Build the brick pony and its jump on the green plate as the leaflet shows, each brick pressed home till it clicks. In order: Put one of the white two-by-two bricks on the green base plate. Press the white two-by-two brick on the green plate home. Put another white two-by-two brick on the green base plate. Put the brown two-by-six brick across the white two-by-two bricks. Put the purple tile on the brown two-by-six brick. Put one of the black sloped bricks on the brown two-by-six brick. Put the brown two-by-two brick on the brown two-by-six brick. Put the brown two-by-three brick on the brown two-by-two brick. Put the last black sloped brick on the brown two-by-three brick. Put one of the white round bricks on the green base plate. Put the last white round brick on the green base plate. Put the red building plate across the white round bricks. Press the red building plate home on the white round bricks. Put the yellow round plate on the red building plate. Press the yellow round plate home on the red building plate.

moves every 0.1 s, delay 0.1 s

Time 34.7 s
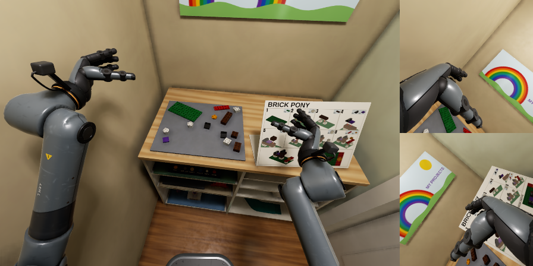C549 R567590345449501586585511551096t517487622i529606624m506607625r482607621e569615207 L442552357577516561561510421096t517513622i529394624m506393625r482393621e409614247

hold
B500500497
B501500490
B502500478
R501500500 L501500501 B504500467
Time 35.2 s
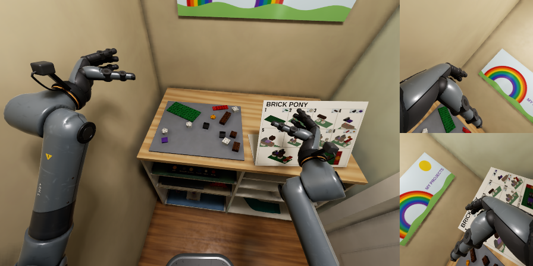C549 R567590345449501586586511551096t517487622i529606624m506607625r482607621e570615207 L442552357578515561561510421096t517513622i529394623m506393625r482393621e409614247

L502500501 B505500457
L502500501 B505500449
R501500500 B506500442
R501500499 B507500435
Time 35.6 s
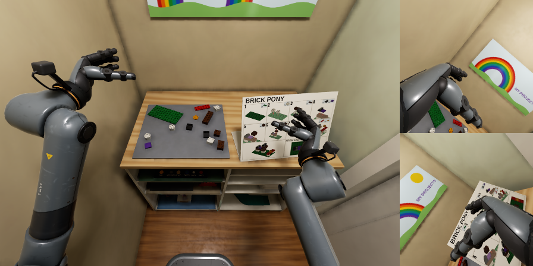C549 R567590345449501586586511551096t517487622i529606624m506607625r482607621e570615207 L443552357578516561561510421096t517513622i529394623m506393625r482393621e409614247

R501500499 L501500500 B507499430
B508499425
B508499422
B508499420
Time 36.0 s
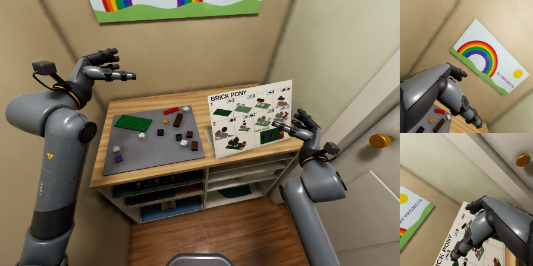C549 R567590345449501586585511551096t517487622i529606624m506607625r482607621e570615207 L443552357578516561561509421096t517513622i529394623m506393625r482393621e409614247

B508499420
B509499421
B508499424
B507499429
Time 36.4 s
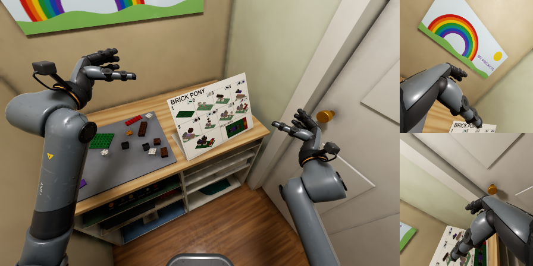C549 R567590345449501586585511551096t517487622i529606624m506607625r482607621e570615207 L443552357578516561561509421096t517513622i529394623m506393625r482393621e409614247

B507499435
B507499441
B505500448
L499500500 B504500457
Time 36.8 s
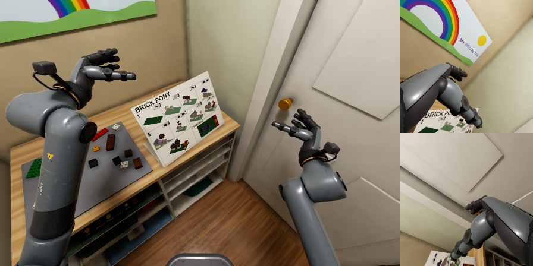C549 R567590345449501586585511551096t517487622i529606623m506607625r482607621e570615206 L443552357577516561561510421096t517513622i529394623m506393625r482393621e409614247

R499500500 B504500466
B503500476
L499500500 B501500487
R498499500 L498500499 B501500499
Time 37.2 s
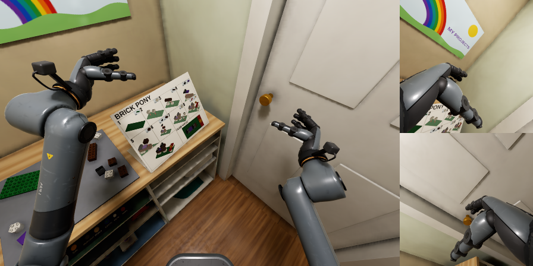C549 R567591345449501586585511551096t517487622i529606623m506607625r482607621e569615207 L443552357577516561561509421096t517513622i529394623m506393625r482393621e409614247

B503500513
B508500531
R499501502 B512500548
L498501502 B516501561
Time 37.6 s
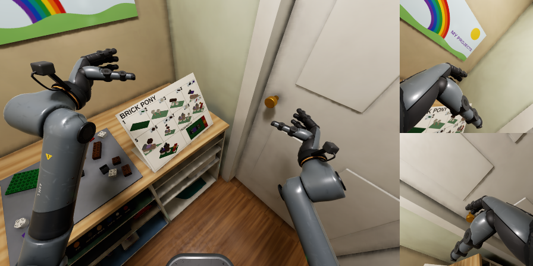C549 R566590346449501586585511551096t517487622i529606623m506607625r482607621e569615208 L442552357577516561561510421096t517513622i529394623m506393625r482393621e409614247

R498500503 L497501501 B517501567
B518501568
B517501563
B514501555
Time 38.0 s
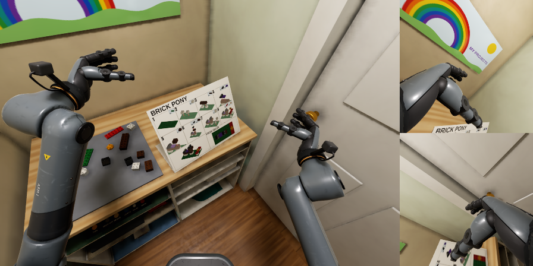C549 R566590346449501586585511551096t517487622i529606623m506607625r482607621e569615207 L442552356578516561561509421096t517513622i529394623m506393625r482393621e409614246

L501500500 B510500541
R501500498 B506500524
L502499499
R502500497
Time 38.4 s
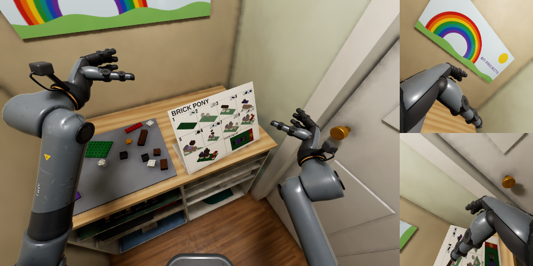C549 R566590345449501586586511551096t517487622i529606623m506607625r482607621e569615207 L442552356578516561560509421096t517513622i529394623m506393625r482393621e409614246

hold
R501500500 L501500500
hold
hold
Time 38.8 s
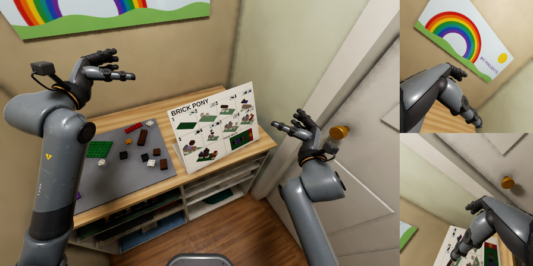C549 R567590345449501586585511551096t517487622i529606623m506607625r482607621e569615207 L442552357577516561561510421096t517513622i529394623m506393625r482393621e409614247

hold
hold
R500501500 L500501500
R500506500e500506500 L500506500e500506500
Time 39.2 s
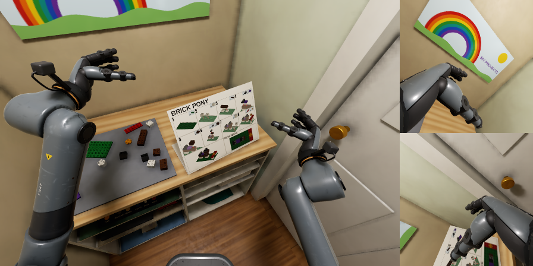C549 R567591345449501586585511551096t517487622i529606623m506607625r482607621e569615207 L442552357577516561561510421096t517513622i529394623m506393625r482393621e409614247

R500512500e500513500 L500513500e500513500
R500519500e500519500 L500519500e500519500
R500524500e497521499 L500524500e501522498
R500526500e496522499 L500526500e502523497
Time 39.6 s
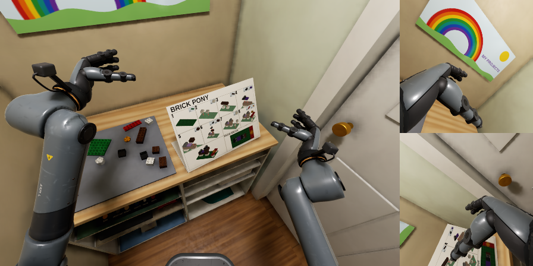C549 R567592345449501586586511551096t517487622i529606623m506607625r482607621e568615207 L442553357577516561561510421096t517513622i529394623m506393625r482393621e409614246

R500524500e498521499 L500524500e501522498
R500521500e500520500 L500521500e500521500
R500519500e501520500 L500519500e499520501
R500520500e501520500 L500519500e499520500
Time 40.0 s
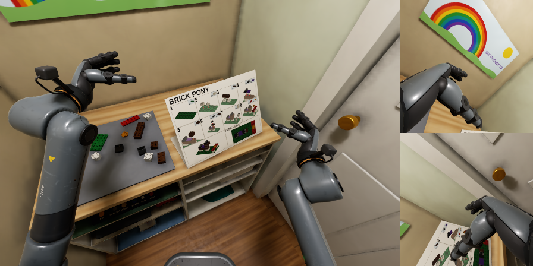C549 R567592345449501586586511551096t517487622i529606623m506607625r482607621e568615207 L442554357577516561561510421096t517513622i529394623m506393625r482393621e410615245

R500520500e500520500 L500520500e500520500
R500519500e501520500 L500519500e500520501
R500519500e501520500 L500519500e500520500
R500518500e502520500 L500517500e499519502
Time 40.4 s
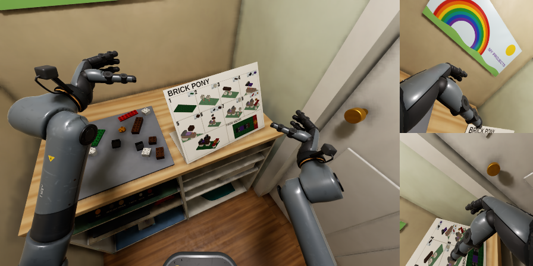C549 R567592345449501586586511551096t517487622i529606623m506607625r482607621e568615207 L442554357577516561561510421096t517513622i529394623m506393625r482393621e410615245

R500512500e505518502 L500512500e498517505
Re504510501 Le498509504
hold
L500500499
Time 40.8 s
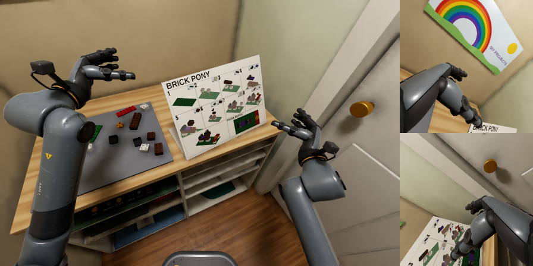C549 R567590345449501586585511551096t517487622i529606623m506607625r482607621e569615207 L442552357577515561561510421096t517513622i529394623m506393625r482393621e409614247

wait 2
R500501500
Lm500508500r500502501
Lm500530495r502525501
Lm500553475r505554485
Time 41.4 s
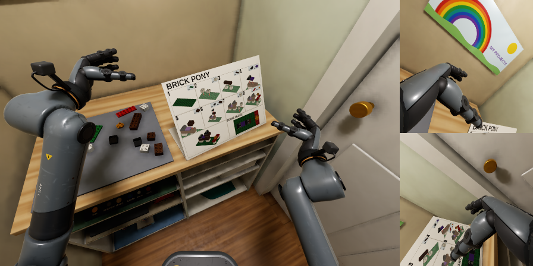C549 R567590345449501586585511551096t517487622i529606623m506607625r482607621e569615207 L442552357577516561561510421096t517513622i529394623m506395625r482393621e409614247

Li500501500m500551455r504559459
Lm500530458r502539447
hold
Lr500502484
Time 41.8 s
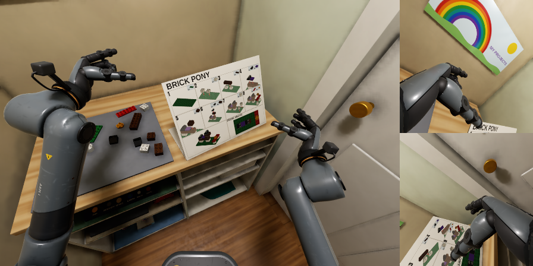C549 R567591345449501586585511551096t517487622i529606623m506607625r482607621e569615207 L442552357577516561561510421072t517513622i529395624m506454584r487458584e409614247

Lm500501497r500500495
L499500503t500497501i499508501
L495500514498499502500t500492502i499514502
L491501526495497504500t500489502i499515501
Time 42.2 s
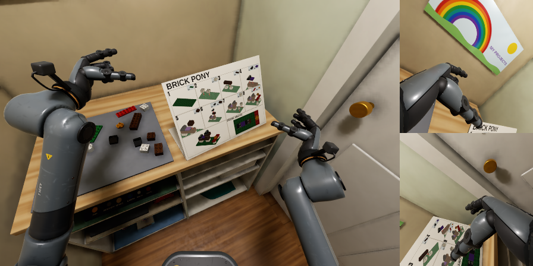C549 R567590345449501586585511551096t517487622i529606623m506607625r482607621e569615207 L442552358577516561561509421067t517512622i528400624m506456575r487460567e408613249

L487503537492495506500t500490501i499513500
L485506544489493508500t500489500i499511500
L485511547488493508500t500490500i499510500
L485516546488493508500t500490500i500505500
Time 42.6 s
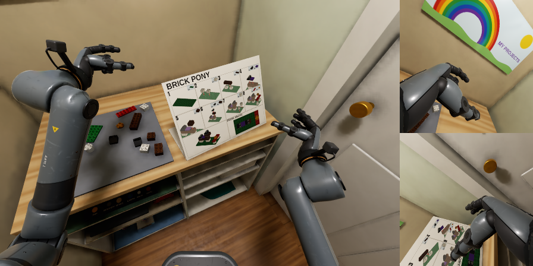C549 R567591345449501586586511551096t517487622i529606623m506607625r482607621e569615207 L436555375570532564566505425044t517497624i527417625m506456575r487460567e405606265

L485522544488493508500t500490500i500504500
L486528541488492508500t500499500i500504500e498482526
L489534536488492508500t501489499i499515497m500500498r500499498
L490539532487493507500t500500499i500500499m500500501r500499500
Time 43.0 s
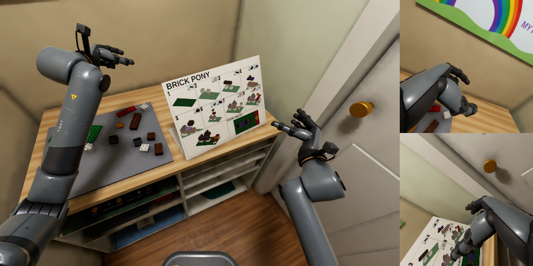C549 R567590345449501586586511551096t517487622i529606623m506607625r482607621e569615207 L429566393559551563573500432033t517489624i526424625m506456575r487460567e404598277

L492543527487493506500t499498500i500496501m500500501r500500501
L494546523487493506500t499501500
L496548518487493506500
L497549515486492506500
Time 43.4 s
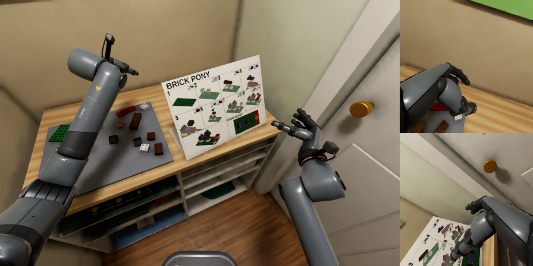C549 R567590345449501586586511551096t517487622i529606623m506607625r482607621e569615207 L425585404547568556580495440030t517486624i526423625m506456575r487460567e409595284

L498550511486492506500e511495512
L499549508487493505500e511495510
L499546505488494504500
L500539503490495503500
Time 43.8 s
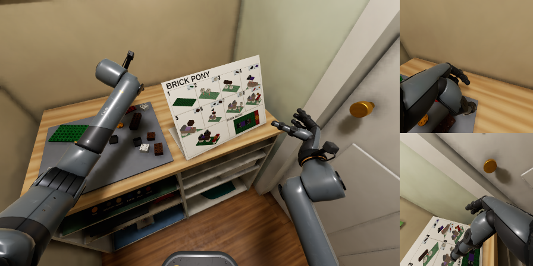C549 R567590345449501586586511551096t517487622i529606623m506607625r482607621e569615207 L424608408536582545586490450029t517485624i526422626m506456575r487460567e414593289

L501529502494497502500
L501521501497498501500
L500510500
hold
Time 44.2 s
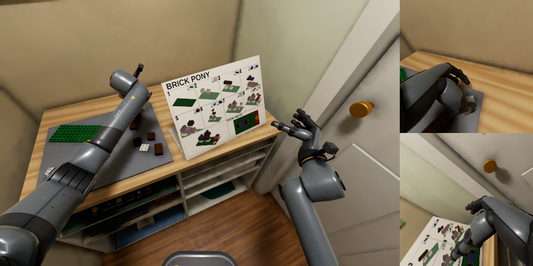C549 R567591345449501586586511551096t517487622i529606623m506607625r482607621e569615207 L424620409532586540589488455029t517485624i526422626m506456575r487460567e417593290

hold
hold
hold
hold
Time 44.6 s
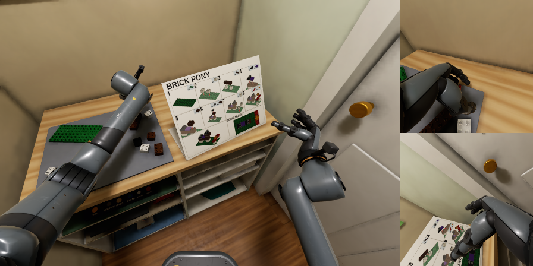C549 R567591345449501586585511551096t517487622i529606623m506607625r482607621e569615207 L424620409531586540589488455029t517485624i526422626m506456575r487460567e417593290

L505492492498502501500
L510486484496505503500
L515489476494507505500
L518498472493508506500
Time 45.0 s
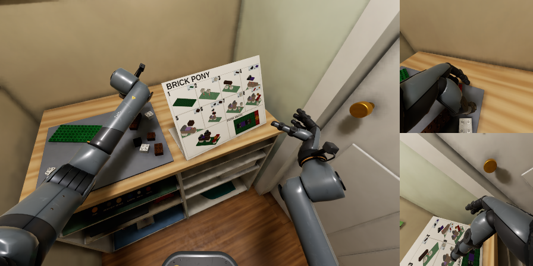C549 R567591345449501586585511551096t517487622i529606623m506607625r482607621e569615207 L427616404530589535587489451029t517485624i526422626m506456575r487460567e415595288

L514507479495506505500
L508512489497503503500e496504494
L503510496
L501503499499501500500
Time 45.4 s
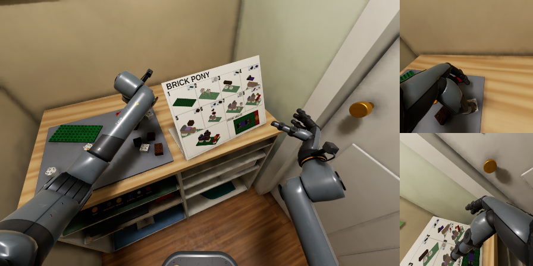C549 R567590345449501586585511551096t517487622i529606623m506607625r482607621e569615207 L432619396527592527584492446029t517485624i526422626m506456575r487460567e414597285

hold
L500499500
L500501499
L503508494
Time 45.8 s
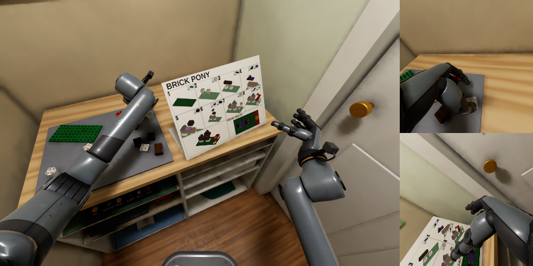C549 R567590345449501586585511551096t517487622i529606623m506607625r482607621e569615207 L432620396527592527583491445029t517485624i526422626m506456575r487460567e414597285

L507513490
L505510493
hold
hold
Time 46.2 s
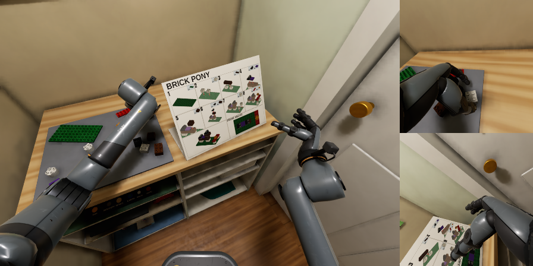C549 R567590345449501586585511551096t517487622i529606623m506607625r482607621e569615207 L434623393527592527583491445029t517485624i526422626m506456575r487460567e414599282

L500508500t500496500i500505499
L500515500t500494500i499507499
L500517500t500494500
L500514500t500495500i500504500
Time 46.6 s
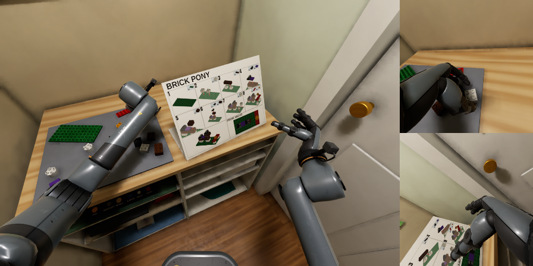C549 R567590345449501586585511551096t517487622i529606623m506607625r482607621e569615207 L434628393527592527583491445023t517481624i526428625m506456575r487460567e415600281

L501508499t500496500i500504500
Lt500496500i500504500
L500500500t500496500i500504500
Lt500500499i500500501
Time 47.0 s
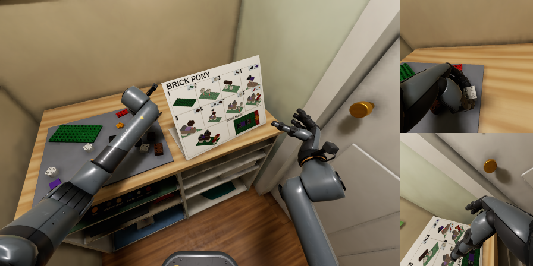C549 R567590345449501586585511551096t517487622i529606623m506607625r482607621e569615207 L434631393527592527583491445017t517477624i525432625m506456575r487460567e415601281

Lt501491498i499508498m500500498r500500498
Lt502481495i499518494m500500497r500500497
Lt502475492i498524490m500500497
Lt503476493m500500497r500500497
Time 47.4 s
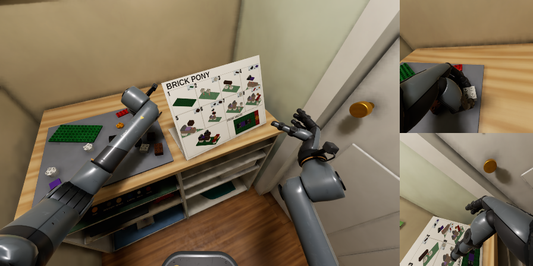C549 R567590345449501586585511551096t517487622i529606623m506607625r482607621e569615207 L434631393527592527583491445014t516475623i525433625m506456573r487460565e415601281

L500498500t505475493i498524491m500500497r500500497
L499490500500501500500m500500497r500500497
L497480499500503500500m500500497r500500497
L489473494500507500500m500500497r500500497
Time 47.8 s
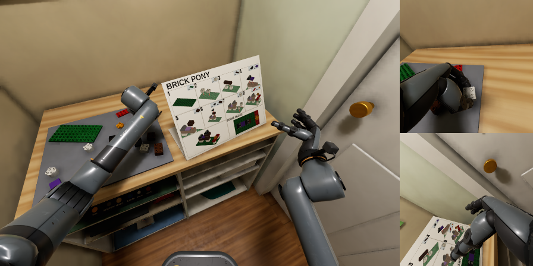C549 R567590345449501586585511551096t517487622i529606623m506607625r482607621e569615207 L433628393528592526583491445013t514474623i525434624m506456569r487460561e414600281

L478472489500510500500
L466478484500513500500t507475492m500500497r500499498e468494483
L459486481500514500500
L457493480500514500500
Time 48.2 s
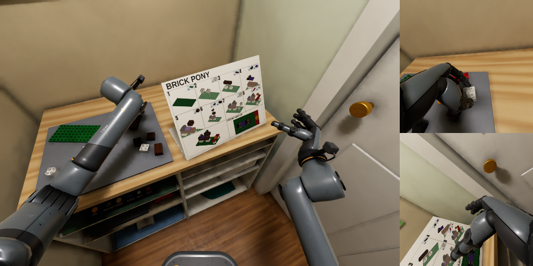C549 R567590345449501586585511551096t517487622i529606623m506607625r482607621e569615207 L422617387531592522573491432013t514474623i525434625m506456566r487459558e402598274

L457497480500514500500m500499498r500499499
L456499480500514500500
L456499479500514500500
L456500479500514500500
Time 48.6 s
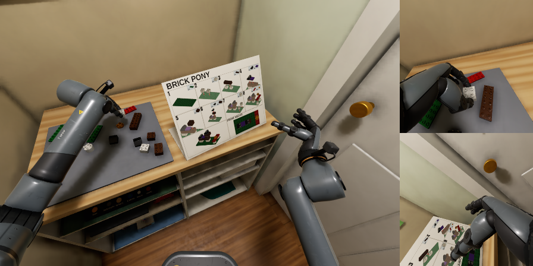C549 R567590345449501586585511551096t517487622i529606623m506607625r482607621e569615207 L404616378536592514557491418013t515474623i525434625m506455564r487458557e391595263

L456501480500514500500
L457503480499513500500
L459507481499513501500
L466513484500512501500
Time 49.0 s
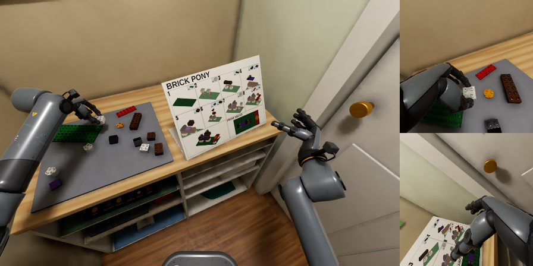C549 R567590345449501586585511551096t517487622i529606623m506607625r482607621e569615207 L385617369538592506538491408013t515474623i525434625m506455563r487458557e383591255

L474518489500510500500t508475492i498525490r500499499
L486520494500507500500
L495517498
L499510499
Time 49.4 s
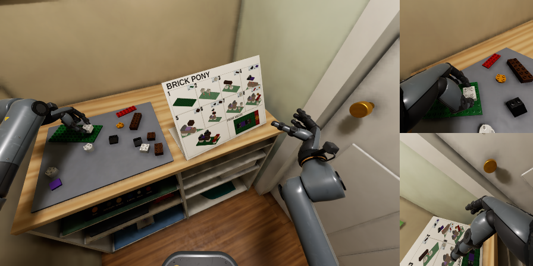C549 R567590345449501586585511551096t517487622i529606623m506607625r482607621e569615207 L376624365538592502526491404014t517475623i525434625m506455563r486457556e383591253

hold
L501500500
hold
hold
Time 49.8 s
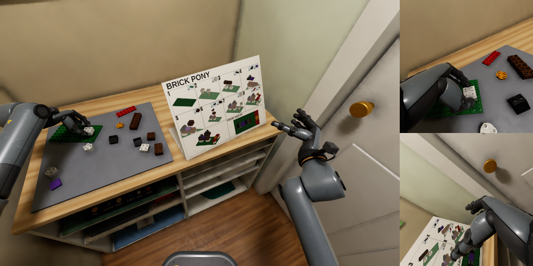C549 R567590345449501586585511551096t517487622i529606623m506607625r482607621e569615207 L375626365538592502526491404014t517475623i525434625m506455563r486457556e383591253

L500500500
L498501502499502500500
L496503507498506500500
L495503508498506500500
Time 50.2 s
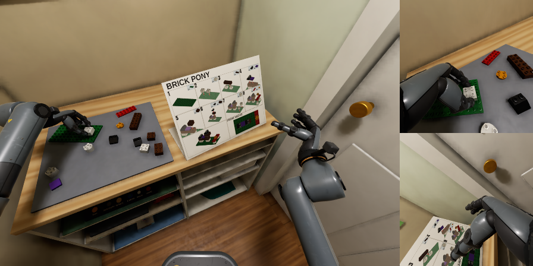C549 R567590345449501586585511551096t517487622i529606623m506607625r482607621e569615207 L375627366538592499522490403014t517475623i525434625m506455563r486457556e383590257

L497502505499503500500
hold
Lt504475492
hold
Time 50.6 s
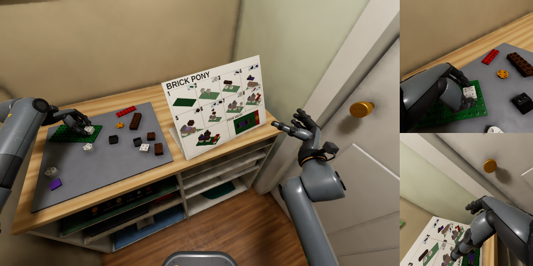C549 R567590345449501586585511551096t517487622i529606623m506607625r482607621e569615207 L374627367538592497519489403014t517475623i525434625m506455563r486457556e383589259

hold
L500500499
L500501499
L499503499
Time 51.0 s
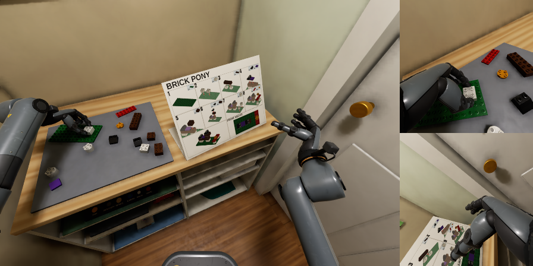C549 R567590345449501586585511551096t517487622i529606623m506607625r482607621e569615207 L374627367538592497519489403014t516474623i525434625m506455563r486457556e383589258

L500503500
L501502499
L502502500
L501502501
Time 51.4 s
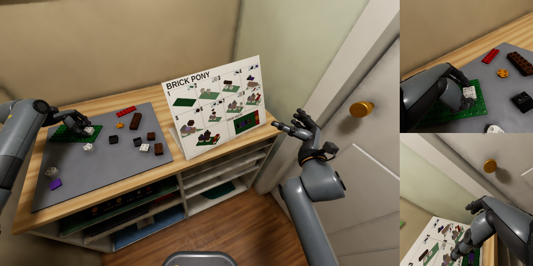C549 R567590345449501586585511551096t517487622i529606623m506607625r482607621e569615207 L374628367538592497519489403014t516475623i525434625m506455563r486457556e383589258

L501504501
L500506500
L500509499
L500511498
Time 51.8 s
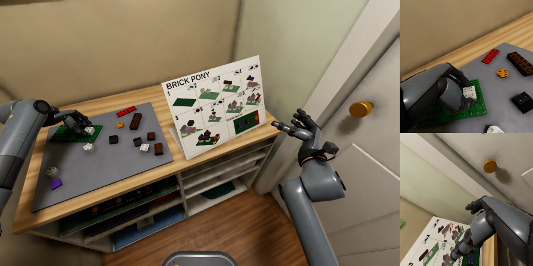C549 R566590346449501586585511551096t517487622i529606623m506607625r482607621e569615207 L374628367538592498519490402014t516475623i525434624m506455563r486457556e383589259

L500512498
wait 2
L501512499t506470489i497529487
Lt506468488i497530486
L501514498
L501515498
L501516498t504468488
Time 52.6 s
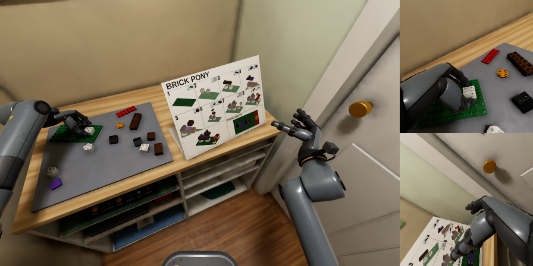C549 R566590346449501586585511551096t517487622i529606623m506607625r482607621e569615208 L373629367538592499519490402013t516474623i525434624m506455563r486457556e383590259

L501517498
hold
hold
L500509498t502483496i499516495
L500502498t501500500i500501500
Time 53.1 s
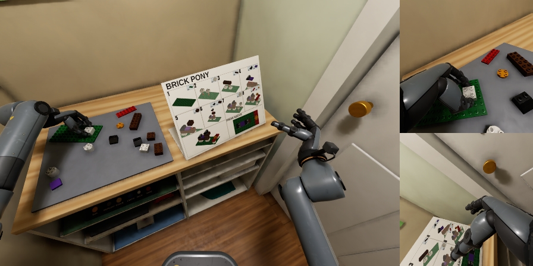C549 R566590346449501586585511551096t517487622i529606623m506607625r482607621e569615208 L374629367538592498520490402013t516474623i525433624m506455563r486457556e383590259

L500498498t500501500i500499500
Lt500501500
Lt500502500i500499500
Lt500502500i500499500
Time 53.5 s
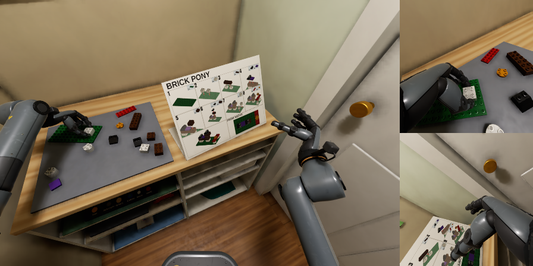C549 R567590345449501586585511551096t517487622i529606623m506607625r482607621e569615207 L374628366538592497519489403017t515477623i526431625m506455563r486457556e383590258

L500499501t501509500i501491500m500501504r500501504
L500497501t501513500i501486500m500500506r500503506
L500489499t501515500i502484500m500499507r500503507
L500481496500500501500m500500506r500501505
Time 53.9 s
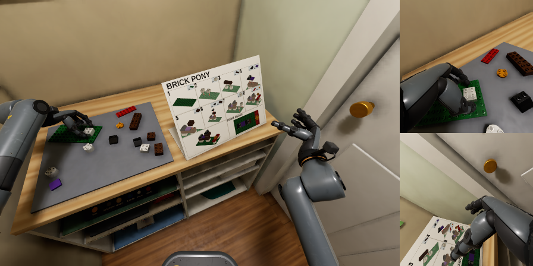C549 R567590345449501586585511551096t517487622i529606623m506607625r482607621e569615207 L374626366538592497519489403036t516489623i527418625m506455569r487460562e383589257

L501481485500501502500m500501505r500500504
L502487475500501502500m500501504
L501498476500500501500r500500502e493500475
L500506484500500501500
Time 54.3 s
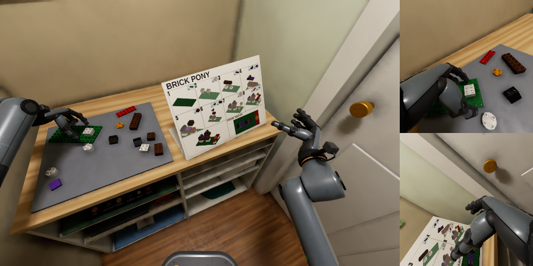C549 R567590345449501586585511551096t517487622i529606623m506607625r482607621e569615207 L374621358536593497519490402043t517494623i527413625m506456575r487460566e380588249

L500507493
hold
hold
hold
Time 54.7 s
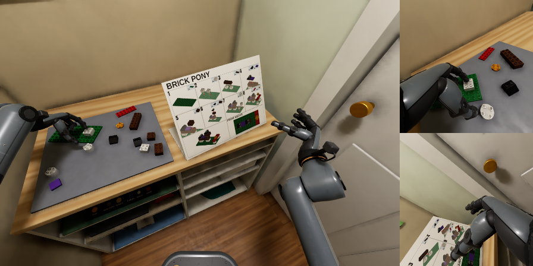C549 R567590345449501586585511551096t517487622i529606623m506607625r482607621e569615207 L374623356535594497519490402043t517494623i527413625m506456575r487460567e380589247

hold
L501501499
L501502498
L501504496
L501505497
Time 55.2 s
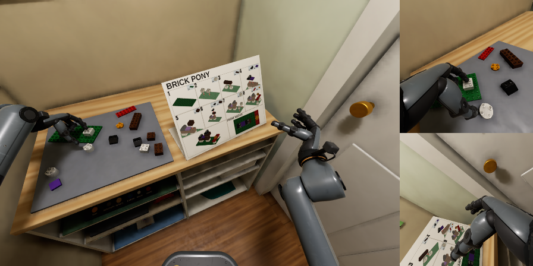C549 R567590345449501586585511551096t517487622i529606623m506607625r482607621e569615207 L375624355535594497519490402043t517494623i527413625m506456575r487460567e380589246

L500505498
L500505499
L500506499
L501506499
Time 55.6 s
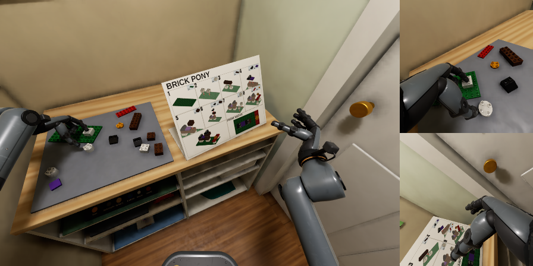C549 R567590345449501586585511551096t517487622i529606623m506607625r482607621e569615207 L375625355535594497519490402043t517494623i527413625m506456575r487460567e380590245

L501508499
L501511499i500500501
L500512499
L501514498
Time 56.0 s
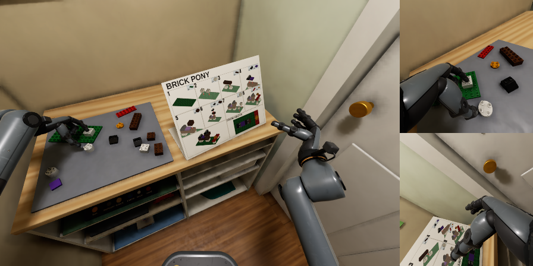C549 R566590346449501586585511551096t517487622i529606623m506607625r482607621e569615208 L375626355535594499519492402043t517494623i527413625m506456575r487460567e380591245

L501516498
L501518498
L502521498
L502523497
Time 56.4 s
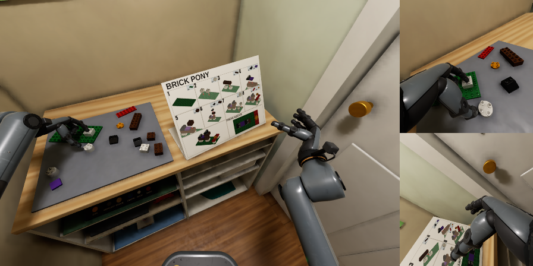C549 R566590346449501586585511551096t517487622i529606623m506607625r482607621e568615208 L374626356535594502519495402043t517494623i527414625m506456575r487460567e380591245

L502525497
L498503503499500500500
hold
hold
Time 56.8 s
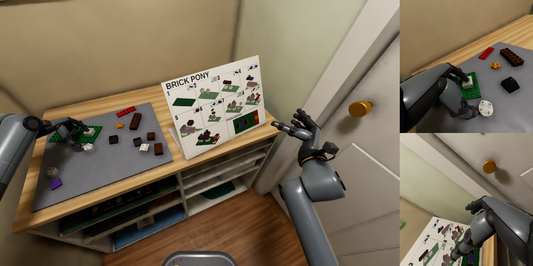C549 R567590345449501586586511551096t517487622i529606623m506607625r482607621e569615207 L374626356535594504520497402043t517494623i527415625m506456575r487460567e381592243

hold
Li500497500
hold
L502498500
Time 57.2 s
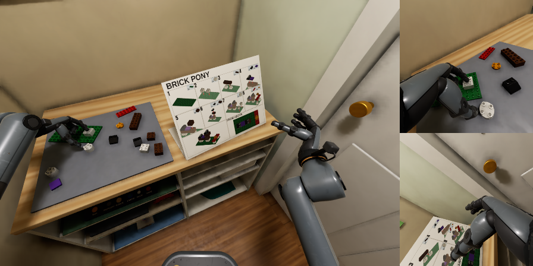C549 R567590345449501586585511551096t517487622i529606623m506607625r482607621e569615207 L374626356535594503520496402043t517494623i527413625m506456575r487460567e381591244

L504487500
L514479498499499499500i500499499
L531483493498497498500i500501499
L545492489498497498500i500501500
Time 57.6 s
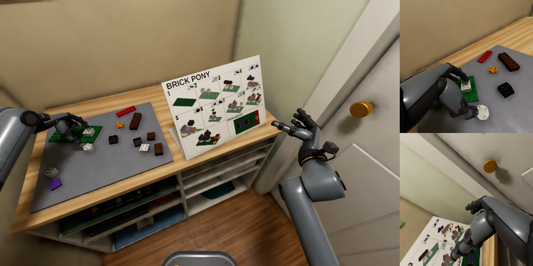C549 R567590345449501586586511551096t517487622i529606623m506607625r482607621e569615207 L381620354536593502522493403044t517494623i527412625m506456575r487460567e381591242

L550497489498497498500
L550500489498496497500
L551500489498496497500
L551500488498496497500
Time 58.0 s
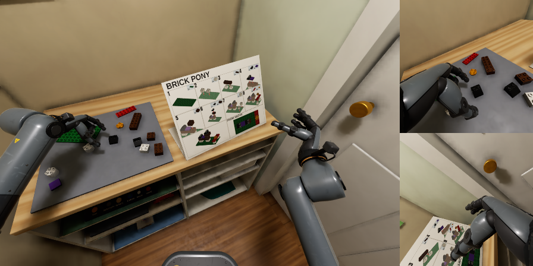C549 R567590345449501586586511551096t517487622i529606623m506607625r482607621e569615207 L404619349539592501527490404043t517494623i527413625m506456575r487460567e384595237

L551500488498497497500
L551500489498497498500
L551500490499497498500
L548500490499497497500
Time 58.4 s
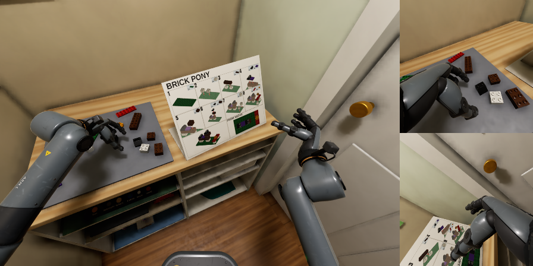C549 R567590345449501586586511551096t517487622i529606623m506607625r482607621e569615207 L426619344541591502532487406043t517494623i527413625m506456575r487460567e388600237

L543501490499497497500
L533505492499497498500
L520511495
L509512498499500499500
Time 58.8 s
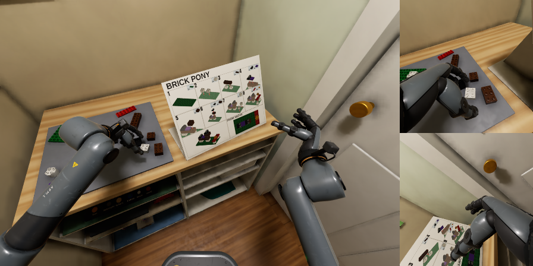C549 R567590345449501586586511551096t517487622i529606623m506607625r482607621e569615207 L441621341544590502536485408043t517494623i527413625m506456575r487460567e392604238

hold
L500502500
L500500500
hold
L500504501501500500500
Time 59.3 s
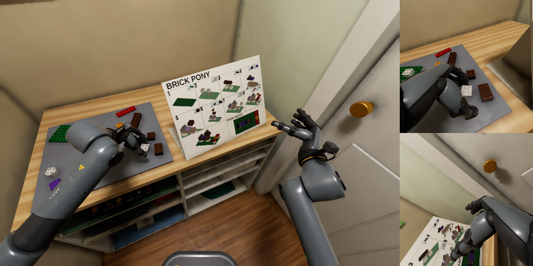C549 R567590345449501586585511551096t517487622i529606623m506607625r482607621e569615207 L442623341544590501535484408043t517494623i527413625m506456575r487460567e393605238

L500513503502500500500
L500518504
L500517502
L500512500
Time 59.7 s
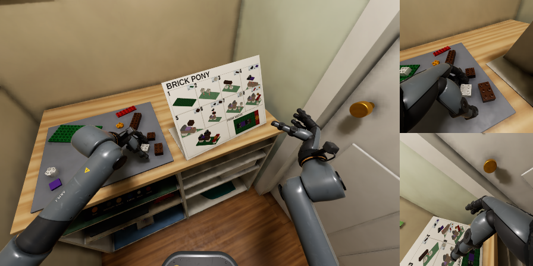C549 R567590345449501586585511551096t517487622i529606623m506607625r482607621e569615207 L442629342544590503535486407043t517494623i527413625m506456575r487460567e394606236

hold
L500501498
L499500495
L499500492
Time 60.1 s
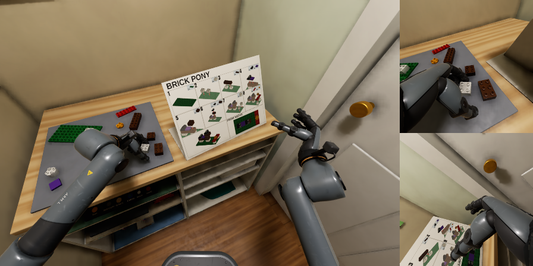C549 R567590345449501586585511551096t517487622i529606623m506607625r482607621e569615207 L441631341544590503535486407043t517494623i527413625m506456575r487460567e395606235

L499500490
L499499490
L499499490
L499498493
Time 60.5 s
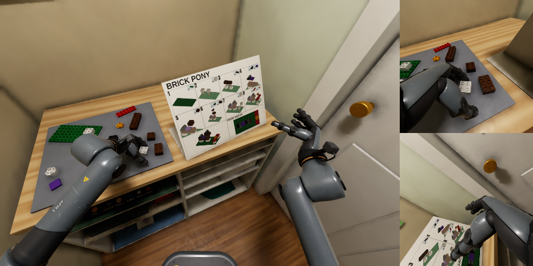C549 R567590345449501586585511551096t517487622i529606623m506607625r482607621e569615207 L441631337544590503535486407043t517494623i527413625m506456575r487460567e394606230

L500494498
L500488500
L500482499e494495505
L500482498
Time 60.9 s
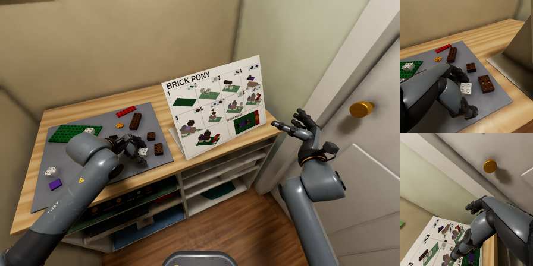C549 R567590345449501586585511551096t517487622i529606623m506607625r482607621e569615207 L441626336544590503535486407043t517494623i527413625m506456575r487460567e393605231

hold
L500498500
L500500500
hold
L500495500500500501500t500495500i499504500
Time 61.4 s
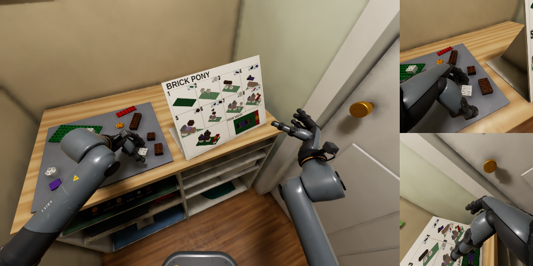C549 R567590345449501586585511551096t517487622i529606623m506607625r482607621e569615207 L441623335544590503535486407043t517494623i527413625m506456575r487460567e392604232

L500486500500501501500i499509500
L499482503501505502500i500504500
L496485510501510505500t500496501i499504500
L495495514502513506500i500503500
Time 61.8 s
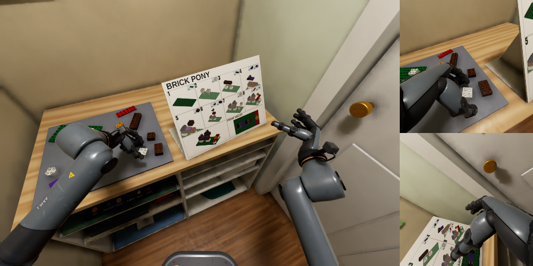C549 R567590345449501586585511551096t517487622i529606623m506607625r482607621e569615207 L440618336542591502531488406036t517490623i527419625m506456575r487460567e389602236

L495507512502514506500t500497500
L497515507502512506500
L499517503502508504500t500498500
L500513501501504502500t500498500i500504500
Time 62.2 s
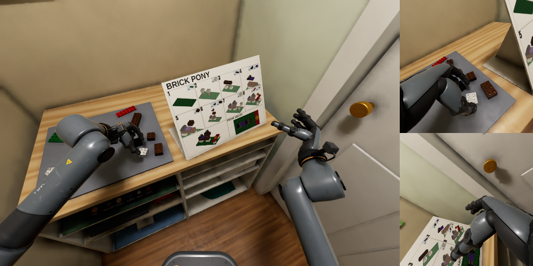C549 R567590345449501586586511551096t517487622i529606623m506607625r482607621e569615207 L438622341533594497513492401031t517486624i526422625m506456575r487460567e387599239

L500506500t500499500i500500499
L500502500i500499500
Li500498500
hold
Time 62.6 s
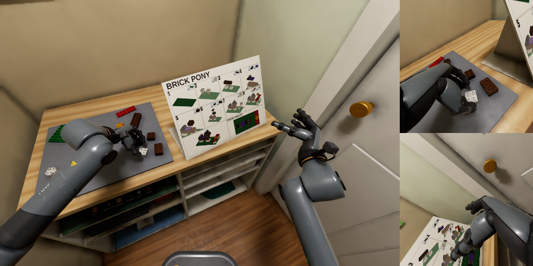C549 R567590345449501586585511551096t517487622i529606623m506607625r482607621e569615207 L438624341532595497511493401030t517485624i526422625m506456575r487460567e387600238

L500503500t500495500i500505500
L499510499
L498515499t500495500i500505500
L499515499t500496500i500505500
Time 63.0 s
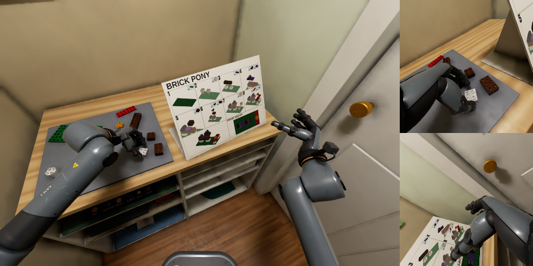C549 R567590345449501586585511551096t517487622i529606623m506607625r482607621e569615207 L438628341532595496511492401023t517481624i526427625m506456575r487460567e388600237

L500511500t500496500i500505500
Lt500496500i500505500
L500502500t500495500i500505500
Lt500495500i500503500
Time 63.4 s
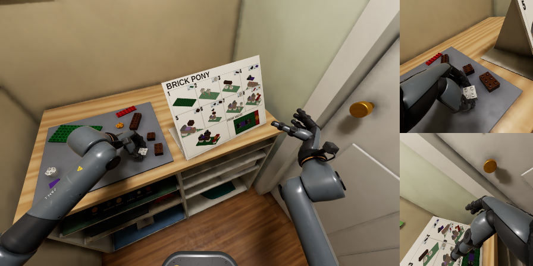C549 R567590345449501586585511551096t517487622i529606623m506607625r482607621e569615207 L438631341532595497511493401016t517477624i525432625m506456575r487460567e389601236

Lt500490498i499510497m500500499r500500499
Lt502479494i498522492m500500497r500500497
Lt503469488i497531486
L500500500m500500497r500500497
Lt505469488i497531486m500500497r500500497
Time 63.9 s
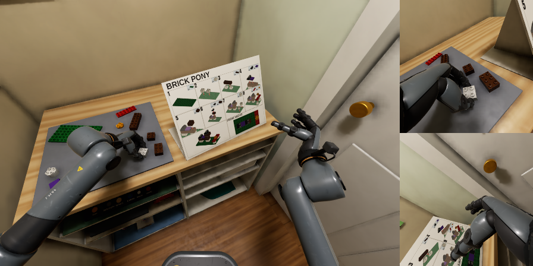C549 R567590345449501586585511551096t517487622i529606623m506607625r482607621e569615207 L438631341532595497511493401012t514474623i525434625m506456572r487460564e389601236

L500495500t507470489i497532486m500500497r500500497
L499485500t508470489m500500497r500500497
L491477503
L478474508500499500500t510470489m500500497r500499497
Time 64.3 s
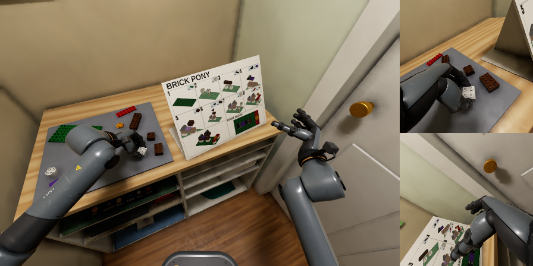C549 R567590345449501586585511551096t517487622i529606623m506607625r482607621e569615207 L437627341532595497511493401012t512473623i525434625m506456568r487460560e387599237

L466478511
L457487514500499500500m500500497r500499498
L452494515
L451498516500498500500
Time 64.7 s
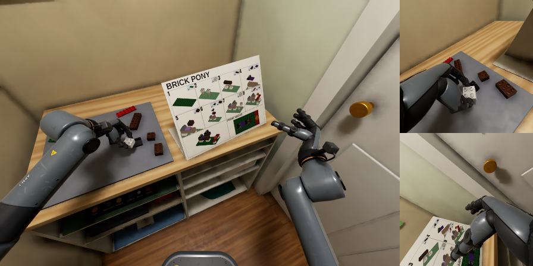C549 R567590345449501586585511551096t517487622i529606623m506607625r482607621e569615207 L424619345532595497513492401012t514474623i525434625m506456566r487459558e384596239

L452499516m500499498r500499499
L452500516
L452500516500499500500
L452500515500498500500
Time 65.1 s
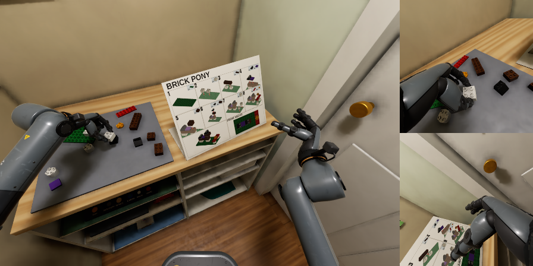C549 R567590345449501586585511551096t517487622i529606623m506607625r482607621e569615207 L400619353533594497514492401013t514474623i525434625m506455563r486458557e380590243

L451499515t510469488
L452500516500499501500
L452501516500498501500
L452501515
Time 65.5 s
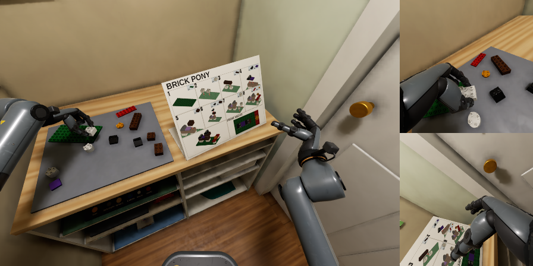C549 R567590345449501586585511551096t517487622i529606623m506607625r482607621e569615207 L379619360533594498516492402013t516474623i525434625m506455563r486458556e379586250

L455503514500499500500
L462508513500499500500
L472512509
L485516505500499501500
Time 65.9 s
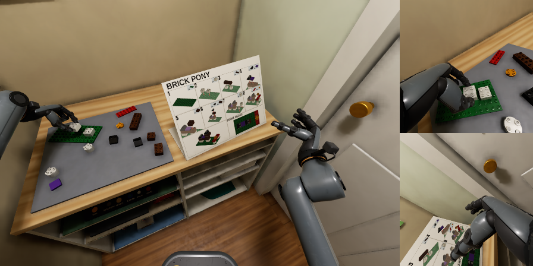C549 R567590345449501586586511551096t517487622i529606623m506607625r482607621e569615207 L361621366534594498517492402013t517474623i525434625m506455563r486458556e380582260

L495514502
L499507500
hold
hold
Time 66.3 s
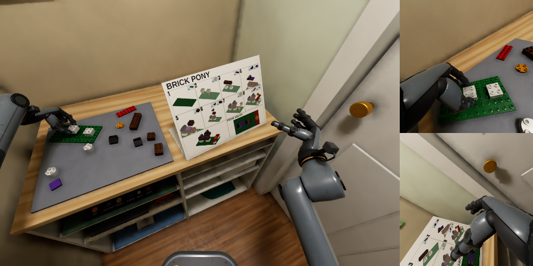C549 R567590345449501586585511551096t517487622i529606623m506607625r482607621e569615207 L358626366533594498518492402013t517474623i525434625m506455563r486458556e381583261

L500503499501499501500
L499505499502499501500
L499507499502500501500
L499506500
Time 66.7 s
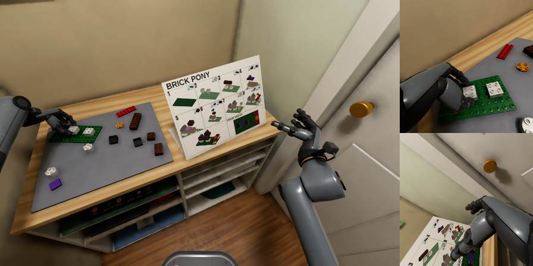C549 R567590345449501586585511551096t517487622i529606623m506607625r482607621e569615207 L358627366532595500519494402013t517474623i525434625m506455563r486458556e381584260

L500504500
L501502500
hold
L501503501
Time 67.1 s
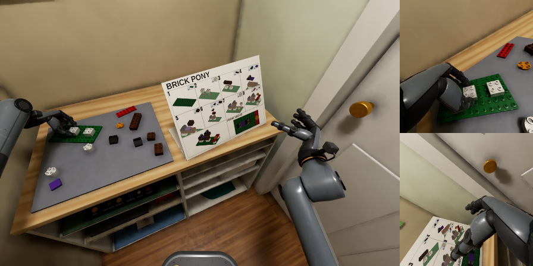C549 R567590345449501586585511551096t517487622i529606623m506607625r482607621e569615207 L358628366532595501519495402013t517474623i525434625m506455563r486458556e381585260

L501506500
L501509499
L500511498
L500514498
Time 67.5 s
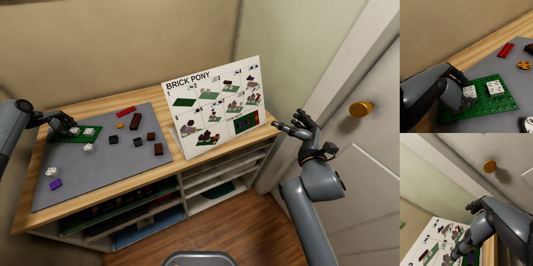C549 R566590346449501586585511551096t517487622i529606623m506607625r482607621e569615207 L358630367532595501519495402013t517474623i525434625m506455563r486458556e381585260

Lt506469489i497532485
hold
L501511499
hold
Lt505476493i498525490
L501506498t501492499i499509498
L501501498t500501500i500499500
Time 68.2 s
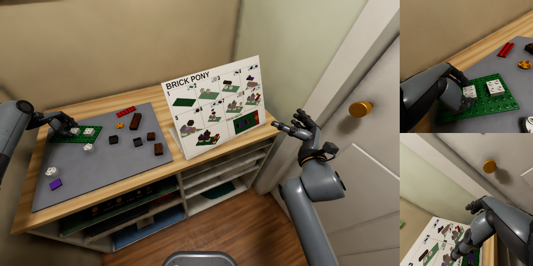C549 R566590346449501586585511551096t517487622i529606623m506607625r482607621e569615208 L358630367532595502519495402014t517474623i525434625m506455563r486458556e381585260

R499500501 L501500499i500499500
Lt500502500i500499500
Lt501502500i500499500
L500498499t501506500i501496500m500500502r500501502
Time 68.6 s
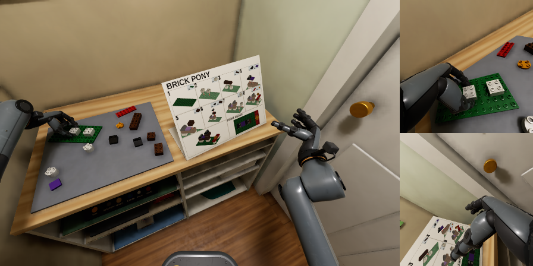C549 R567590345449501586585511551096t517487622i529606623m506607625r482607621e569615207 L358629366532595501519494402017t516476623i526430625m506455563r486458556e381585260

L500490500500501500500t500509500i501490499m500500506r500501505
L501481501500503500500r500501505
L509479503500509502500i501496500m500500506r500501506
L518482505501514503500t500501500m500500505r500501505
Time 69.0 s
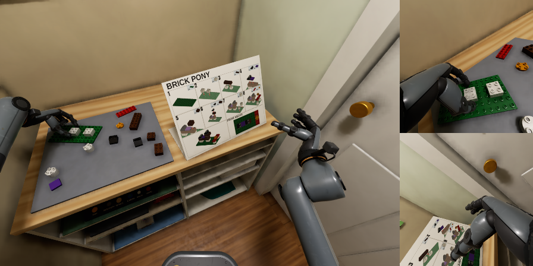C549 R567590345449501586585511551096t517487622i529606623m506607625r482607621e569615207 L359624366531595499515494401030t517485623i526421625m506455568r487459561e380583261

L524489507501517504500m500501505r500501504
L526494508500518504500m500501504
L526497509500518503500r500500501
L526499509501518503500r500500501
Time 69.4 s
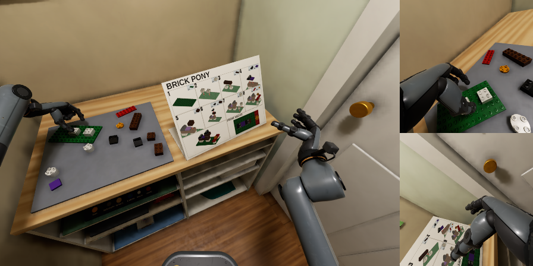C549 R567590345449501586586511551096t517487622i529606623m506607625r482607621e569615207 L369620369525597493490495401029t517485623i526422625m506456574r487460566e382581266

L527500508502518504500
L527499508502517503500
L527499508502517503500
L527499508502518503500
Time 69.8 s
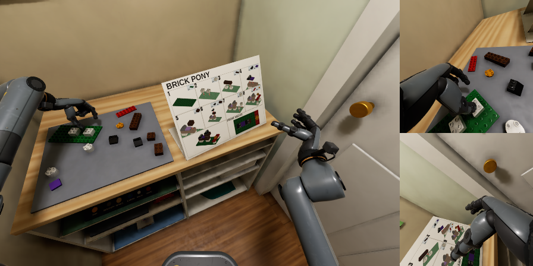C549 R567590345449501586586511551096t517487622i529606623m506607625r482607621e569615207 L380620373518598490464497407029t517485623i526422625m506456575r487460567e385581272

L527500508502518503500
L527500508502517503500
L526500508503517503500
L526500507503518502500
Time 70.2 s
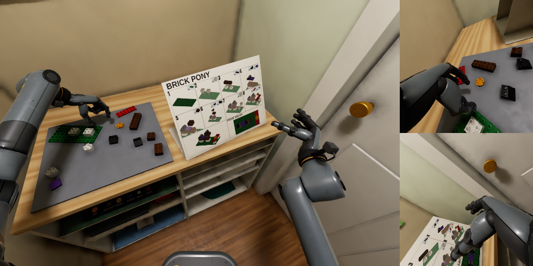C549 R567590345449501586586511551096t517487622i529606623m506607625r482607621e569615207 L392620376510599489440497420029t517485623i526422625m506456575r487460567e389580278

L526500507503517502500
L527499508503517502500
L527500507503518502500
L527500507503518502500
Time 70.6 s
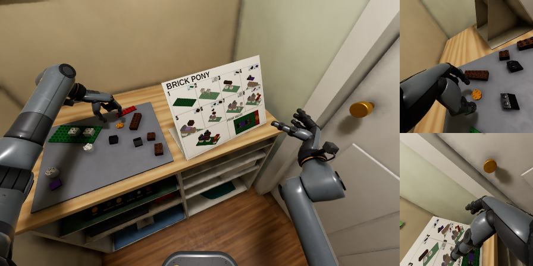C549 R567590345449501586586511551096t517487622i529606623m506607625r482607621e569615207 L402620379505600491423498436029t517485623i526422625m506456575r487460567e393579283

L526500507504517501500
L526500507504517501500
L526501507503517501500
L525503507503517501500
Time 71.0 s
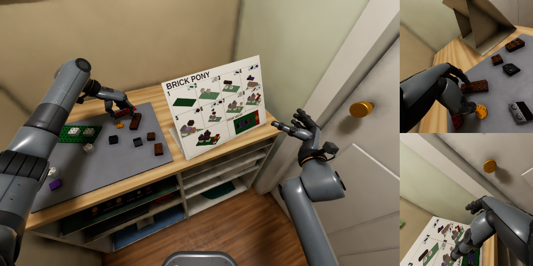C549 R567590345449501586586511551096t517487622i529606623m506607625r482607621e569615207 L415620383501600497408499462029t517485623i526422625m506456575r487460567e401577292

L518508505503512500500
L510511503502507500500
L503508501
hold
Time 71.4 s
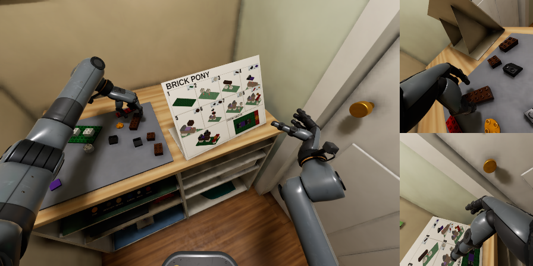C549 R567591345449501586586511551096t517487622i529606623m506607625r482607621e569615207 L421623385500600500403500477029t517485623i526422625m506456575r487460567e405576295

L500501500500500500500
hold
hold
L498507501t500497500i500503500
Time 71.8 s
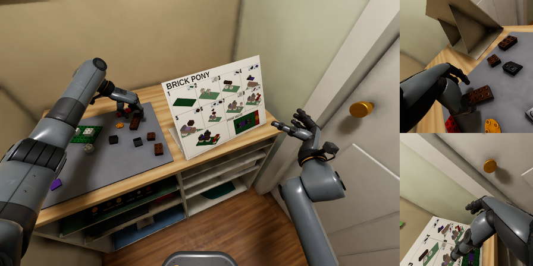C549 R567590345449501586585511551096t517487622i529606623m506607625r482607621e569615207 L421624385500600500403500477029t517485623i526422625m506456575r487460567e405576295

L497514501t500495500i499505500
L498516501i499505500
L499514501t500496500i499505500
L500508500t500496500i499506500
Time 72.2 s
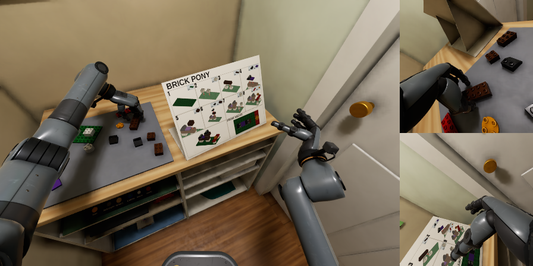C549 R567590345449501586586511551096t517487622i529606623m506607625r482607621e569615207 L421629385500600500403500477023t517481623i526427625m506456575r487460567e407576296

Li499506500
Lt500497500i499506500
Lt500496500i499506500
Li500505499
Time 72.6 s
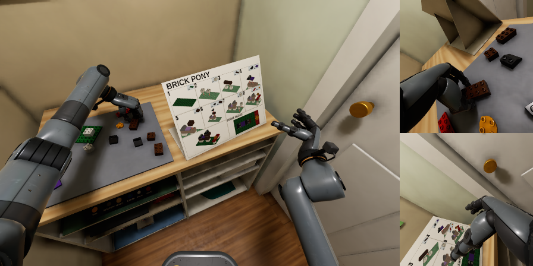C549 R567590345449501586585511551096t517487622i529606623m506607625r482607621e569615207 L421631385500600500403500477017t517478624i525433625m506456575r487460567e408577297

Lt501489498i499511496m500500497r500500498
Lt502482495i499517493r500500497
Lt502480494i498518493m500500497
L500498500t503479495i498519494m500500497r500500497
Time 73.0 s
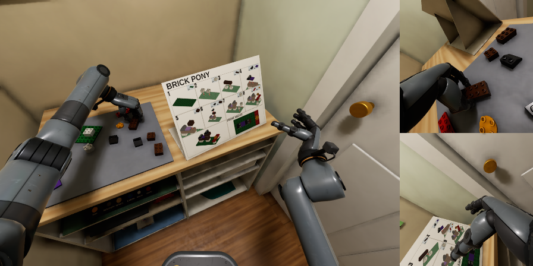C549 R567590345449501586585511551096t517487622i529606623m506607625r482607621e569615207 L420631385500600500403500477014t515476623i525435624m506456572r487460564e408577296

L499489499500497500500t504480495m500500497r500500497
L498479499500494500500m500500497r500500497
L492477497500489500500t505481495i498520493m500500497r500500497
L486479495500484500500e476505480
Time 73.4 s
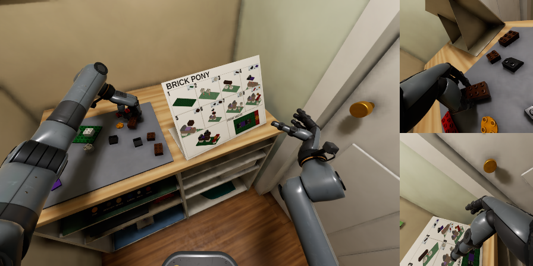C549 R567590345449501586585511551096t517487622i529606623m506607625r482607621e569615207 L420625385500600500404500471014t515476623i525435625m506456569r487460561e403578293

L481485493500481500500m500500497r500499497
L478488492500481499500
L477492491500481499500
L476495491500482500500m500499498r500499499
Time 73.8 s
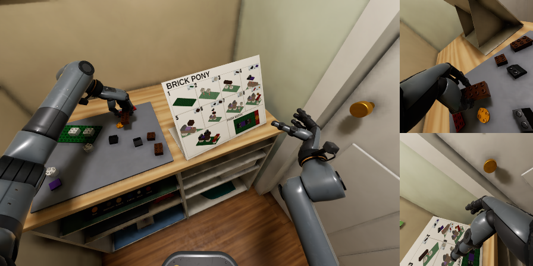C549 R567590345449501586585511551096t517487622i529606623m506607625r482607621e569615207 L411618382500600500416500445014t515476623i525435625m506456565r487459558e393581283

L475497491500482500500
L475498491500481500500
L475499491500481500500
L476499491500482500500
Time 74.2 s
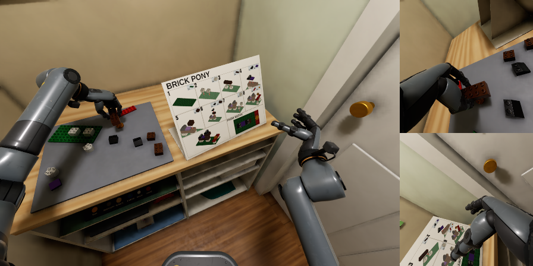C549 R567590345449501586585511551096t517487622i529606623m506607625r482607621e569615207 L400617378500600500435500424014t515476623i525435625m506455564r487458557e387583273

L476500491500482500500
L475500491500482500500
L475500491500482500500
L476500491500481500500t506480495r500499499
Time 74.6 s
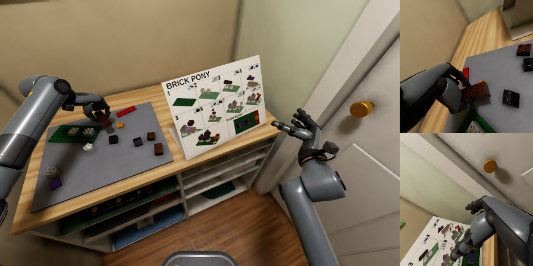C549 R567590345449501586585511551096t517487622i529606623m506607625r482607621e569615207 L389617374500600500459500409014t515476623i525435625m506455564r487458557e383584265

L476500491500481500500
L476500491500482500500
L475500491500482500500
L475500491500481500500
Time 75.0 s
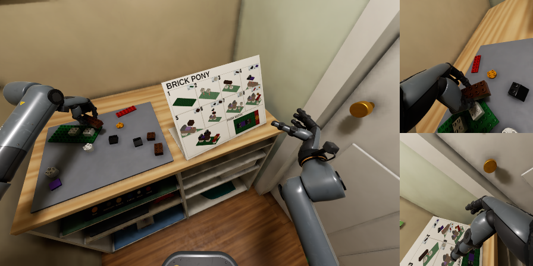C549 R567590345449501586585511551096t517487622i529606623m506607625r482607621e569615207 L379617370500600500486500401015t517476623i525435625m506455564r486457556e381585258

L475501491500481500500
L477503492500483500500
L483508494500487500500
L490513496500492500500
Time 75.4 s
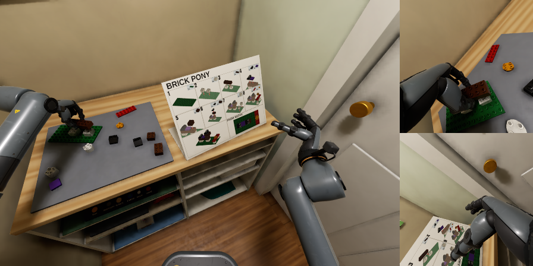C549 R567590345449501586585511551096t517487622i529606623m506607625r482607621e569615207 L368618367500600500513500401015t517476623i525435625m506455564r486457556e380587255

L496509498500496501500
hold
hold
L501502501499498500500
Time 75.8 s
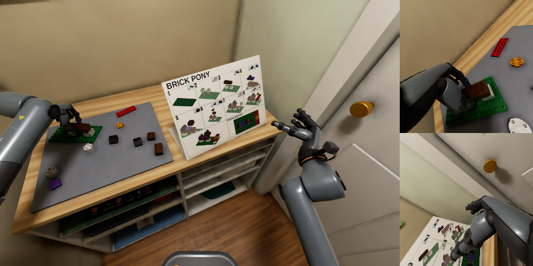C549 R567590345449501586585511551096t517487622i529606623m506607625r482607621e569615207 L367621366500600500518500402015t517476623i525435625m506455564r486457556e381587254

L501505502499496500500
L500506502
L499506500
L500504499
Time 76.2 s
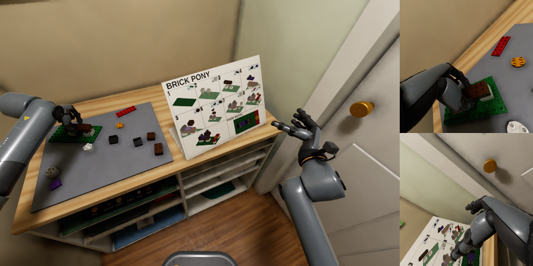C549 R567590345449501586585511551096t517487622i529606623m506607625r482607621e569615207 L367623366500600499522499402015t517476623i525435625m506455564r486457556e382588254

hold
L501501500
L501502501
hold
L500502500
hold
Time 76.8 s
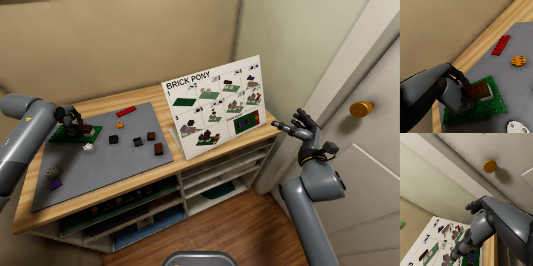C549 R567590345449501586585511551096t517487622i529606623m506607625r482607621e569615207 L367624367499600499522500402015t516476623i525435625m506455564r486457556e382589255

hold
L500504500t505472491i498528488
L500507499t505468489i497532485
L500509499t506467488
L500511499i497532484
L500513499
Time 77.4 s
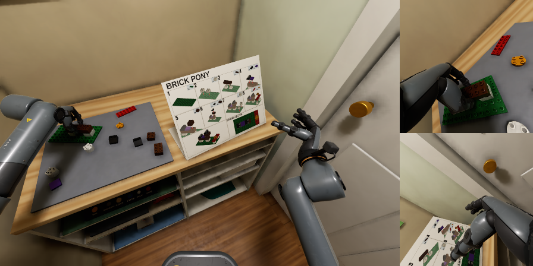C549 R566590346449501586585511551096t517487622i529606623m506607625r482607621e569615208 L366624367499600500522500402014t516475623i525435625m506455564r486457556e382589255

L500515499499500500500
L500517498
L500519498t505468489
L500519498
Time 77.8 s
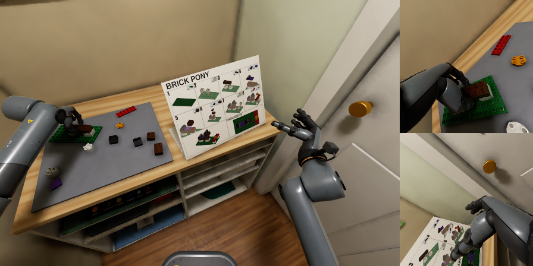C549 R566590346449501586585511551096t517487622i529606623m506607625r482607621e569615208 L366625367499600501522501403014t515475623i525435625m506455564r486457556e381590255

hold
hold
L500508498t504476493i498525490
L500502498t501492499i499509498
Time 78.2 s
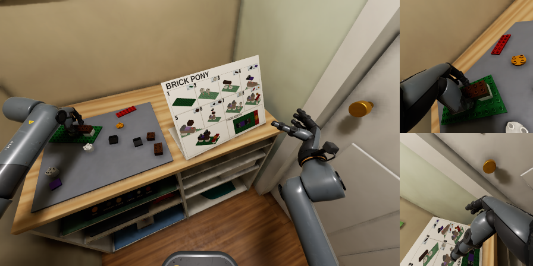C549 R566590346449501586585511551096t517487622i529606623m506607625r482607621e569615208 L366625367499600501523501403013t515475623i525435625m506455564r486457556e382589254

L500501499t500501500i500501500
Lt500501500i500499500
L500500499t500502500i500499500
L500500499t500502500i500499500
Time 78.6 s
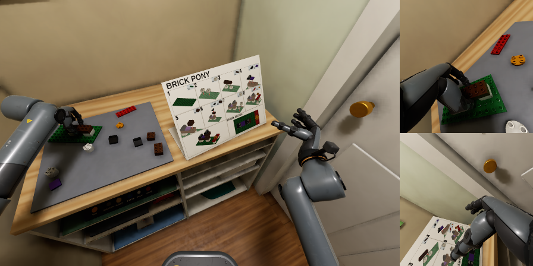C549 R567590345449501586585511551096t517487622i529606623m506607625r482607621e569615207 L367625366499600500522500402017t515477623i525432625m506455564r486457556e382589254

L500496500t500505500i500496499m500500502r500501502
L500492500t501507500i501490499m500501505r500501505
L500488500t502506500m500500506r500503506
L500487500i501495500m500500506r500502506
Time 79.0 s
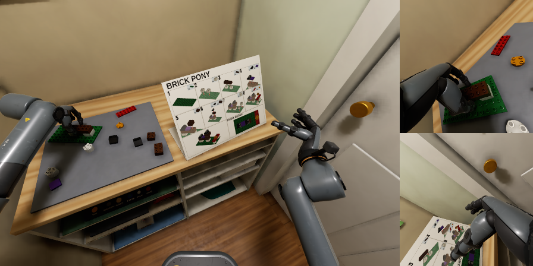C549 R567590345449501586585511551096t517487622i529606623m506607625r482607621e569615207 L367622366499600500522500402027t516483623i526424625m506456568r487459561e381588254

L500492500t501501500m500500506r500501505
L500497500i500501500r500500504
hold
Lm500500501
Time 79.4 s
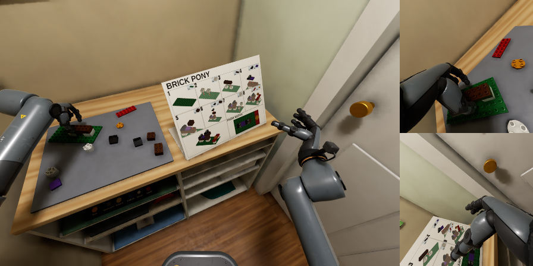C549 R567590345449501586585511551096t517487622i529606623m506607625r482607621e569615207 L367620366499600500522500402028t516484623i526423625m506456574r487460566e381587254

Lm500500501
R500495500e499494500 L500495500e499493499
R500487500e499486500 L500487500e499485499
R500479500e501480500 L500479500e500480500
R500476499e502479501 L500476499e500478500
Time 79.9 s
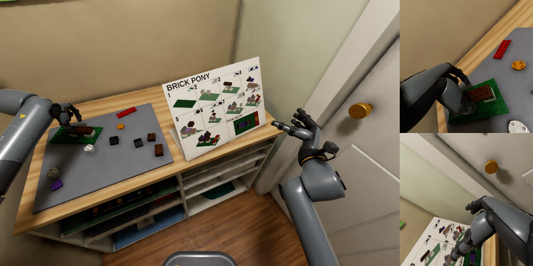C549 R567590345449501586585511551096t517487622i529606623m506607625r482607621e570614207 L367620366499600500522500402028t516484623i526423625m506456575r487460566e381586254

R500475500e502479501 L501475500e499478500
R500478500e501479500 L500479500e500479500
R500485500e497479498 L500485500e501481499
R500494500e496488498 Le501489499
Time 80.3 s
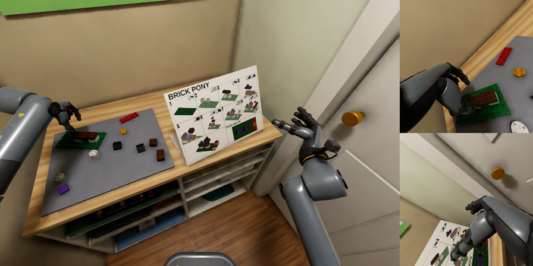C549 R567589345449501586585511551096t517487622i529606623m506607625r482607621e570614207 L367619366499600500522500402028t516484623i526423625m506456575r487460566e381586254

L500499500
hold
hold
hold
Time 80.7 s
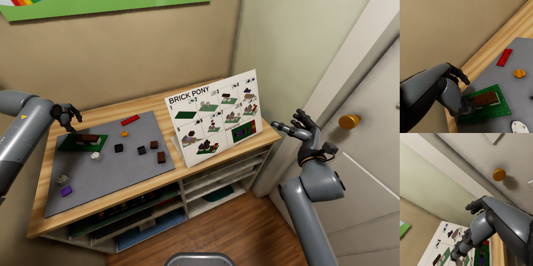C549 R567591345449501586585511551096t517487622i529606623m506607625r482607621e569615207 L367620366499600499522500402028t516484623i526423625m506456575r487460566e381587254

hold
Lt500503501i500496501
Lt500511502i501487502
Lt500521500i502478500
Lt501523498i502478498
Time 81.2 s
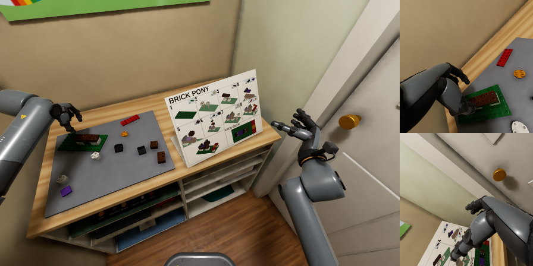C549 R567590345449501586585511551096t517487622i529606623m506607625r482607621e569615207 L367620366499600500522500402040t516491625i527414626m506456575r487460566e381587254

Lt501518497i502485497
hold
Lt500504499
Li500499500
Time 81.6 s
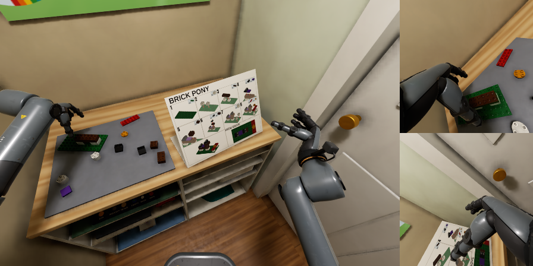C549 R567590345449501586585511551096t517487622i529606623m506607625r482607621e569615207 L367620366499600500522500402071t517513622i529395623m506456575r487460566e381587254

hold
L500500498500499500500t500497501i499508502
L500500490500494499500t500492502i499514502
L500500482500488497500t500489502i499515499
L501500480501484496500t500490501i499511495
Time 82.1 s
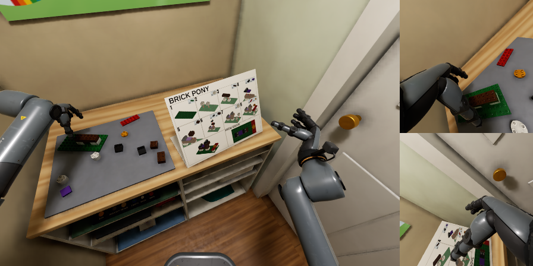C549 R567590345449501586585511551096t517487622i529606623m506607625r482607621e569615207 L367620363500600500528499404061t517508623i528405625m506456575r487460566e381588250

L501500480501482497500t500490498i500510489
L500501481500482497500t500490493i500511486
L500501481501482496500t500489487i500505492
L500501481501481496500t500489486i500503495
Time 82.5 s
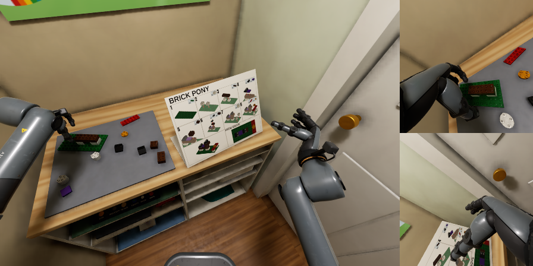C549 R566590345449501586585511551096t517487622i529606623m506607625r482607621e569615207 L367620354506600502553499415038t517494620i527421612m506456575r487460566e382593243

L500501481501481497500t500494498i500502499
L501502481502482497500t500492502i499511495m500500498r500500498
L501502481502482497500t500498497i500501499m500501500r500500501
L501502481502482497500t500494494i500504498m500500499r500500499
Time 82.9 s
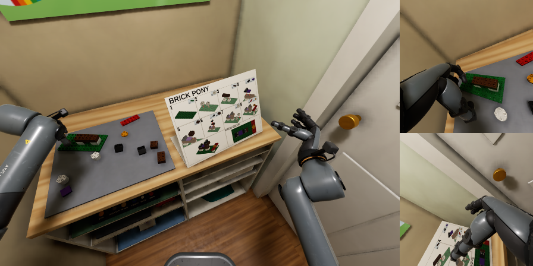C549 R567590345449501586585511551096t517487622i529606623m506607625r482607621e569615207 L368621346509599507574498433025t517483614i526428608m506456574r487460565e386598238

L501503480502482498500t500502495i501495501m500500501r500500501
L501503480502482498500
L500503481502482498500
L500504481502481498500e508508491
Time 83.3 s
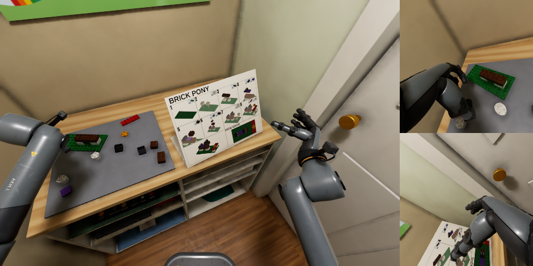C549 R567590345449501586585511551096t517487622i529606623m506607625r482607621e569615207 L368622338510599514590497456027t517483608i527424609m506456575r487460566e390602233

L501504481502481498500e509508491
L502505481503482498500e511509492
L502505481503482498500e512509492
L501506481503482499500
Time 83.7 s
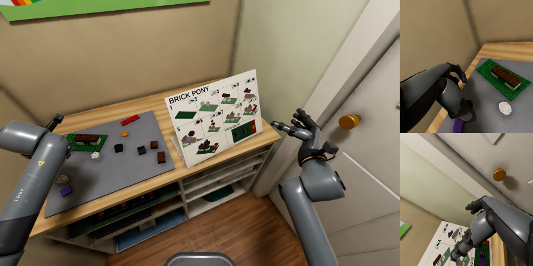C549 R567590345449501586586511551096t517487622i529606623m506607625r482607621e569615207 L368624329508598521598496483028t517484608i527423609m506456575r487460566e395606229

L501506482503482499500
L501507482503481499500
L501508482503481500500
L502509483503482500500
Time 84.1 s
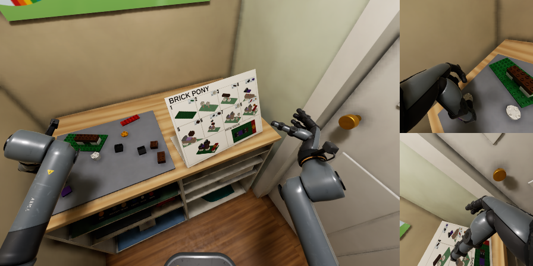C549 R567590345449501586585511551096t517487622i529606623m506607625r482607621e569615207 L369626322502596527599494511028t517484608i527423609m506456575r487460566e401610226

L502509483503482500500e512507495
L501510484503482500500e512506496
L501512485503481500500e514507498
L502514486503481501500
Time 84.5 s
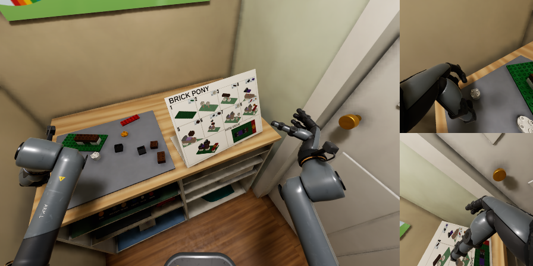C549 R566590345449501586585511551096t517487622i529606623m506607625r482607621e569615207 L369630314494595532592493538028t517484608i527423609m506456575r487460566e407614224

L502515487503482501500
L501516489503482501500
L501516491503481502500
L502517494502481502500
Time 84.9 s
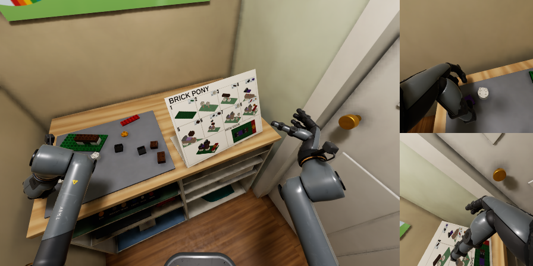C549 R566590345449501586586511551096t517487622i529606623m506607625r482607621e569615207 L369637309483593533578492562028t517484608i527423609m506456575r487460566e414617225

L502519496502483502500e511505509
L501519498502487501500e508503506
L500518499501491501500e507503505
L500511500501495500500
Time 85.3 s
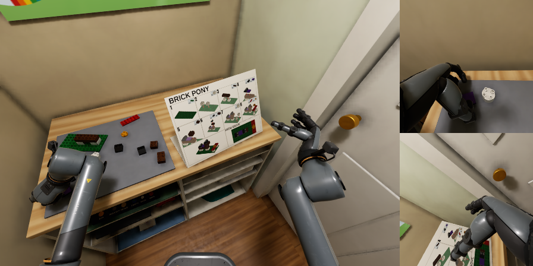C549 R566590345449501586585511551096t517487622i529606623m506607625r482607621e569615207 L369645307473591531562492578028t517484608i527423609m506456575r487460566e419619228

hold
L500500500500500500500
hold
Lt500497499i500502500
L504503500t500495499i500505500
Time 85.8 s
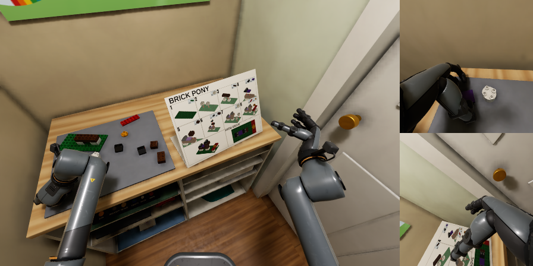C549 R567590345449501586585511551096t517487622i529606623m506607625r482607621e569615207 L369647307472591531560492580027t518484608i527424609m506456575r487460566e419619228

L507507501t500495500e509503501
L505509501t500496500i500505500e512503502
L501507501i500505500e510502501
L500504500t500498500i500505500e505501501
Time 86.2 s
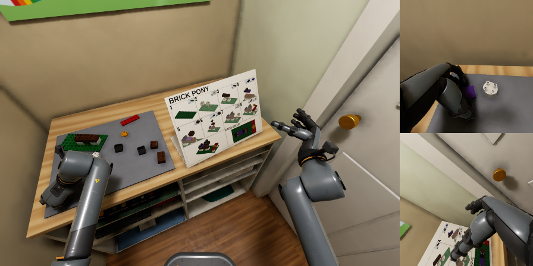C549 R566590345449501586585511551096t517487622i529606623m506607625r482607621e569615207 L371650308472591531560492580019t518478607i526430609m506456575r487460566e423620229

Lt500498500i500505500e502501500
Lt500497500i500505500
Lt500497500i500505500
Lt500499499i500502499
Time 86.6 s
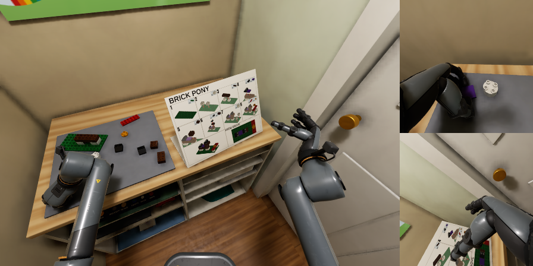C549 R567590345449501586585511551096t517487622i529606623m506607625r482607621e569615207 L371650308472591531560492580015t518476608i526435609m506456575r487460566e424620229

Lt500493497i499507496m500500498r500500498
Lt501487495i499512493m500500497r500500497
Lt502485495i499514493m500500497
Lt502485494i499516492m500500497r500500497
Lt502484494m500500497r500500497
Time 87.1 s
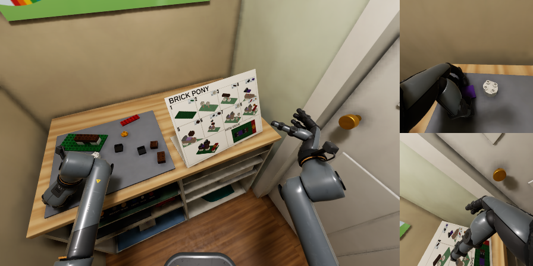C549 R566590345449501586585511551096t517487622i529606623m506607625r482607621e569615207 L371650308472591531560492580014t517476608i526434609m506456572r487460564e424620229

Lm500500497
Lm500500497r500500497
L500496500500502500500
L500486500500505501500m500500497r500499497
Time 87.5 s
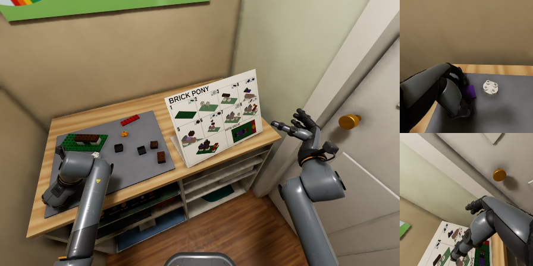C549 R566590345449501586585511551096t517487622i529606623m506607625r482607621e569615207 L371650308472591531560492579014t517476608i526435609m506456568r487460560e423620228

L499480501500509501500
L499481503499514500500m500500497
L499483506499517500500m500499498r500499499
L499484508500518500500
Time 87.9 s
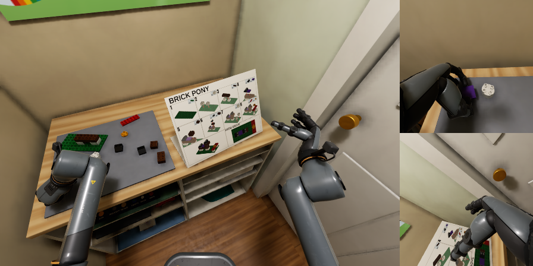C549 R566590345449501586585511551096t517487622i529606623m506607625r482607621e569615207 L371642309477591534573493568014t516476609i526435609m506456565r487459558e420619225

L498486510501518500500
L498488513501518500500e484493492
L498490514500518500500
L498492515500518500500t503484493m500500499r500499499
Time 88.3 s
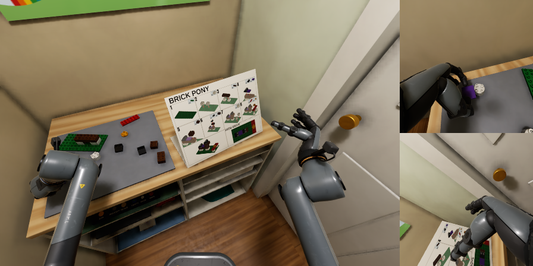C549 R566590345449501586585511551096t517487622i529606623m506607625r482607621e569615207 L371637314487591539588492546014t516476609i526435609m506455564r487458557e414616221

L498493516500518500500
L497494516500518500500
L497494516500518500500
L498496517500518500500e485492497
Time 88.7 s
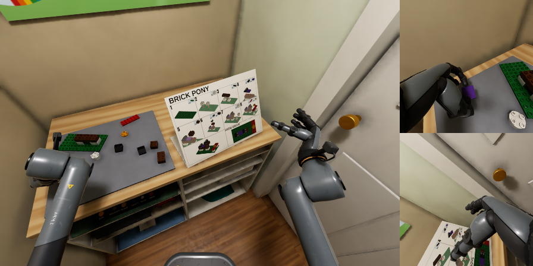C549 R566590345449501586585511551096t517487622i529606623m506607625r482607621e569615207 L370634321499591541598492521014t516476609i526435609m506455563r486457556e408613221

L498497517501518500500e484491498
L497497517501518500500
L497497517500518500500
L498498518500518500500
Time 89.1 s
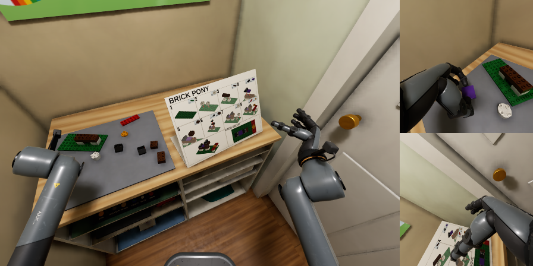C549 R567590345449501586585511551096t517487622i529606623m506607625r482607621e569615207 L370633327509591540600492497014t516476609i526435609m506455563r486457556e403611220

L498499518501518500500
L497499518501518500500
L498499518500518500500
L498500518500518500500
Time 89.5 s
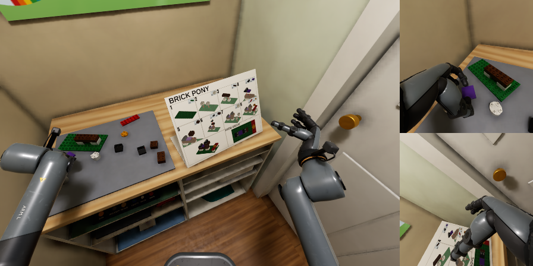C549 R567590345449501586585511551096t517487622i529606623m506607625r482607621e569615207 L369632336521591536594492466014t516476609i526435609m506455563r486457556e396606223

L498500518500518500500e484487509
L498499518500518501500e483487510
L498499518500518501500e485488512
L498500518500518500500e487488514
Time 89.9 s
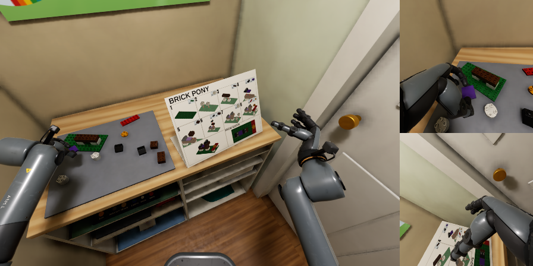C549 R567590345449501586585511551096t517487622i529606623m506607625r482607621e569615207 L368632344529591528581492442014t516476609i526435609m506455563r486457556e389601228

L498500518500518500500e487487516
L498500518500517500500e488487517
L499499519501517500500t504484492
L498499519501518500500
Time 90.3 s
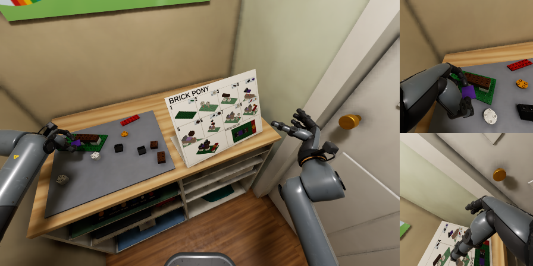C549 R567590345449501586585511551096t517487622i529606623m506607625r482607621e569615207 L368633351535591520565491424014t516476609i526435609m506455563r486457556e385597234

L498500518500518500500
L498500518500518500500
L499501519500518500500
L499502519500518500500
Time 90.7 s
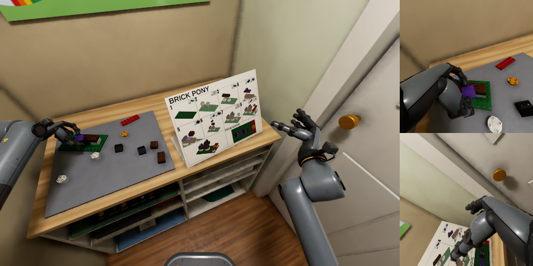C549 R567591345449501586586511551096t517487622i529606623m506607625r482607621e569615207 L367633360540591509538492408014t518475608i526434609m506455563r486457556e381590248

L499505515500515500500
L499509511500511501500
L500510506500506501500
L500505502
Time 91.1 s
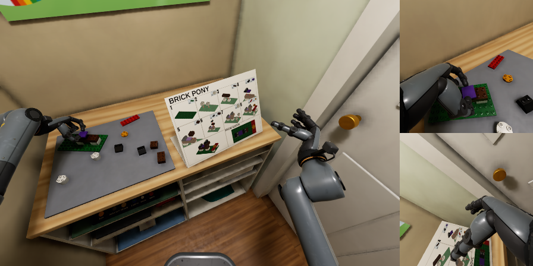C549 R567591345449501586586511551096t517487622i529606623m506607625r482607621e569615207 L367636365541591500519491402014t518475608i526434610m506455563r486457556e383588258

hold
L500500499500500500500
hold
hold
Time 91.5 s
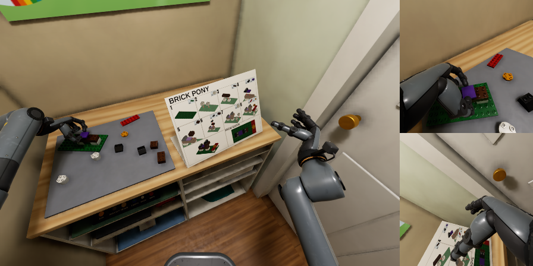C549 R567591345449501586585511551096t517487622i529606623m506607625r482607621e569615207 L367637366541591500518491402014t518475608i526434610m506455563r486457556e383588259

L499502501499504499500
L499503502498507498500
L500503502499505498500
L500503501
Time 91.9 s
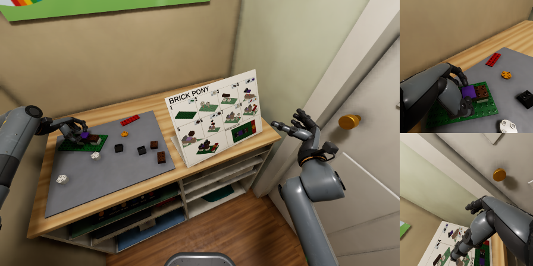C549 R567591345449501586586511551096t517487622i529606623m506607625r482607621e569615207 L367637366543590496512490401014t518475608i526434610m506455563r486457556e384587263

L499503499
L499503499
L500503499
L501502499
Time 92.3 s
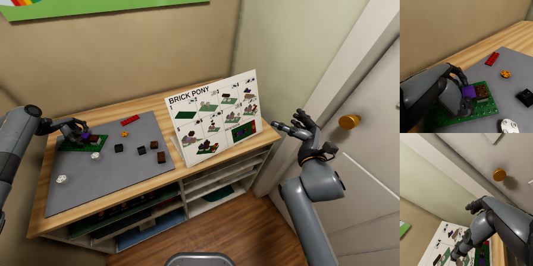C549 R566591345449501586585511551096t517487622i529606623m506607625r482607621e569615207 L366639366543590496511490401014t518475608i526434610m506455563r486457556e384587263

L501502500
L501503501
L501506500
L501509499
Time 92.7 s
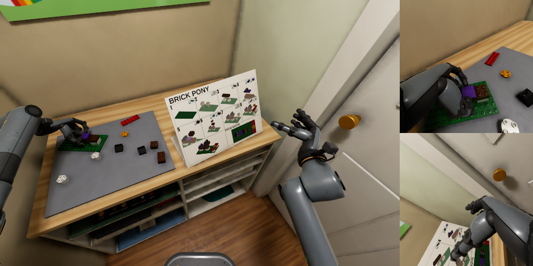C549 R566590346449501586585511551096t517487622i529606623m506607625r482607621e569615207 L366639366543590496511490401014t518475608i526434610m506455563r486457556e384587264

L501512498
L501514498
hold
hold
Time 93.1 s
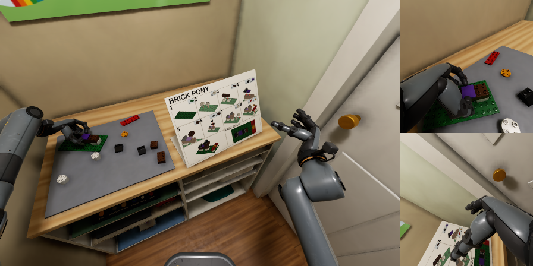C549 R566591346449501586585511551096t517487622i529606623m506607625r482607621e569615208 L366640366543590497511491401014t518475608i526433609m506455563r486457556e384588264

hold
L501506499498500500500t502488496i499513495
L501501499t501496499i500505499
L501500499t500501500i500499500
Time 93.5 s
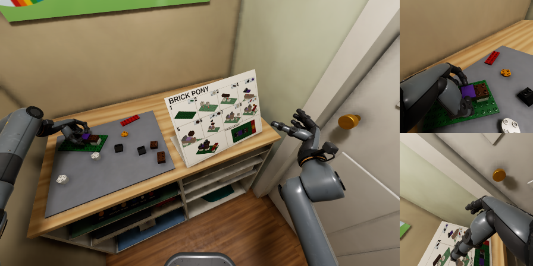C549 R566591345449501586585511551096t517487622i529606623m506607625r482607621e569615207 L367640366543590496511490401014t517475608i526434609m506455563r486457556e384587263

Lt500502500
Lt500503500i500497500
L500499499t500503500i500497500
L500496500t500506500i501493500m500500502r500501502
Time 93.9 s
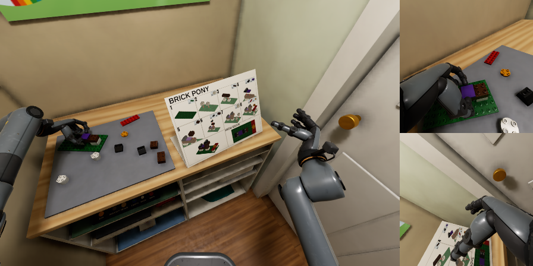C549 R566590345449501586585511551096t517487622i529606623m506607625r482607621e569615207 L367640365543590495511489401018t517478608i526431609m506455563r486457556e384587263

L500492500i501493500m500500506r500501505
L500489500m500502507r500503506
L500487500i500498500m500501508r500502506
L500491500r500501505
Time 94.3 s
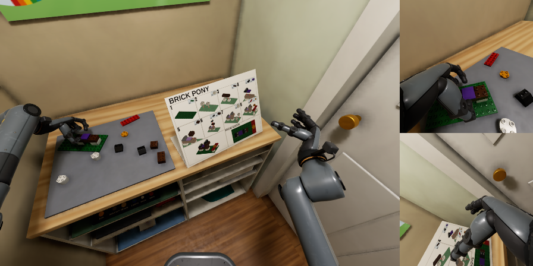C549 R566590345449501586585511551096t517487622i529606623m506607625r482607621e569615207 L367635366543590495511489401026t517483608i527424609m506457571r487460562e383586262

Lm500499504r500500504
hold
hold
Lt500501501i500499502
Lt500505507i501493509
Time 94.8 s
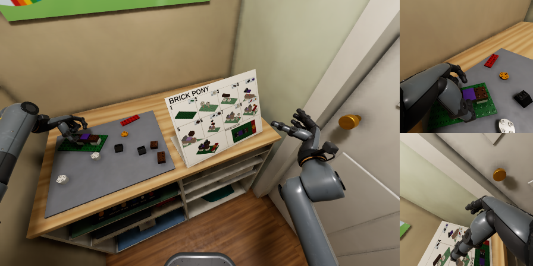C549 R567591345449501586585511551096t517487622i529606623m506607625r482607621e569615207 L367635365543590495511489401027t517483608i527424610m506456574r487460566e383586262

Lt499514514i501482515
Lt500525513i502477512
Lt500523507i501483505
hold
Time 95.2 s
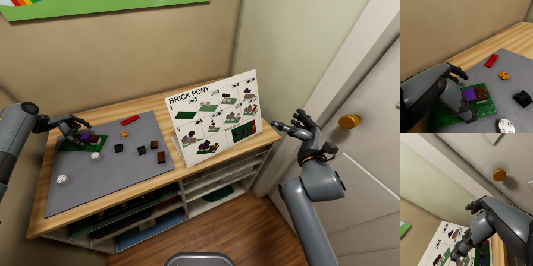C549 R567591345449501586585511551096t517487622i529606623m506607625r482607621e569615207 L367635365543590495511489401062t517506623i529399625m506456574r487460566e383586262

Lt500506499i500495499
Lt500503499
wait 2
L502489499500503500500t500493502i499505502
L505479499500506500500t500489502i499511502
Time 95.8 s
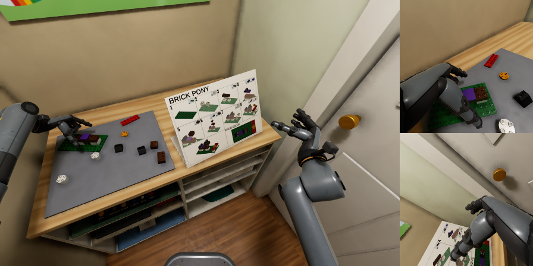C549 R567591345449501586585511551096t517487622i529606623m506607625r482607621e569615207 L367633365543590494510489401070t517512622i529395624m506456574r487460566e383586262

L512481499500511500500t500489501i499511501
L519491498500516500500t500488500i499511500
L522497498500518500500t500490499i499509499
L522499497500519499500t500488500i499510500
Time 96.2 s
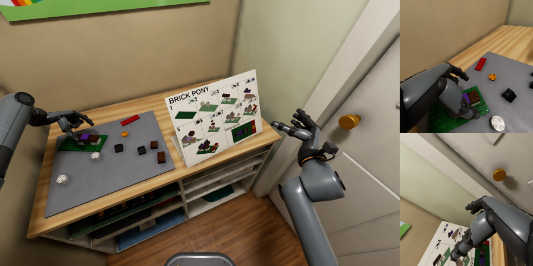C549 R566591345449501586586511551096t517487622i529606623m506607625r482607621e569615207 L374628364541590486489490401046t517496624i527411625m506456574r487460566e383584265

L523499497500519499500t500493500i499511500
L523500497499519500500t500494500i500505500
L523500497499519500500i500505500
L523499498500518499500
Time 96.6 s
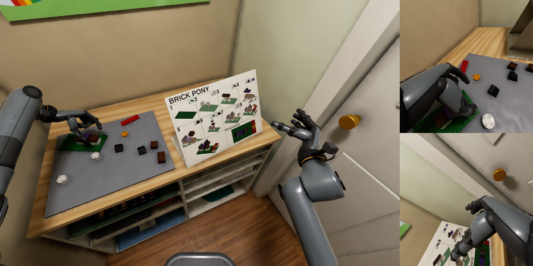C549 R567591345449501586586511551096t517487622i529606623m506607625r482607621e569615207 L384628363536590474460489409034t517488623i527420625m506456574r487460566e385583271

L523501497500518499500t500498500
L523501497499519500500i500503499
L523503497499519500500t500491499i499510498m500500498r500500498
L523504497500518500500t500499500i500501500m500500501r500500501
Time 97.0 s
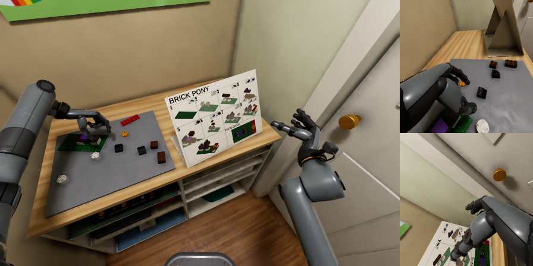C549 R567591345449501586586511551096t517487622i529606623m506607625r482607621e569615207 L394628361527589465436489424028t517485623i526426624m506456574r487460566e389582277

L522506497500518500500i500497501r500500501
L521509497499519500500
L518513498499519500500
L515516499500517500500
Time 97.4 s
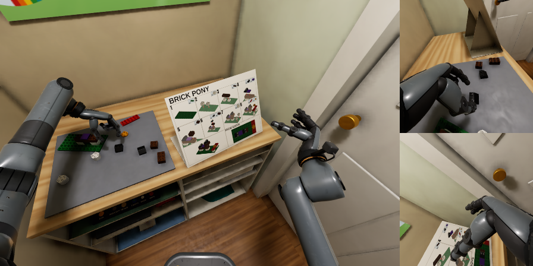C549 R567591345449501586586511551096t517487622i529606623m506607625r482607621e569615207 L402632359517589458417489445029t517485623i526423625m506456575r487460567e395581284

L509518499500513500500
L504518499499509500500
L501511499
hold
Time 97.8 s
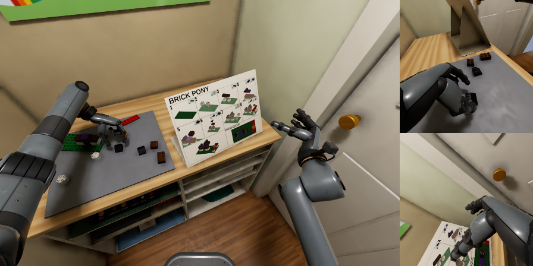C549 R567591345449501586586511551096t517487622i529606623m506607625r482607621e569615207 L405639359511589455410489457029t517485623i526423625m506456575r487460567e401580290

hold
hold
L498508501t500497500i500503500
L496516501t500495500i500506500
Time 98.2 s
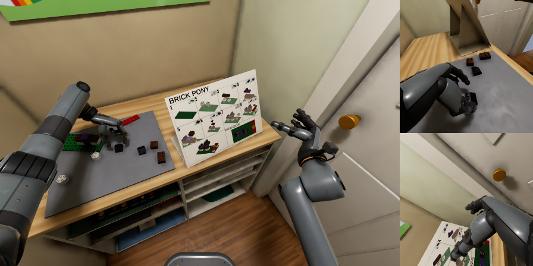C549 R567590345449501586585511551096t517487622i529606623m506607625r482607621e569615207 L404640359511589455411489457029t517485623i526423625m506456575r487460567e401580291

L497518501t500495500
L499515500501501500500t500496500i500506500
L500508500t500496500i500506500
L500502500500500500500i500506500
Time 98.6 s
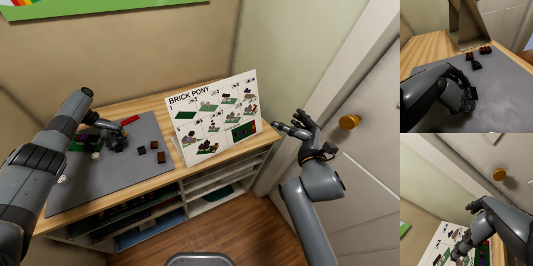C549 R567591345449501586586511551096t517487622i529606623m506607625r482607621e569615207 L403647359511589456410490457019t517479623i526431625m506456575r487460567e405578294

Lt500496500i500506500
Lt500501500i500502499
Lt501488498i499512496m500500498r500500498
Lt502476494i498523491m500500497r500500497
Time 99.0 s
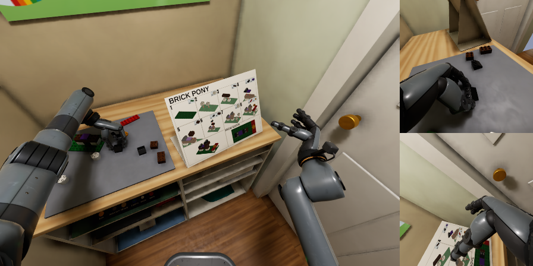C549 R566591345449501586585511551096t517487622i529606623m506607625r482607621e569615207 L403647359511589456410489457017t517478624i525435625m506456575r487460566e406578295

Lt503467489i497530487
Lm500500497r500500497
L500499500t506468489i498530486m500500497r500500497
L500491500500498500500m500500497r500500497
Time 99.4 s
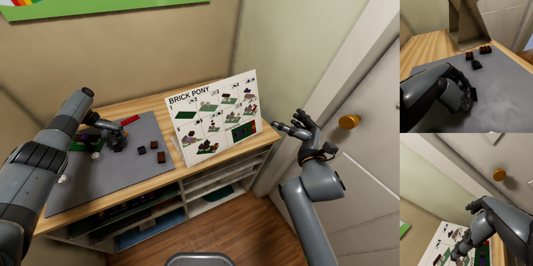C549 R566591345449501586585511551096t517487622i529606623m506607625r482607621e569615207 L403646359511589456410489457013t513476623i525436625m506456571r487460562e406578295

L499482500500494500500m500500497r500500497
R500500499 L497479499500489500500
L496480499500485500500t509469489m500500497r500499497
L494482500500483499500
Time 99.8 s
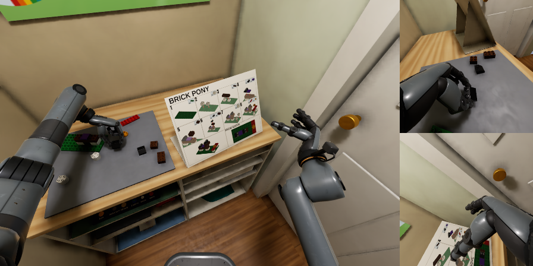C549 R567591345449501586585511551096t517487622i529606623m506607625r482607621e569615207 L403638359517589458418489444013t513475623i525436625m506456568r487460559e397583285

L492483501501482499500m500500497r500499498e479504476
L489484501500482499500
L487486501500482499500m500500497r500499499
L486489502500482499500
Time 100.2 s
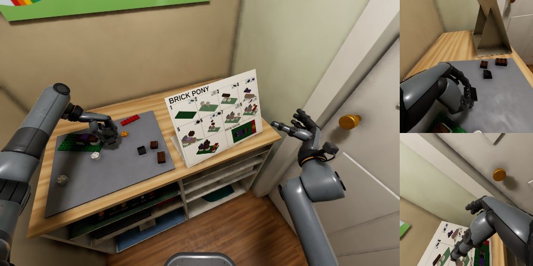C549 R567591345449501586585511551096t517487622i529606623m506607625r482607621e569615207 L399631360528589464436490424013t514476623i525436625m506456564r487459557e389584275

L484492503500483500500
L482494503500483500500
L481496503500482500500
L481498502500482500500
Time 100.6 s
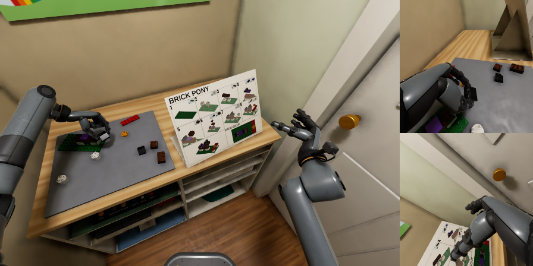C549 R567591345449501586585511551096t517487622i529606623m506607625r482607621e569615207 L391629362537589473459489410013t514476623i525436625m506456563r487458557e385585268

L482499502501483500500t509469489m500499500r500499500
L481499503501483500500
L481500503500482500500
L482500503500482500500
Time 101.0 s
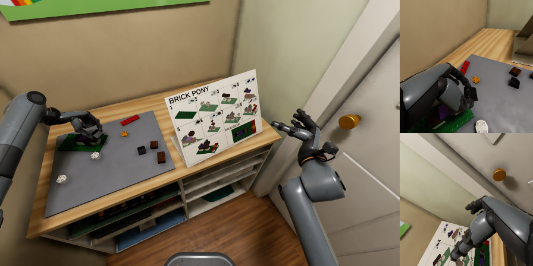C549 R567591345449501586585511551096t517487622i529606623m506607625r482607621e569615207 L383628363543589484484490402014t515476623i525436625m506455563r486457557e383586262

L482501503500483499500
L482502503501483500500
L483504502501483500500
L487508501500487500500
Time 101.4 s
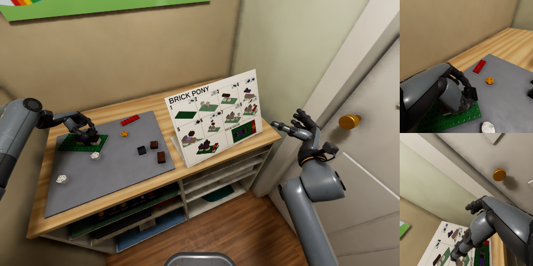C549 R567591345449501586585511551096t517487622i529606623m506607625r482607621e569615207 L375629365546589496510490401014t515476623i525436625m506455563r486457557e382587257

L492511501500492500500
L497508501
L500503501500499500500t509468488
L500500500
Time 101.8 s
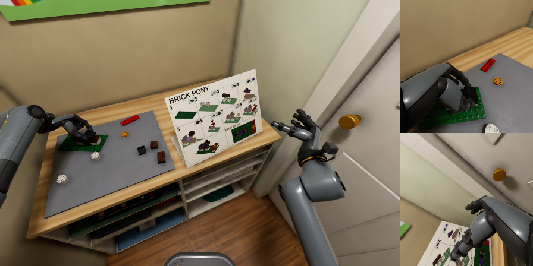C549 R567591345449501586585511551096t517487622i529606623m506607625r482607621e569615207 L373632365546589499517490402014t516476623i525436625m506455563r486457557e383589257

hold
hold
hold
L501501501498501501500
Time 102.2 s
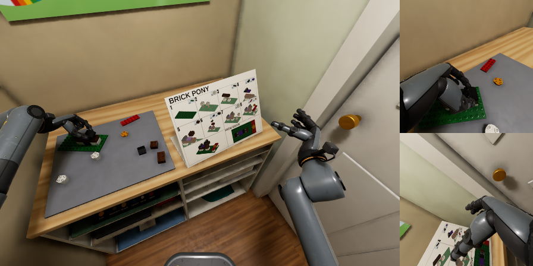C549 R567591345449501586585511551096t517487622i529606623m506607625r482607621e569615207 L373632365546589499517490402014t518476623i525435625m506455563r486457557e383589257

L502503502497501502500
L502505502
L501506500
L498505500
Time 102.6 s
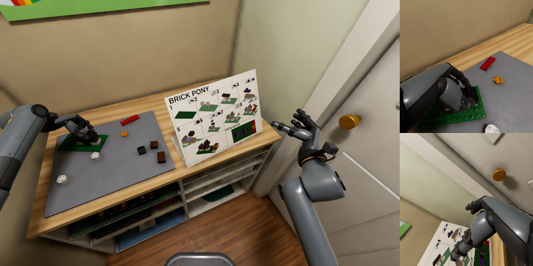C549 R567591345449501586585511551096t517487622i529606623m506607625r482607621e569615207 L374634366544590497517488402015t518476623i525435625m506455563r486457557e383588258

L497504500
L499502500
L501501499
L501502500
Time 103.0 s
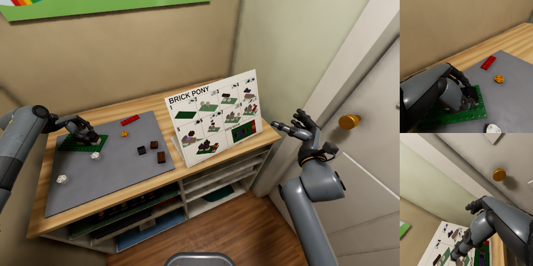C549 R567591345449501586585511551096t517487622i529606623m506607625r482607621e569615207 L373635366544590497517488402014t517476623i525435625m506455563r486457557e383589259

hold
L501505500t506468489
L500508499
L500511499
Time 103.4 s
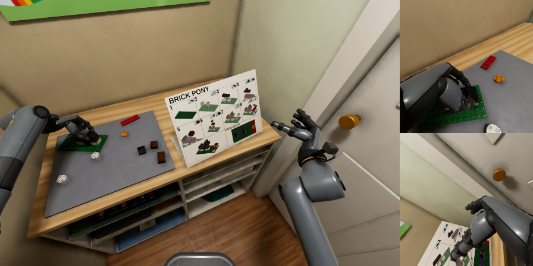C549 R567591345449501586585511551096t517487622i529606623m506607625r482607621e569615207 L373635366544590497517489402014t517476623i525435625m506455563r486457557e383589259

L501514498
hold
hold
hold
L501506498t503483496i499517495
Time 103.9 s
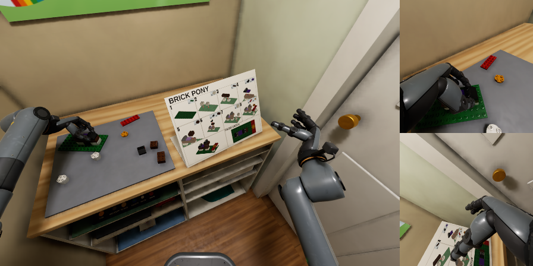C549 R566591346449501586585511551096t517487622i529606623m506607625r482607621e569615208 L373636366544590498517489402014t517476623i525435625m506455563r486457557e383589259

L501501498t500499500i500501500
L501501499t500501500i500499500
L501501499t500502500
L501500499t501502500i500499500
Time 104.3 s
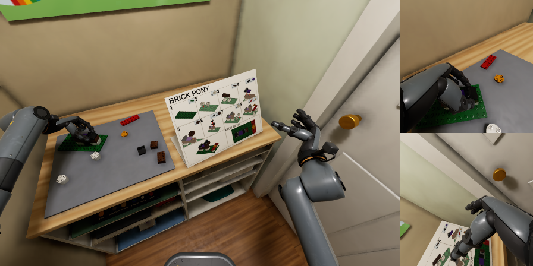C549 R567591345449501586586511551096t517487622i529606623m506607625r482607621e569615207 L373636366544590497517488402018t517478623i525432625m506455563r486457557e383589258

L500498499t501503500i500499500
L500491500t501507500i501491500m500501504r500501504
L503483500t499507500i501488499m500502507r500501505
L518482499500499501500t499505500i501492499m500501508r500501505
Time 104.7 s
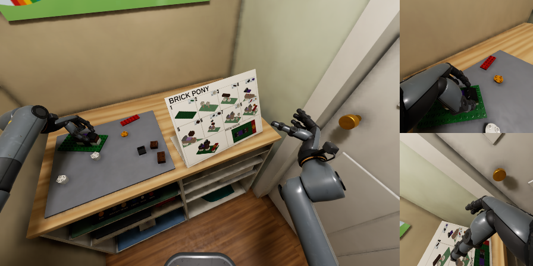C549 R567591345449501586585511551096t517487622i529606623m506607625r482607621e569615207 L374632365544590497517488402027t518484623i526425625m506456567r487458560e383588257

L533488497500498501500i500497500m500500507r500501505
L544494496500497501500m500500505r500501504
L548498496501497502500i500501500m500500503r500501504
L549500497501497502500
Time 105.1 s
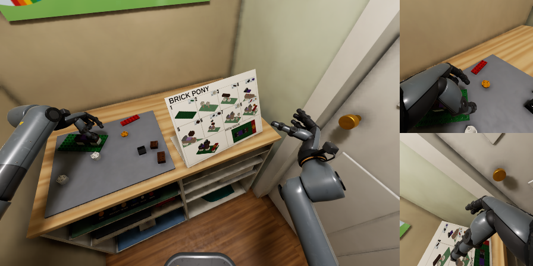C549 R567591345449501586585511551096t517487622i529606623m506607625r482607621e569615207 L391629364542591499521489403030t517486623i526422625m506457574r487459565e383592251

L550500497500497502500t500499500e505509494
L550500496500497502500
L549500496500497502500
L549500496500497501500
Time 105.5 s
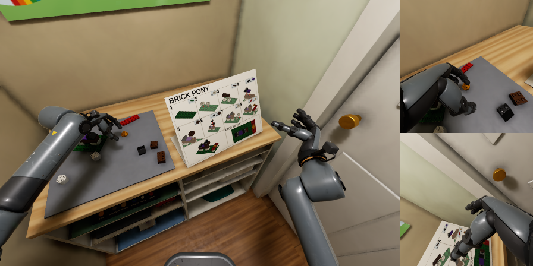C549 R567590345449501586586511551096t517487622i529606623m506607625r482607621e569615207 L413629363539592501526490404029t517485623i526423625m506456574r487460567e386596250

L549500497500498501500
L548503497500498502500
L546507497500497502500
L539513497501497501500
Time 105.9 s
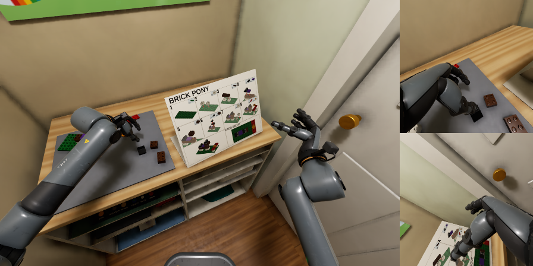C549 R567590345449501586586511551096t517487622i529606623m506607625r482607621e569615207 L431630361536593503530491405029t517485623i526423625m506456574r487460567e391600252

L529517498501498501500
L516519499500499501500
L506517500
L500511500
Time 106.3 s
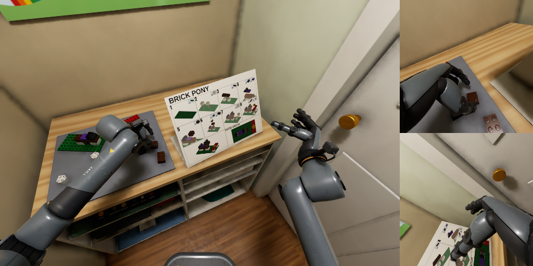C549 R567590345449501586586511551096t517487622i529606623m506607625r482607621e569615207 L442638361534594504533492406029t517485623i526423625m506456574r487460567e398606253

L500504499
hold
L500500500
L500501500t500498500i500502500
L500508501t500495500i500504500
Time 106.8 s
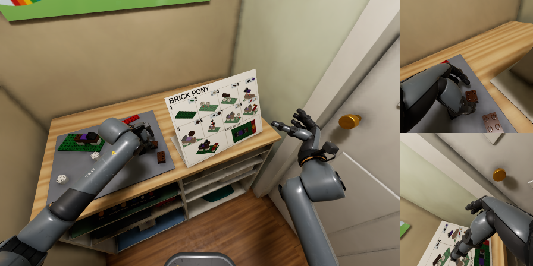C549 R567590345449501586585511551096t517487622i529606623m506607625r482607621e569615207 L442639361535594504533492406029t517485623i526423625m506456574r487460567e398606253

L500516501i500504500
L499518500t500496500i500504500
L499515500500499500500t500496500i500504500
L500509500i500504500
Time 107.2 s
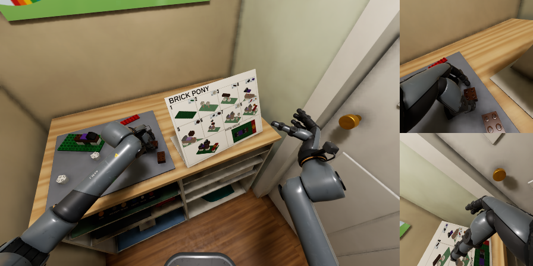C549 R567590345449501586585511551096t517487622i529606623m506607625r482607621e569615207 L442645361535594504533492406022t517480623i526428625m506456574r487460567e399608251

Lt500496500i500504500
Lt500496500i500504500
Lt500496500i500504500
Lt500496499i500504499
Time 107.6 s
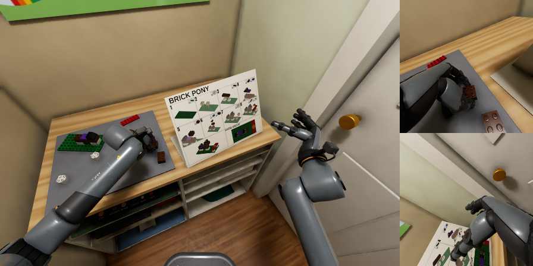C549 R567590345449501586585511551096t517487622i529606623m506607625r482607621e569615207 L442647361535594504533492406016t517476624i525432625m506456574r487460567e400608251

Lt502484496i499516495m500500498r500500498
Lt503473491i498526490m500500497r500500497
Lt504470489i498529488m500500497
L500498500t505469489i498530487m500500497r500500497
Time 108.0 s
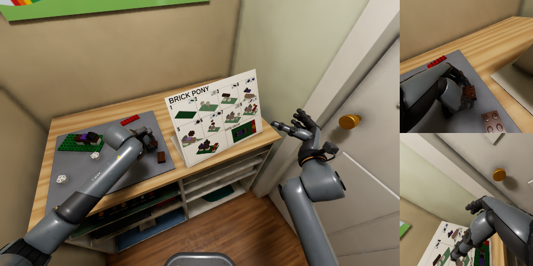C549 R567590345449501586585511551096t517487622i529606623m506607625r482607621e569615207 L442647361535594504533492406012t515474623i525434624m506456572r487459564e400608251

L499489500m500500497r500500497
L497477500500501500500m500500497
L489466500500502500500t508470489m500500497r500500497e486488504
L478462501500502500500e481483503
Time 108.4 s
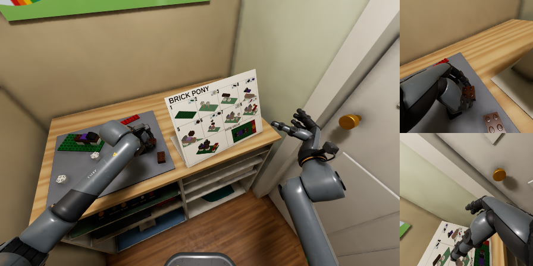C549 R567591345449501586585511551096t517487622i529606623m506607625r482607621e569615207 L439638361535594504532492406012t513474623i525434624m506456568r487459561e397605252

L466467502500502500500m500500497r500499497
L456475503500502500500
L451483503500503500500
L449489503500503500500t509470489m500499498r500499498
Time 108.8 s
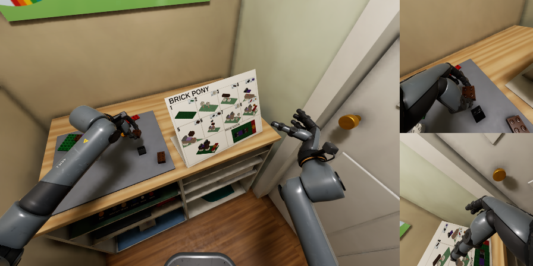C549 R567591345449501586585511551096t517487622i529606623m506607625r482607621e569615207 L422626362535594503529492405012t513474623i525434624m506456565r487459558e388598251

L447495503500502500500
L447498503500502500500
L447499503500502501500
L447499503500502501500
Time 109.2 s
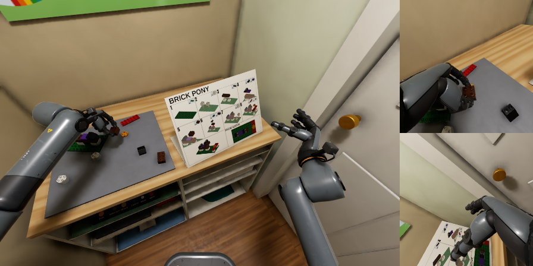C549 R567591345449501586585511551096t517487622i529606623m506607625r482607621e569615207 L399625363535594501525492404013t515474623i525434624m506455564r486458556e383592249

L447500503500502500500
L447500504500502500500
L447500503500502500500
L449502503500502501500
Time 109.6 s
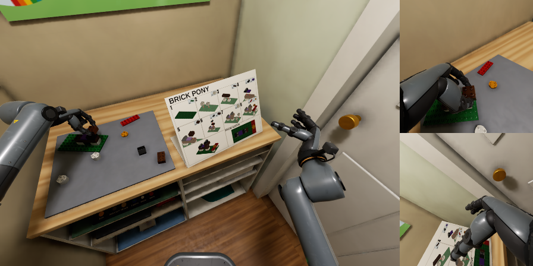C549 R567591345449501586585511551096t517487622i529606623m506607625r482607621e569615207 L375625365535594500522492403013t515474623i525434624m506455564r486458556e380586253

L454506503501502501500
L462510502501502500500
L477515501t509469489r500499500
L490516501
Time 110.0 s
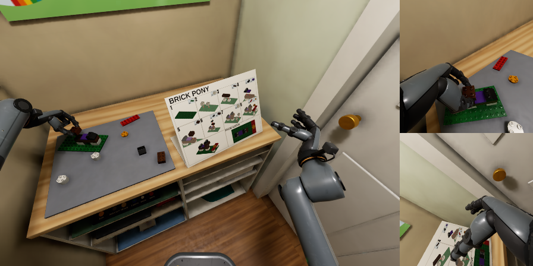C549 R567591345449501586585511551096t517487622i529606623m506607625r482607621e569615207 L359629365536593500519493402013t515474623i525434624m506455564r486457556e380584259

L498511500
L500503500500500501500
hold
hold
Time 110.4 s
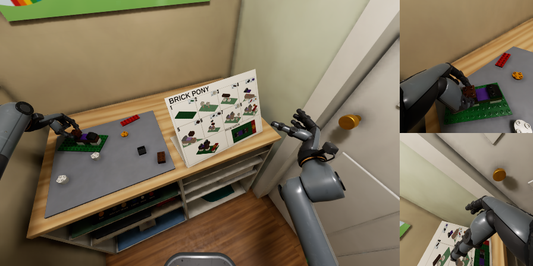C549 R567591345449501586585511551096t517487622i529606623m506607625r482607621e569615207 L358632366535594500519493402013t517474623i525434624m506455564r486457556e381584260

hold
hold
hold
L499499499
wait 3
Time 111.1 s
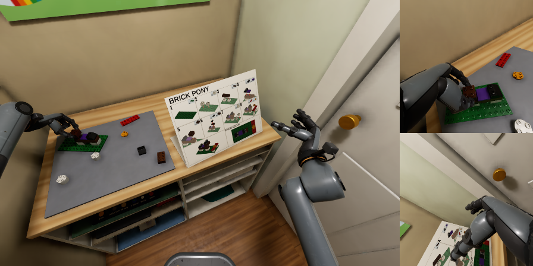C549 R567591345449501586585511551096t517487622i529606623m506607625r482607621e569615207 L358632365535594500519493402013t517474623i525434624m506455564r486457556e381584260

L500503500499500500500
L500505501498500500500
L500506501
L500505500
L501505499
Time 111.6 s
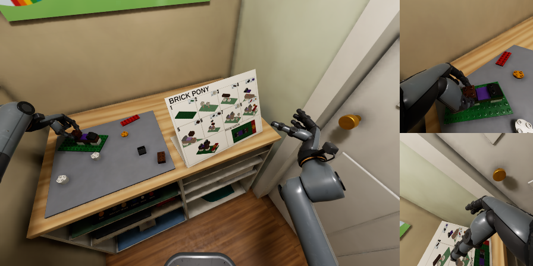C549 R567591345449501586585511551096t517487622i529606623m506607625r482607621e569615207 L358634366535594498519491402013t517474623i525434624m506455564r486457556e381584261

L503504500
L502502501
L500502501
L499502500
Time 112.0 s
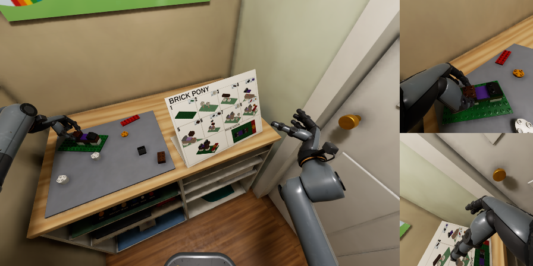C549 R567591345449501586585511551096t517487622i529606623m506607625r482607621e569615207 L358635366535594498519491402013t517474623i525434624m506455564r486457556e382585261

L500502499
L500505499
L501508499
L501511499
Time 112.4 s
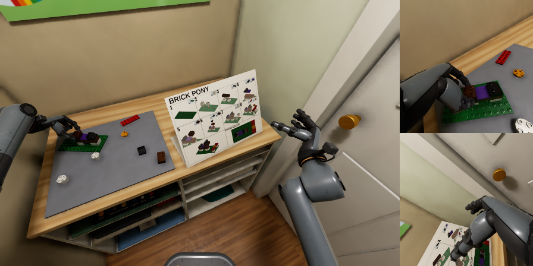C549 R567591345449501586585511551096t517487622i529606623m506607625r482607621e569615207 L358635366535594499519492402013t517474623i525434624m506455564r486457556e382585261

L501514499499500500500
hold
L501511498
hold
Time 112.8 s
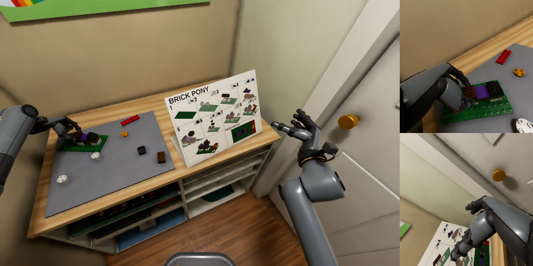C549 R566591346449501586585511551096t517487622i529606623m506607625r482607621e569615207 L358636366535594499519492402013t517474623i525434624m506455564r486457556e382585262

hold
L501506498t503484496i498516495
L501501498t500500501i500501500
L501501499t500501500i500499500
L501501499t500502500i500499500
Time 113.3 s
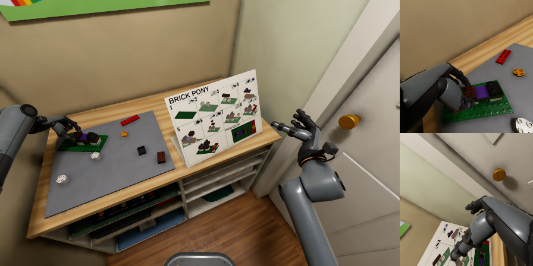C549 R567591345449501586586511551096t517487622i529606623m506607625r482607621e569615207 L359636365535594498519491402016t517476624i525432625m506455564r486457556e382585261

Lt501502500i500499500
L501498500t501503500i500499500
L500489500t500508500i501492500m500501504r500502504
L502480499500502500500t500508500i501490500m500501507r500503506
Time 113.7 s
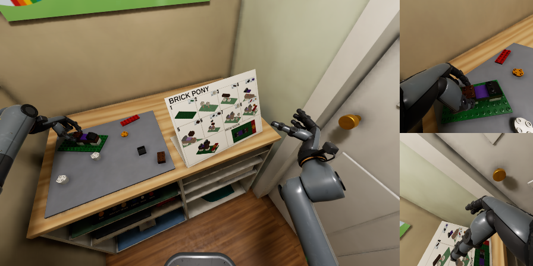C549 R567591345449501586585511551096t517487622i529606623m506607625r482607621e569615207 L359634365535594498519491402021t517479624i526428625m506456565r486457557e381585260

L516478496500508499500i501494500m500501507r500502507
L530480494500514498500m500500506r500501506
L540487492500517497500t500501500m500500504r500500504
L545495491499518497500m500500503
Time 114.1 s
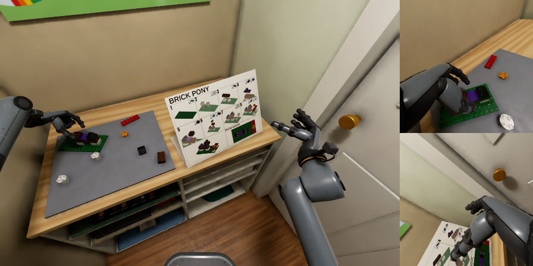C549 R567591345449501586585511551096t517487622i529606623m506607625r482607621e569615207 L370626363536593492501491400029t517485624i526422625m506457573r487460565e380584258

L547499490499518497500r500500501
L547500490499518497500r500500501e501503498
L547500490499518497500
L548500491498518497500
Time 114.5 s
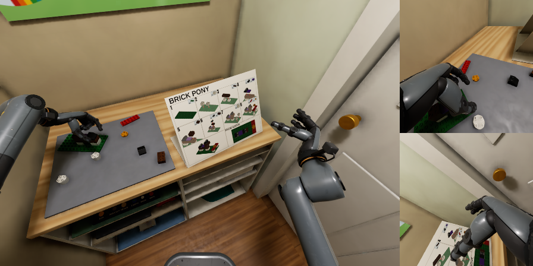C549 R567591345449501586586511551096t517487622i529606623m506607625r482607621e569615207 L391626358536591481474490404030t517485624i526422625m506457574r487460566e381586257

L548500491498518497500
L548500491498518498500
L548501490498518498500
L548500490498518497500
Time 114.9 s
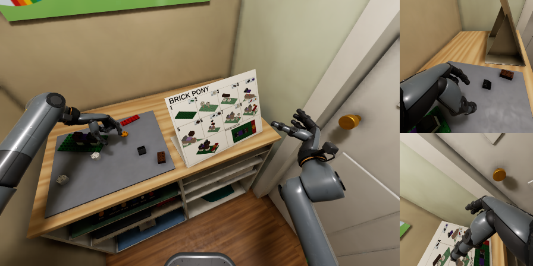C549 R567591345449501586586511551096t517487622i529606623m506607625r482607621e569615207 L412626353532589469449489415030t517485624i526422625m506457574r487460567e384588260

L547500491498518497500
L548500491498517498500
L548502490498517498500
L548503490498518498500
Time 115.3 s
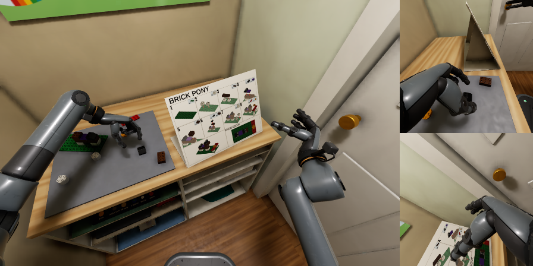C549 R567591345449501586586511551096t517487622i529606623m506607625r482607621e569615207 L432626349525587458428488432030t517485624i526422625m506457574r487460567e389591266

L547508491497518499500
L544513492497517499500
L535520493498516499500
L525525495498514499500
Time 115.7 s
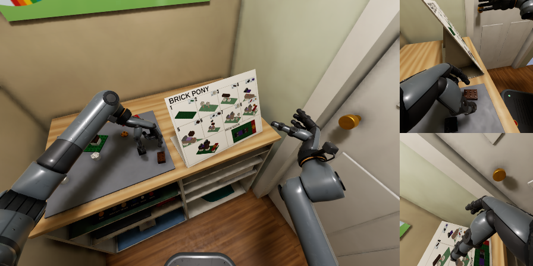C549 R567591345449501586586511551096t517487622i529606623m506607625r482607621e569615207 L450632345514585450412487454030t517485624i526422625m506457574r487460567e397593275

L514525497499509499500
L505520499500504500500
L501511500500501500500
hold
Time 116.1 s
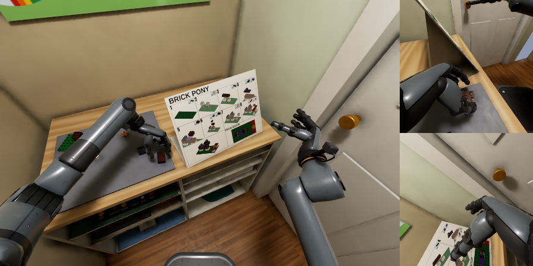C549 R567591345449501586586511551096t517487622i529606623m506607625r482607621e569615207 L454640344510584447408487462030t517485624i526422625m506457574r487460567e401595277

hold
L499507502t500497500i500503500
L498514503t500495500i500505500
L499515502
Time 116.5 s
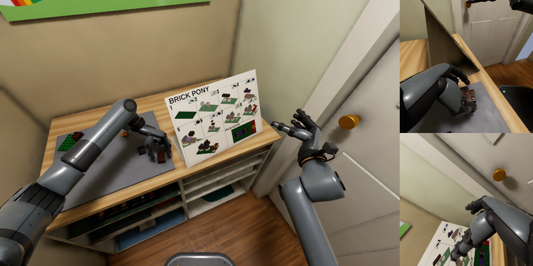C549 R567591345449501586585511551096t517487622i529606623m506607625r482607621e569615207 L454643345510584447408487462026t517483624i526425625m506457574r487460567e402596278

L500513501t500496500i500505500
L500508500t500496500i500505500
Lt500496500i500505500
Lt500496500i500505500
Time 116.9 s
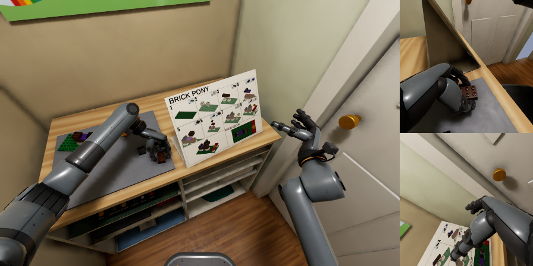C549 R567591345449501586585511551096t517487622i529606623m506607625r482607621e569615207 L454647345510584447408487462018t517478624i526431625m506457574r487460567e403596278

Lt500496500i500505500
Lt499500500i500501500
Lt501488497i499511496m500500499r500500499
Lt502476493i498522491m500500497r500500497
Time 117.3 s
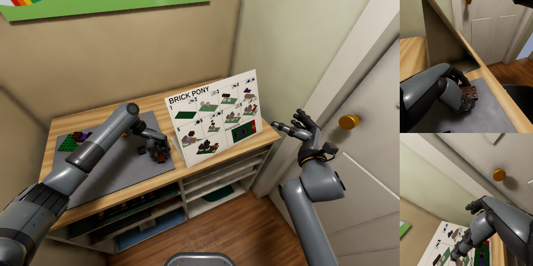C549 R567591345449501586585511551096t517487622i529606623m506607625r482607621e569615207 L454647345510585448408487462015t517477624i525433625m506457574r487460566e403596278

Lt504468489i498529487
L500498500m500500497r500500497
L500489500500499500500t506469489i498529487m500500497r500500497
L498478500500496500500m500500497r500500497
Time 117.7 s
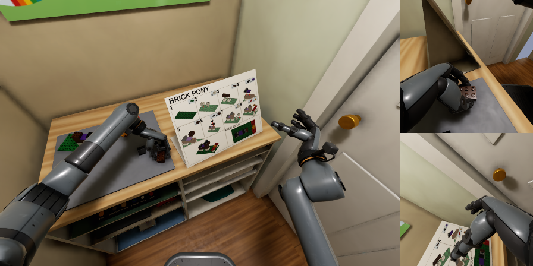C549 R567591345449501586585511551096t517487622i529606623m506607625r482607621e569615207 L454645345511585448409487461012t514474623i525434624m506456570r487460563e403596278

L490469501500491500500m500500497r500500497
L481464502500486500500
L470467505500484500500t508470489m500500497r500499497
L461473508500483499500
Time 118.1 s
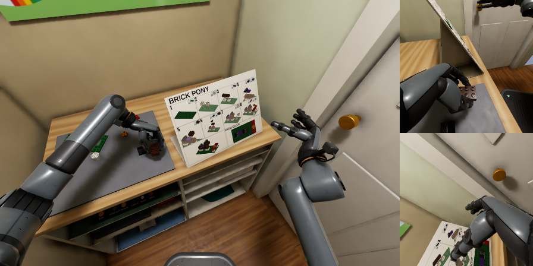C549 R567591345449501586585511551096t517487622i529606623m506607625r482607621e569615207 L446631346520585451418487445012t514474623i525434624m506456567r487459559e395593273

L456481509499482499500t509470489m500500497r500499498
L453488509499482500500
L452493509500483500500m500499498r500499499
L451496510500483500500
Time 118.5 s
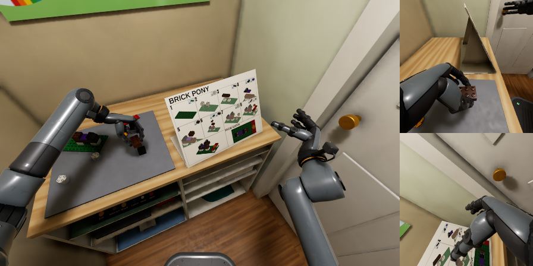C549 R567591345449501586585511551096t517487622i529606623m506607625r482607621e569615207 L427624351533585458435488425013t515474623i525434624m506456564r487458557e388590266

L451498509500482500500
L451499509500482500500
L451500509500483500500
L452500510500483500500e491491495
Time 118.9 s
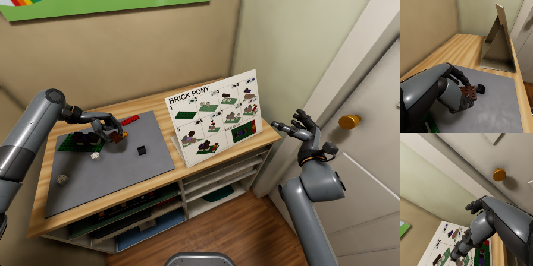C549 R567591345449501586585511551096t517487622i529606623m506607625r482607621e569615207 L405624355543584468457488410013t515474623i525434624m506455563r486458557e384588262

L452501509500482500500
L451500509500482500500
L451500509500483501500
L452500510500483501500
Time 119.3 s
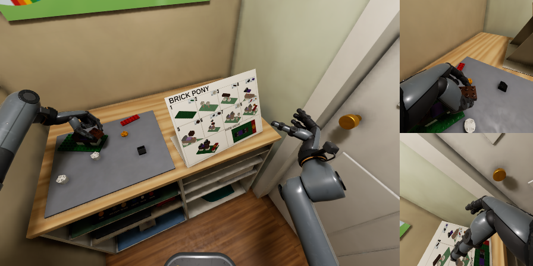C549 R567590345449501586585511551096t517487622i529606623m506607625r482607621e569615207 L384624360550584480483487402013t515474623i525434624m506455563r486458557e381584261

L453500509500482501500
L454500509500482500500
L458501508500484500500
L465504507500487501500t509469489i498530487
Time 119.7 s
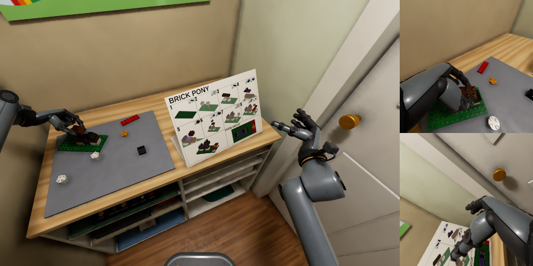C549 R567590345449501586585511551096t517487622i529606623m506607625r482607621e569615207 L364624364554584494509487401013t515474623i525434624m506455563r486458557e381580264

L478509504500492501500
L490511502501496500500
L497508501
L499502501500499501500
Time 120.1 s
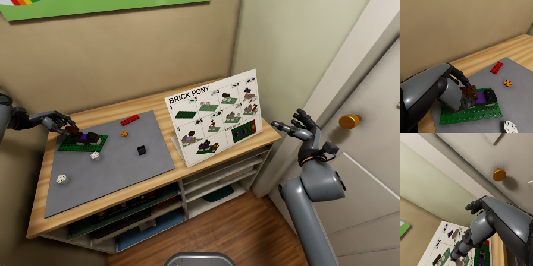C549 R567590345449501586585511551096t517487622i529606623m506607625r482607621e569615207 L358628365554584498517488402014t517475623i525434624m506455563r486458557e382580267

L500500500
hold
hold
hold
L501501500499500501500
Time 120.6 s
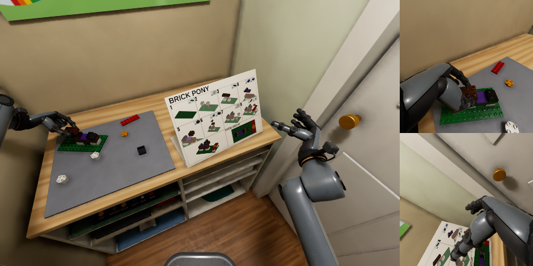C549 R567590345449501586585511551096t517487622i529606623m506607625r482607621e569615207 L358628365553585499517487402014t518475623i525434624m506455563r486458557e382580267

L501503501498500502500
L500505501
L500506500
L500504499
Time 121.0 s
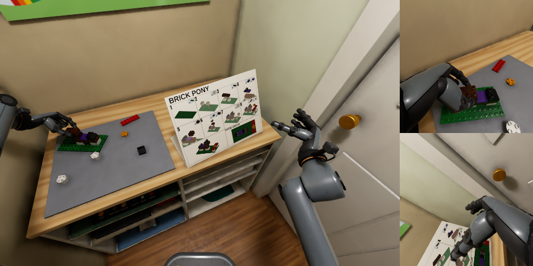C549 R567590345449501586585511551096t517487622i529606623m506607625r482607621e569615207 L358630366552585497517486403014t518475623i525434624m506455563r486458557e382580267

L501501499
L501501500
L501502501
L501505500
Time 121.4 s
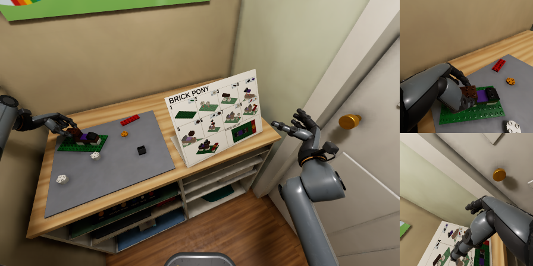C549 R567590345449501586585511551096t517487622i529606623m506607625r482607621e569615207 L358630366552585497517486403014t517475623i525434624m506455563r486458557e382580267

L501508499
L500511499
L501513499
L501511499
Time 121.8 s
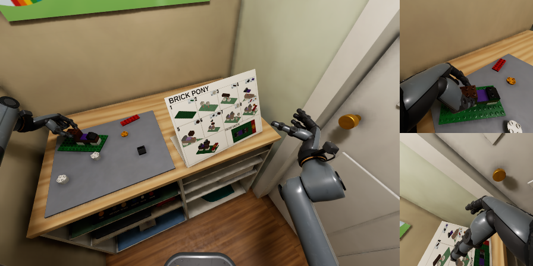C549 R566590345449501586585511551096t517487622i529606623m506607625r482607621e569615207 L357631366552586498517487402014t518475623i525434624m506455563r486458557e382581268

hold
hold
L501505499t504476492i498523491
L501501498t501492498i499508498
L501500499t500501500i500499500
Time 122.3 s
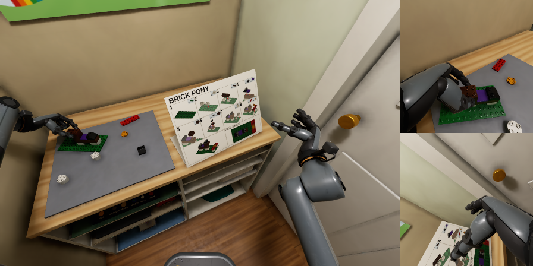C549 R567590345449501586585511551096t517487622i529606623m506607625r482607621e569615207 L358631366552585497517487402014t517475623i525434624m506455563r486458557e382581267

R500499500 Lt501502500
Lt501502500i500499500
L501499499t501502500i500499500
L501490500500501500500t500506500i500495500m500500502r500501501
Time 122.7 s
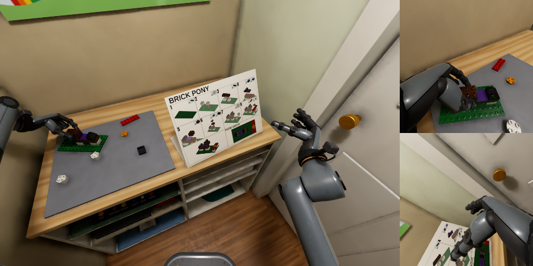C549 R567590345449501586585511551096t517487622i529606623m506607625r482607621e569615207 L358631365552585497517486403018t518477623i526431625m506455563r486458557e382581267

L504481499500503500500t499508500i501490500m500500506r500501505
L518482498500509501500r500502506
L534489496501515501500i500496500m500500506r500502506
L543495496501517501500m500500505r500501505
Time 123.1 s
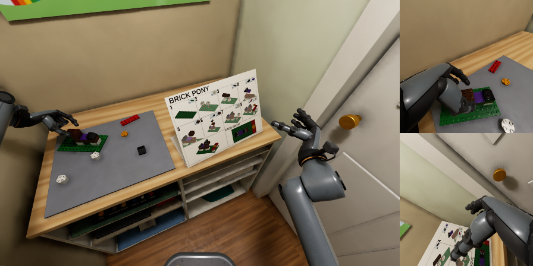C549 R567590345449501586585511551096t517487622i529606623m506607625r482607621e569615207 L363625364551586492508486401030t517485623i526422625m506456569r487459562e381581265

L545498496500518501500m500501505e501503496
L545500495500519501500
L544499495501519501500r500500501
L545500495501518501500
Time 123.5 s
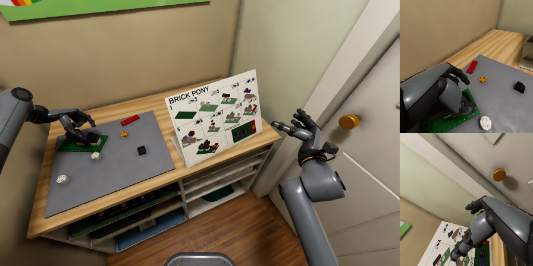C549 R567591345449501586585511551096t517487622i529606623m506607625r482607621e569615207 L383624362545587480481487403030t517485623i526422625m506457574r487460566e382583264

L545499496501518500500
L545500495500519500500
L544500495501519501500
L545502495501518501500
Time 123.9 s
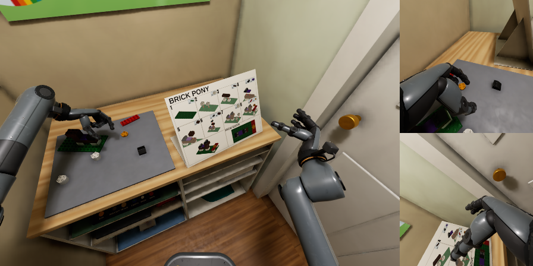C549 R567591345449501586586511551096t517487622i529606623m506607625r482607621e569615207 L402624359537588469455488412030t517486623i526422625m506457575r487460566e385586266

L545504495501518500500
L544508496501519500500
L541514496501518500500
L534521496501517500500
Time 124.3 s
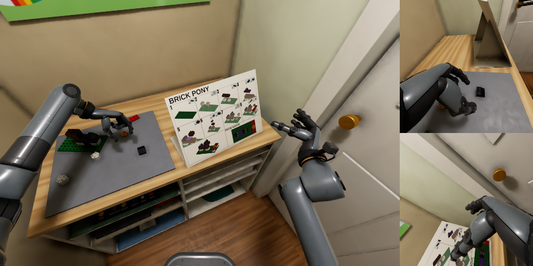C549 R567591345449501586586511551096t517487622i529606623m506607625r482607621e569615207 L421627357526589462432489428030t517486623i526422625m506457575r487460566e390589272

L525526497501516500500
L513525499501511500500
L505520500501505500500
L501512499
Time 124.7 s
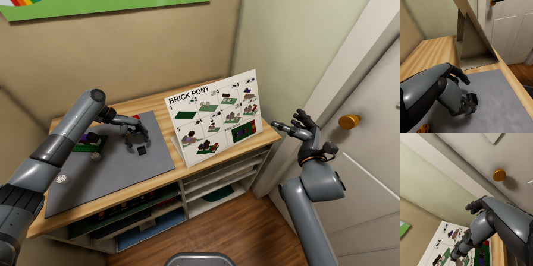C549 R567591345449501586586511551096t517487622i529606623m506607625r482607621e569615207 L430637356518589459419490443030t517486623i526422625m506457575r487460566e395591276

hold
L500500500500500500500
hold
hold
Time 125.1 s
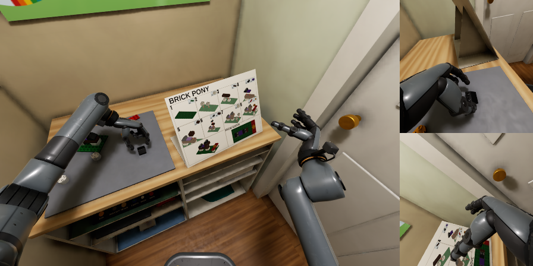C549 R567591345449501586585511551096t517487622i529606623m506607625r482607621e569615207 L430639356518589459418490443030t517486623i526422625m506457575r487460566e396591276

L499508500t500497500i500503500
L499515500t500495500i500505500
L499518500
L499515500500500501500t500496500i500504500
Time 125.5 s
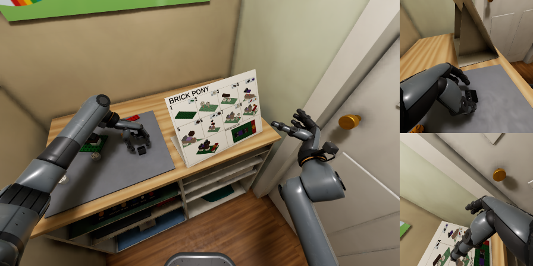C549 R567591345449501586585511551096t517487622i529606623m506607625r482607621e569615207 L430643356518589459418490443025t517482623i526426625m506457575r487460566e397592276

L500509500t500497500i500504500
Lt500497500i500504500
Lt500497500i500504500
Lt500496500i500504500
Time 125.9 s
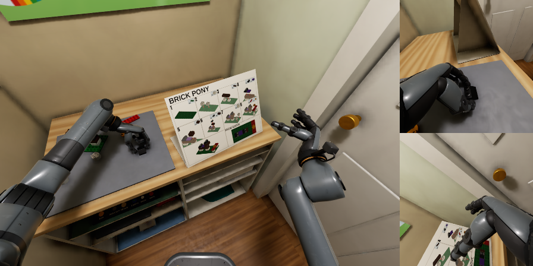C549 R567591345449501586585511551096t517487622i529606623m506607625r482607621e569615207 L430647356517589459419489443019t517479623i526430625m506457575r487460566e398593276

Li500504500
Lt500501500i500501500
Lt501489498i499511497m500500499r500499499
Lt502477494i498522492m500500497r500500497
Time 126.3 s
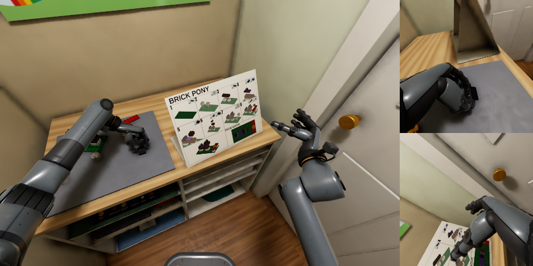C549 R567591345449501586585511551096t517487622i529606623m506607625r482607621e569615207 L430647356517589459419489443016t517477623i525433625m506457574r487460566e398593276

Lt503468489i498529487
Lm500500497r500500497
Lt505469489i497530487m500500497r500500497
Lm500500497r500500497
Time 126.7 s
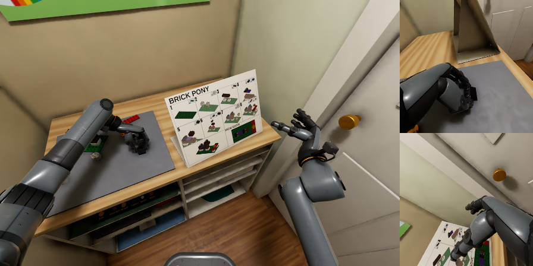C549 R567591345449501586585511551096t517487622i529606623m506607625r482607621e569615207 L430647356517589459419489443012t514474623i525434624m506457570r487460562e398593276

Lt508470489m500500497r500500497
hold
Lm500500497r500499497
hold
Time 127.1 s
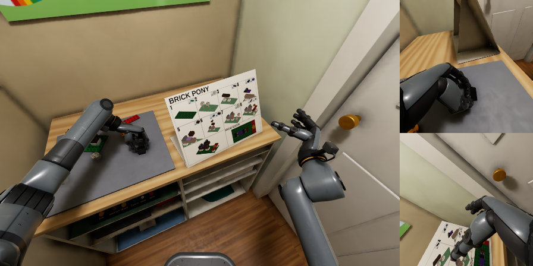C549 R567591345449501586585511551096t517487622i529606623m506607625r482607621e569615207 L430647356517589459419489443012t514474623i525434625m506456568r487460559e398593276

Lm500500497
Li498531486m500499498r500499499
L500501500
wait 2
L500489500500498500500
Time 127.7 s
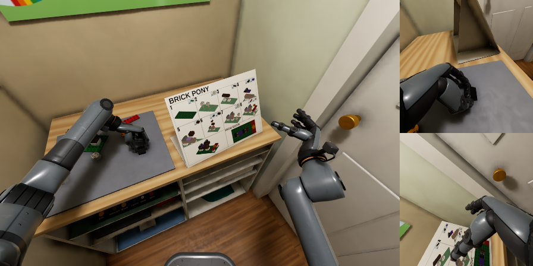C549 R567591345449501586585511551096t517487622i529606623m506607625r482607621e569615207 L430647356517589459419489443013t514474623i525434625m506456564r487458557e398593276

L499476500500495500500
L493465500500489500500t509470489m500499499r500499499
L486460500500484499500
L476461502500482499500
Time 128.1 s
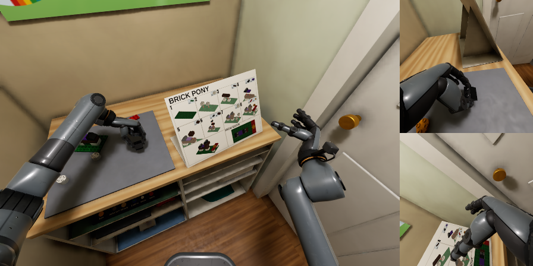C549 R567591345449501586585511551096t517487622i529606623m506607625r482607621e569615207 L427633356523590462428490431013t515474623i525434625m506455563r486457556e392591271

L467467503500481500500e480488484
L461475504500481500500
L457481504500481500500
L455487505500481499500
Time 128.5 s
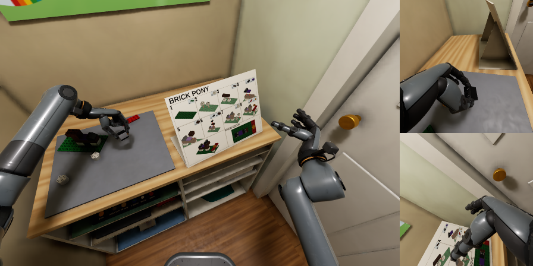C549 R567591345449501586585511551096t517487622i529606623m506607625r482607621e569615207 L411621358533590470451490413014t516474623i525434625m506455563r486457556e384587264

L453492505500481500500
L453497505499481500500
L452499505499481500500
L453500505500482500500
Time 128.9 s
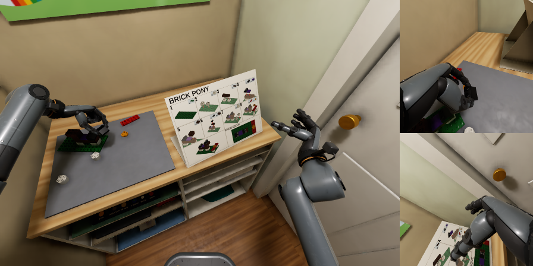C549 R567591345449501586585511551096t517487622i529606623m506607625r482607621e569615207 L391619361541589481478489403014t516474623i525434625m506455563r486457556e381584260

L453500504500482500500
L453500504500481501500
L454500505500481501500
L456501505500482500500
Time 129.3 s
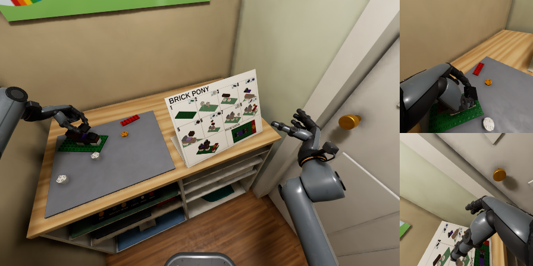C549 R567591345449501586585511551096t517487622i529606623m506607625r482607621e569615207 L370619363544589492506489401014t516474623i525434625m506455563r486457556e379582259

L461503504501484500500
L474508503501489501500
L487512501500494501500
L496509501
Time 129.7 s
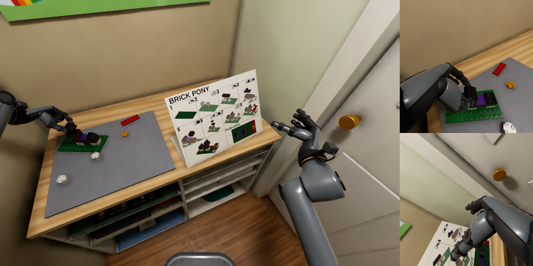C549 R567591345449501586585511551096t517487622i529606623m506607625r482607621e569615207 L358622365545589501522489403014t516474623i525434625m506455563r486457556e379581260

hold
hold
hold
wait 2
L500502501499501500500
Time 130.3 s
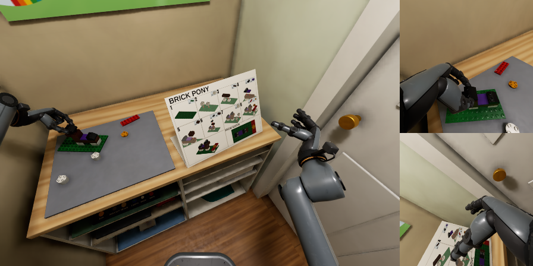C549 R567591345449501586585511551096t517487622i529606623m506607625r482607621e569615207 L358623365545589501523489403014t516474623i525434625m506455563r486457556e380582260

L500504501499502500500
L500505501
L500506500
hold
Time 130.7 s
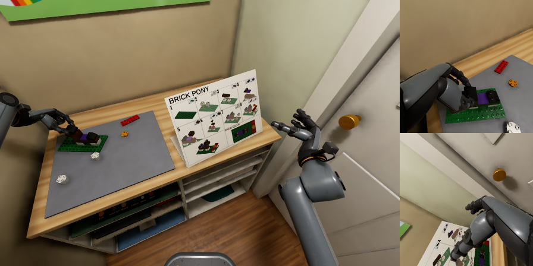C549 R567591345449501586585511551096t517487622i529606623m506607625r482607621e569615207 L358625365545589499522488403014t516474623i525434625m506455563r486457556e380582262

L501502499
L501502500
L501503501
L501506500
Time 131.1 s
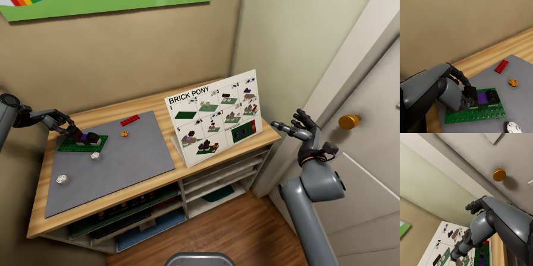C549 R567591345449501586585511551096t517487622i529606623m506607625r482607621e569615207 L358625365545589499522489403014t516474623i525434625m506455563r486457556e380582262

L501509499
L501512499
L501514498
L501512498
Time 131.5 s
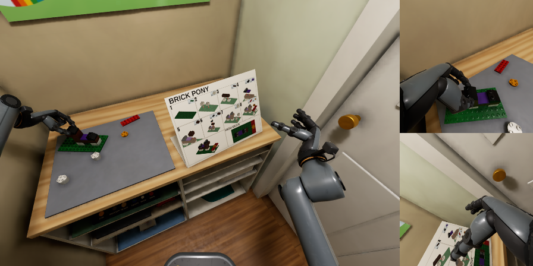C549 R567591346449501586585511551096t517487622i529606623m506607625r482607621e569615207 L357627366545590500522489403014t517474623i525434625m506455563r486457556e380582262

hold
hold
L501506499t506477493i498524491
L502502499t502492499i499509498
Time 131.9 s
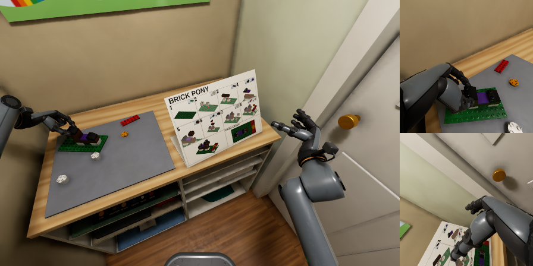C549 R567591346449501586585511551096t517487622i529606623m506607625r482607621e569615207 L357626366545590500522489403014t517474623i525434625m506455563r486457556e380582263

L502501499t500501500i500499500
L501501499499500500500t500501500
Lt500502500i500499500
L501499500t500502500i500499500
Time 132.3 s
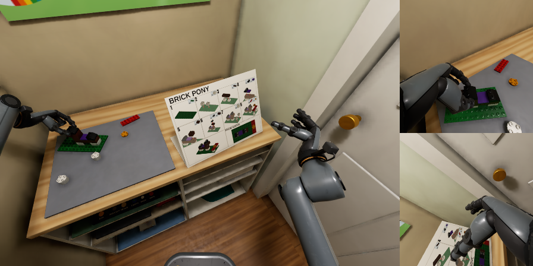C549 R567591345449501586585511551096t517487622i529606623m506607625r482607621e569615207 L358626365545589499522488403017t516476623i526431625m506455563r486457556e380582262

L501490499500499500500t501506500i501496500m500501502r500501502
L502480498500497499500t501509500i501490499m500501506r500501505e493494491
L507478493500491499500i501492499m500502507r500501505
L514482486500485498500t500504500i501496500m500501507r500501505
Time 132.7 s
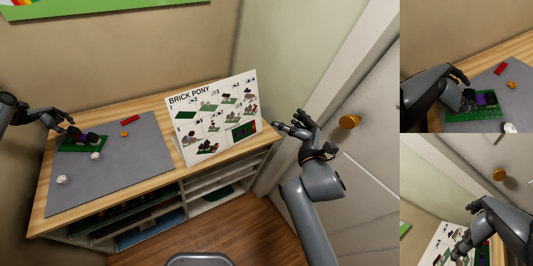C549 R567590345449501586585511551096t517487622i529606623m506607625r482607621e569615207 L359620364545589502528488405028t517484623i526423624m506456568r487458560e378581257

L519488482501482498500m500500506r500501505
L522494481501481497500r500501505
L523498480501482497500
L523500481501482497500m500500501
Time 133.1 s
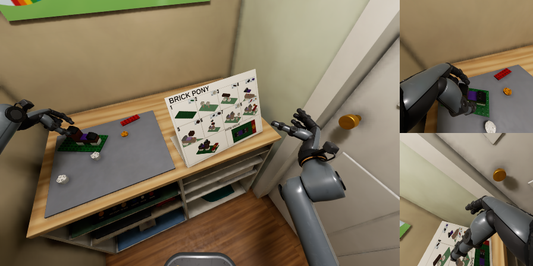C549 R567590345449501586585511551096t517487622i529606623m506607625r482607621e569615207 L368616356545588516553488416030t517485623i526422625m506456574r487460566e377585239

L522504481501482497500
L521508482502481498500
L519514484502481498500
L517520486501482497500
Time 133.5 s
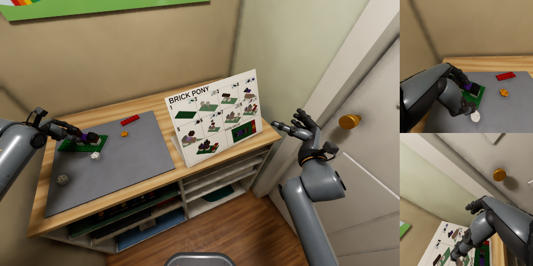C549 R567590345449501586585511551096t517487622i529606623m506607625r482607621e569615207 L377620349541586531574488434030t517485623i526422625m506456575r487460566e381592228

L513524489501482498500
L509527492502482498500
L507528495502482498500
L505528496502482499500
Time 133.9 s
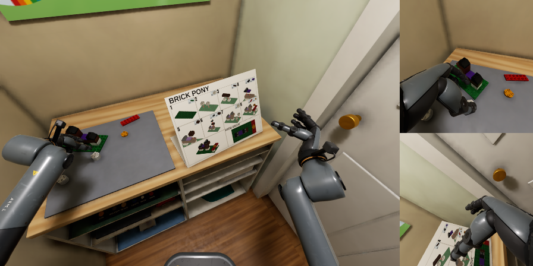C549 R567590345449501586586511551096t517487622i529606623m506607625r482607621e569615207 L381631345534584543589487456030t517485623i526422625m506456575r487460566e391602224

L503525498501486500500
L501521500500492500500
L500512500500497500500
hold
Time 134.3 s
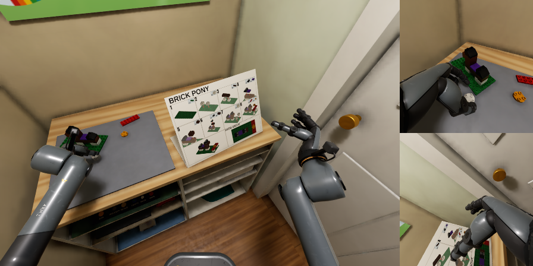C549 R567590345449501586585511551096t517487622i529606623m506607625r482607621e569615207 L382639345527583548594487469030t517485623i526422625m506456575r487460566e398608224

hold
hold
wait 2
L499500500
hold
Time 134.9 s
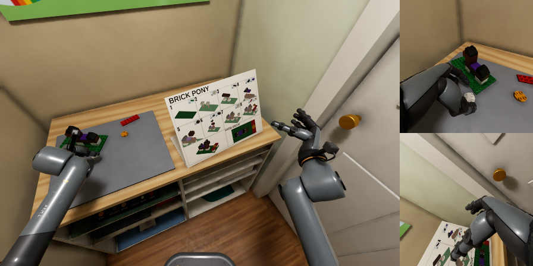C549 R567590345449501586585511551096t517487622i529606623m506607625r482607621e569615207 L382639345527583548594487469030t517485623i526422625m506456575r487460566e398608224

hold
hold
L502507499t500495500i500505500e500499497
L504515498e503501496
L502517498i500505500e505503497
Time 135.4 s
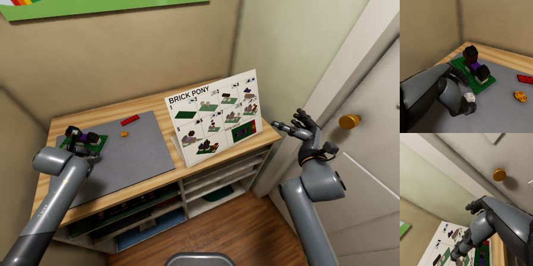C549 R567590345449501586585511551096t517487622i529606623m506607625r482607621e569615207 L382642344527583548594487469026t517483623i526425625m506456575r487460566e398608223

L501514499t500497500i500505500e504503498
L500508500t500497500i500505500
L500503500t500497500i500505500
Lt500497500i500505500
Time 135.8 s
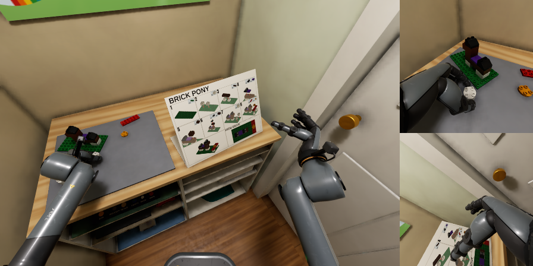C549 R567590345449501586586511551096t517487622i529606623m506607625r482607621e569615207 L383647344527583548594487469019t517479623i526431625m506456575r487460566e399608223

Lt500497500i500505500
Lt499500500i500501500
Lt501488498i499512496m500500499r500500499
Lt502476494i498523491m500500497r500500497
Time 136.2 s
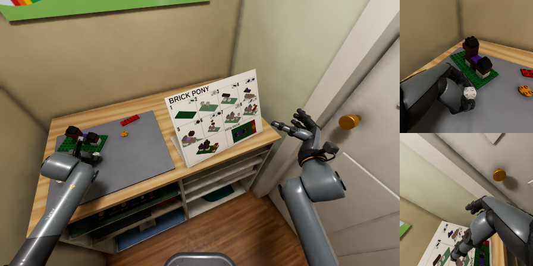C549 R567590345449501586585511551096t517487622i529606623m506607625r482607621e569615207 L383647344527583548594487469017t517478623i525433625m506456575r487460566e399608223

Lt504468489i498529486
L500498500m500500497r500500497
L498489500500498500500t506468489i498530487m500500497r500500497
L493480501500496500500m500500497
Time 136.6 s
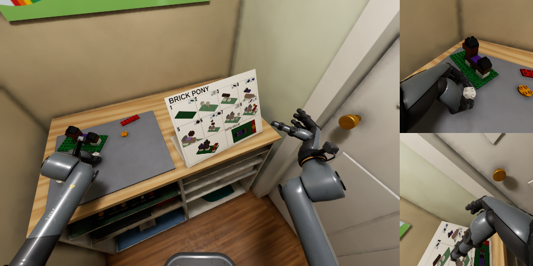C549 R567590345449501586585511551096t517487622i529606623m506607625r482607621e569615207 L383646344527583548594487469013t513475623i525436624m506456571r487459563e399608223

L479479505500492500500m500500497r500500497
L464484510500488500500e493497518
L454492512500486500500t509469489i498530486m500500497r500499497e493497523
L450497513500484500500e495498526
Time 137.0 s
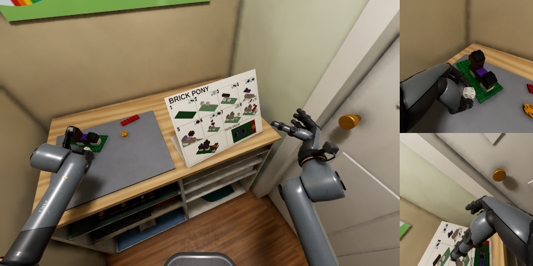C549 R567591345449501586585511551096t517487622i529606623m506607625r482607621e569615207 L371638347520583552598487483013t513475623i525435625m506456568r487459560e396608230

L450500513500484500500m500500497r500499498e495497529
L451500513500484500500e495495531
L455501512500485500500
L461503510500487500500t509469489m500499499r500499499
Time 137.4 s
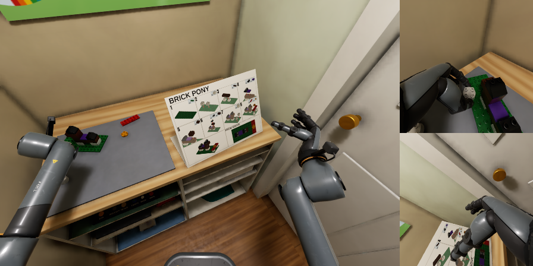C549 R567590345449501586586511551096t517487622i529606623m506607625r482607621e569615207 L349638353508583555599486506013t514475623i525435625m506456565r487458557e394606243

L474508507500491501500
L487512504500495501500
L496509501
hold
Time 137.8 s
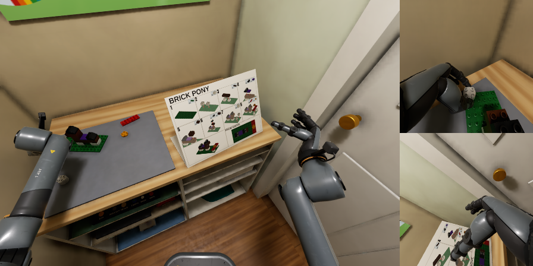C549 R567591345449501586586511551096t517487622i529606623m506607625r482607621e569615207 L339642356502583555598486517014t514475623i525435625m506455564r486457556e395605249

hold
hold
Lt510469489
hold
hold
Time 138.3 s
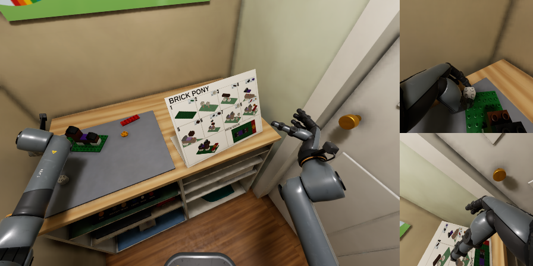C549 R567591345449501586585511551096t517487622i529606623m506607625r482607621e569615207 L339642356501583556598487517014t516475623i525435625m506455564r486457556e395605249

hold
L502503500499498500500
L503506501497497499500
L502507501
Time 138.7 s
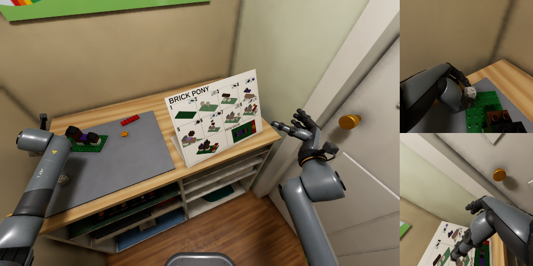C549 R567590345449501586585511551096t517487622i529606623m506607625r482607621e569615207 L340643356500584555597487519014t518476623i525435625m506455564r486457556e396605250

L500506500
L500504499
L501502499
L501503500
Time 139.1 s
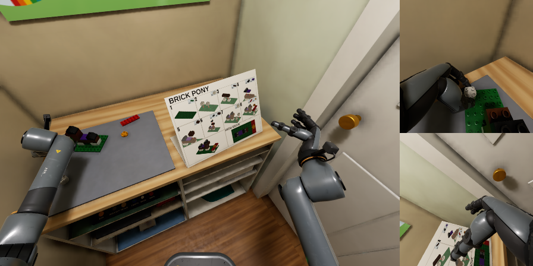C549 R567590345449501586585511551096t517487622i529606623m506607625r482607621e569615207 L340644356500584554597487520014t518476623i525435625m506455564r486457556e396605250

L501503501
L501506500
L501509499t505468488
L501512499
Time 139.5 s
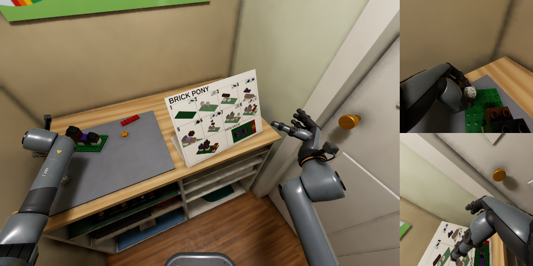C549 R567591345449501586585511551096t517487622i529606623m506607625r482607621e569615207 L340645356500584554597487520014t518476623i525435625m506455564r486457556e396606251

L501514499
hold
L501512498
hold
hold
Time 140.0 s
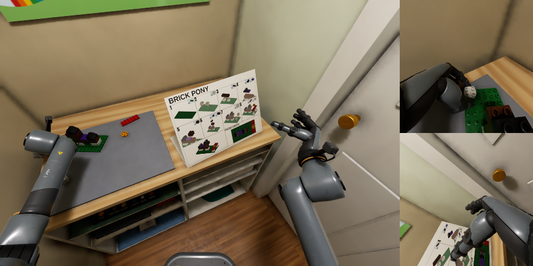C549 R566591346449501586585511551096t517487622i529606623m506607625r482607621e569615207 L340645356500584555597487520014t517475623i525435625m506455564r486457556e396606251

L501506499t503484496i499516495
L501501499t499500500i500501500
L500501499t500501500i500499500
L500501499t500502500i500499500
Lt501502500i500499500
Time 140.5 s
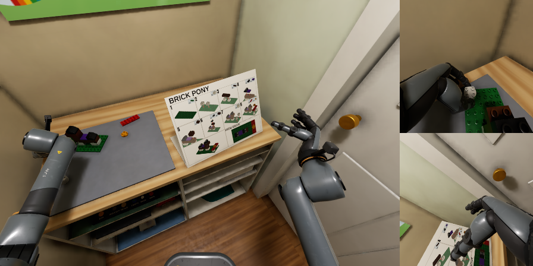C549 R567590345449501586586511551096t517487622i529606623m506607625r482607621e569615207 L340645355500584554597487520017t517478623i525433625m506455564r486457556e397606250

L500498500t500502500i500498500e497498499
L500489500t500507500i501491500m500501504r500501504e495496498
L502480497500502500500i501489499m500501507r500501505
L509479484500507500500i501493499m500501507r500501505
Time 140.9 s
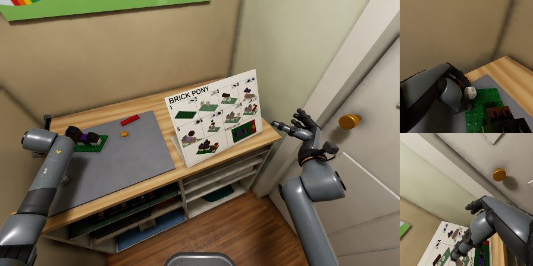C549 R567590345449501586585511551096t517487622i529606623m506607625r482607621e569615207 L340642355501585553597487520024t517482623i526427625m506456566r487458559e395605249

L516483469500512501500i500498500m500500506r500501505
L521489459501515501500m500500504r500501505
L523495455501516500500m500500503r500501504e499498439
L524499454500516500500e501493439
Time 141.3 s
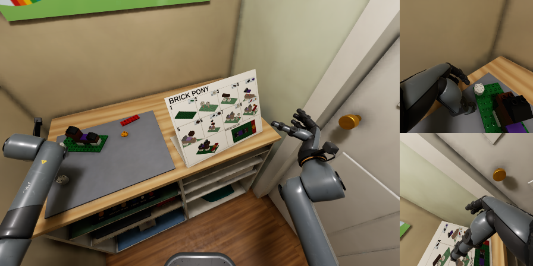C549 R567590345449501586585511551096t517487622i529606623m506607625r482607621e569615207 L348636341510584553599487502029t517485623i526422625m506457573r487459565e394605227

L524500455500516500500e505489442
L522502459500515500500
L519504465500513500500
L513509477500509500500
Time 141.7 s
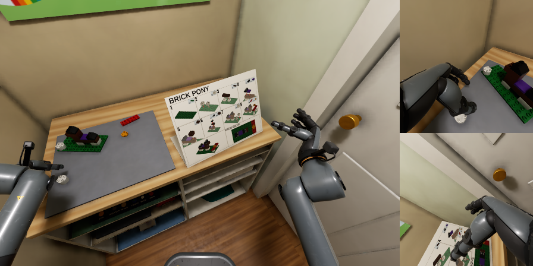C549 R567590345449501586585511551096t517487622i529606623m506607625r482607621e569615207 L358636323521584550597488480029t517485623i526423625m506457574r487460566e397601204

L507513488500505499500
L502509496
L500503499500501500500
hold
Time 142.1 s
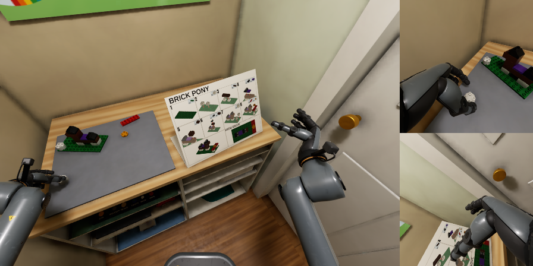C549 R567590345449501586585511551096t517487622i529606623m506607625r482607621e569615207 L361640318525584548596487473029t517485623i526423625m506457574r487460566e399600200

hold
L503507498t500497500i500503500
L505513497t500495500i500505500
L503514498i500505500
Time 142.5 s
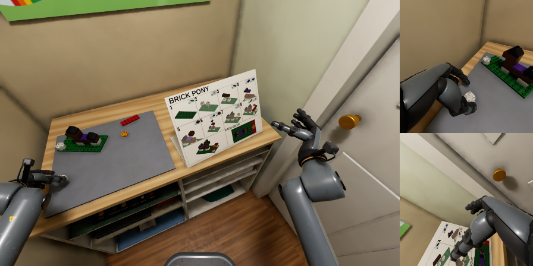C549 R567590345449501586585511551096t517487622i529606623m506607625r482607621e569615207 L362642317525584548595487473027t517484623i526424625m506457574r487460566e400601200

L501512499t500496500i500506500
L500508500t500496500i500506500
Li500506500
Lt500497500i500506500
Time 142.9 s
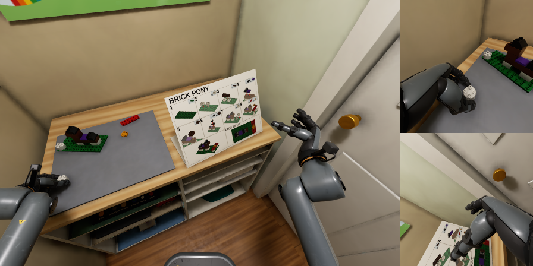C549 R567590345449501586585511551096t517487622i529606623m506607625r482607621e569615207 L362646317525584548595488473018t517479623i525431625m506457574r487460566e402602200

Lt500496500i500503500
Lt500495499i499507498
Lt501482496i498518494m500500498r500500498
Lt503471491i498528488m500500497r500500497
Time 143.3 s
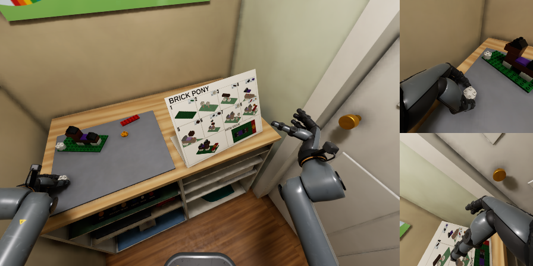C549 R567590345449501586585511551096t517487622i529606623m506607625r482607621e569615207 L362646317525584548595488473016t517478623i525435625m506457574r487460566e402602200

Lt504469489i498530486m500500497
L500498500t505467489i497531486m500500497r500500497
L500488500m500500497r500500497e494495498
L499476501t508469489m500500497e490491498
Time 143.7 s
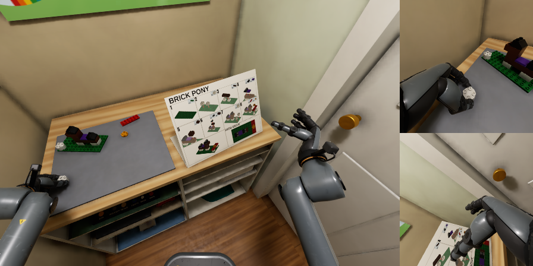C549 R567590345449501586585511551096t517487622i529606623m506607625r482607621e569615207 L362645317525584548595487473013t513476623i525436625m506456570r487460563e401601200

L497465506t509468489i497531485m500500497r500500497e485490503
L495458513500501500500e481490511
L490460525t510468489m500500497r500499497e476491524
L486466536500501500500
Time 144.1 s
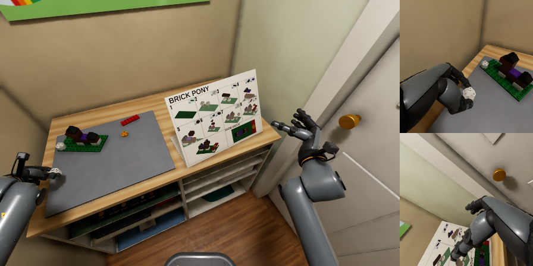C549 R567590345449501586585511551096t517487622i529606623m506607625r482607621e569615207 L360630321525584548595488472013t513476623i525436625m506456567r487460559e392597205

L483476543500502499500
L481485547m500499498r500499499
L480492549500501500500
L480498549500501501500e487493549
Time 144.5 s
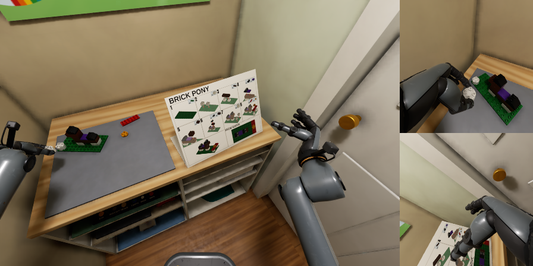C549 R567591345449501586586511551096t517487622i529606623m506607625r482607621e569615207 L354621337527584547595486471013t514476623i525436625m506456565r487459557e385595220

L480504549e492492549
L480510548501501501500
L482519546
L485528540500501500500
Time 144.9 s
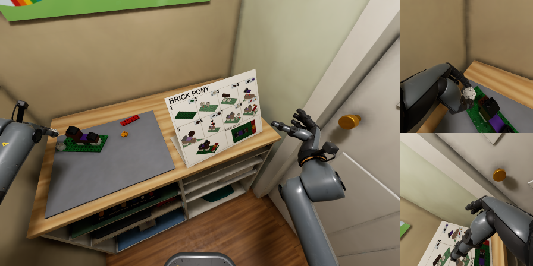C549 R567591345449501586586511551096t517487622i529606623m506607625r482607621e569615207 L344623361527584547594487469014t514476623i525436625m506455564r487458557e382592247

L490535529500501500500
L494538517t510468488r500499499
L498533508
L500524502
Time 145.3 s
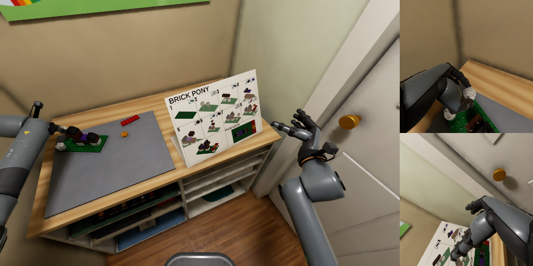C549 R567591345449501586586511551096t517487622i529606623m506607625r482607621e569615207 L340637372528584546594486468014t515476623i525436625m506455564r486457556e387593259

L500514499
hold
L501501500
hold
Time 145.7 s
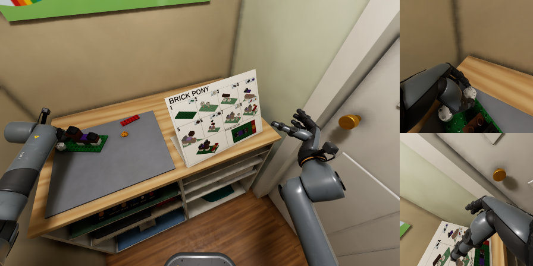C549 R567591345449501586585511551096t517487622i529606623m506607625r482607621e569615207 L340642373528584547594487468014t517476623i525436625m506455564r486457556e388594260

L500500500500501500500
L499501499499501501500
L499503498498501502500
L499505499
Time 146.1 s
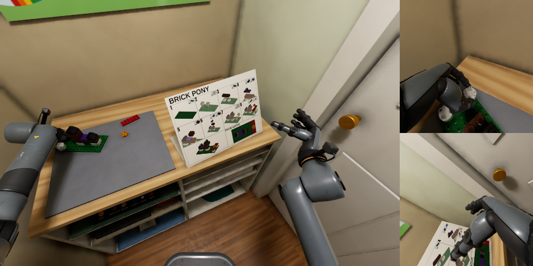C549 R567591345449501586585511551096t517487622i529606623m506607625r482607621e569615207 L339643372527585546594488467014t517476623i525436625m506455564r486457556e388594260

L499506499
L500504499
L501502499
L501502500
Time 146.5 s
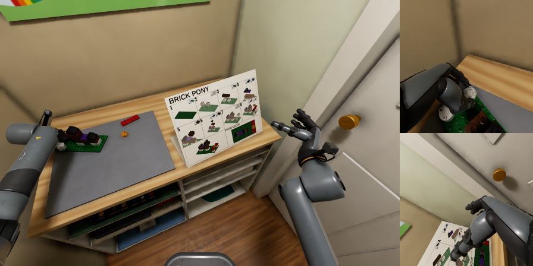C549 R567591345449501586585511551096t517487622i529606623m506607625r482607621e569615207 L339644372527585545593488466014t518476623i525436625m506455564r486457556e388594260

L501503501
L501506500
L501509499
L501512499
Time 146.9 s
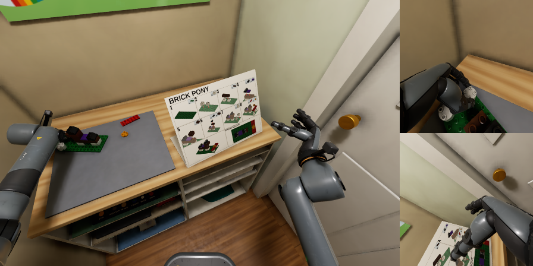C549 R567591345449501586585511551096t517487622i529606623m506607625r482607621e569615207 L339644372527585545593489466014t518476623i525436625m506455564r486457556e388594261

L501514498
Lt505468489
L501512499
hold
hold
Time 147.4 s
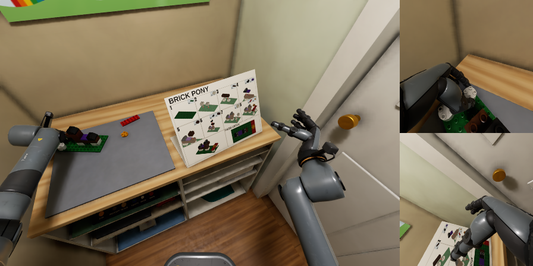C549 R566591346449501586585511551096t517487622i529606623m506607625r482607621e569615208 L339645373526585546593489466014t518476623i525436625m506455564r486457556e388595261

L502506499t502483496i498517494
L502501499t500501500i500501500
L501501499i500499500
L501501499t500502500
Lt500502500i500499500
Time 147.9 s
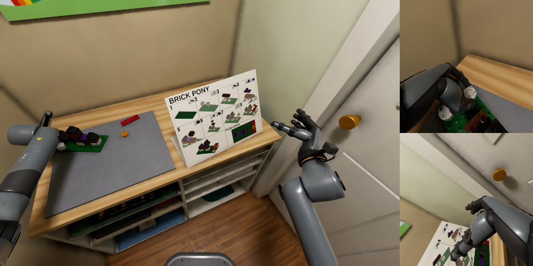C549 R567591345449501586586511551096t517487622i529606623m506607625r482607621e569615207 L339645372527585545593488467017t518478623i525433625m506455564r486457556e388595260

L501499500t500503500i500499500
L500496500t500507500i501492499m500501504r500501504
L500491500i501489499m500501507r500503506
L500481500t499503500i501492499m500501507r500502507e493495495
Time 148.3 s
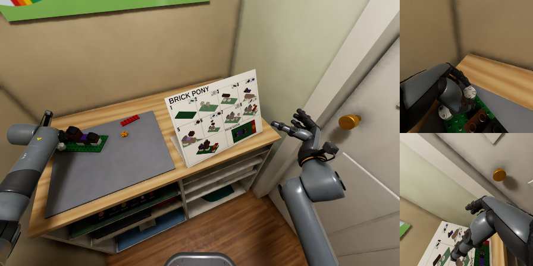C549 R567591345449501586585511551096t517487622i529606623m506607625r482607621e569615207 L340644372527585545593488467024t518483623i526428625m506456566r487458558e388594259

L500472499i500497500m500500506r500501506e490492494
L500469499i500501500m500500504r500500504e491491495
L500468500m500499503r500500503
L500469500
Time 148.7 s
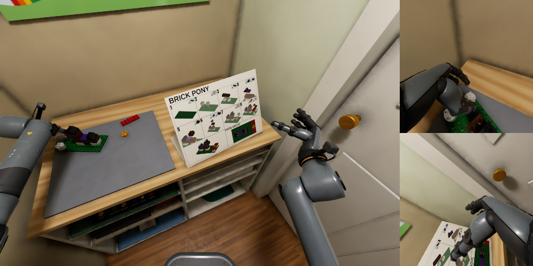C549 R567590345449501586585511551096t517487622i529606623m506607625r482607621e569615207 L340632372527585545594488467028t517484623i526423625m506457573r487460565e384591257

L500471500500500500500m500500501
L500482500
L500493500
hold
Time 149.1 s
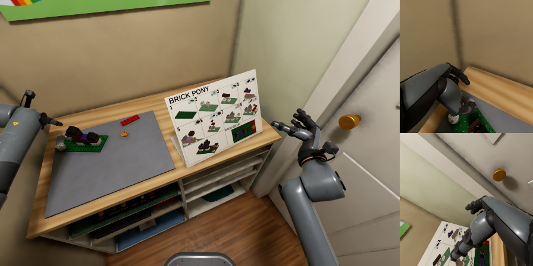C549 R567590345449501586585511551096t517487622i529606623m506607625r482607621e569615207 L339622372527585545594488467028t517484623i526423625m506456575r487460566e382588257

hold
hold
Lt500503501i500496501
Lt500511502i501487502
Lt500521500i502478500
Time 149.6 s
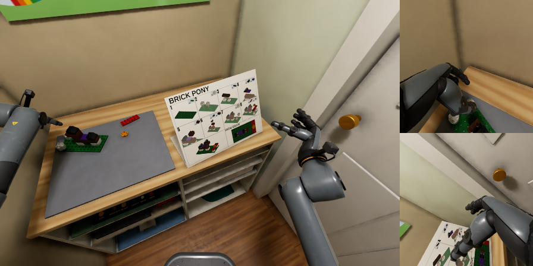C549 R567590345449501586585511551096t517487622i529606623m506607625r482607621e569615207 L340622372527585545594488467035t517488624i527418626m506456575r487460566e382588257

Lt500523498i502478498
Lt500518497i501485497
hold
hold
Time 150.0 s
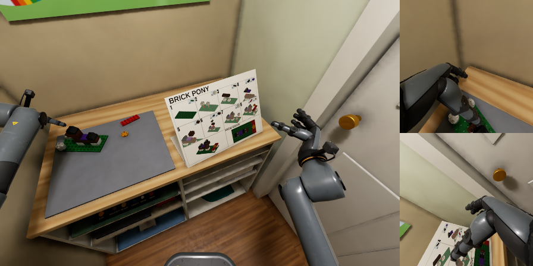C549 R567590345449501586585511551096t517487622i529606623m506607625r482607621e569615207 L340622372527585545594488467070t517512622i529396624m506456575r487460566e382588257

Li500499500
L502500501t500498501i499508502
L512500505500501500500t500492502i498514502
L523500510500503500500t500489502i498515500
L534500516500505501500t500489501i499510496
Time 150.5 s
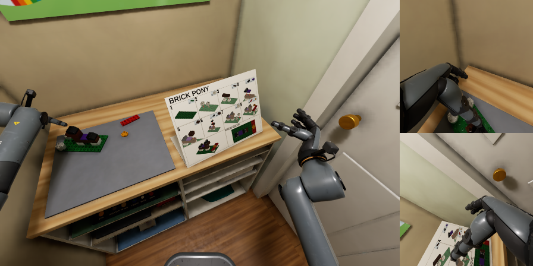C549 R567590345449501586586511551096t517487622i529606623m506607625r482607621e569615207 L343623373527585545593488466060t517508623i528406626m506456575r487460566e384590258

L542501519500507501500t500489498i499509489
L546503520500508500500t500490493i499511485
L547504521500508500500t500489486e508504511
L547506521500508500500t500489486
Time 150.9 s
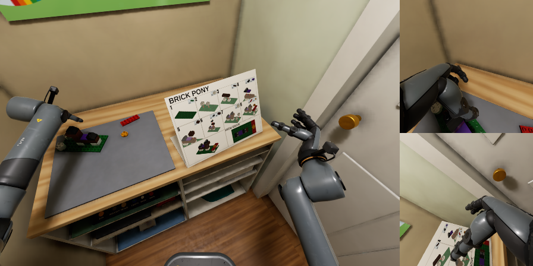C549 R567590345449501586586511551096t517487622i529606623m506607625r482607621e569615207 L362623381531585541589489456038t517493620i527421612m506456575r487460566e387592262

L546507520500508500500t500494497i500501499
L546510520500508500500t500492500i499509497m500500498r500500498
L544514520501508500500t500500499i500501500m500500501r500500501
L542519519501508500500t501496497i500505499m500500499r500500499
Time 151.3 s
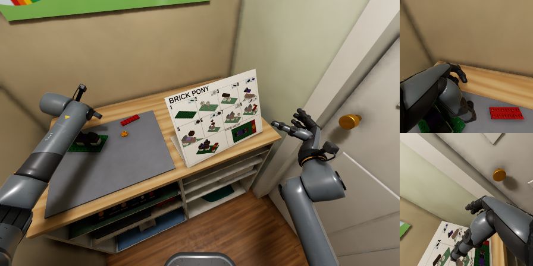C549 R567590345449501586586511551096t517487622i529606623m506607625r482607621e569615207 L382627390536586537583489446024t517483612i526428608m506456574r487460566e394595269

L539524517500508501500t500502496i500495501m500500501r500500501
L530529513500507500500
L519531509501506500500
L509528505501504500500
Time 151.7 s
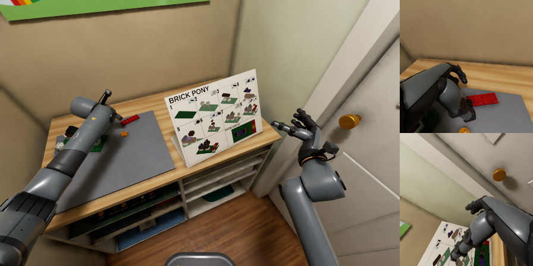C549 R567590345449501586586511551096t517487622i529606623m506607625r482607621e569615207 L397639397539586533576490436027t517484608i527424609m506456575r487460566e401597274

L503520502500502500500
L500511499
L500503499
hold
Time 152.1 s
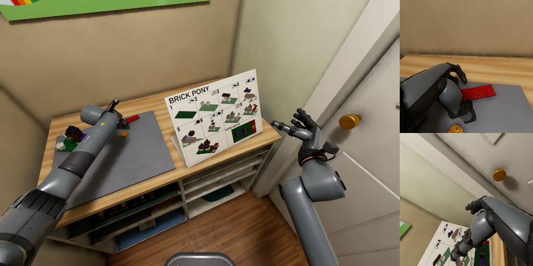C549 R567590345449501586586511551096t517487622i529606623m506607625r482607621e569615207 L399646397540586532575490434028t517484608i527423609m506456575r487460567e403598275

hold
hold
L498506500t500497500i500503500
L496511500t500495500i499505500
L497512500
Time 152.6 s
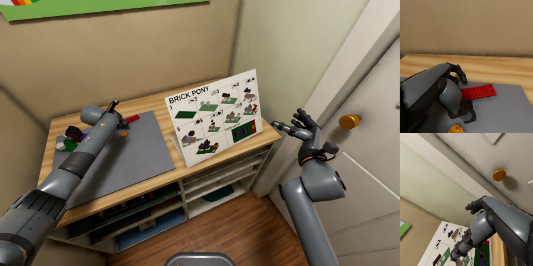C549 R567590345449501586585511551096t517487622i529606623m506607625r482607621e569615207 L398648397540586532575490434026t517483608i527425609m506456575r487460567e403598275

L498510500t500496500i499505500
Li499505500
L500501500t500498500i499505500
Lt500498500i500505500
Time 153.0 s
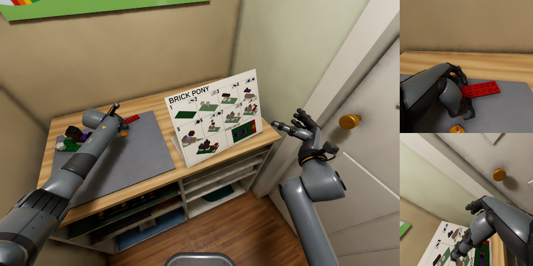C549 R567590345449501586585511551096t517487622i529606623m506607625r482607621e569615207 L397651398540586532575490434018t517478608i526431609m506456575r487460567e404599276

Lt500497500i500505500
Lt500497500i500505500
Lt500498499i500503499
Lt500497499i500504498m500500499r500500499
Lt501495498i500506497m500500497r500500498
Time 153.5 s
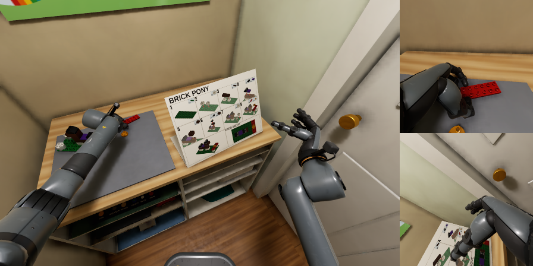C549 R567590345449501586585511551096t517487622i529606623m506607625r482607621e569615207 L397651398540586532575490434014t517476608i526435609m506456575r487460566e404599276

Lt501495498r500500497
L500501500t500494498i499508497m500500497r500500497
Lm500500497r500500497
Lt500493497i499509496m500500497r500500497
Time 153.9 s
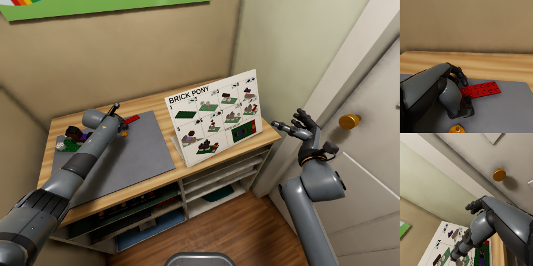C549 R567590345449501586585511551096t517487622i529606623m506607625r482607621e569615207 L397651398540586532575490434014t517476608i526434610m506456571r487459563e404599276

Lt501492497m500500497r500499498
Li499510495
L500499500t501491497i499511495
L500490500500499500500e494497498
L499477500501498500500t501490496i499512494e491495497
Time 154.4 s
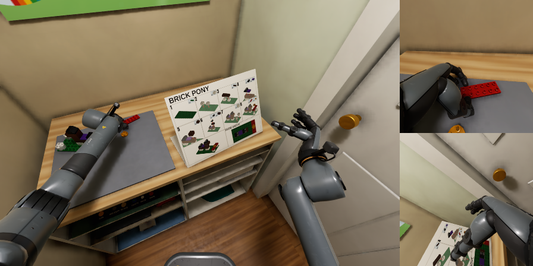C549 R567590345449501586586511551096t517487622i529606623m506607625r482607621e569615207 L397649397540586533575490435014t517476608i526434610m506456568r487459561e403598275

L498464498501495500500t502489496m500499499r500500498
L495456495500491499500t501491496i499511495m500499498
L489453491500488499500t502490496i499512494m500500497r500499497
L483455487501488499500t502488495i499514493m500500497
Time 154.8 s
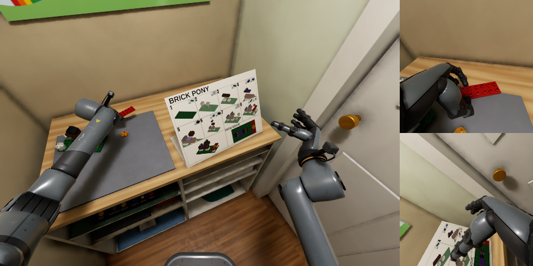C549 R567591345449501586585511551096t517487622i529606623m506607625r482607621e569615207 L395632396536585538583490445014t517476608i526435610m506455566r487458559e399597273

L474461481501488499500t502487495r500499498
L468468477500488499500t503486494i499515492
L463477474500488499500t503485494e483496481
L461484472501488500500i499516492m500500501r500500501
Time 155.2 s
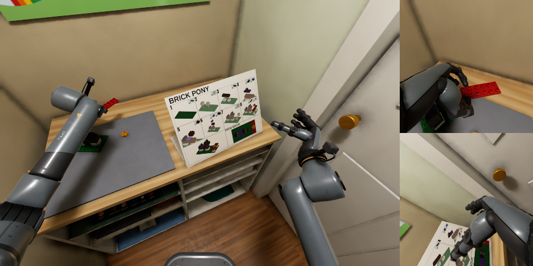C549 R567590345449501586585511551096t517487622i529606623m506607625r482607621e569615207 L381618386529584545591489460014t517476608i526435610m506456564r486457557e393596266

L459491471501488500500t503484493i499516491
L458497470500488499500t503483493i499517491
L458502470500488499500
L459505471501488500500t503487495i499514493m500500499r500500499
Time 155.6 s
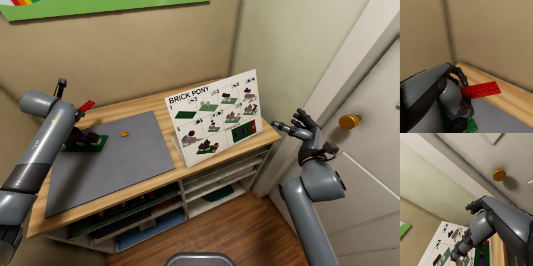C549 R567590345449501586585511551096t517487622i529606623m506607625r482607621e569615207 L363615373521583551597489478014t517476609i526435610m506455565r486457558e388596256

L459510471501488500500t502489495i499512494m500499498e494501479
L461516472501488500500t502491496i499511495e496501480
L465525475501488499500e501505484
L471533480501488499500e505509489
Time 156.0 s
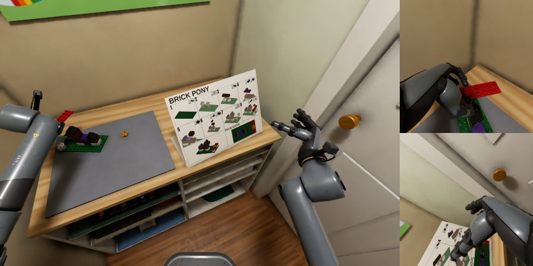C549 R567591345449501586585511551096t517487622i529606623m506607625r482607621e569615207 L346623362512582555599488495015t517476609i526435610m506455563r486457557e387598247

L481536486500489500500e508510495
L489536492500490501500e510510500
L496529497501494500500
L500521500501497500500
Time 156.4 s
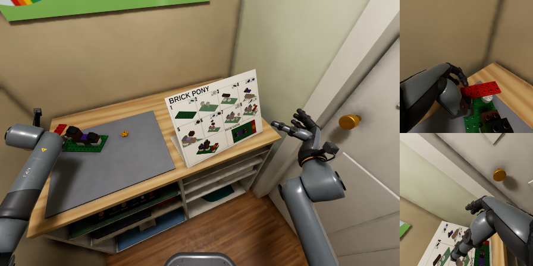C549 R567591345449501586585511551096t517487622i529606623m506607625r482607621e569615207 L340637357505582557599488509015t517476609i526435610m506455563r486457557e391602246

L500511500
hold
hold
hold
L501504500495500499500
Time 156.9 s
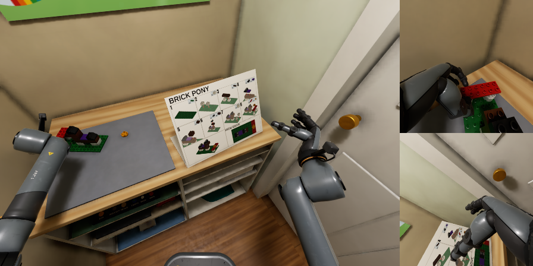C549 R567590345449501586585511551096t517487622i529606623m506607625r482607621e569615207 L339640357504582557599488510015t517476609i526435610m506455563r486457557e392603246

L502507500491500499500
L502504500494500499500
L501501500
L499499500499500500500
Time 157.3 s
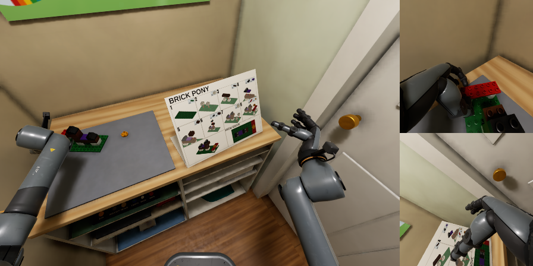C549 R567591345449501586586511551096t517487622i529606623m506607625r482607621e569615207 L340642357505586551599488511015t517476609i526435610m506455563r486457557e392602249

L499499500
L500500500
hold
L500501500
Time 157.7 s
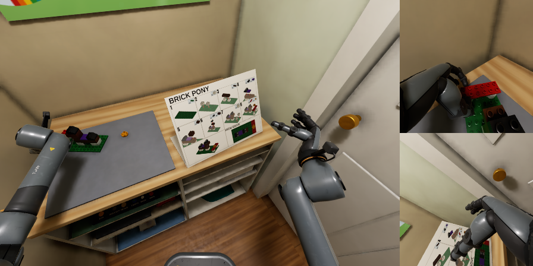C549 R567591345449501586585511551096t517487622i529606623m506607625r482607621e569615207 L340642357505587550599488511015t517476609i526435610m506455563r486457557e391602250

L500502500
L500504500
L499505500
L500503499
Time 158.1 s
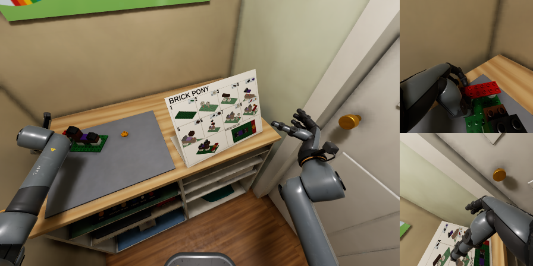C549 R567591345449501586585511551096t517487622i529606623m506607625r482607621e569615207 L340643357505586550599488511015t517476609i526435610m506455563r486457557e392602250

L501502499
L501502500500500499500
L501503501t502488495i499513493
L501505501t503486494i499514492
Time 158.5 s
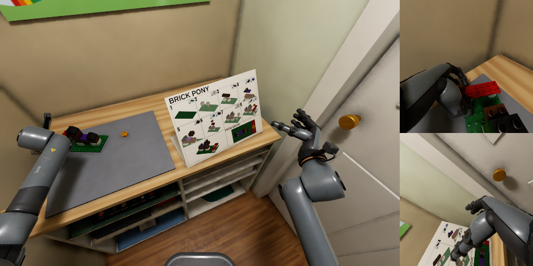C549 R567590345449501586585511551096t517487622i529606623m506607625r482607621e569615207 L340644357506586550599487511015t517476608i526435610m506455563r486457557e392602250

L501507500t503484493i499516491
L501509499t503482493i499518490
L501510499t503481492i498520489
L501510499t503480491i498521488
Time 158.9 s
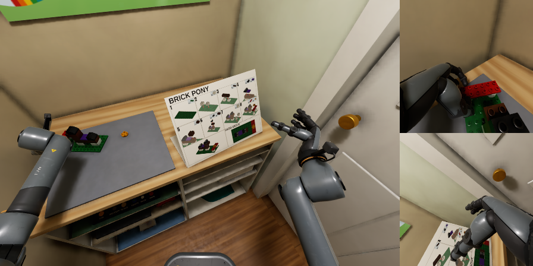C549 R567591345449501586585511551096t517487622i529606623m506607625r482607621e569615207 L340644357505586551599488510015t517476608i526434610m506455563r486457557e392602250

hold
Li498520488
hold
Lt502484494i499516492
L501504499t501495499i500506498
L501501499t500501500i500499500
L501500499t500502500
Lt500503500i500498500
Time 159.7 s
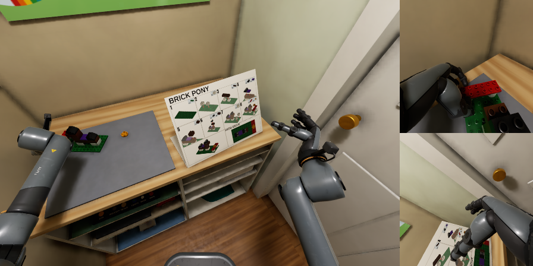C549 R567591345449501586586511551096t517487622i529606623m506607625r482607621e569615207 L340644357506586550599487511015t517476608i526434610m506455563r486457557e392602249

Lt500503500i500497500
Lt500505500i501492500m500501502r500501501
Lt500510502i501488500m500501506r500501505
L500498500t500514510i501485508m500502507r500501505
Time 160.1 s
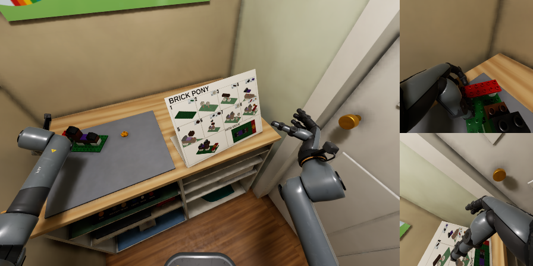C549 R567590345449501586585511551096t517487622i529606623m506607625r482607621e569615207 L340644357506586550599487511023t517481608i526428610m506455564r487458557e392602250

L500490500t500513512i501489511m500501507r500501505
L500482500500501500500t500507508i500495508m500500506r500501505
L501480501498507501500i500497504r500501504e490491496
L501483501496513501500r500500503
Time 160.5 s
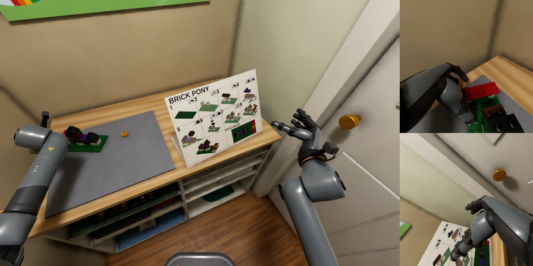C549 R567590345449501586585511551096t517487622i529606623m506607625r482607621e569615207 L340639357507587550599487509042t517494620i527415620m506456573r487460564e390600249

L503487502495515501500m500500501
L507491503495515501500m500500501r500500501
L509494503496516501500
L510497503496516501500
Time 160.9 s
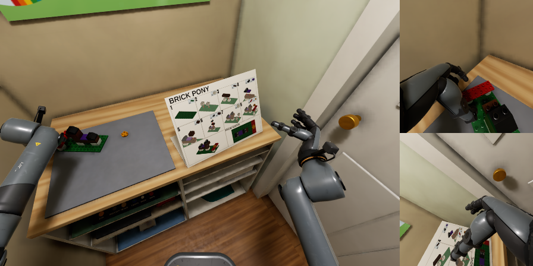C549 R567591345449501586585511551096t517487622i529606623m506607625r482607621e569615207 L343634357515590541599489488043t517494620i527413621m506456575r487460567e386596247

L511498503496516501500
L511501503495515502500
L509505503496512502500
L507508502498509501500
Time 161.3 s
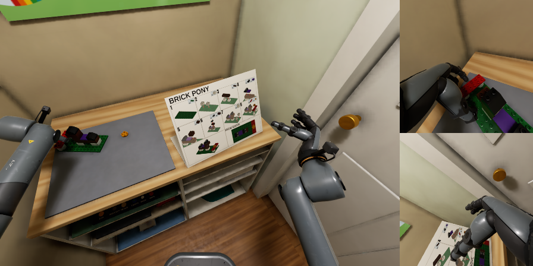C549 R567591345449501586585511551096t517487622i529606623m506607625r482607621e569615207 L348634358521593530593490466043t517494620i527413621m506456575r487460567e384594247

L504506501499505500500
L501503500
hold
hold
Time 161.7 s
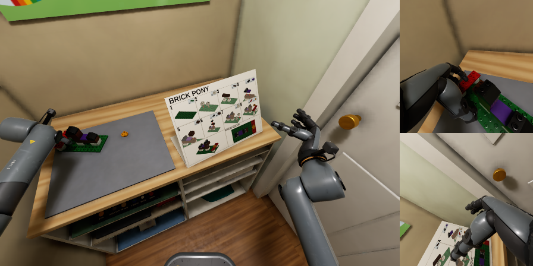C549 R567591345449501586585511551096t517487622i529606623m506607625r482607621e569615207 L349637359523593527591489460043t517494620i527413621m506456575r487460567e384594247

hold
L500502500
L499504500
L499505499
L500506499
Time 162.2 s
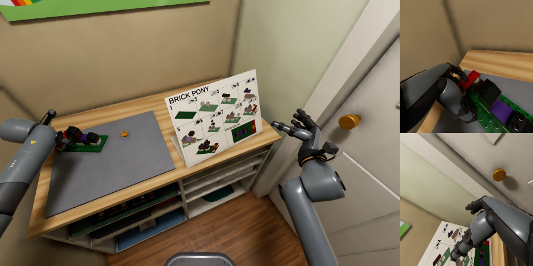C549 R567591345449501586585511551096t517487622i529606623m506607625r482607621e569615207 L349638359523593528591489460043t517494620i527413621m506456575r487460567e384594247

L501506499
L501506499
L501506499
L501508499i500501500
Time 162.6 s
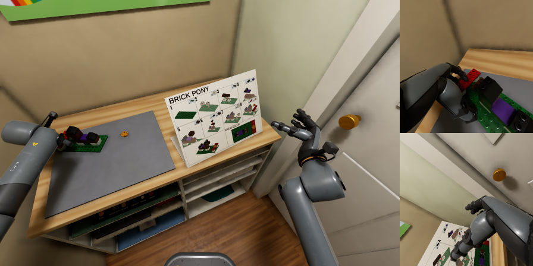C549 R567591345449501586585511551096t517487622i529606623m506607625r482607621e569615207 L349640359523593528591490460044t517494620i527412621m506456575r487460567e385595247

L500511499
L500513499i500502500
L501514498498500499500
L501516498
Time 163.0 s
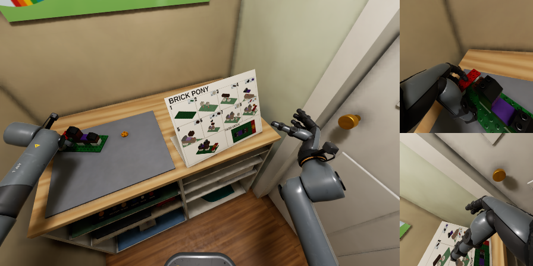C549 R566591346449501586585511551096t517487622i529606623m506607625r482607621e569615208 L348640359521593529591492460043t517494620i527413620m506456575r487460567e385596247

L501518498i500502501
L501520497i500502502
L502522497
L502523497
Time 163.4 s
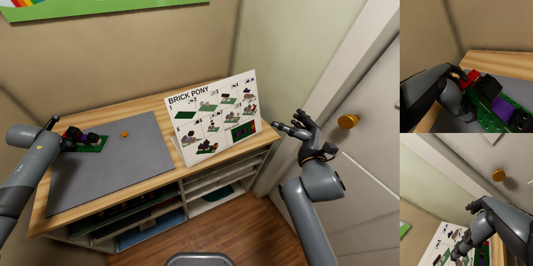C549 R566591346449501586585511551096t517487622i529606623m506607625r482607621e568615208 L348641359520593531591494460043t517494620i527412620m506456575r487460567e385597247

L502526497
L502528497
L502530497i500503502e501501502
L502532496
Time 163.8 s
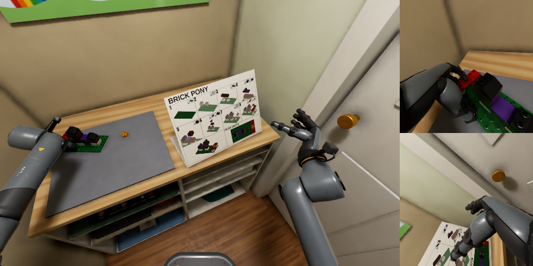C549 R566591346449501586585511551096t517487622i529606623m506607625r482607621e568615208 L348641360518593532591496460044t517494620i527412620m506456575r487460567e384597247

L497505503499500499500
Li500504503
hold
hold
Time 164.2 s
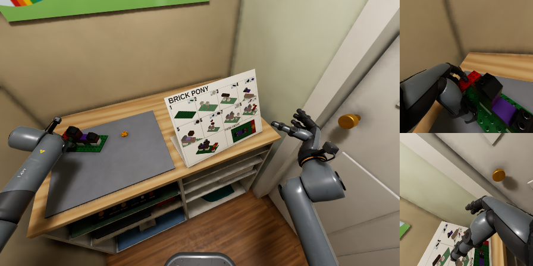C549 R567590345449501586586511551096t517487622i529606623m506607625r482607621e570615207 L348641360517593534592498460041t517494620i527417622m506456575r487460567e386596245

Li500498501
Li500499500
L500503500t500497495i500502495
L500492500499501498500t500491488i500507487
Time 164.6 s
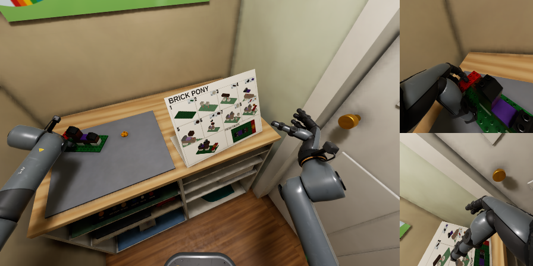C549 R567590345449501586585511551096t517487622i529606623m506607625r482607621e569615207 L348640360517593533592497460042t517494620i527415622m506456575r487460567e385596246

L501478501499503499500t500491494i500506495
L506462503500506499500t500495500i500504500m500500499r500500499
L514458505501509498500t500501499i500498499m500500501r500500501
L525463509501511498500t500499495i500501493m500500501r500500501
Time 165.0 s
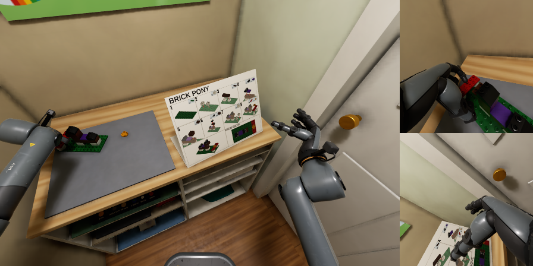C549 R567590345449501586585511551096t517487622i529606623m506607625r482607621e569615207 L350629360521592532589495454030t517485613i527421616m506456574r487460566e382592245

L534471513501511498500i500501493r500500501
L540480515501511497500t500499500i500501500m500500499r500500499
L544488515501511497500t500491498i499509498m500500497r500500497
L546494516501511497500t500501500i500501500m500500499r500500499
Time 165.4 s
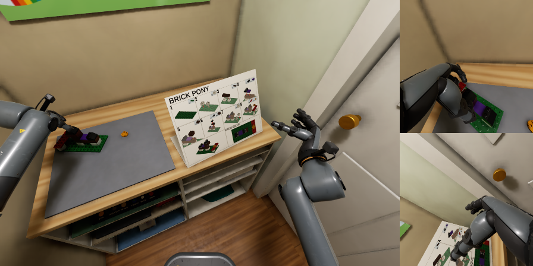C549 R567590345449501586586511551096t517487622i529606623m506607625r482607621e569615207 L363619365528591529581493442029t517485609i527422610m506456575r487460567e382591247

L545498516501511498500t501495498i500505497m500500499r500500499
L545504516501511498500t500504500i500497500m500500501r500500501
L545511516501511497500i500498500m500500501r500500501
L542519515501511497500
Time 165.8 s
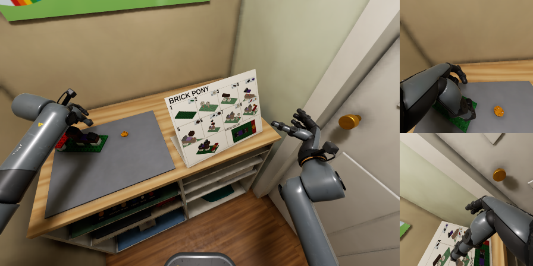C549 R567590345449501586586511551096t517487622i529606623m506607625r482607621e569615207 L386618373537590524568492427024t517482608i526426609m506456574r487460566e386594254

L536527512500511497500
L528535509500511497500e509507506
L520540507501510498500e508506504
L512540504501509498500
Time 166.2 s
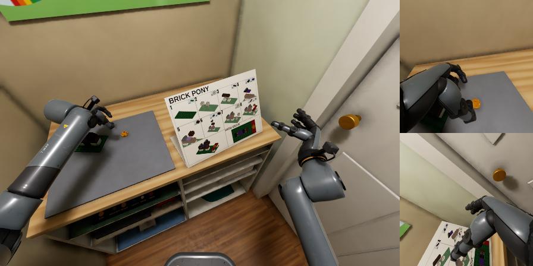C549 R567591345449501586585511551096t517487622i529606623m506607625r482607621e569615207 L401631377544588518555489417028t517484608i527424609m506456575r487460566e390597258

L506534502501507498500
L502526501500504499500
L501518500500502500500
L500509500
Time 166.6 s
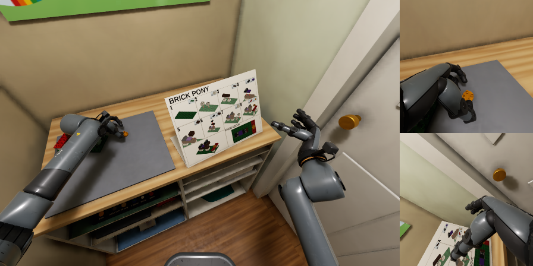C549 R567591345449501586586511551096t517487622i529606623m506607625r482607621e569615207 L404645378548587514547488412028t517484608i527424609m506456575r487460566e393599259

hold
hold
L498505500501500500500t500499500i500501500
L498510500501500501500t500495500i499505500
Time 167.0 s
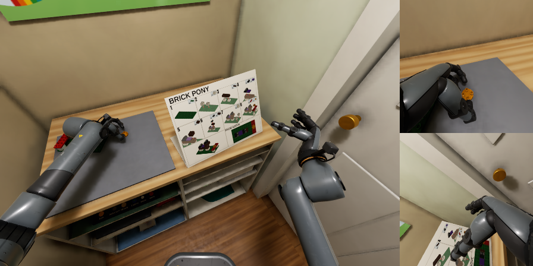C549 R567591345449501586585511551096t517487622i529606623m506607625r482607621e569615207 L404647378547587514546489412028t517484608i527424609m506456575r487460566e393600259

L499512500t500494500
L499510501i499505500
L499506500i499505500
Li499505500
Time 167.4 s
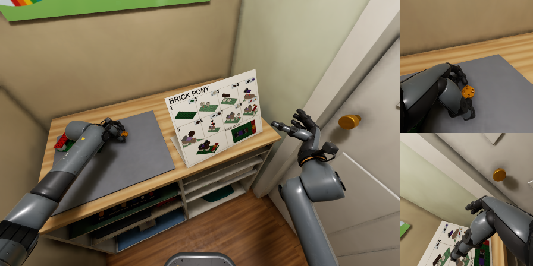C549 R567591345449501586585511551096t517487622i529606623m506607625r482607621e569615207 L403652378547587515547490412019t517479608i526430609m506456575r487460566e394601259

Lt500498500i500505500
Lt500497500i500505500
Lt500499500i500501500
Lt501496498i500505497m500500499r500500499
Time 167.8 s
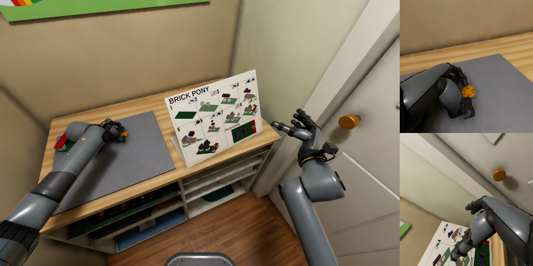C549 R567591345449501586585511551096t517487622i529606623m506607625r482607621e569615207 L403652378547587515547490412015t517477608i526434610m506456575r487460566e394601259

Lt501490496i499510495m500500497r500500497
Lt502485494i499514492
Li499514493m500500497r500500497
Lt501489496i499512495m500500497r500500497
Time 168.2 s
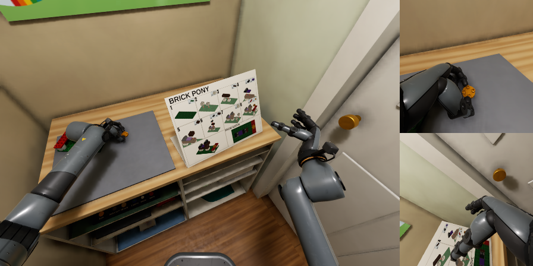C549 R567591345449501586585511551096t517487622i529606623m506607625r482607621e569615207 L403651378547587515547490412014t517476608i526435609m506456572r487460564e394601259

L500499500t501493497i499508497m500500497r500500497
L500490500501499500500m500500497r500500497
L500479500501498500500m500500497r500500497
L498466499500497500500t502494498m500500497
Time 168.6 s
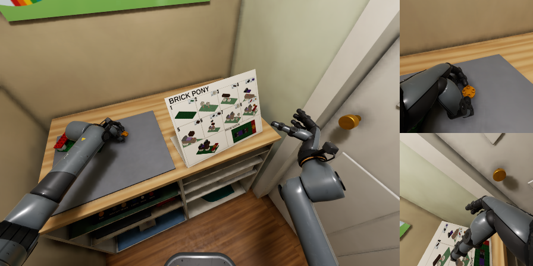C549 R567591345449501586585511551096t517487622i529606623m506607625r482607621e569615207 L403648378547587516548491413014t516475608i526434609m506456568r487460560e393600258

L494458498500496500500m500500497r500499498
L488455497500495500500
L482456495499494499500t502492497i499510496m500499498r500499499
L474459494499494499500r500499499
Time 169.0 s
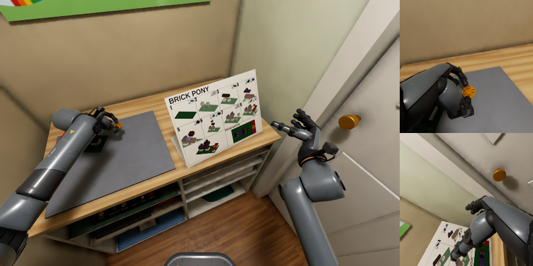C549 R567591345449501586585511551096t517487622i529606623m506607625r482607621e569615207 L399630377545587519554491416014t517475608i526434609m506456565r487459558e388596257

L467465493500494500500r500499499
L461474491500494500500i499510495r500499499e485485492
L456482490500494499500
L453490489500494499500t501494497i499508496
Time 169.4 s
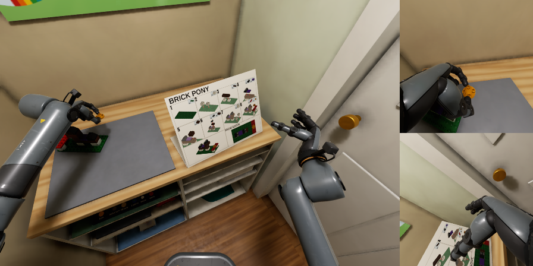C549 R567591345449501586585511551096t517487622i529606623m506607625r482607621e569615207 L384617374544587523561490422014t517475608i526435610m506455564r486457557e382590254

L452495489500494500500
L451501490500494500500t502494497
L451505490500494500500
L453511490500494500500t502493497i499509495
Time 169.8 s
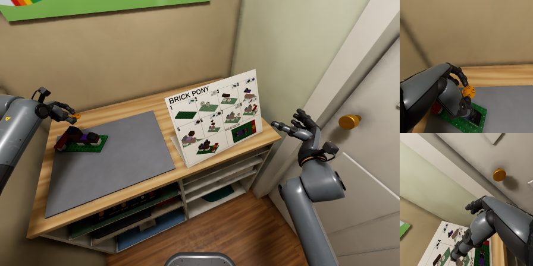C549 R567591345449501586585511551096t517487622i529606623m506607625r482607621e569615207 L362615370542586527568489427014t517475608i526435610m506455564r486457556e380587251

L456517490500494500500t502491497i499511495
L461526492500493500500t502490496i499512494
L468533493500493500500t502488495i499514493
L480536496500494501500t502486494i499515492
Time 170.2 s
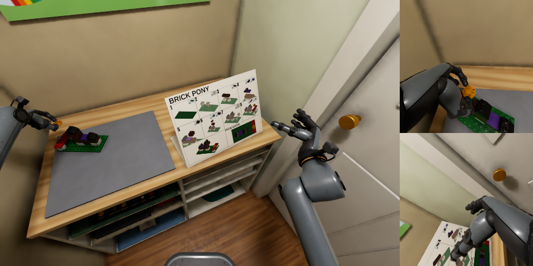C549 R567591345449501586585511551096t517487622i529606623m506607625r482607621e569615207 L344624366540586531574489434014t517475608i526435610m506455564r486457556e380588252

L490535498500496501500t503485494i499516491
L496528499500497500500
L499520499t503489496i499512494m500500499
L500511500t502494497i499508496
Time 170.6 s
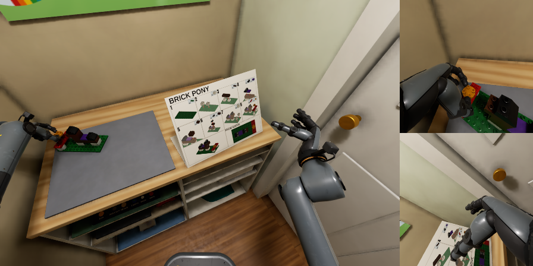C549 R567591345449501586585511551096t517487622i529606623m506607625r482607621e569615207 L340638365539586533578489438014t516475608i526435610m506455564r486457556e383591253

hold
Lt502494497
hold
L500500499500499501500
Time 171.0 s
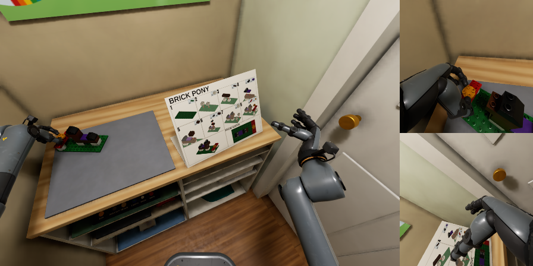C549 R567591345449501586585511551096t517487622i529606623m506607625r482607621e569615207 L340640365538586533578489439014t517475608i526435610m506455563r486457556e383591254

L500502499499495503500
L500503499498492504500
L500503499499494503500
L500503500
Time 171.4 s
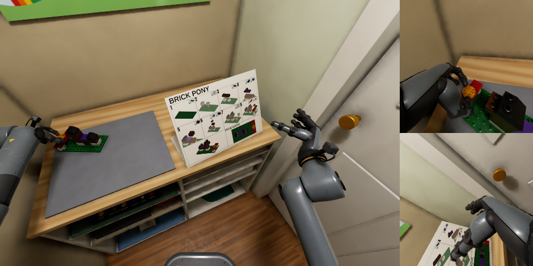C549 R567591345449501586585511551096t517487622i529606623m506607625r482607621e569615207 L339641364532588534583491445014t517475608i526435610m506455563r486457556e385593253

L500504500
L499504500
L500503499
L502501499
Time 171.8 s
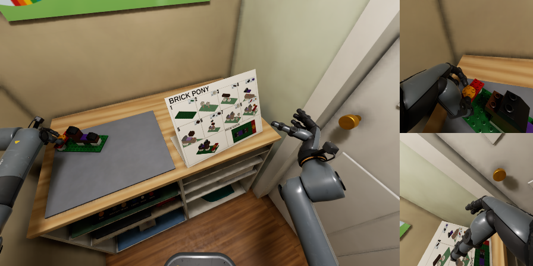C549 R567591345449501586585511551096t517487622i529606623m506607625r482607621e569615207 L339642364531588535583492445014t517475608i526435610m506455563r486457556e385594253

L501501500i499509496
L501502501
L501504500
L500508499t502492497i499510495
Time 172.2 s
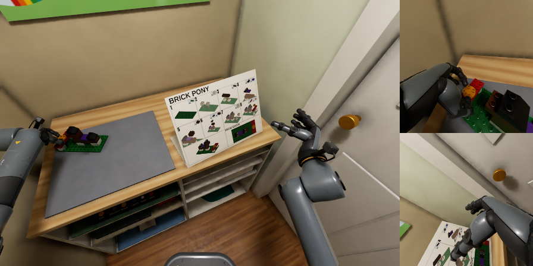C549 R567591345449501586585511551096t517487622i529606623m506607625r482607621e569615207 L339642365531588535583492445014t517475608i526434610m506455563r486457556e385594253

L500511499t502491496i499512494
L501513499t502489496i499513493
L501513499t502488496i499515493
Lt502487496i499517492
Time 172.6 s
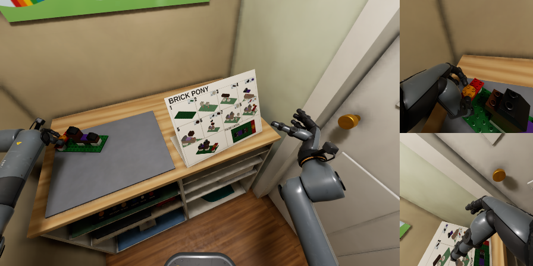C549 R566591346449501586585511551096t517487622i529606623m506607625r482607621e568615208 L339643365531588536583493445014t518475607i526434609m506455563r486457556e385594254

L500513499t502486495i499517491
Lt502486496
Lt502484494i498519489
Lt502482494i498521488
hold
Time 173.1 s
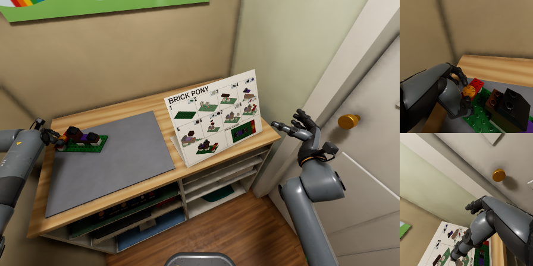C549 R566591346449501586585511551096t517487622i529606623m506607625r482607621e568615208 L339643365531588536583493445014t518475607i526434609m506455563r486457556e385594254

L501515499
L501516499
Lt502482494
hold
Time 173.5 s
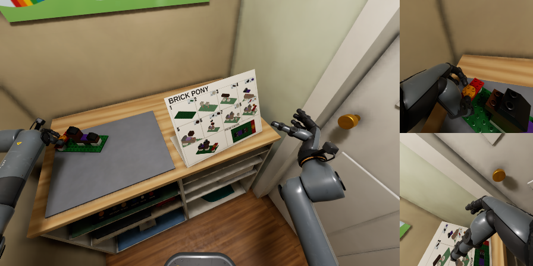C549 R566591346449501586585511551096t517487622i529606623m506607625r482607621e568615208 L339643365531588536583493445014t518474606i526434609m506455563r486457556e385594254

hold
L501508499t501491497i499511495e498499497
L501501499t500501500i500501500
L501500499499500500500i500499500
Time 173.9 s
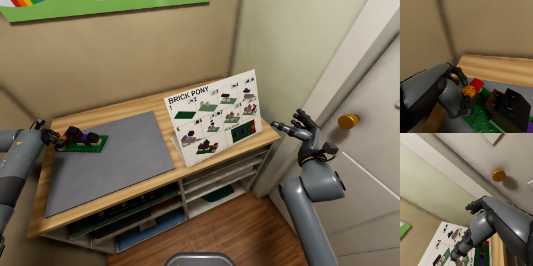C549 R567591345449501586585511551096t517487622i529606623m506607625r482607621e569615207 L339643364531588535584492446013t518474607i526434610m506455563r486457556e384593252

R500500500 L501499499t500503500i500498500
Lt500503500i500497500
Lt500503500i500497500
L500499501t500508501i501490499m500501504r500501504
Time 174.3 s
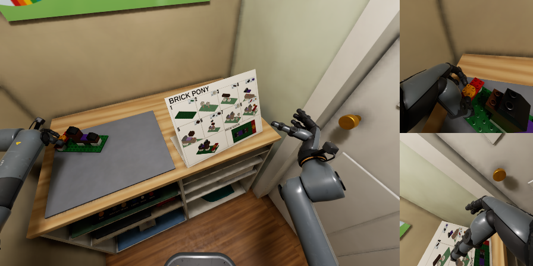C549 R567591345449501586585511551096t517487622i529606623m506607625r482607621e569615207 L340643364531589534584492446018t518477606i526431610m506455563r486457556e384593252

L500498501t499513509i501486505m500502507r500501505
L500491500t499516514i501487511m500501508r500501505
L500484499t499511511m500500506r500501505
L504478496497500501500i500496506m500499505r500501505
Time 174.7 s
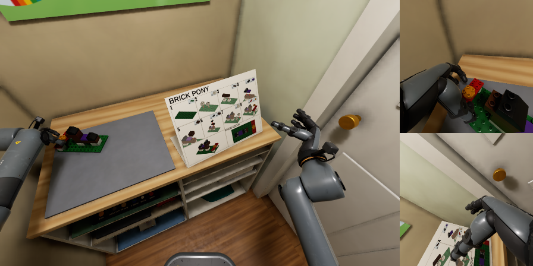C549 R567591345449501586585511551096t517487622i529606623m506607625r482607621e569615207 L340640364531589535584492446039t517492618i527416618m506457570r487459562e384592251

L509476493494500503500r500501504
L515484488493501503500m500500502
L518495486493501503500
L514504488495501502500
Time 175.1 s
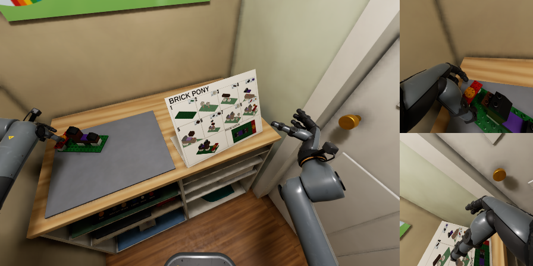C549 R567591345449501586585511551096t517487622i529606623m506607625r482607621e569615207 L344633360528592527584490446043t516494620i527413621m506456574r487460566e381591247

L509508493
L504507498499500500500
hold
L500500500
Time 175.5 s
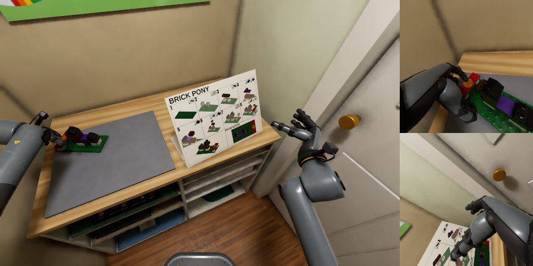C549 R567591345449501586585511551096t517487622i529606623m506607625r482607621e569615207 L348635357526593524584490446043t516494620i527413621m506456575r487460566e382592245

hold
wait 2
L500501500
L501504500
L501506500
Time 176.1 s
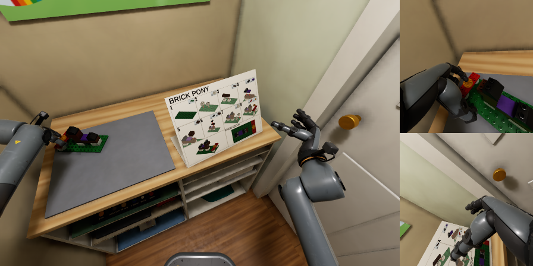C549 R567591345449501586585511551096t517487622i529606623m506607625r482607621e569615207 L348635357527594524584490446043t516494620i527413621m506456575r487460566e382592245

L501506501
L501505501
L500505500
L500506499
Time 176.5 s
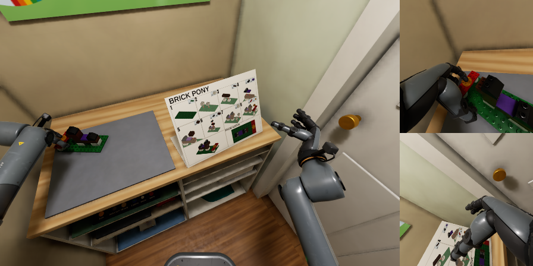C549 R567591345449501586585511551096t517487622i529606623m506607625r482607621e569615207 L348637357526593524584490446043t516494620i527414621m506456575r487460566e383593245

L501508498i500499500
L501510498
L501511499
L501512499
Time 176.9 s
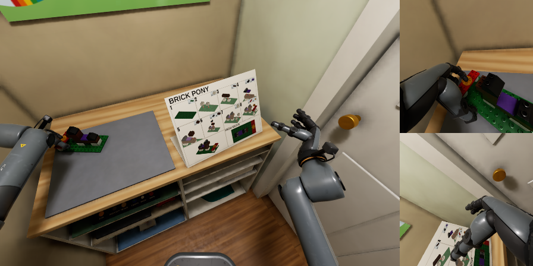C549 R567591346449501586585511551096t517487622i529606623m506607625r482607621e569615207 L348639357526593525584491446043t516494620i527413621m506456575r487460566e383594245

L501513499
L501515499
L501517498
L501519498
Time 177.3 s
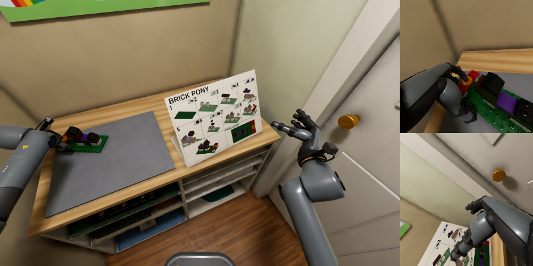C549 R566591346449501586585511551096t517487622i529606623m506607625r482607621e568615208 L347639358524593526584493446043t516494620i527413620m506456575r487460566e383594245

L501521498
L501523498
L502525497
L502527497i500500502
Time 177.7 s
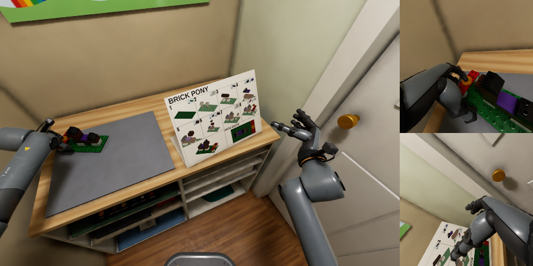C549 R566591346449501586585511551096t517487622i529606623m506607625r482607621e568615208 L347640358523593528584495446043t516494620i527413620m506456575r487460566e383595245

L502530497
L502532497i500500503
R496501504 L497505503499500499500
Li500501503
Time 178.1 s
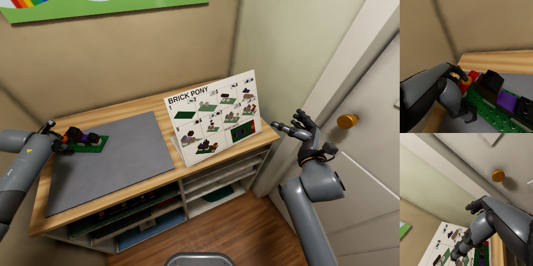C549 R566591346449501586585511551096t517487622i529606623m506607625r482607621e567615208 L347640358522593530584498446044t516494620i527412620m506456575r487460566e383596244

hold
hold
hold
Li500499500
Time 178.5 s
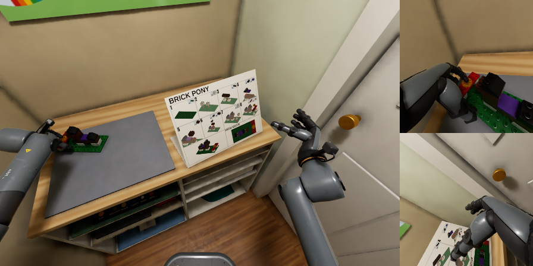C549 R566591345449501586585511551096t517487622i529606623m506607625r482607621e569615207 L347639358522593530584498446043t516495620i527414622m506456575r487460566e384596244

L500504501t500502502i500495503
L500496500t501510503i501489503
L500484500499501499500t501514502i502481500
L499468502500504499500t501514500i502483497
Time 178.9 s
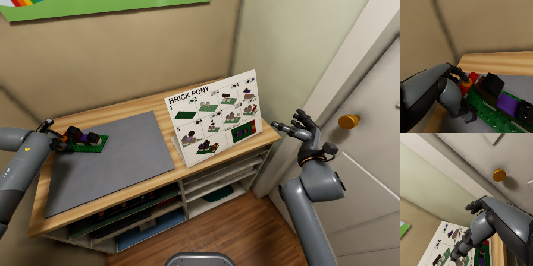C549 R567591345449501586585511551096t517487622i529606623m506607625r482607621e569615207 L347638358523593529584497446053t517501623i528406625m506456575r487460566e383594243

L501456501500506499500t500509499i501491498
L504449500500507499500i500498500
L509449501501508499500i500501501e487480499
L516452502501509499500
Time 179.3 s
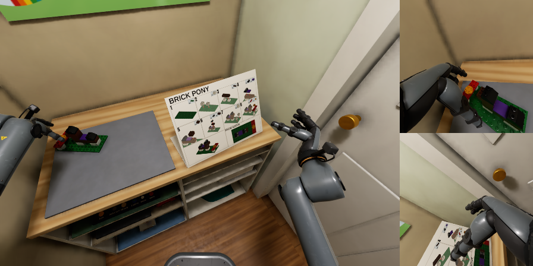C549 R567591345449501586585511551096t517487622i529606623m506607625r482607621e569615207 L349618358526593527579496438071t517513622i529393623m506456575r487460566e378587243

L525460502501508499500
L535476503501508499500
L540491504501507499500
L535502503500505499500
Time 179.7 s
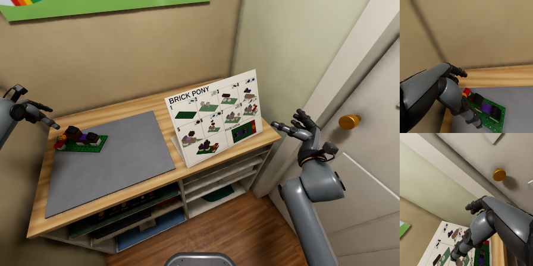C549 R567591345449501586586511551096t517487622i529606623m506607625r482607621e569615207 L361604359530592525570496429071t517513622i529394624m506456575r487460566e377585243

L525506502500504500500
L513505501
hold
hold
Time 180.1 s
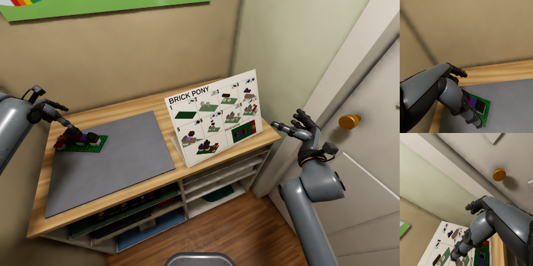C549 R567591345449501586586511551096t517487622i529606623m506607625r482607621e569615207 L370606360531592524567497426071t517513622i529394624m506456575r487460566e378586242

hold
hold
hold
hold
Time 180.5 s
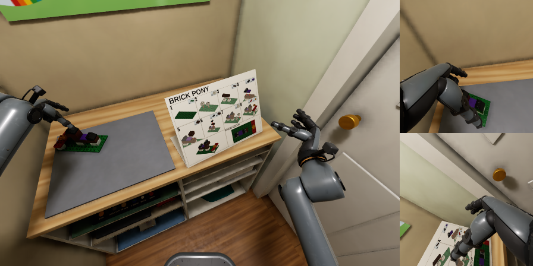C549 R567591345449501586585511551096t517487622i529606623m506607625r482607621e569615207 L370606360532592524567496426071t517513622i529394624m506456575r487460566e378586242

hold
hold
hold
hold
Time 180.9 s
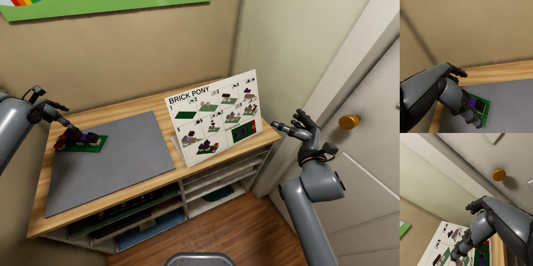C549 R567591345449501586585511551096t517487622i529606623m506607625r482607621e569615207 L370606360532592524567496426071t517513622i529394624m506456575r487460566e378586242

done
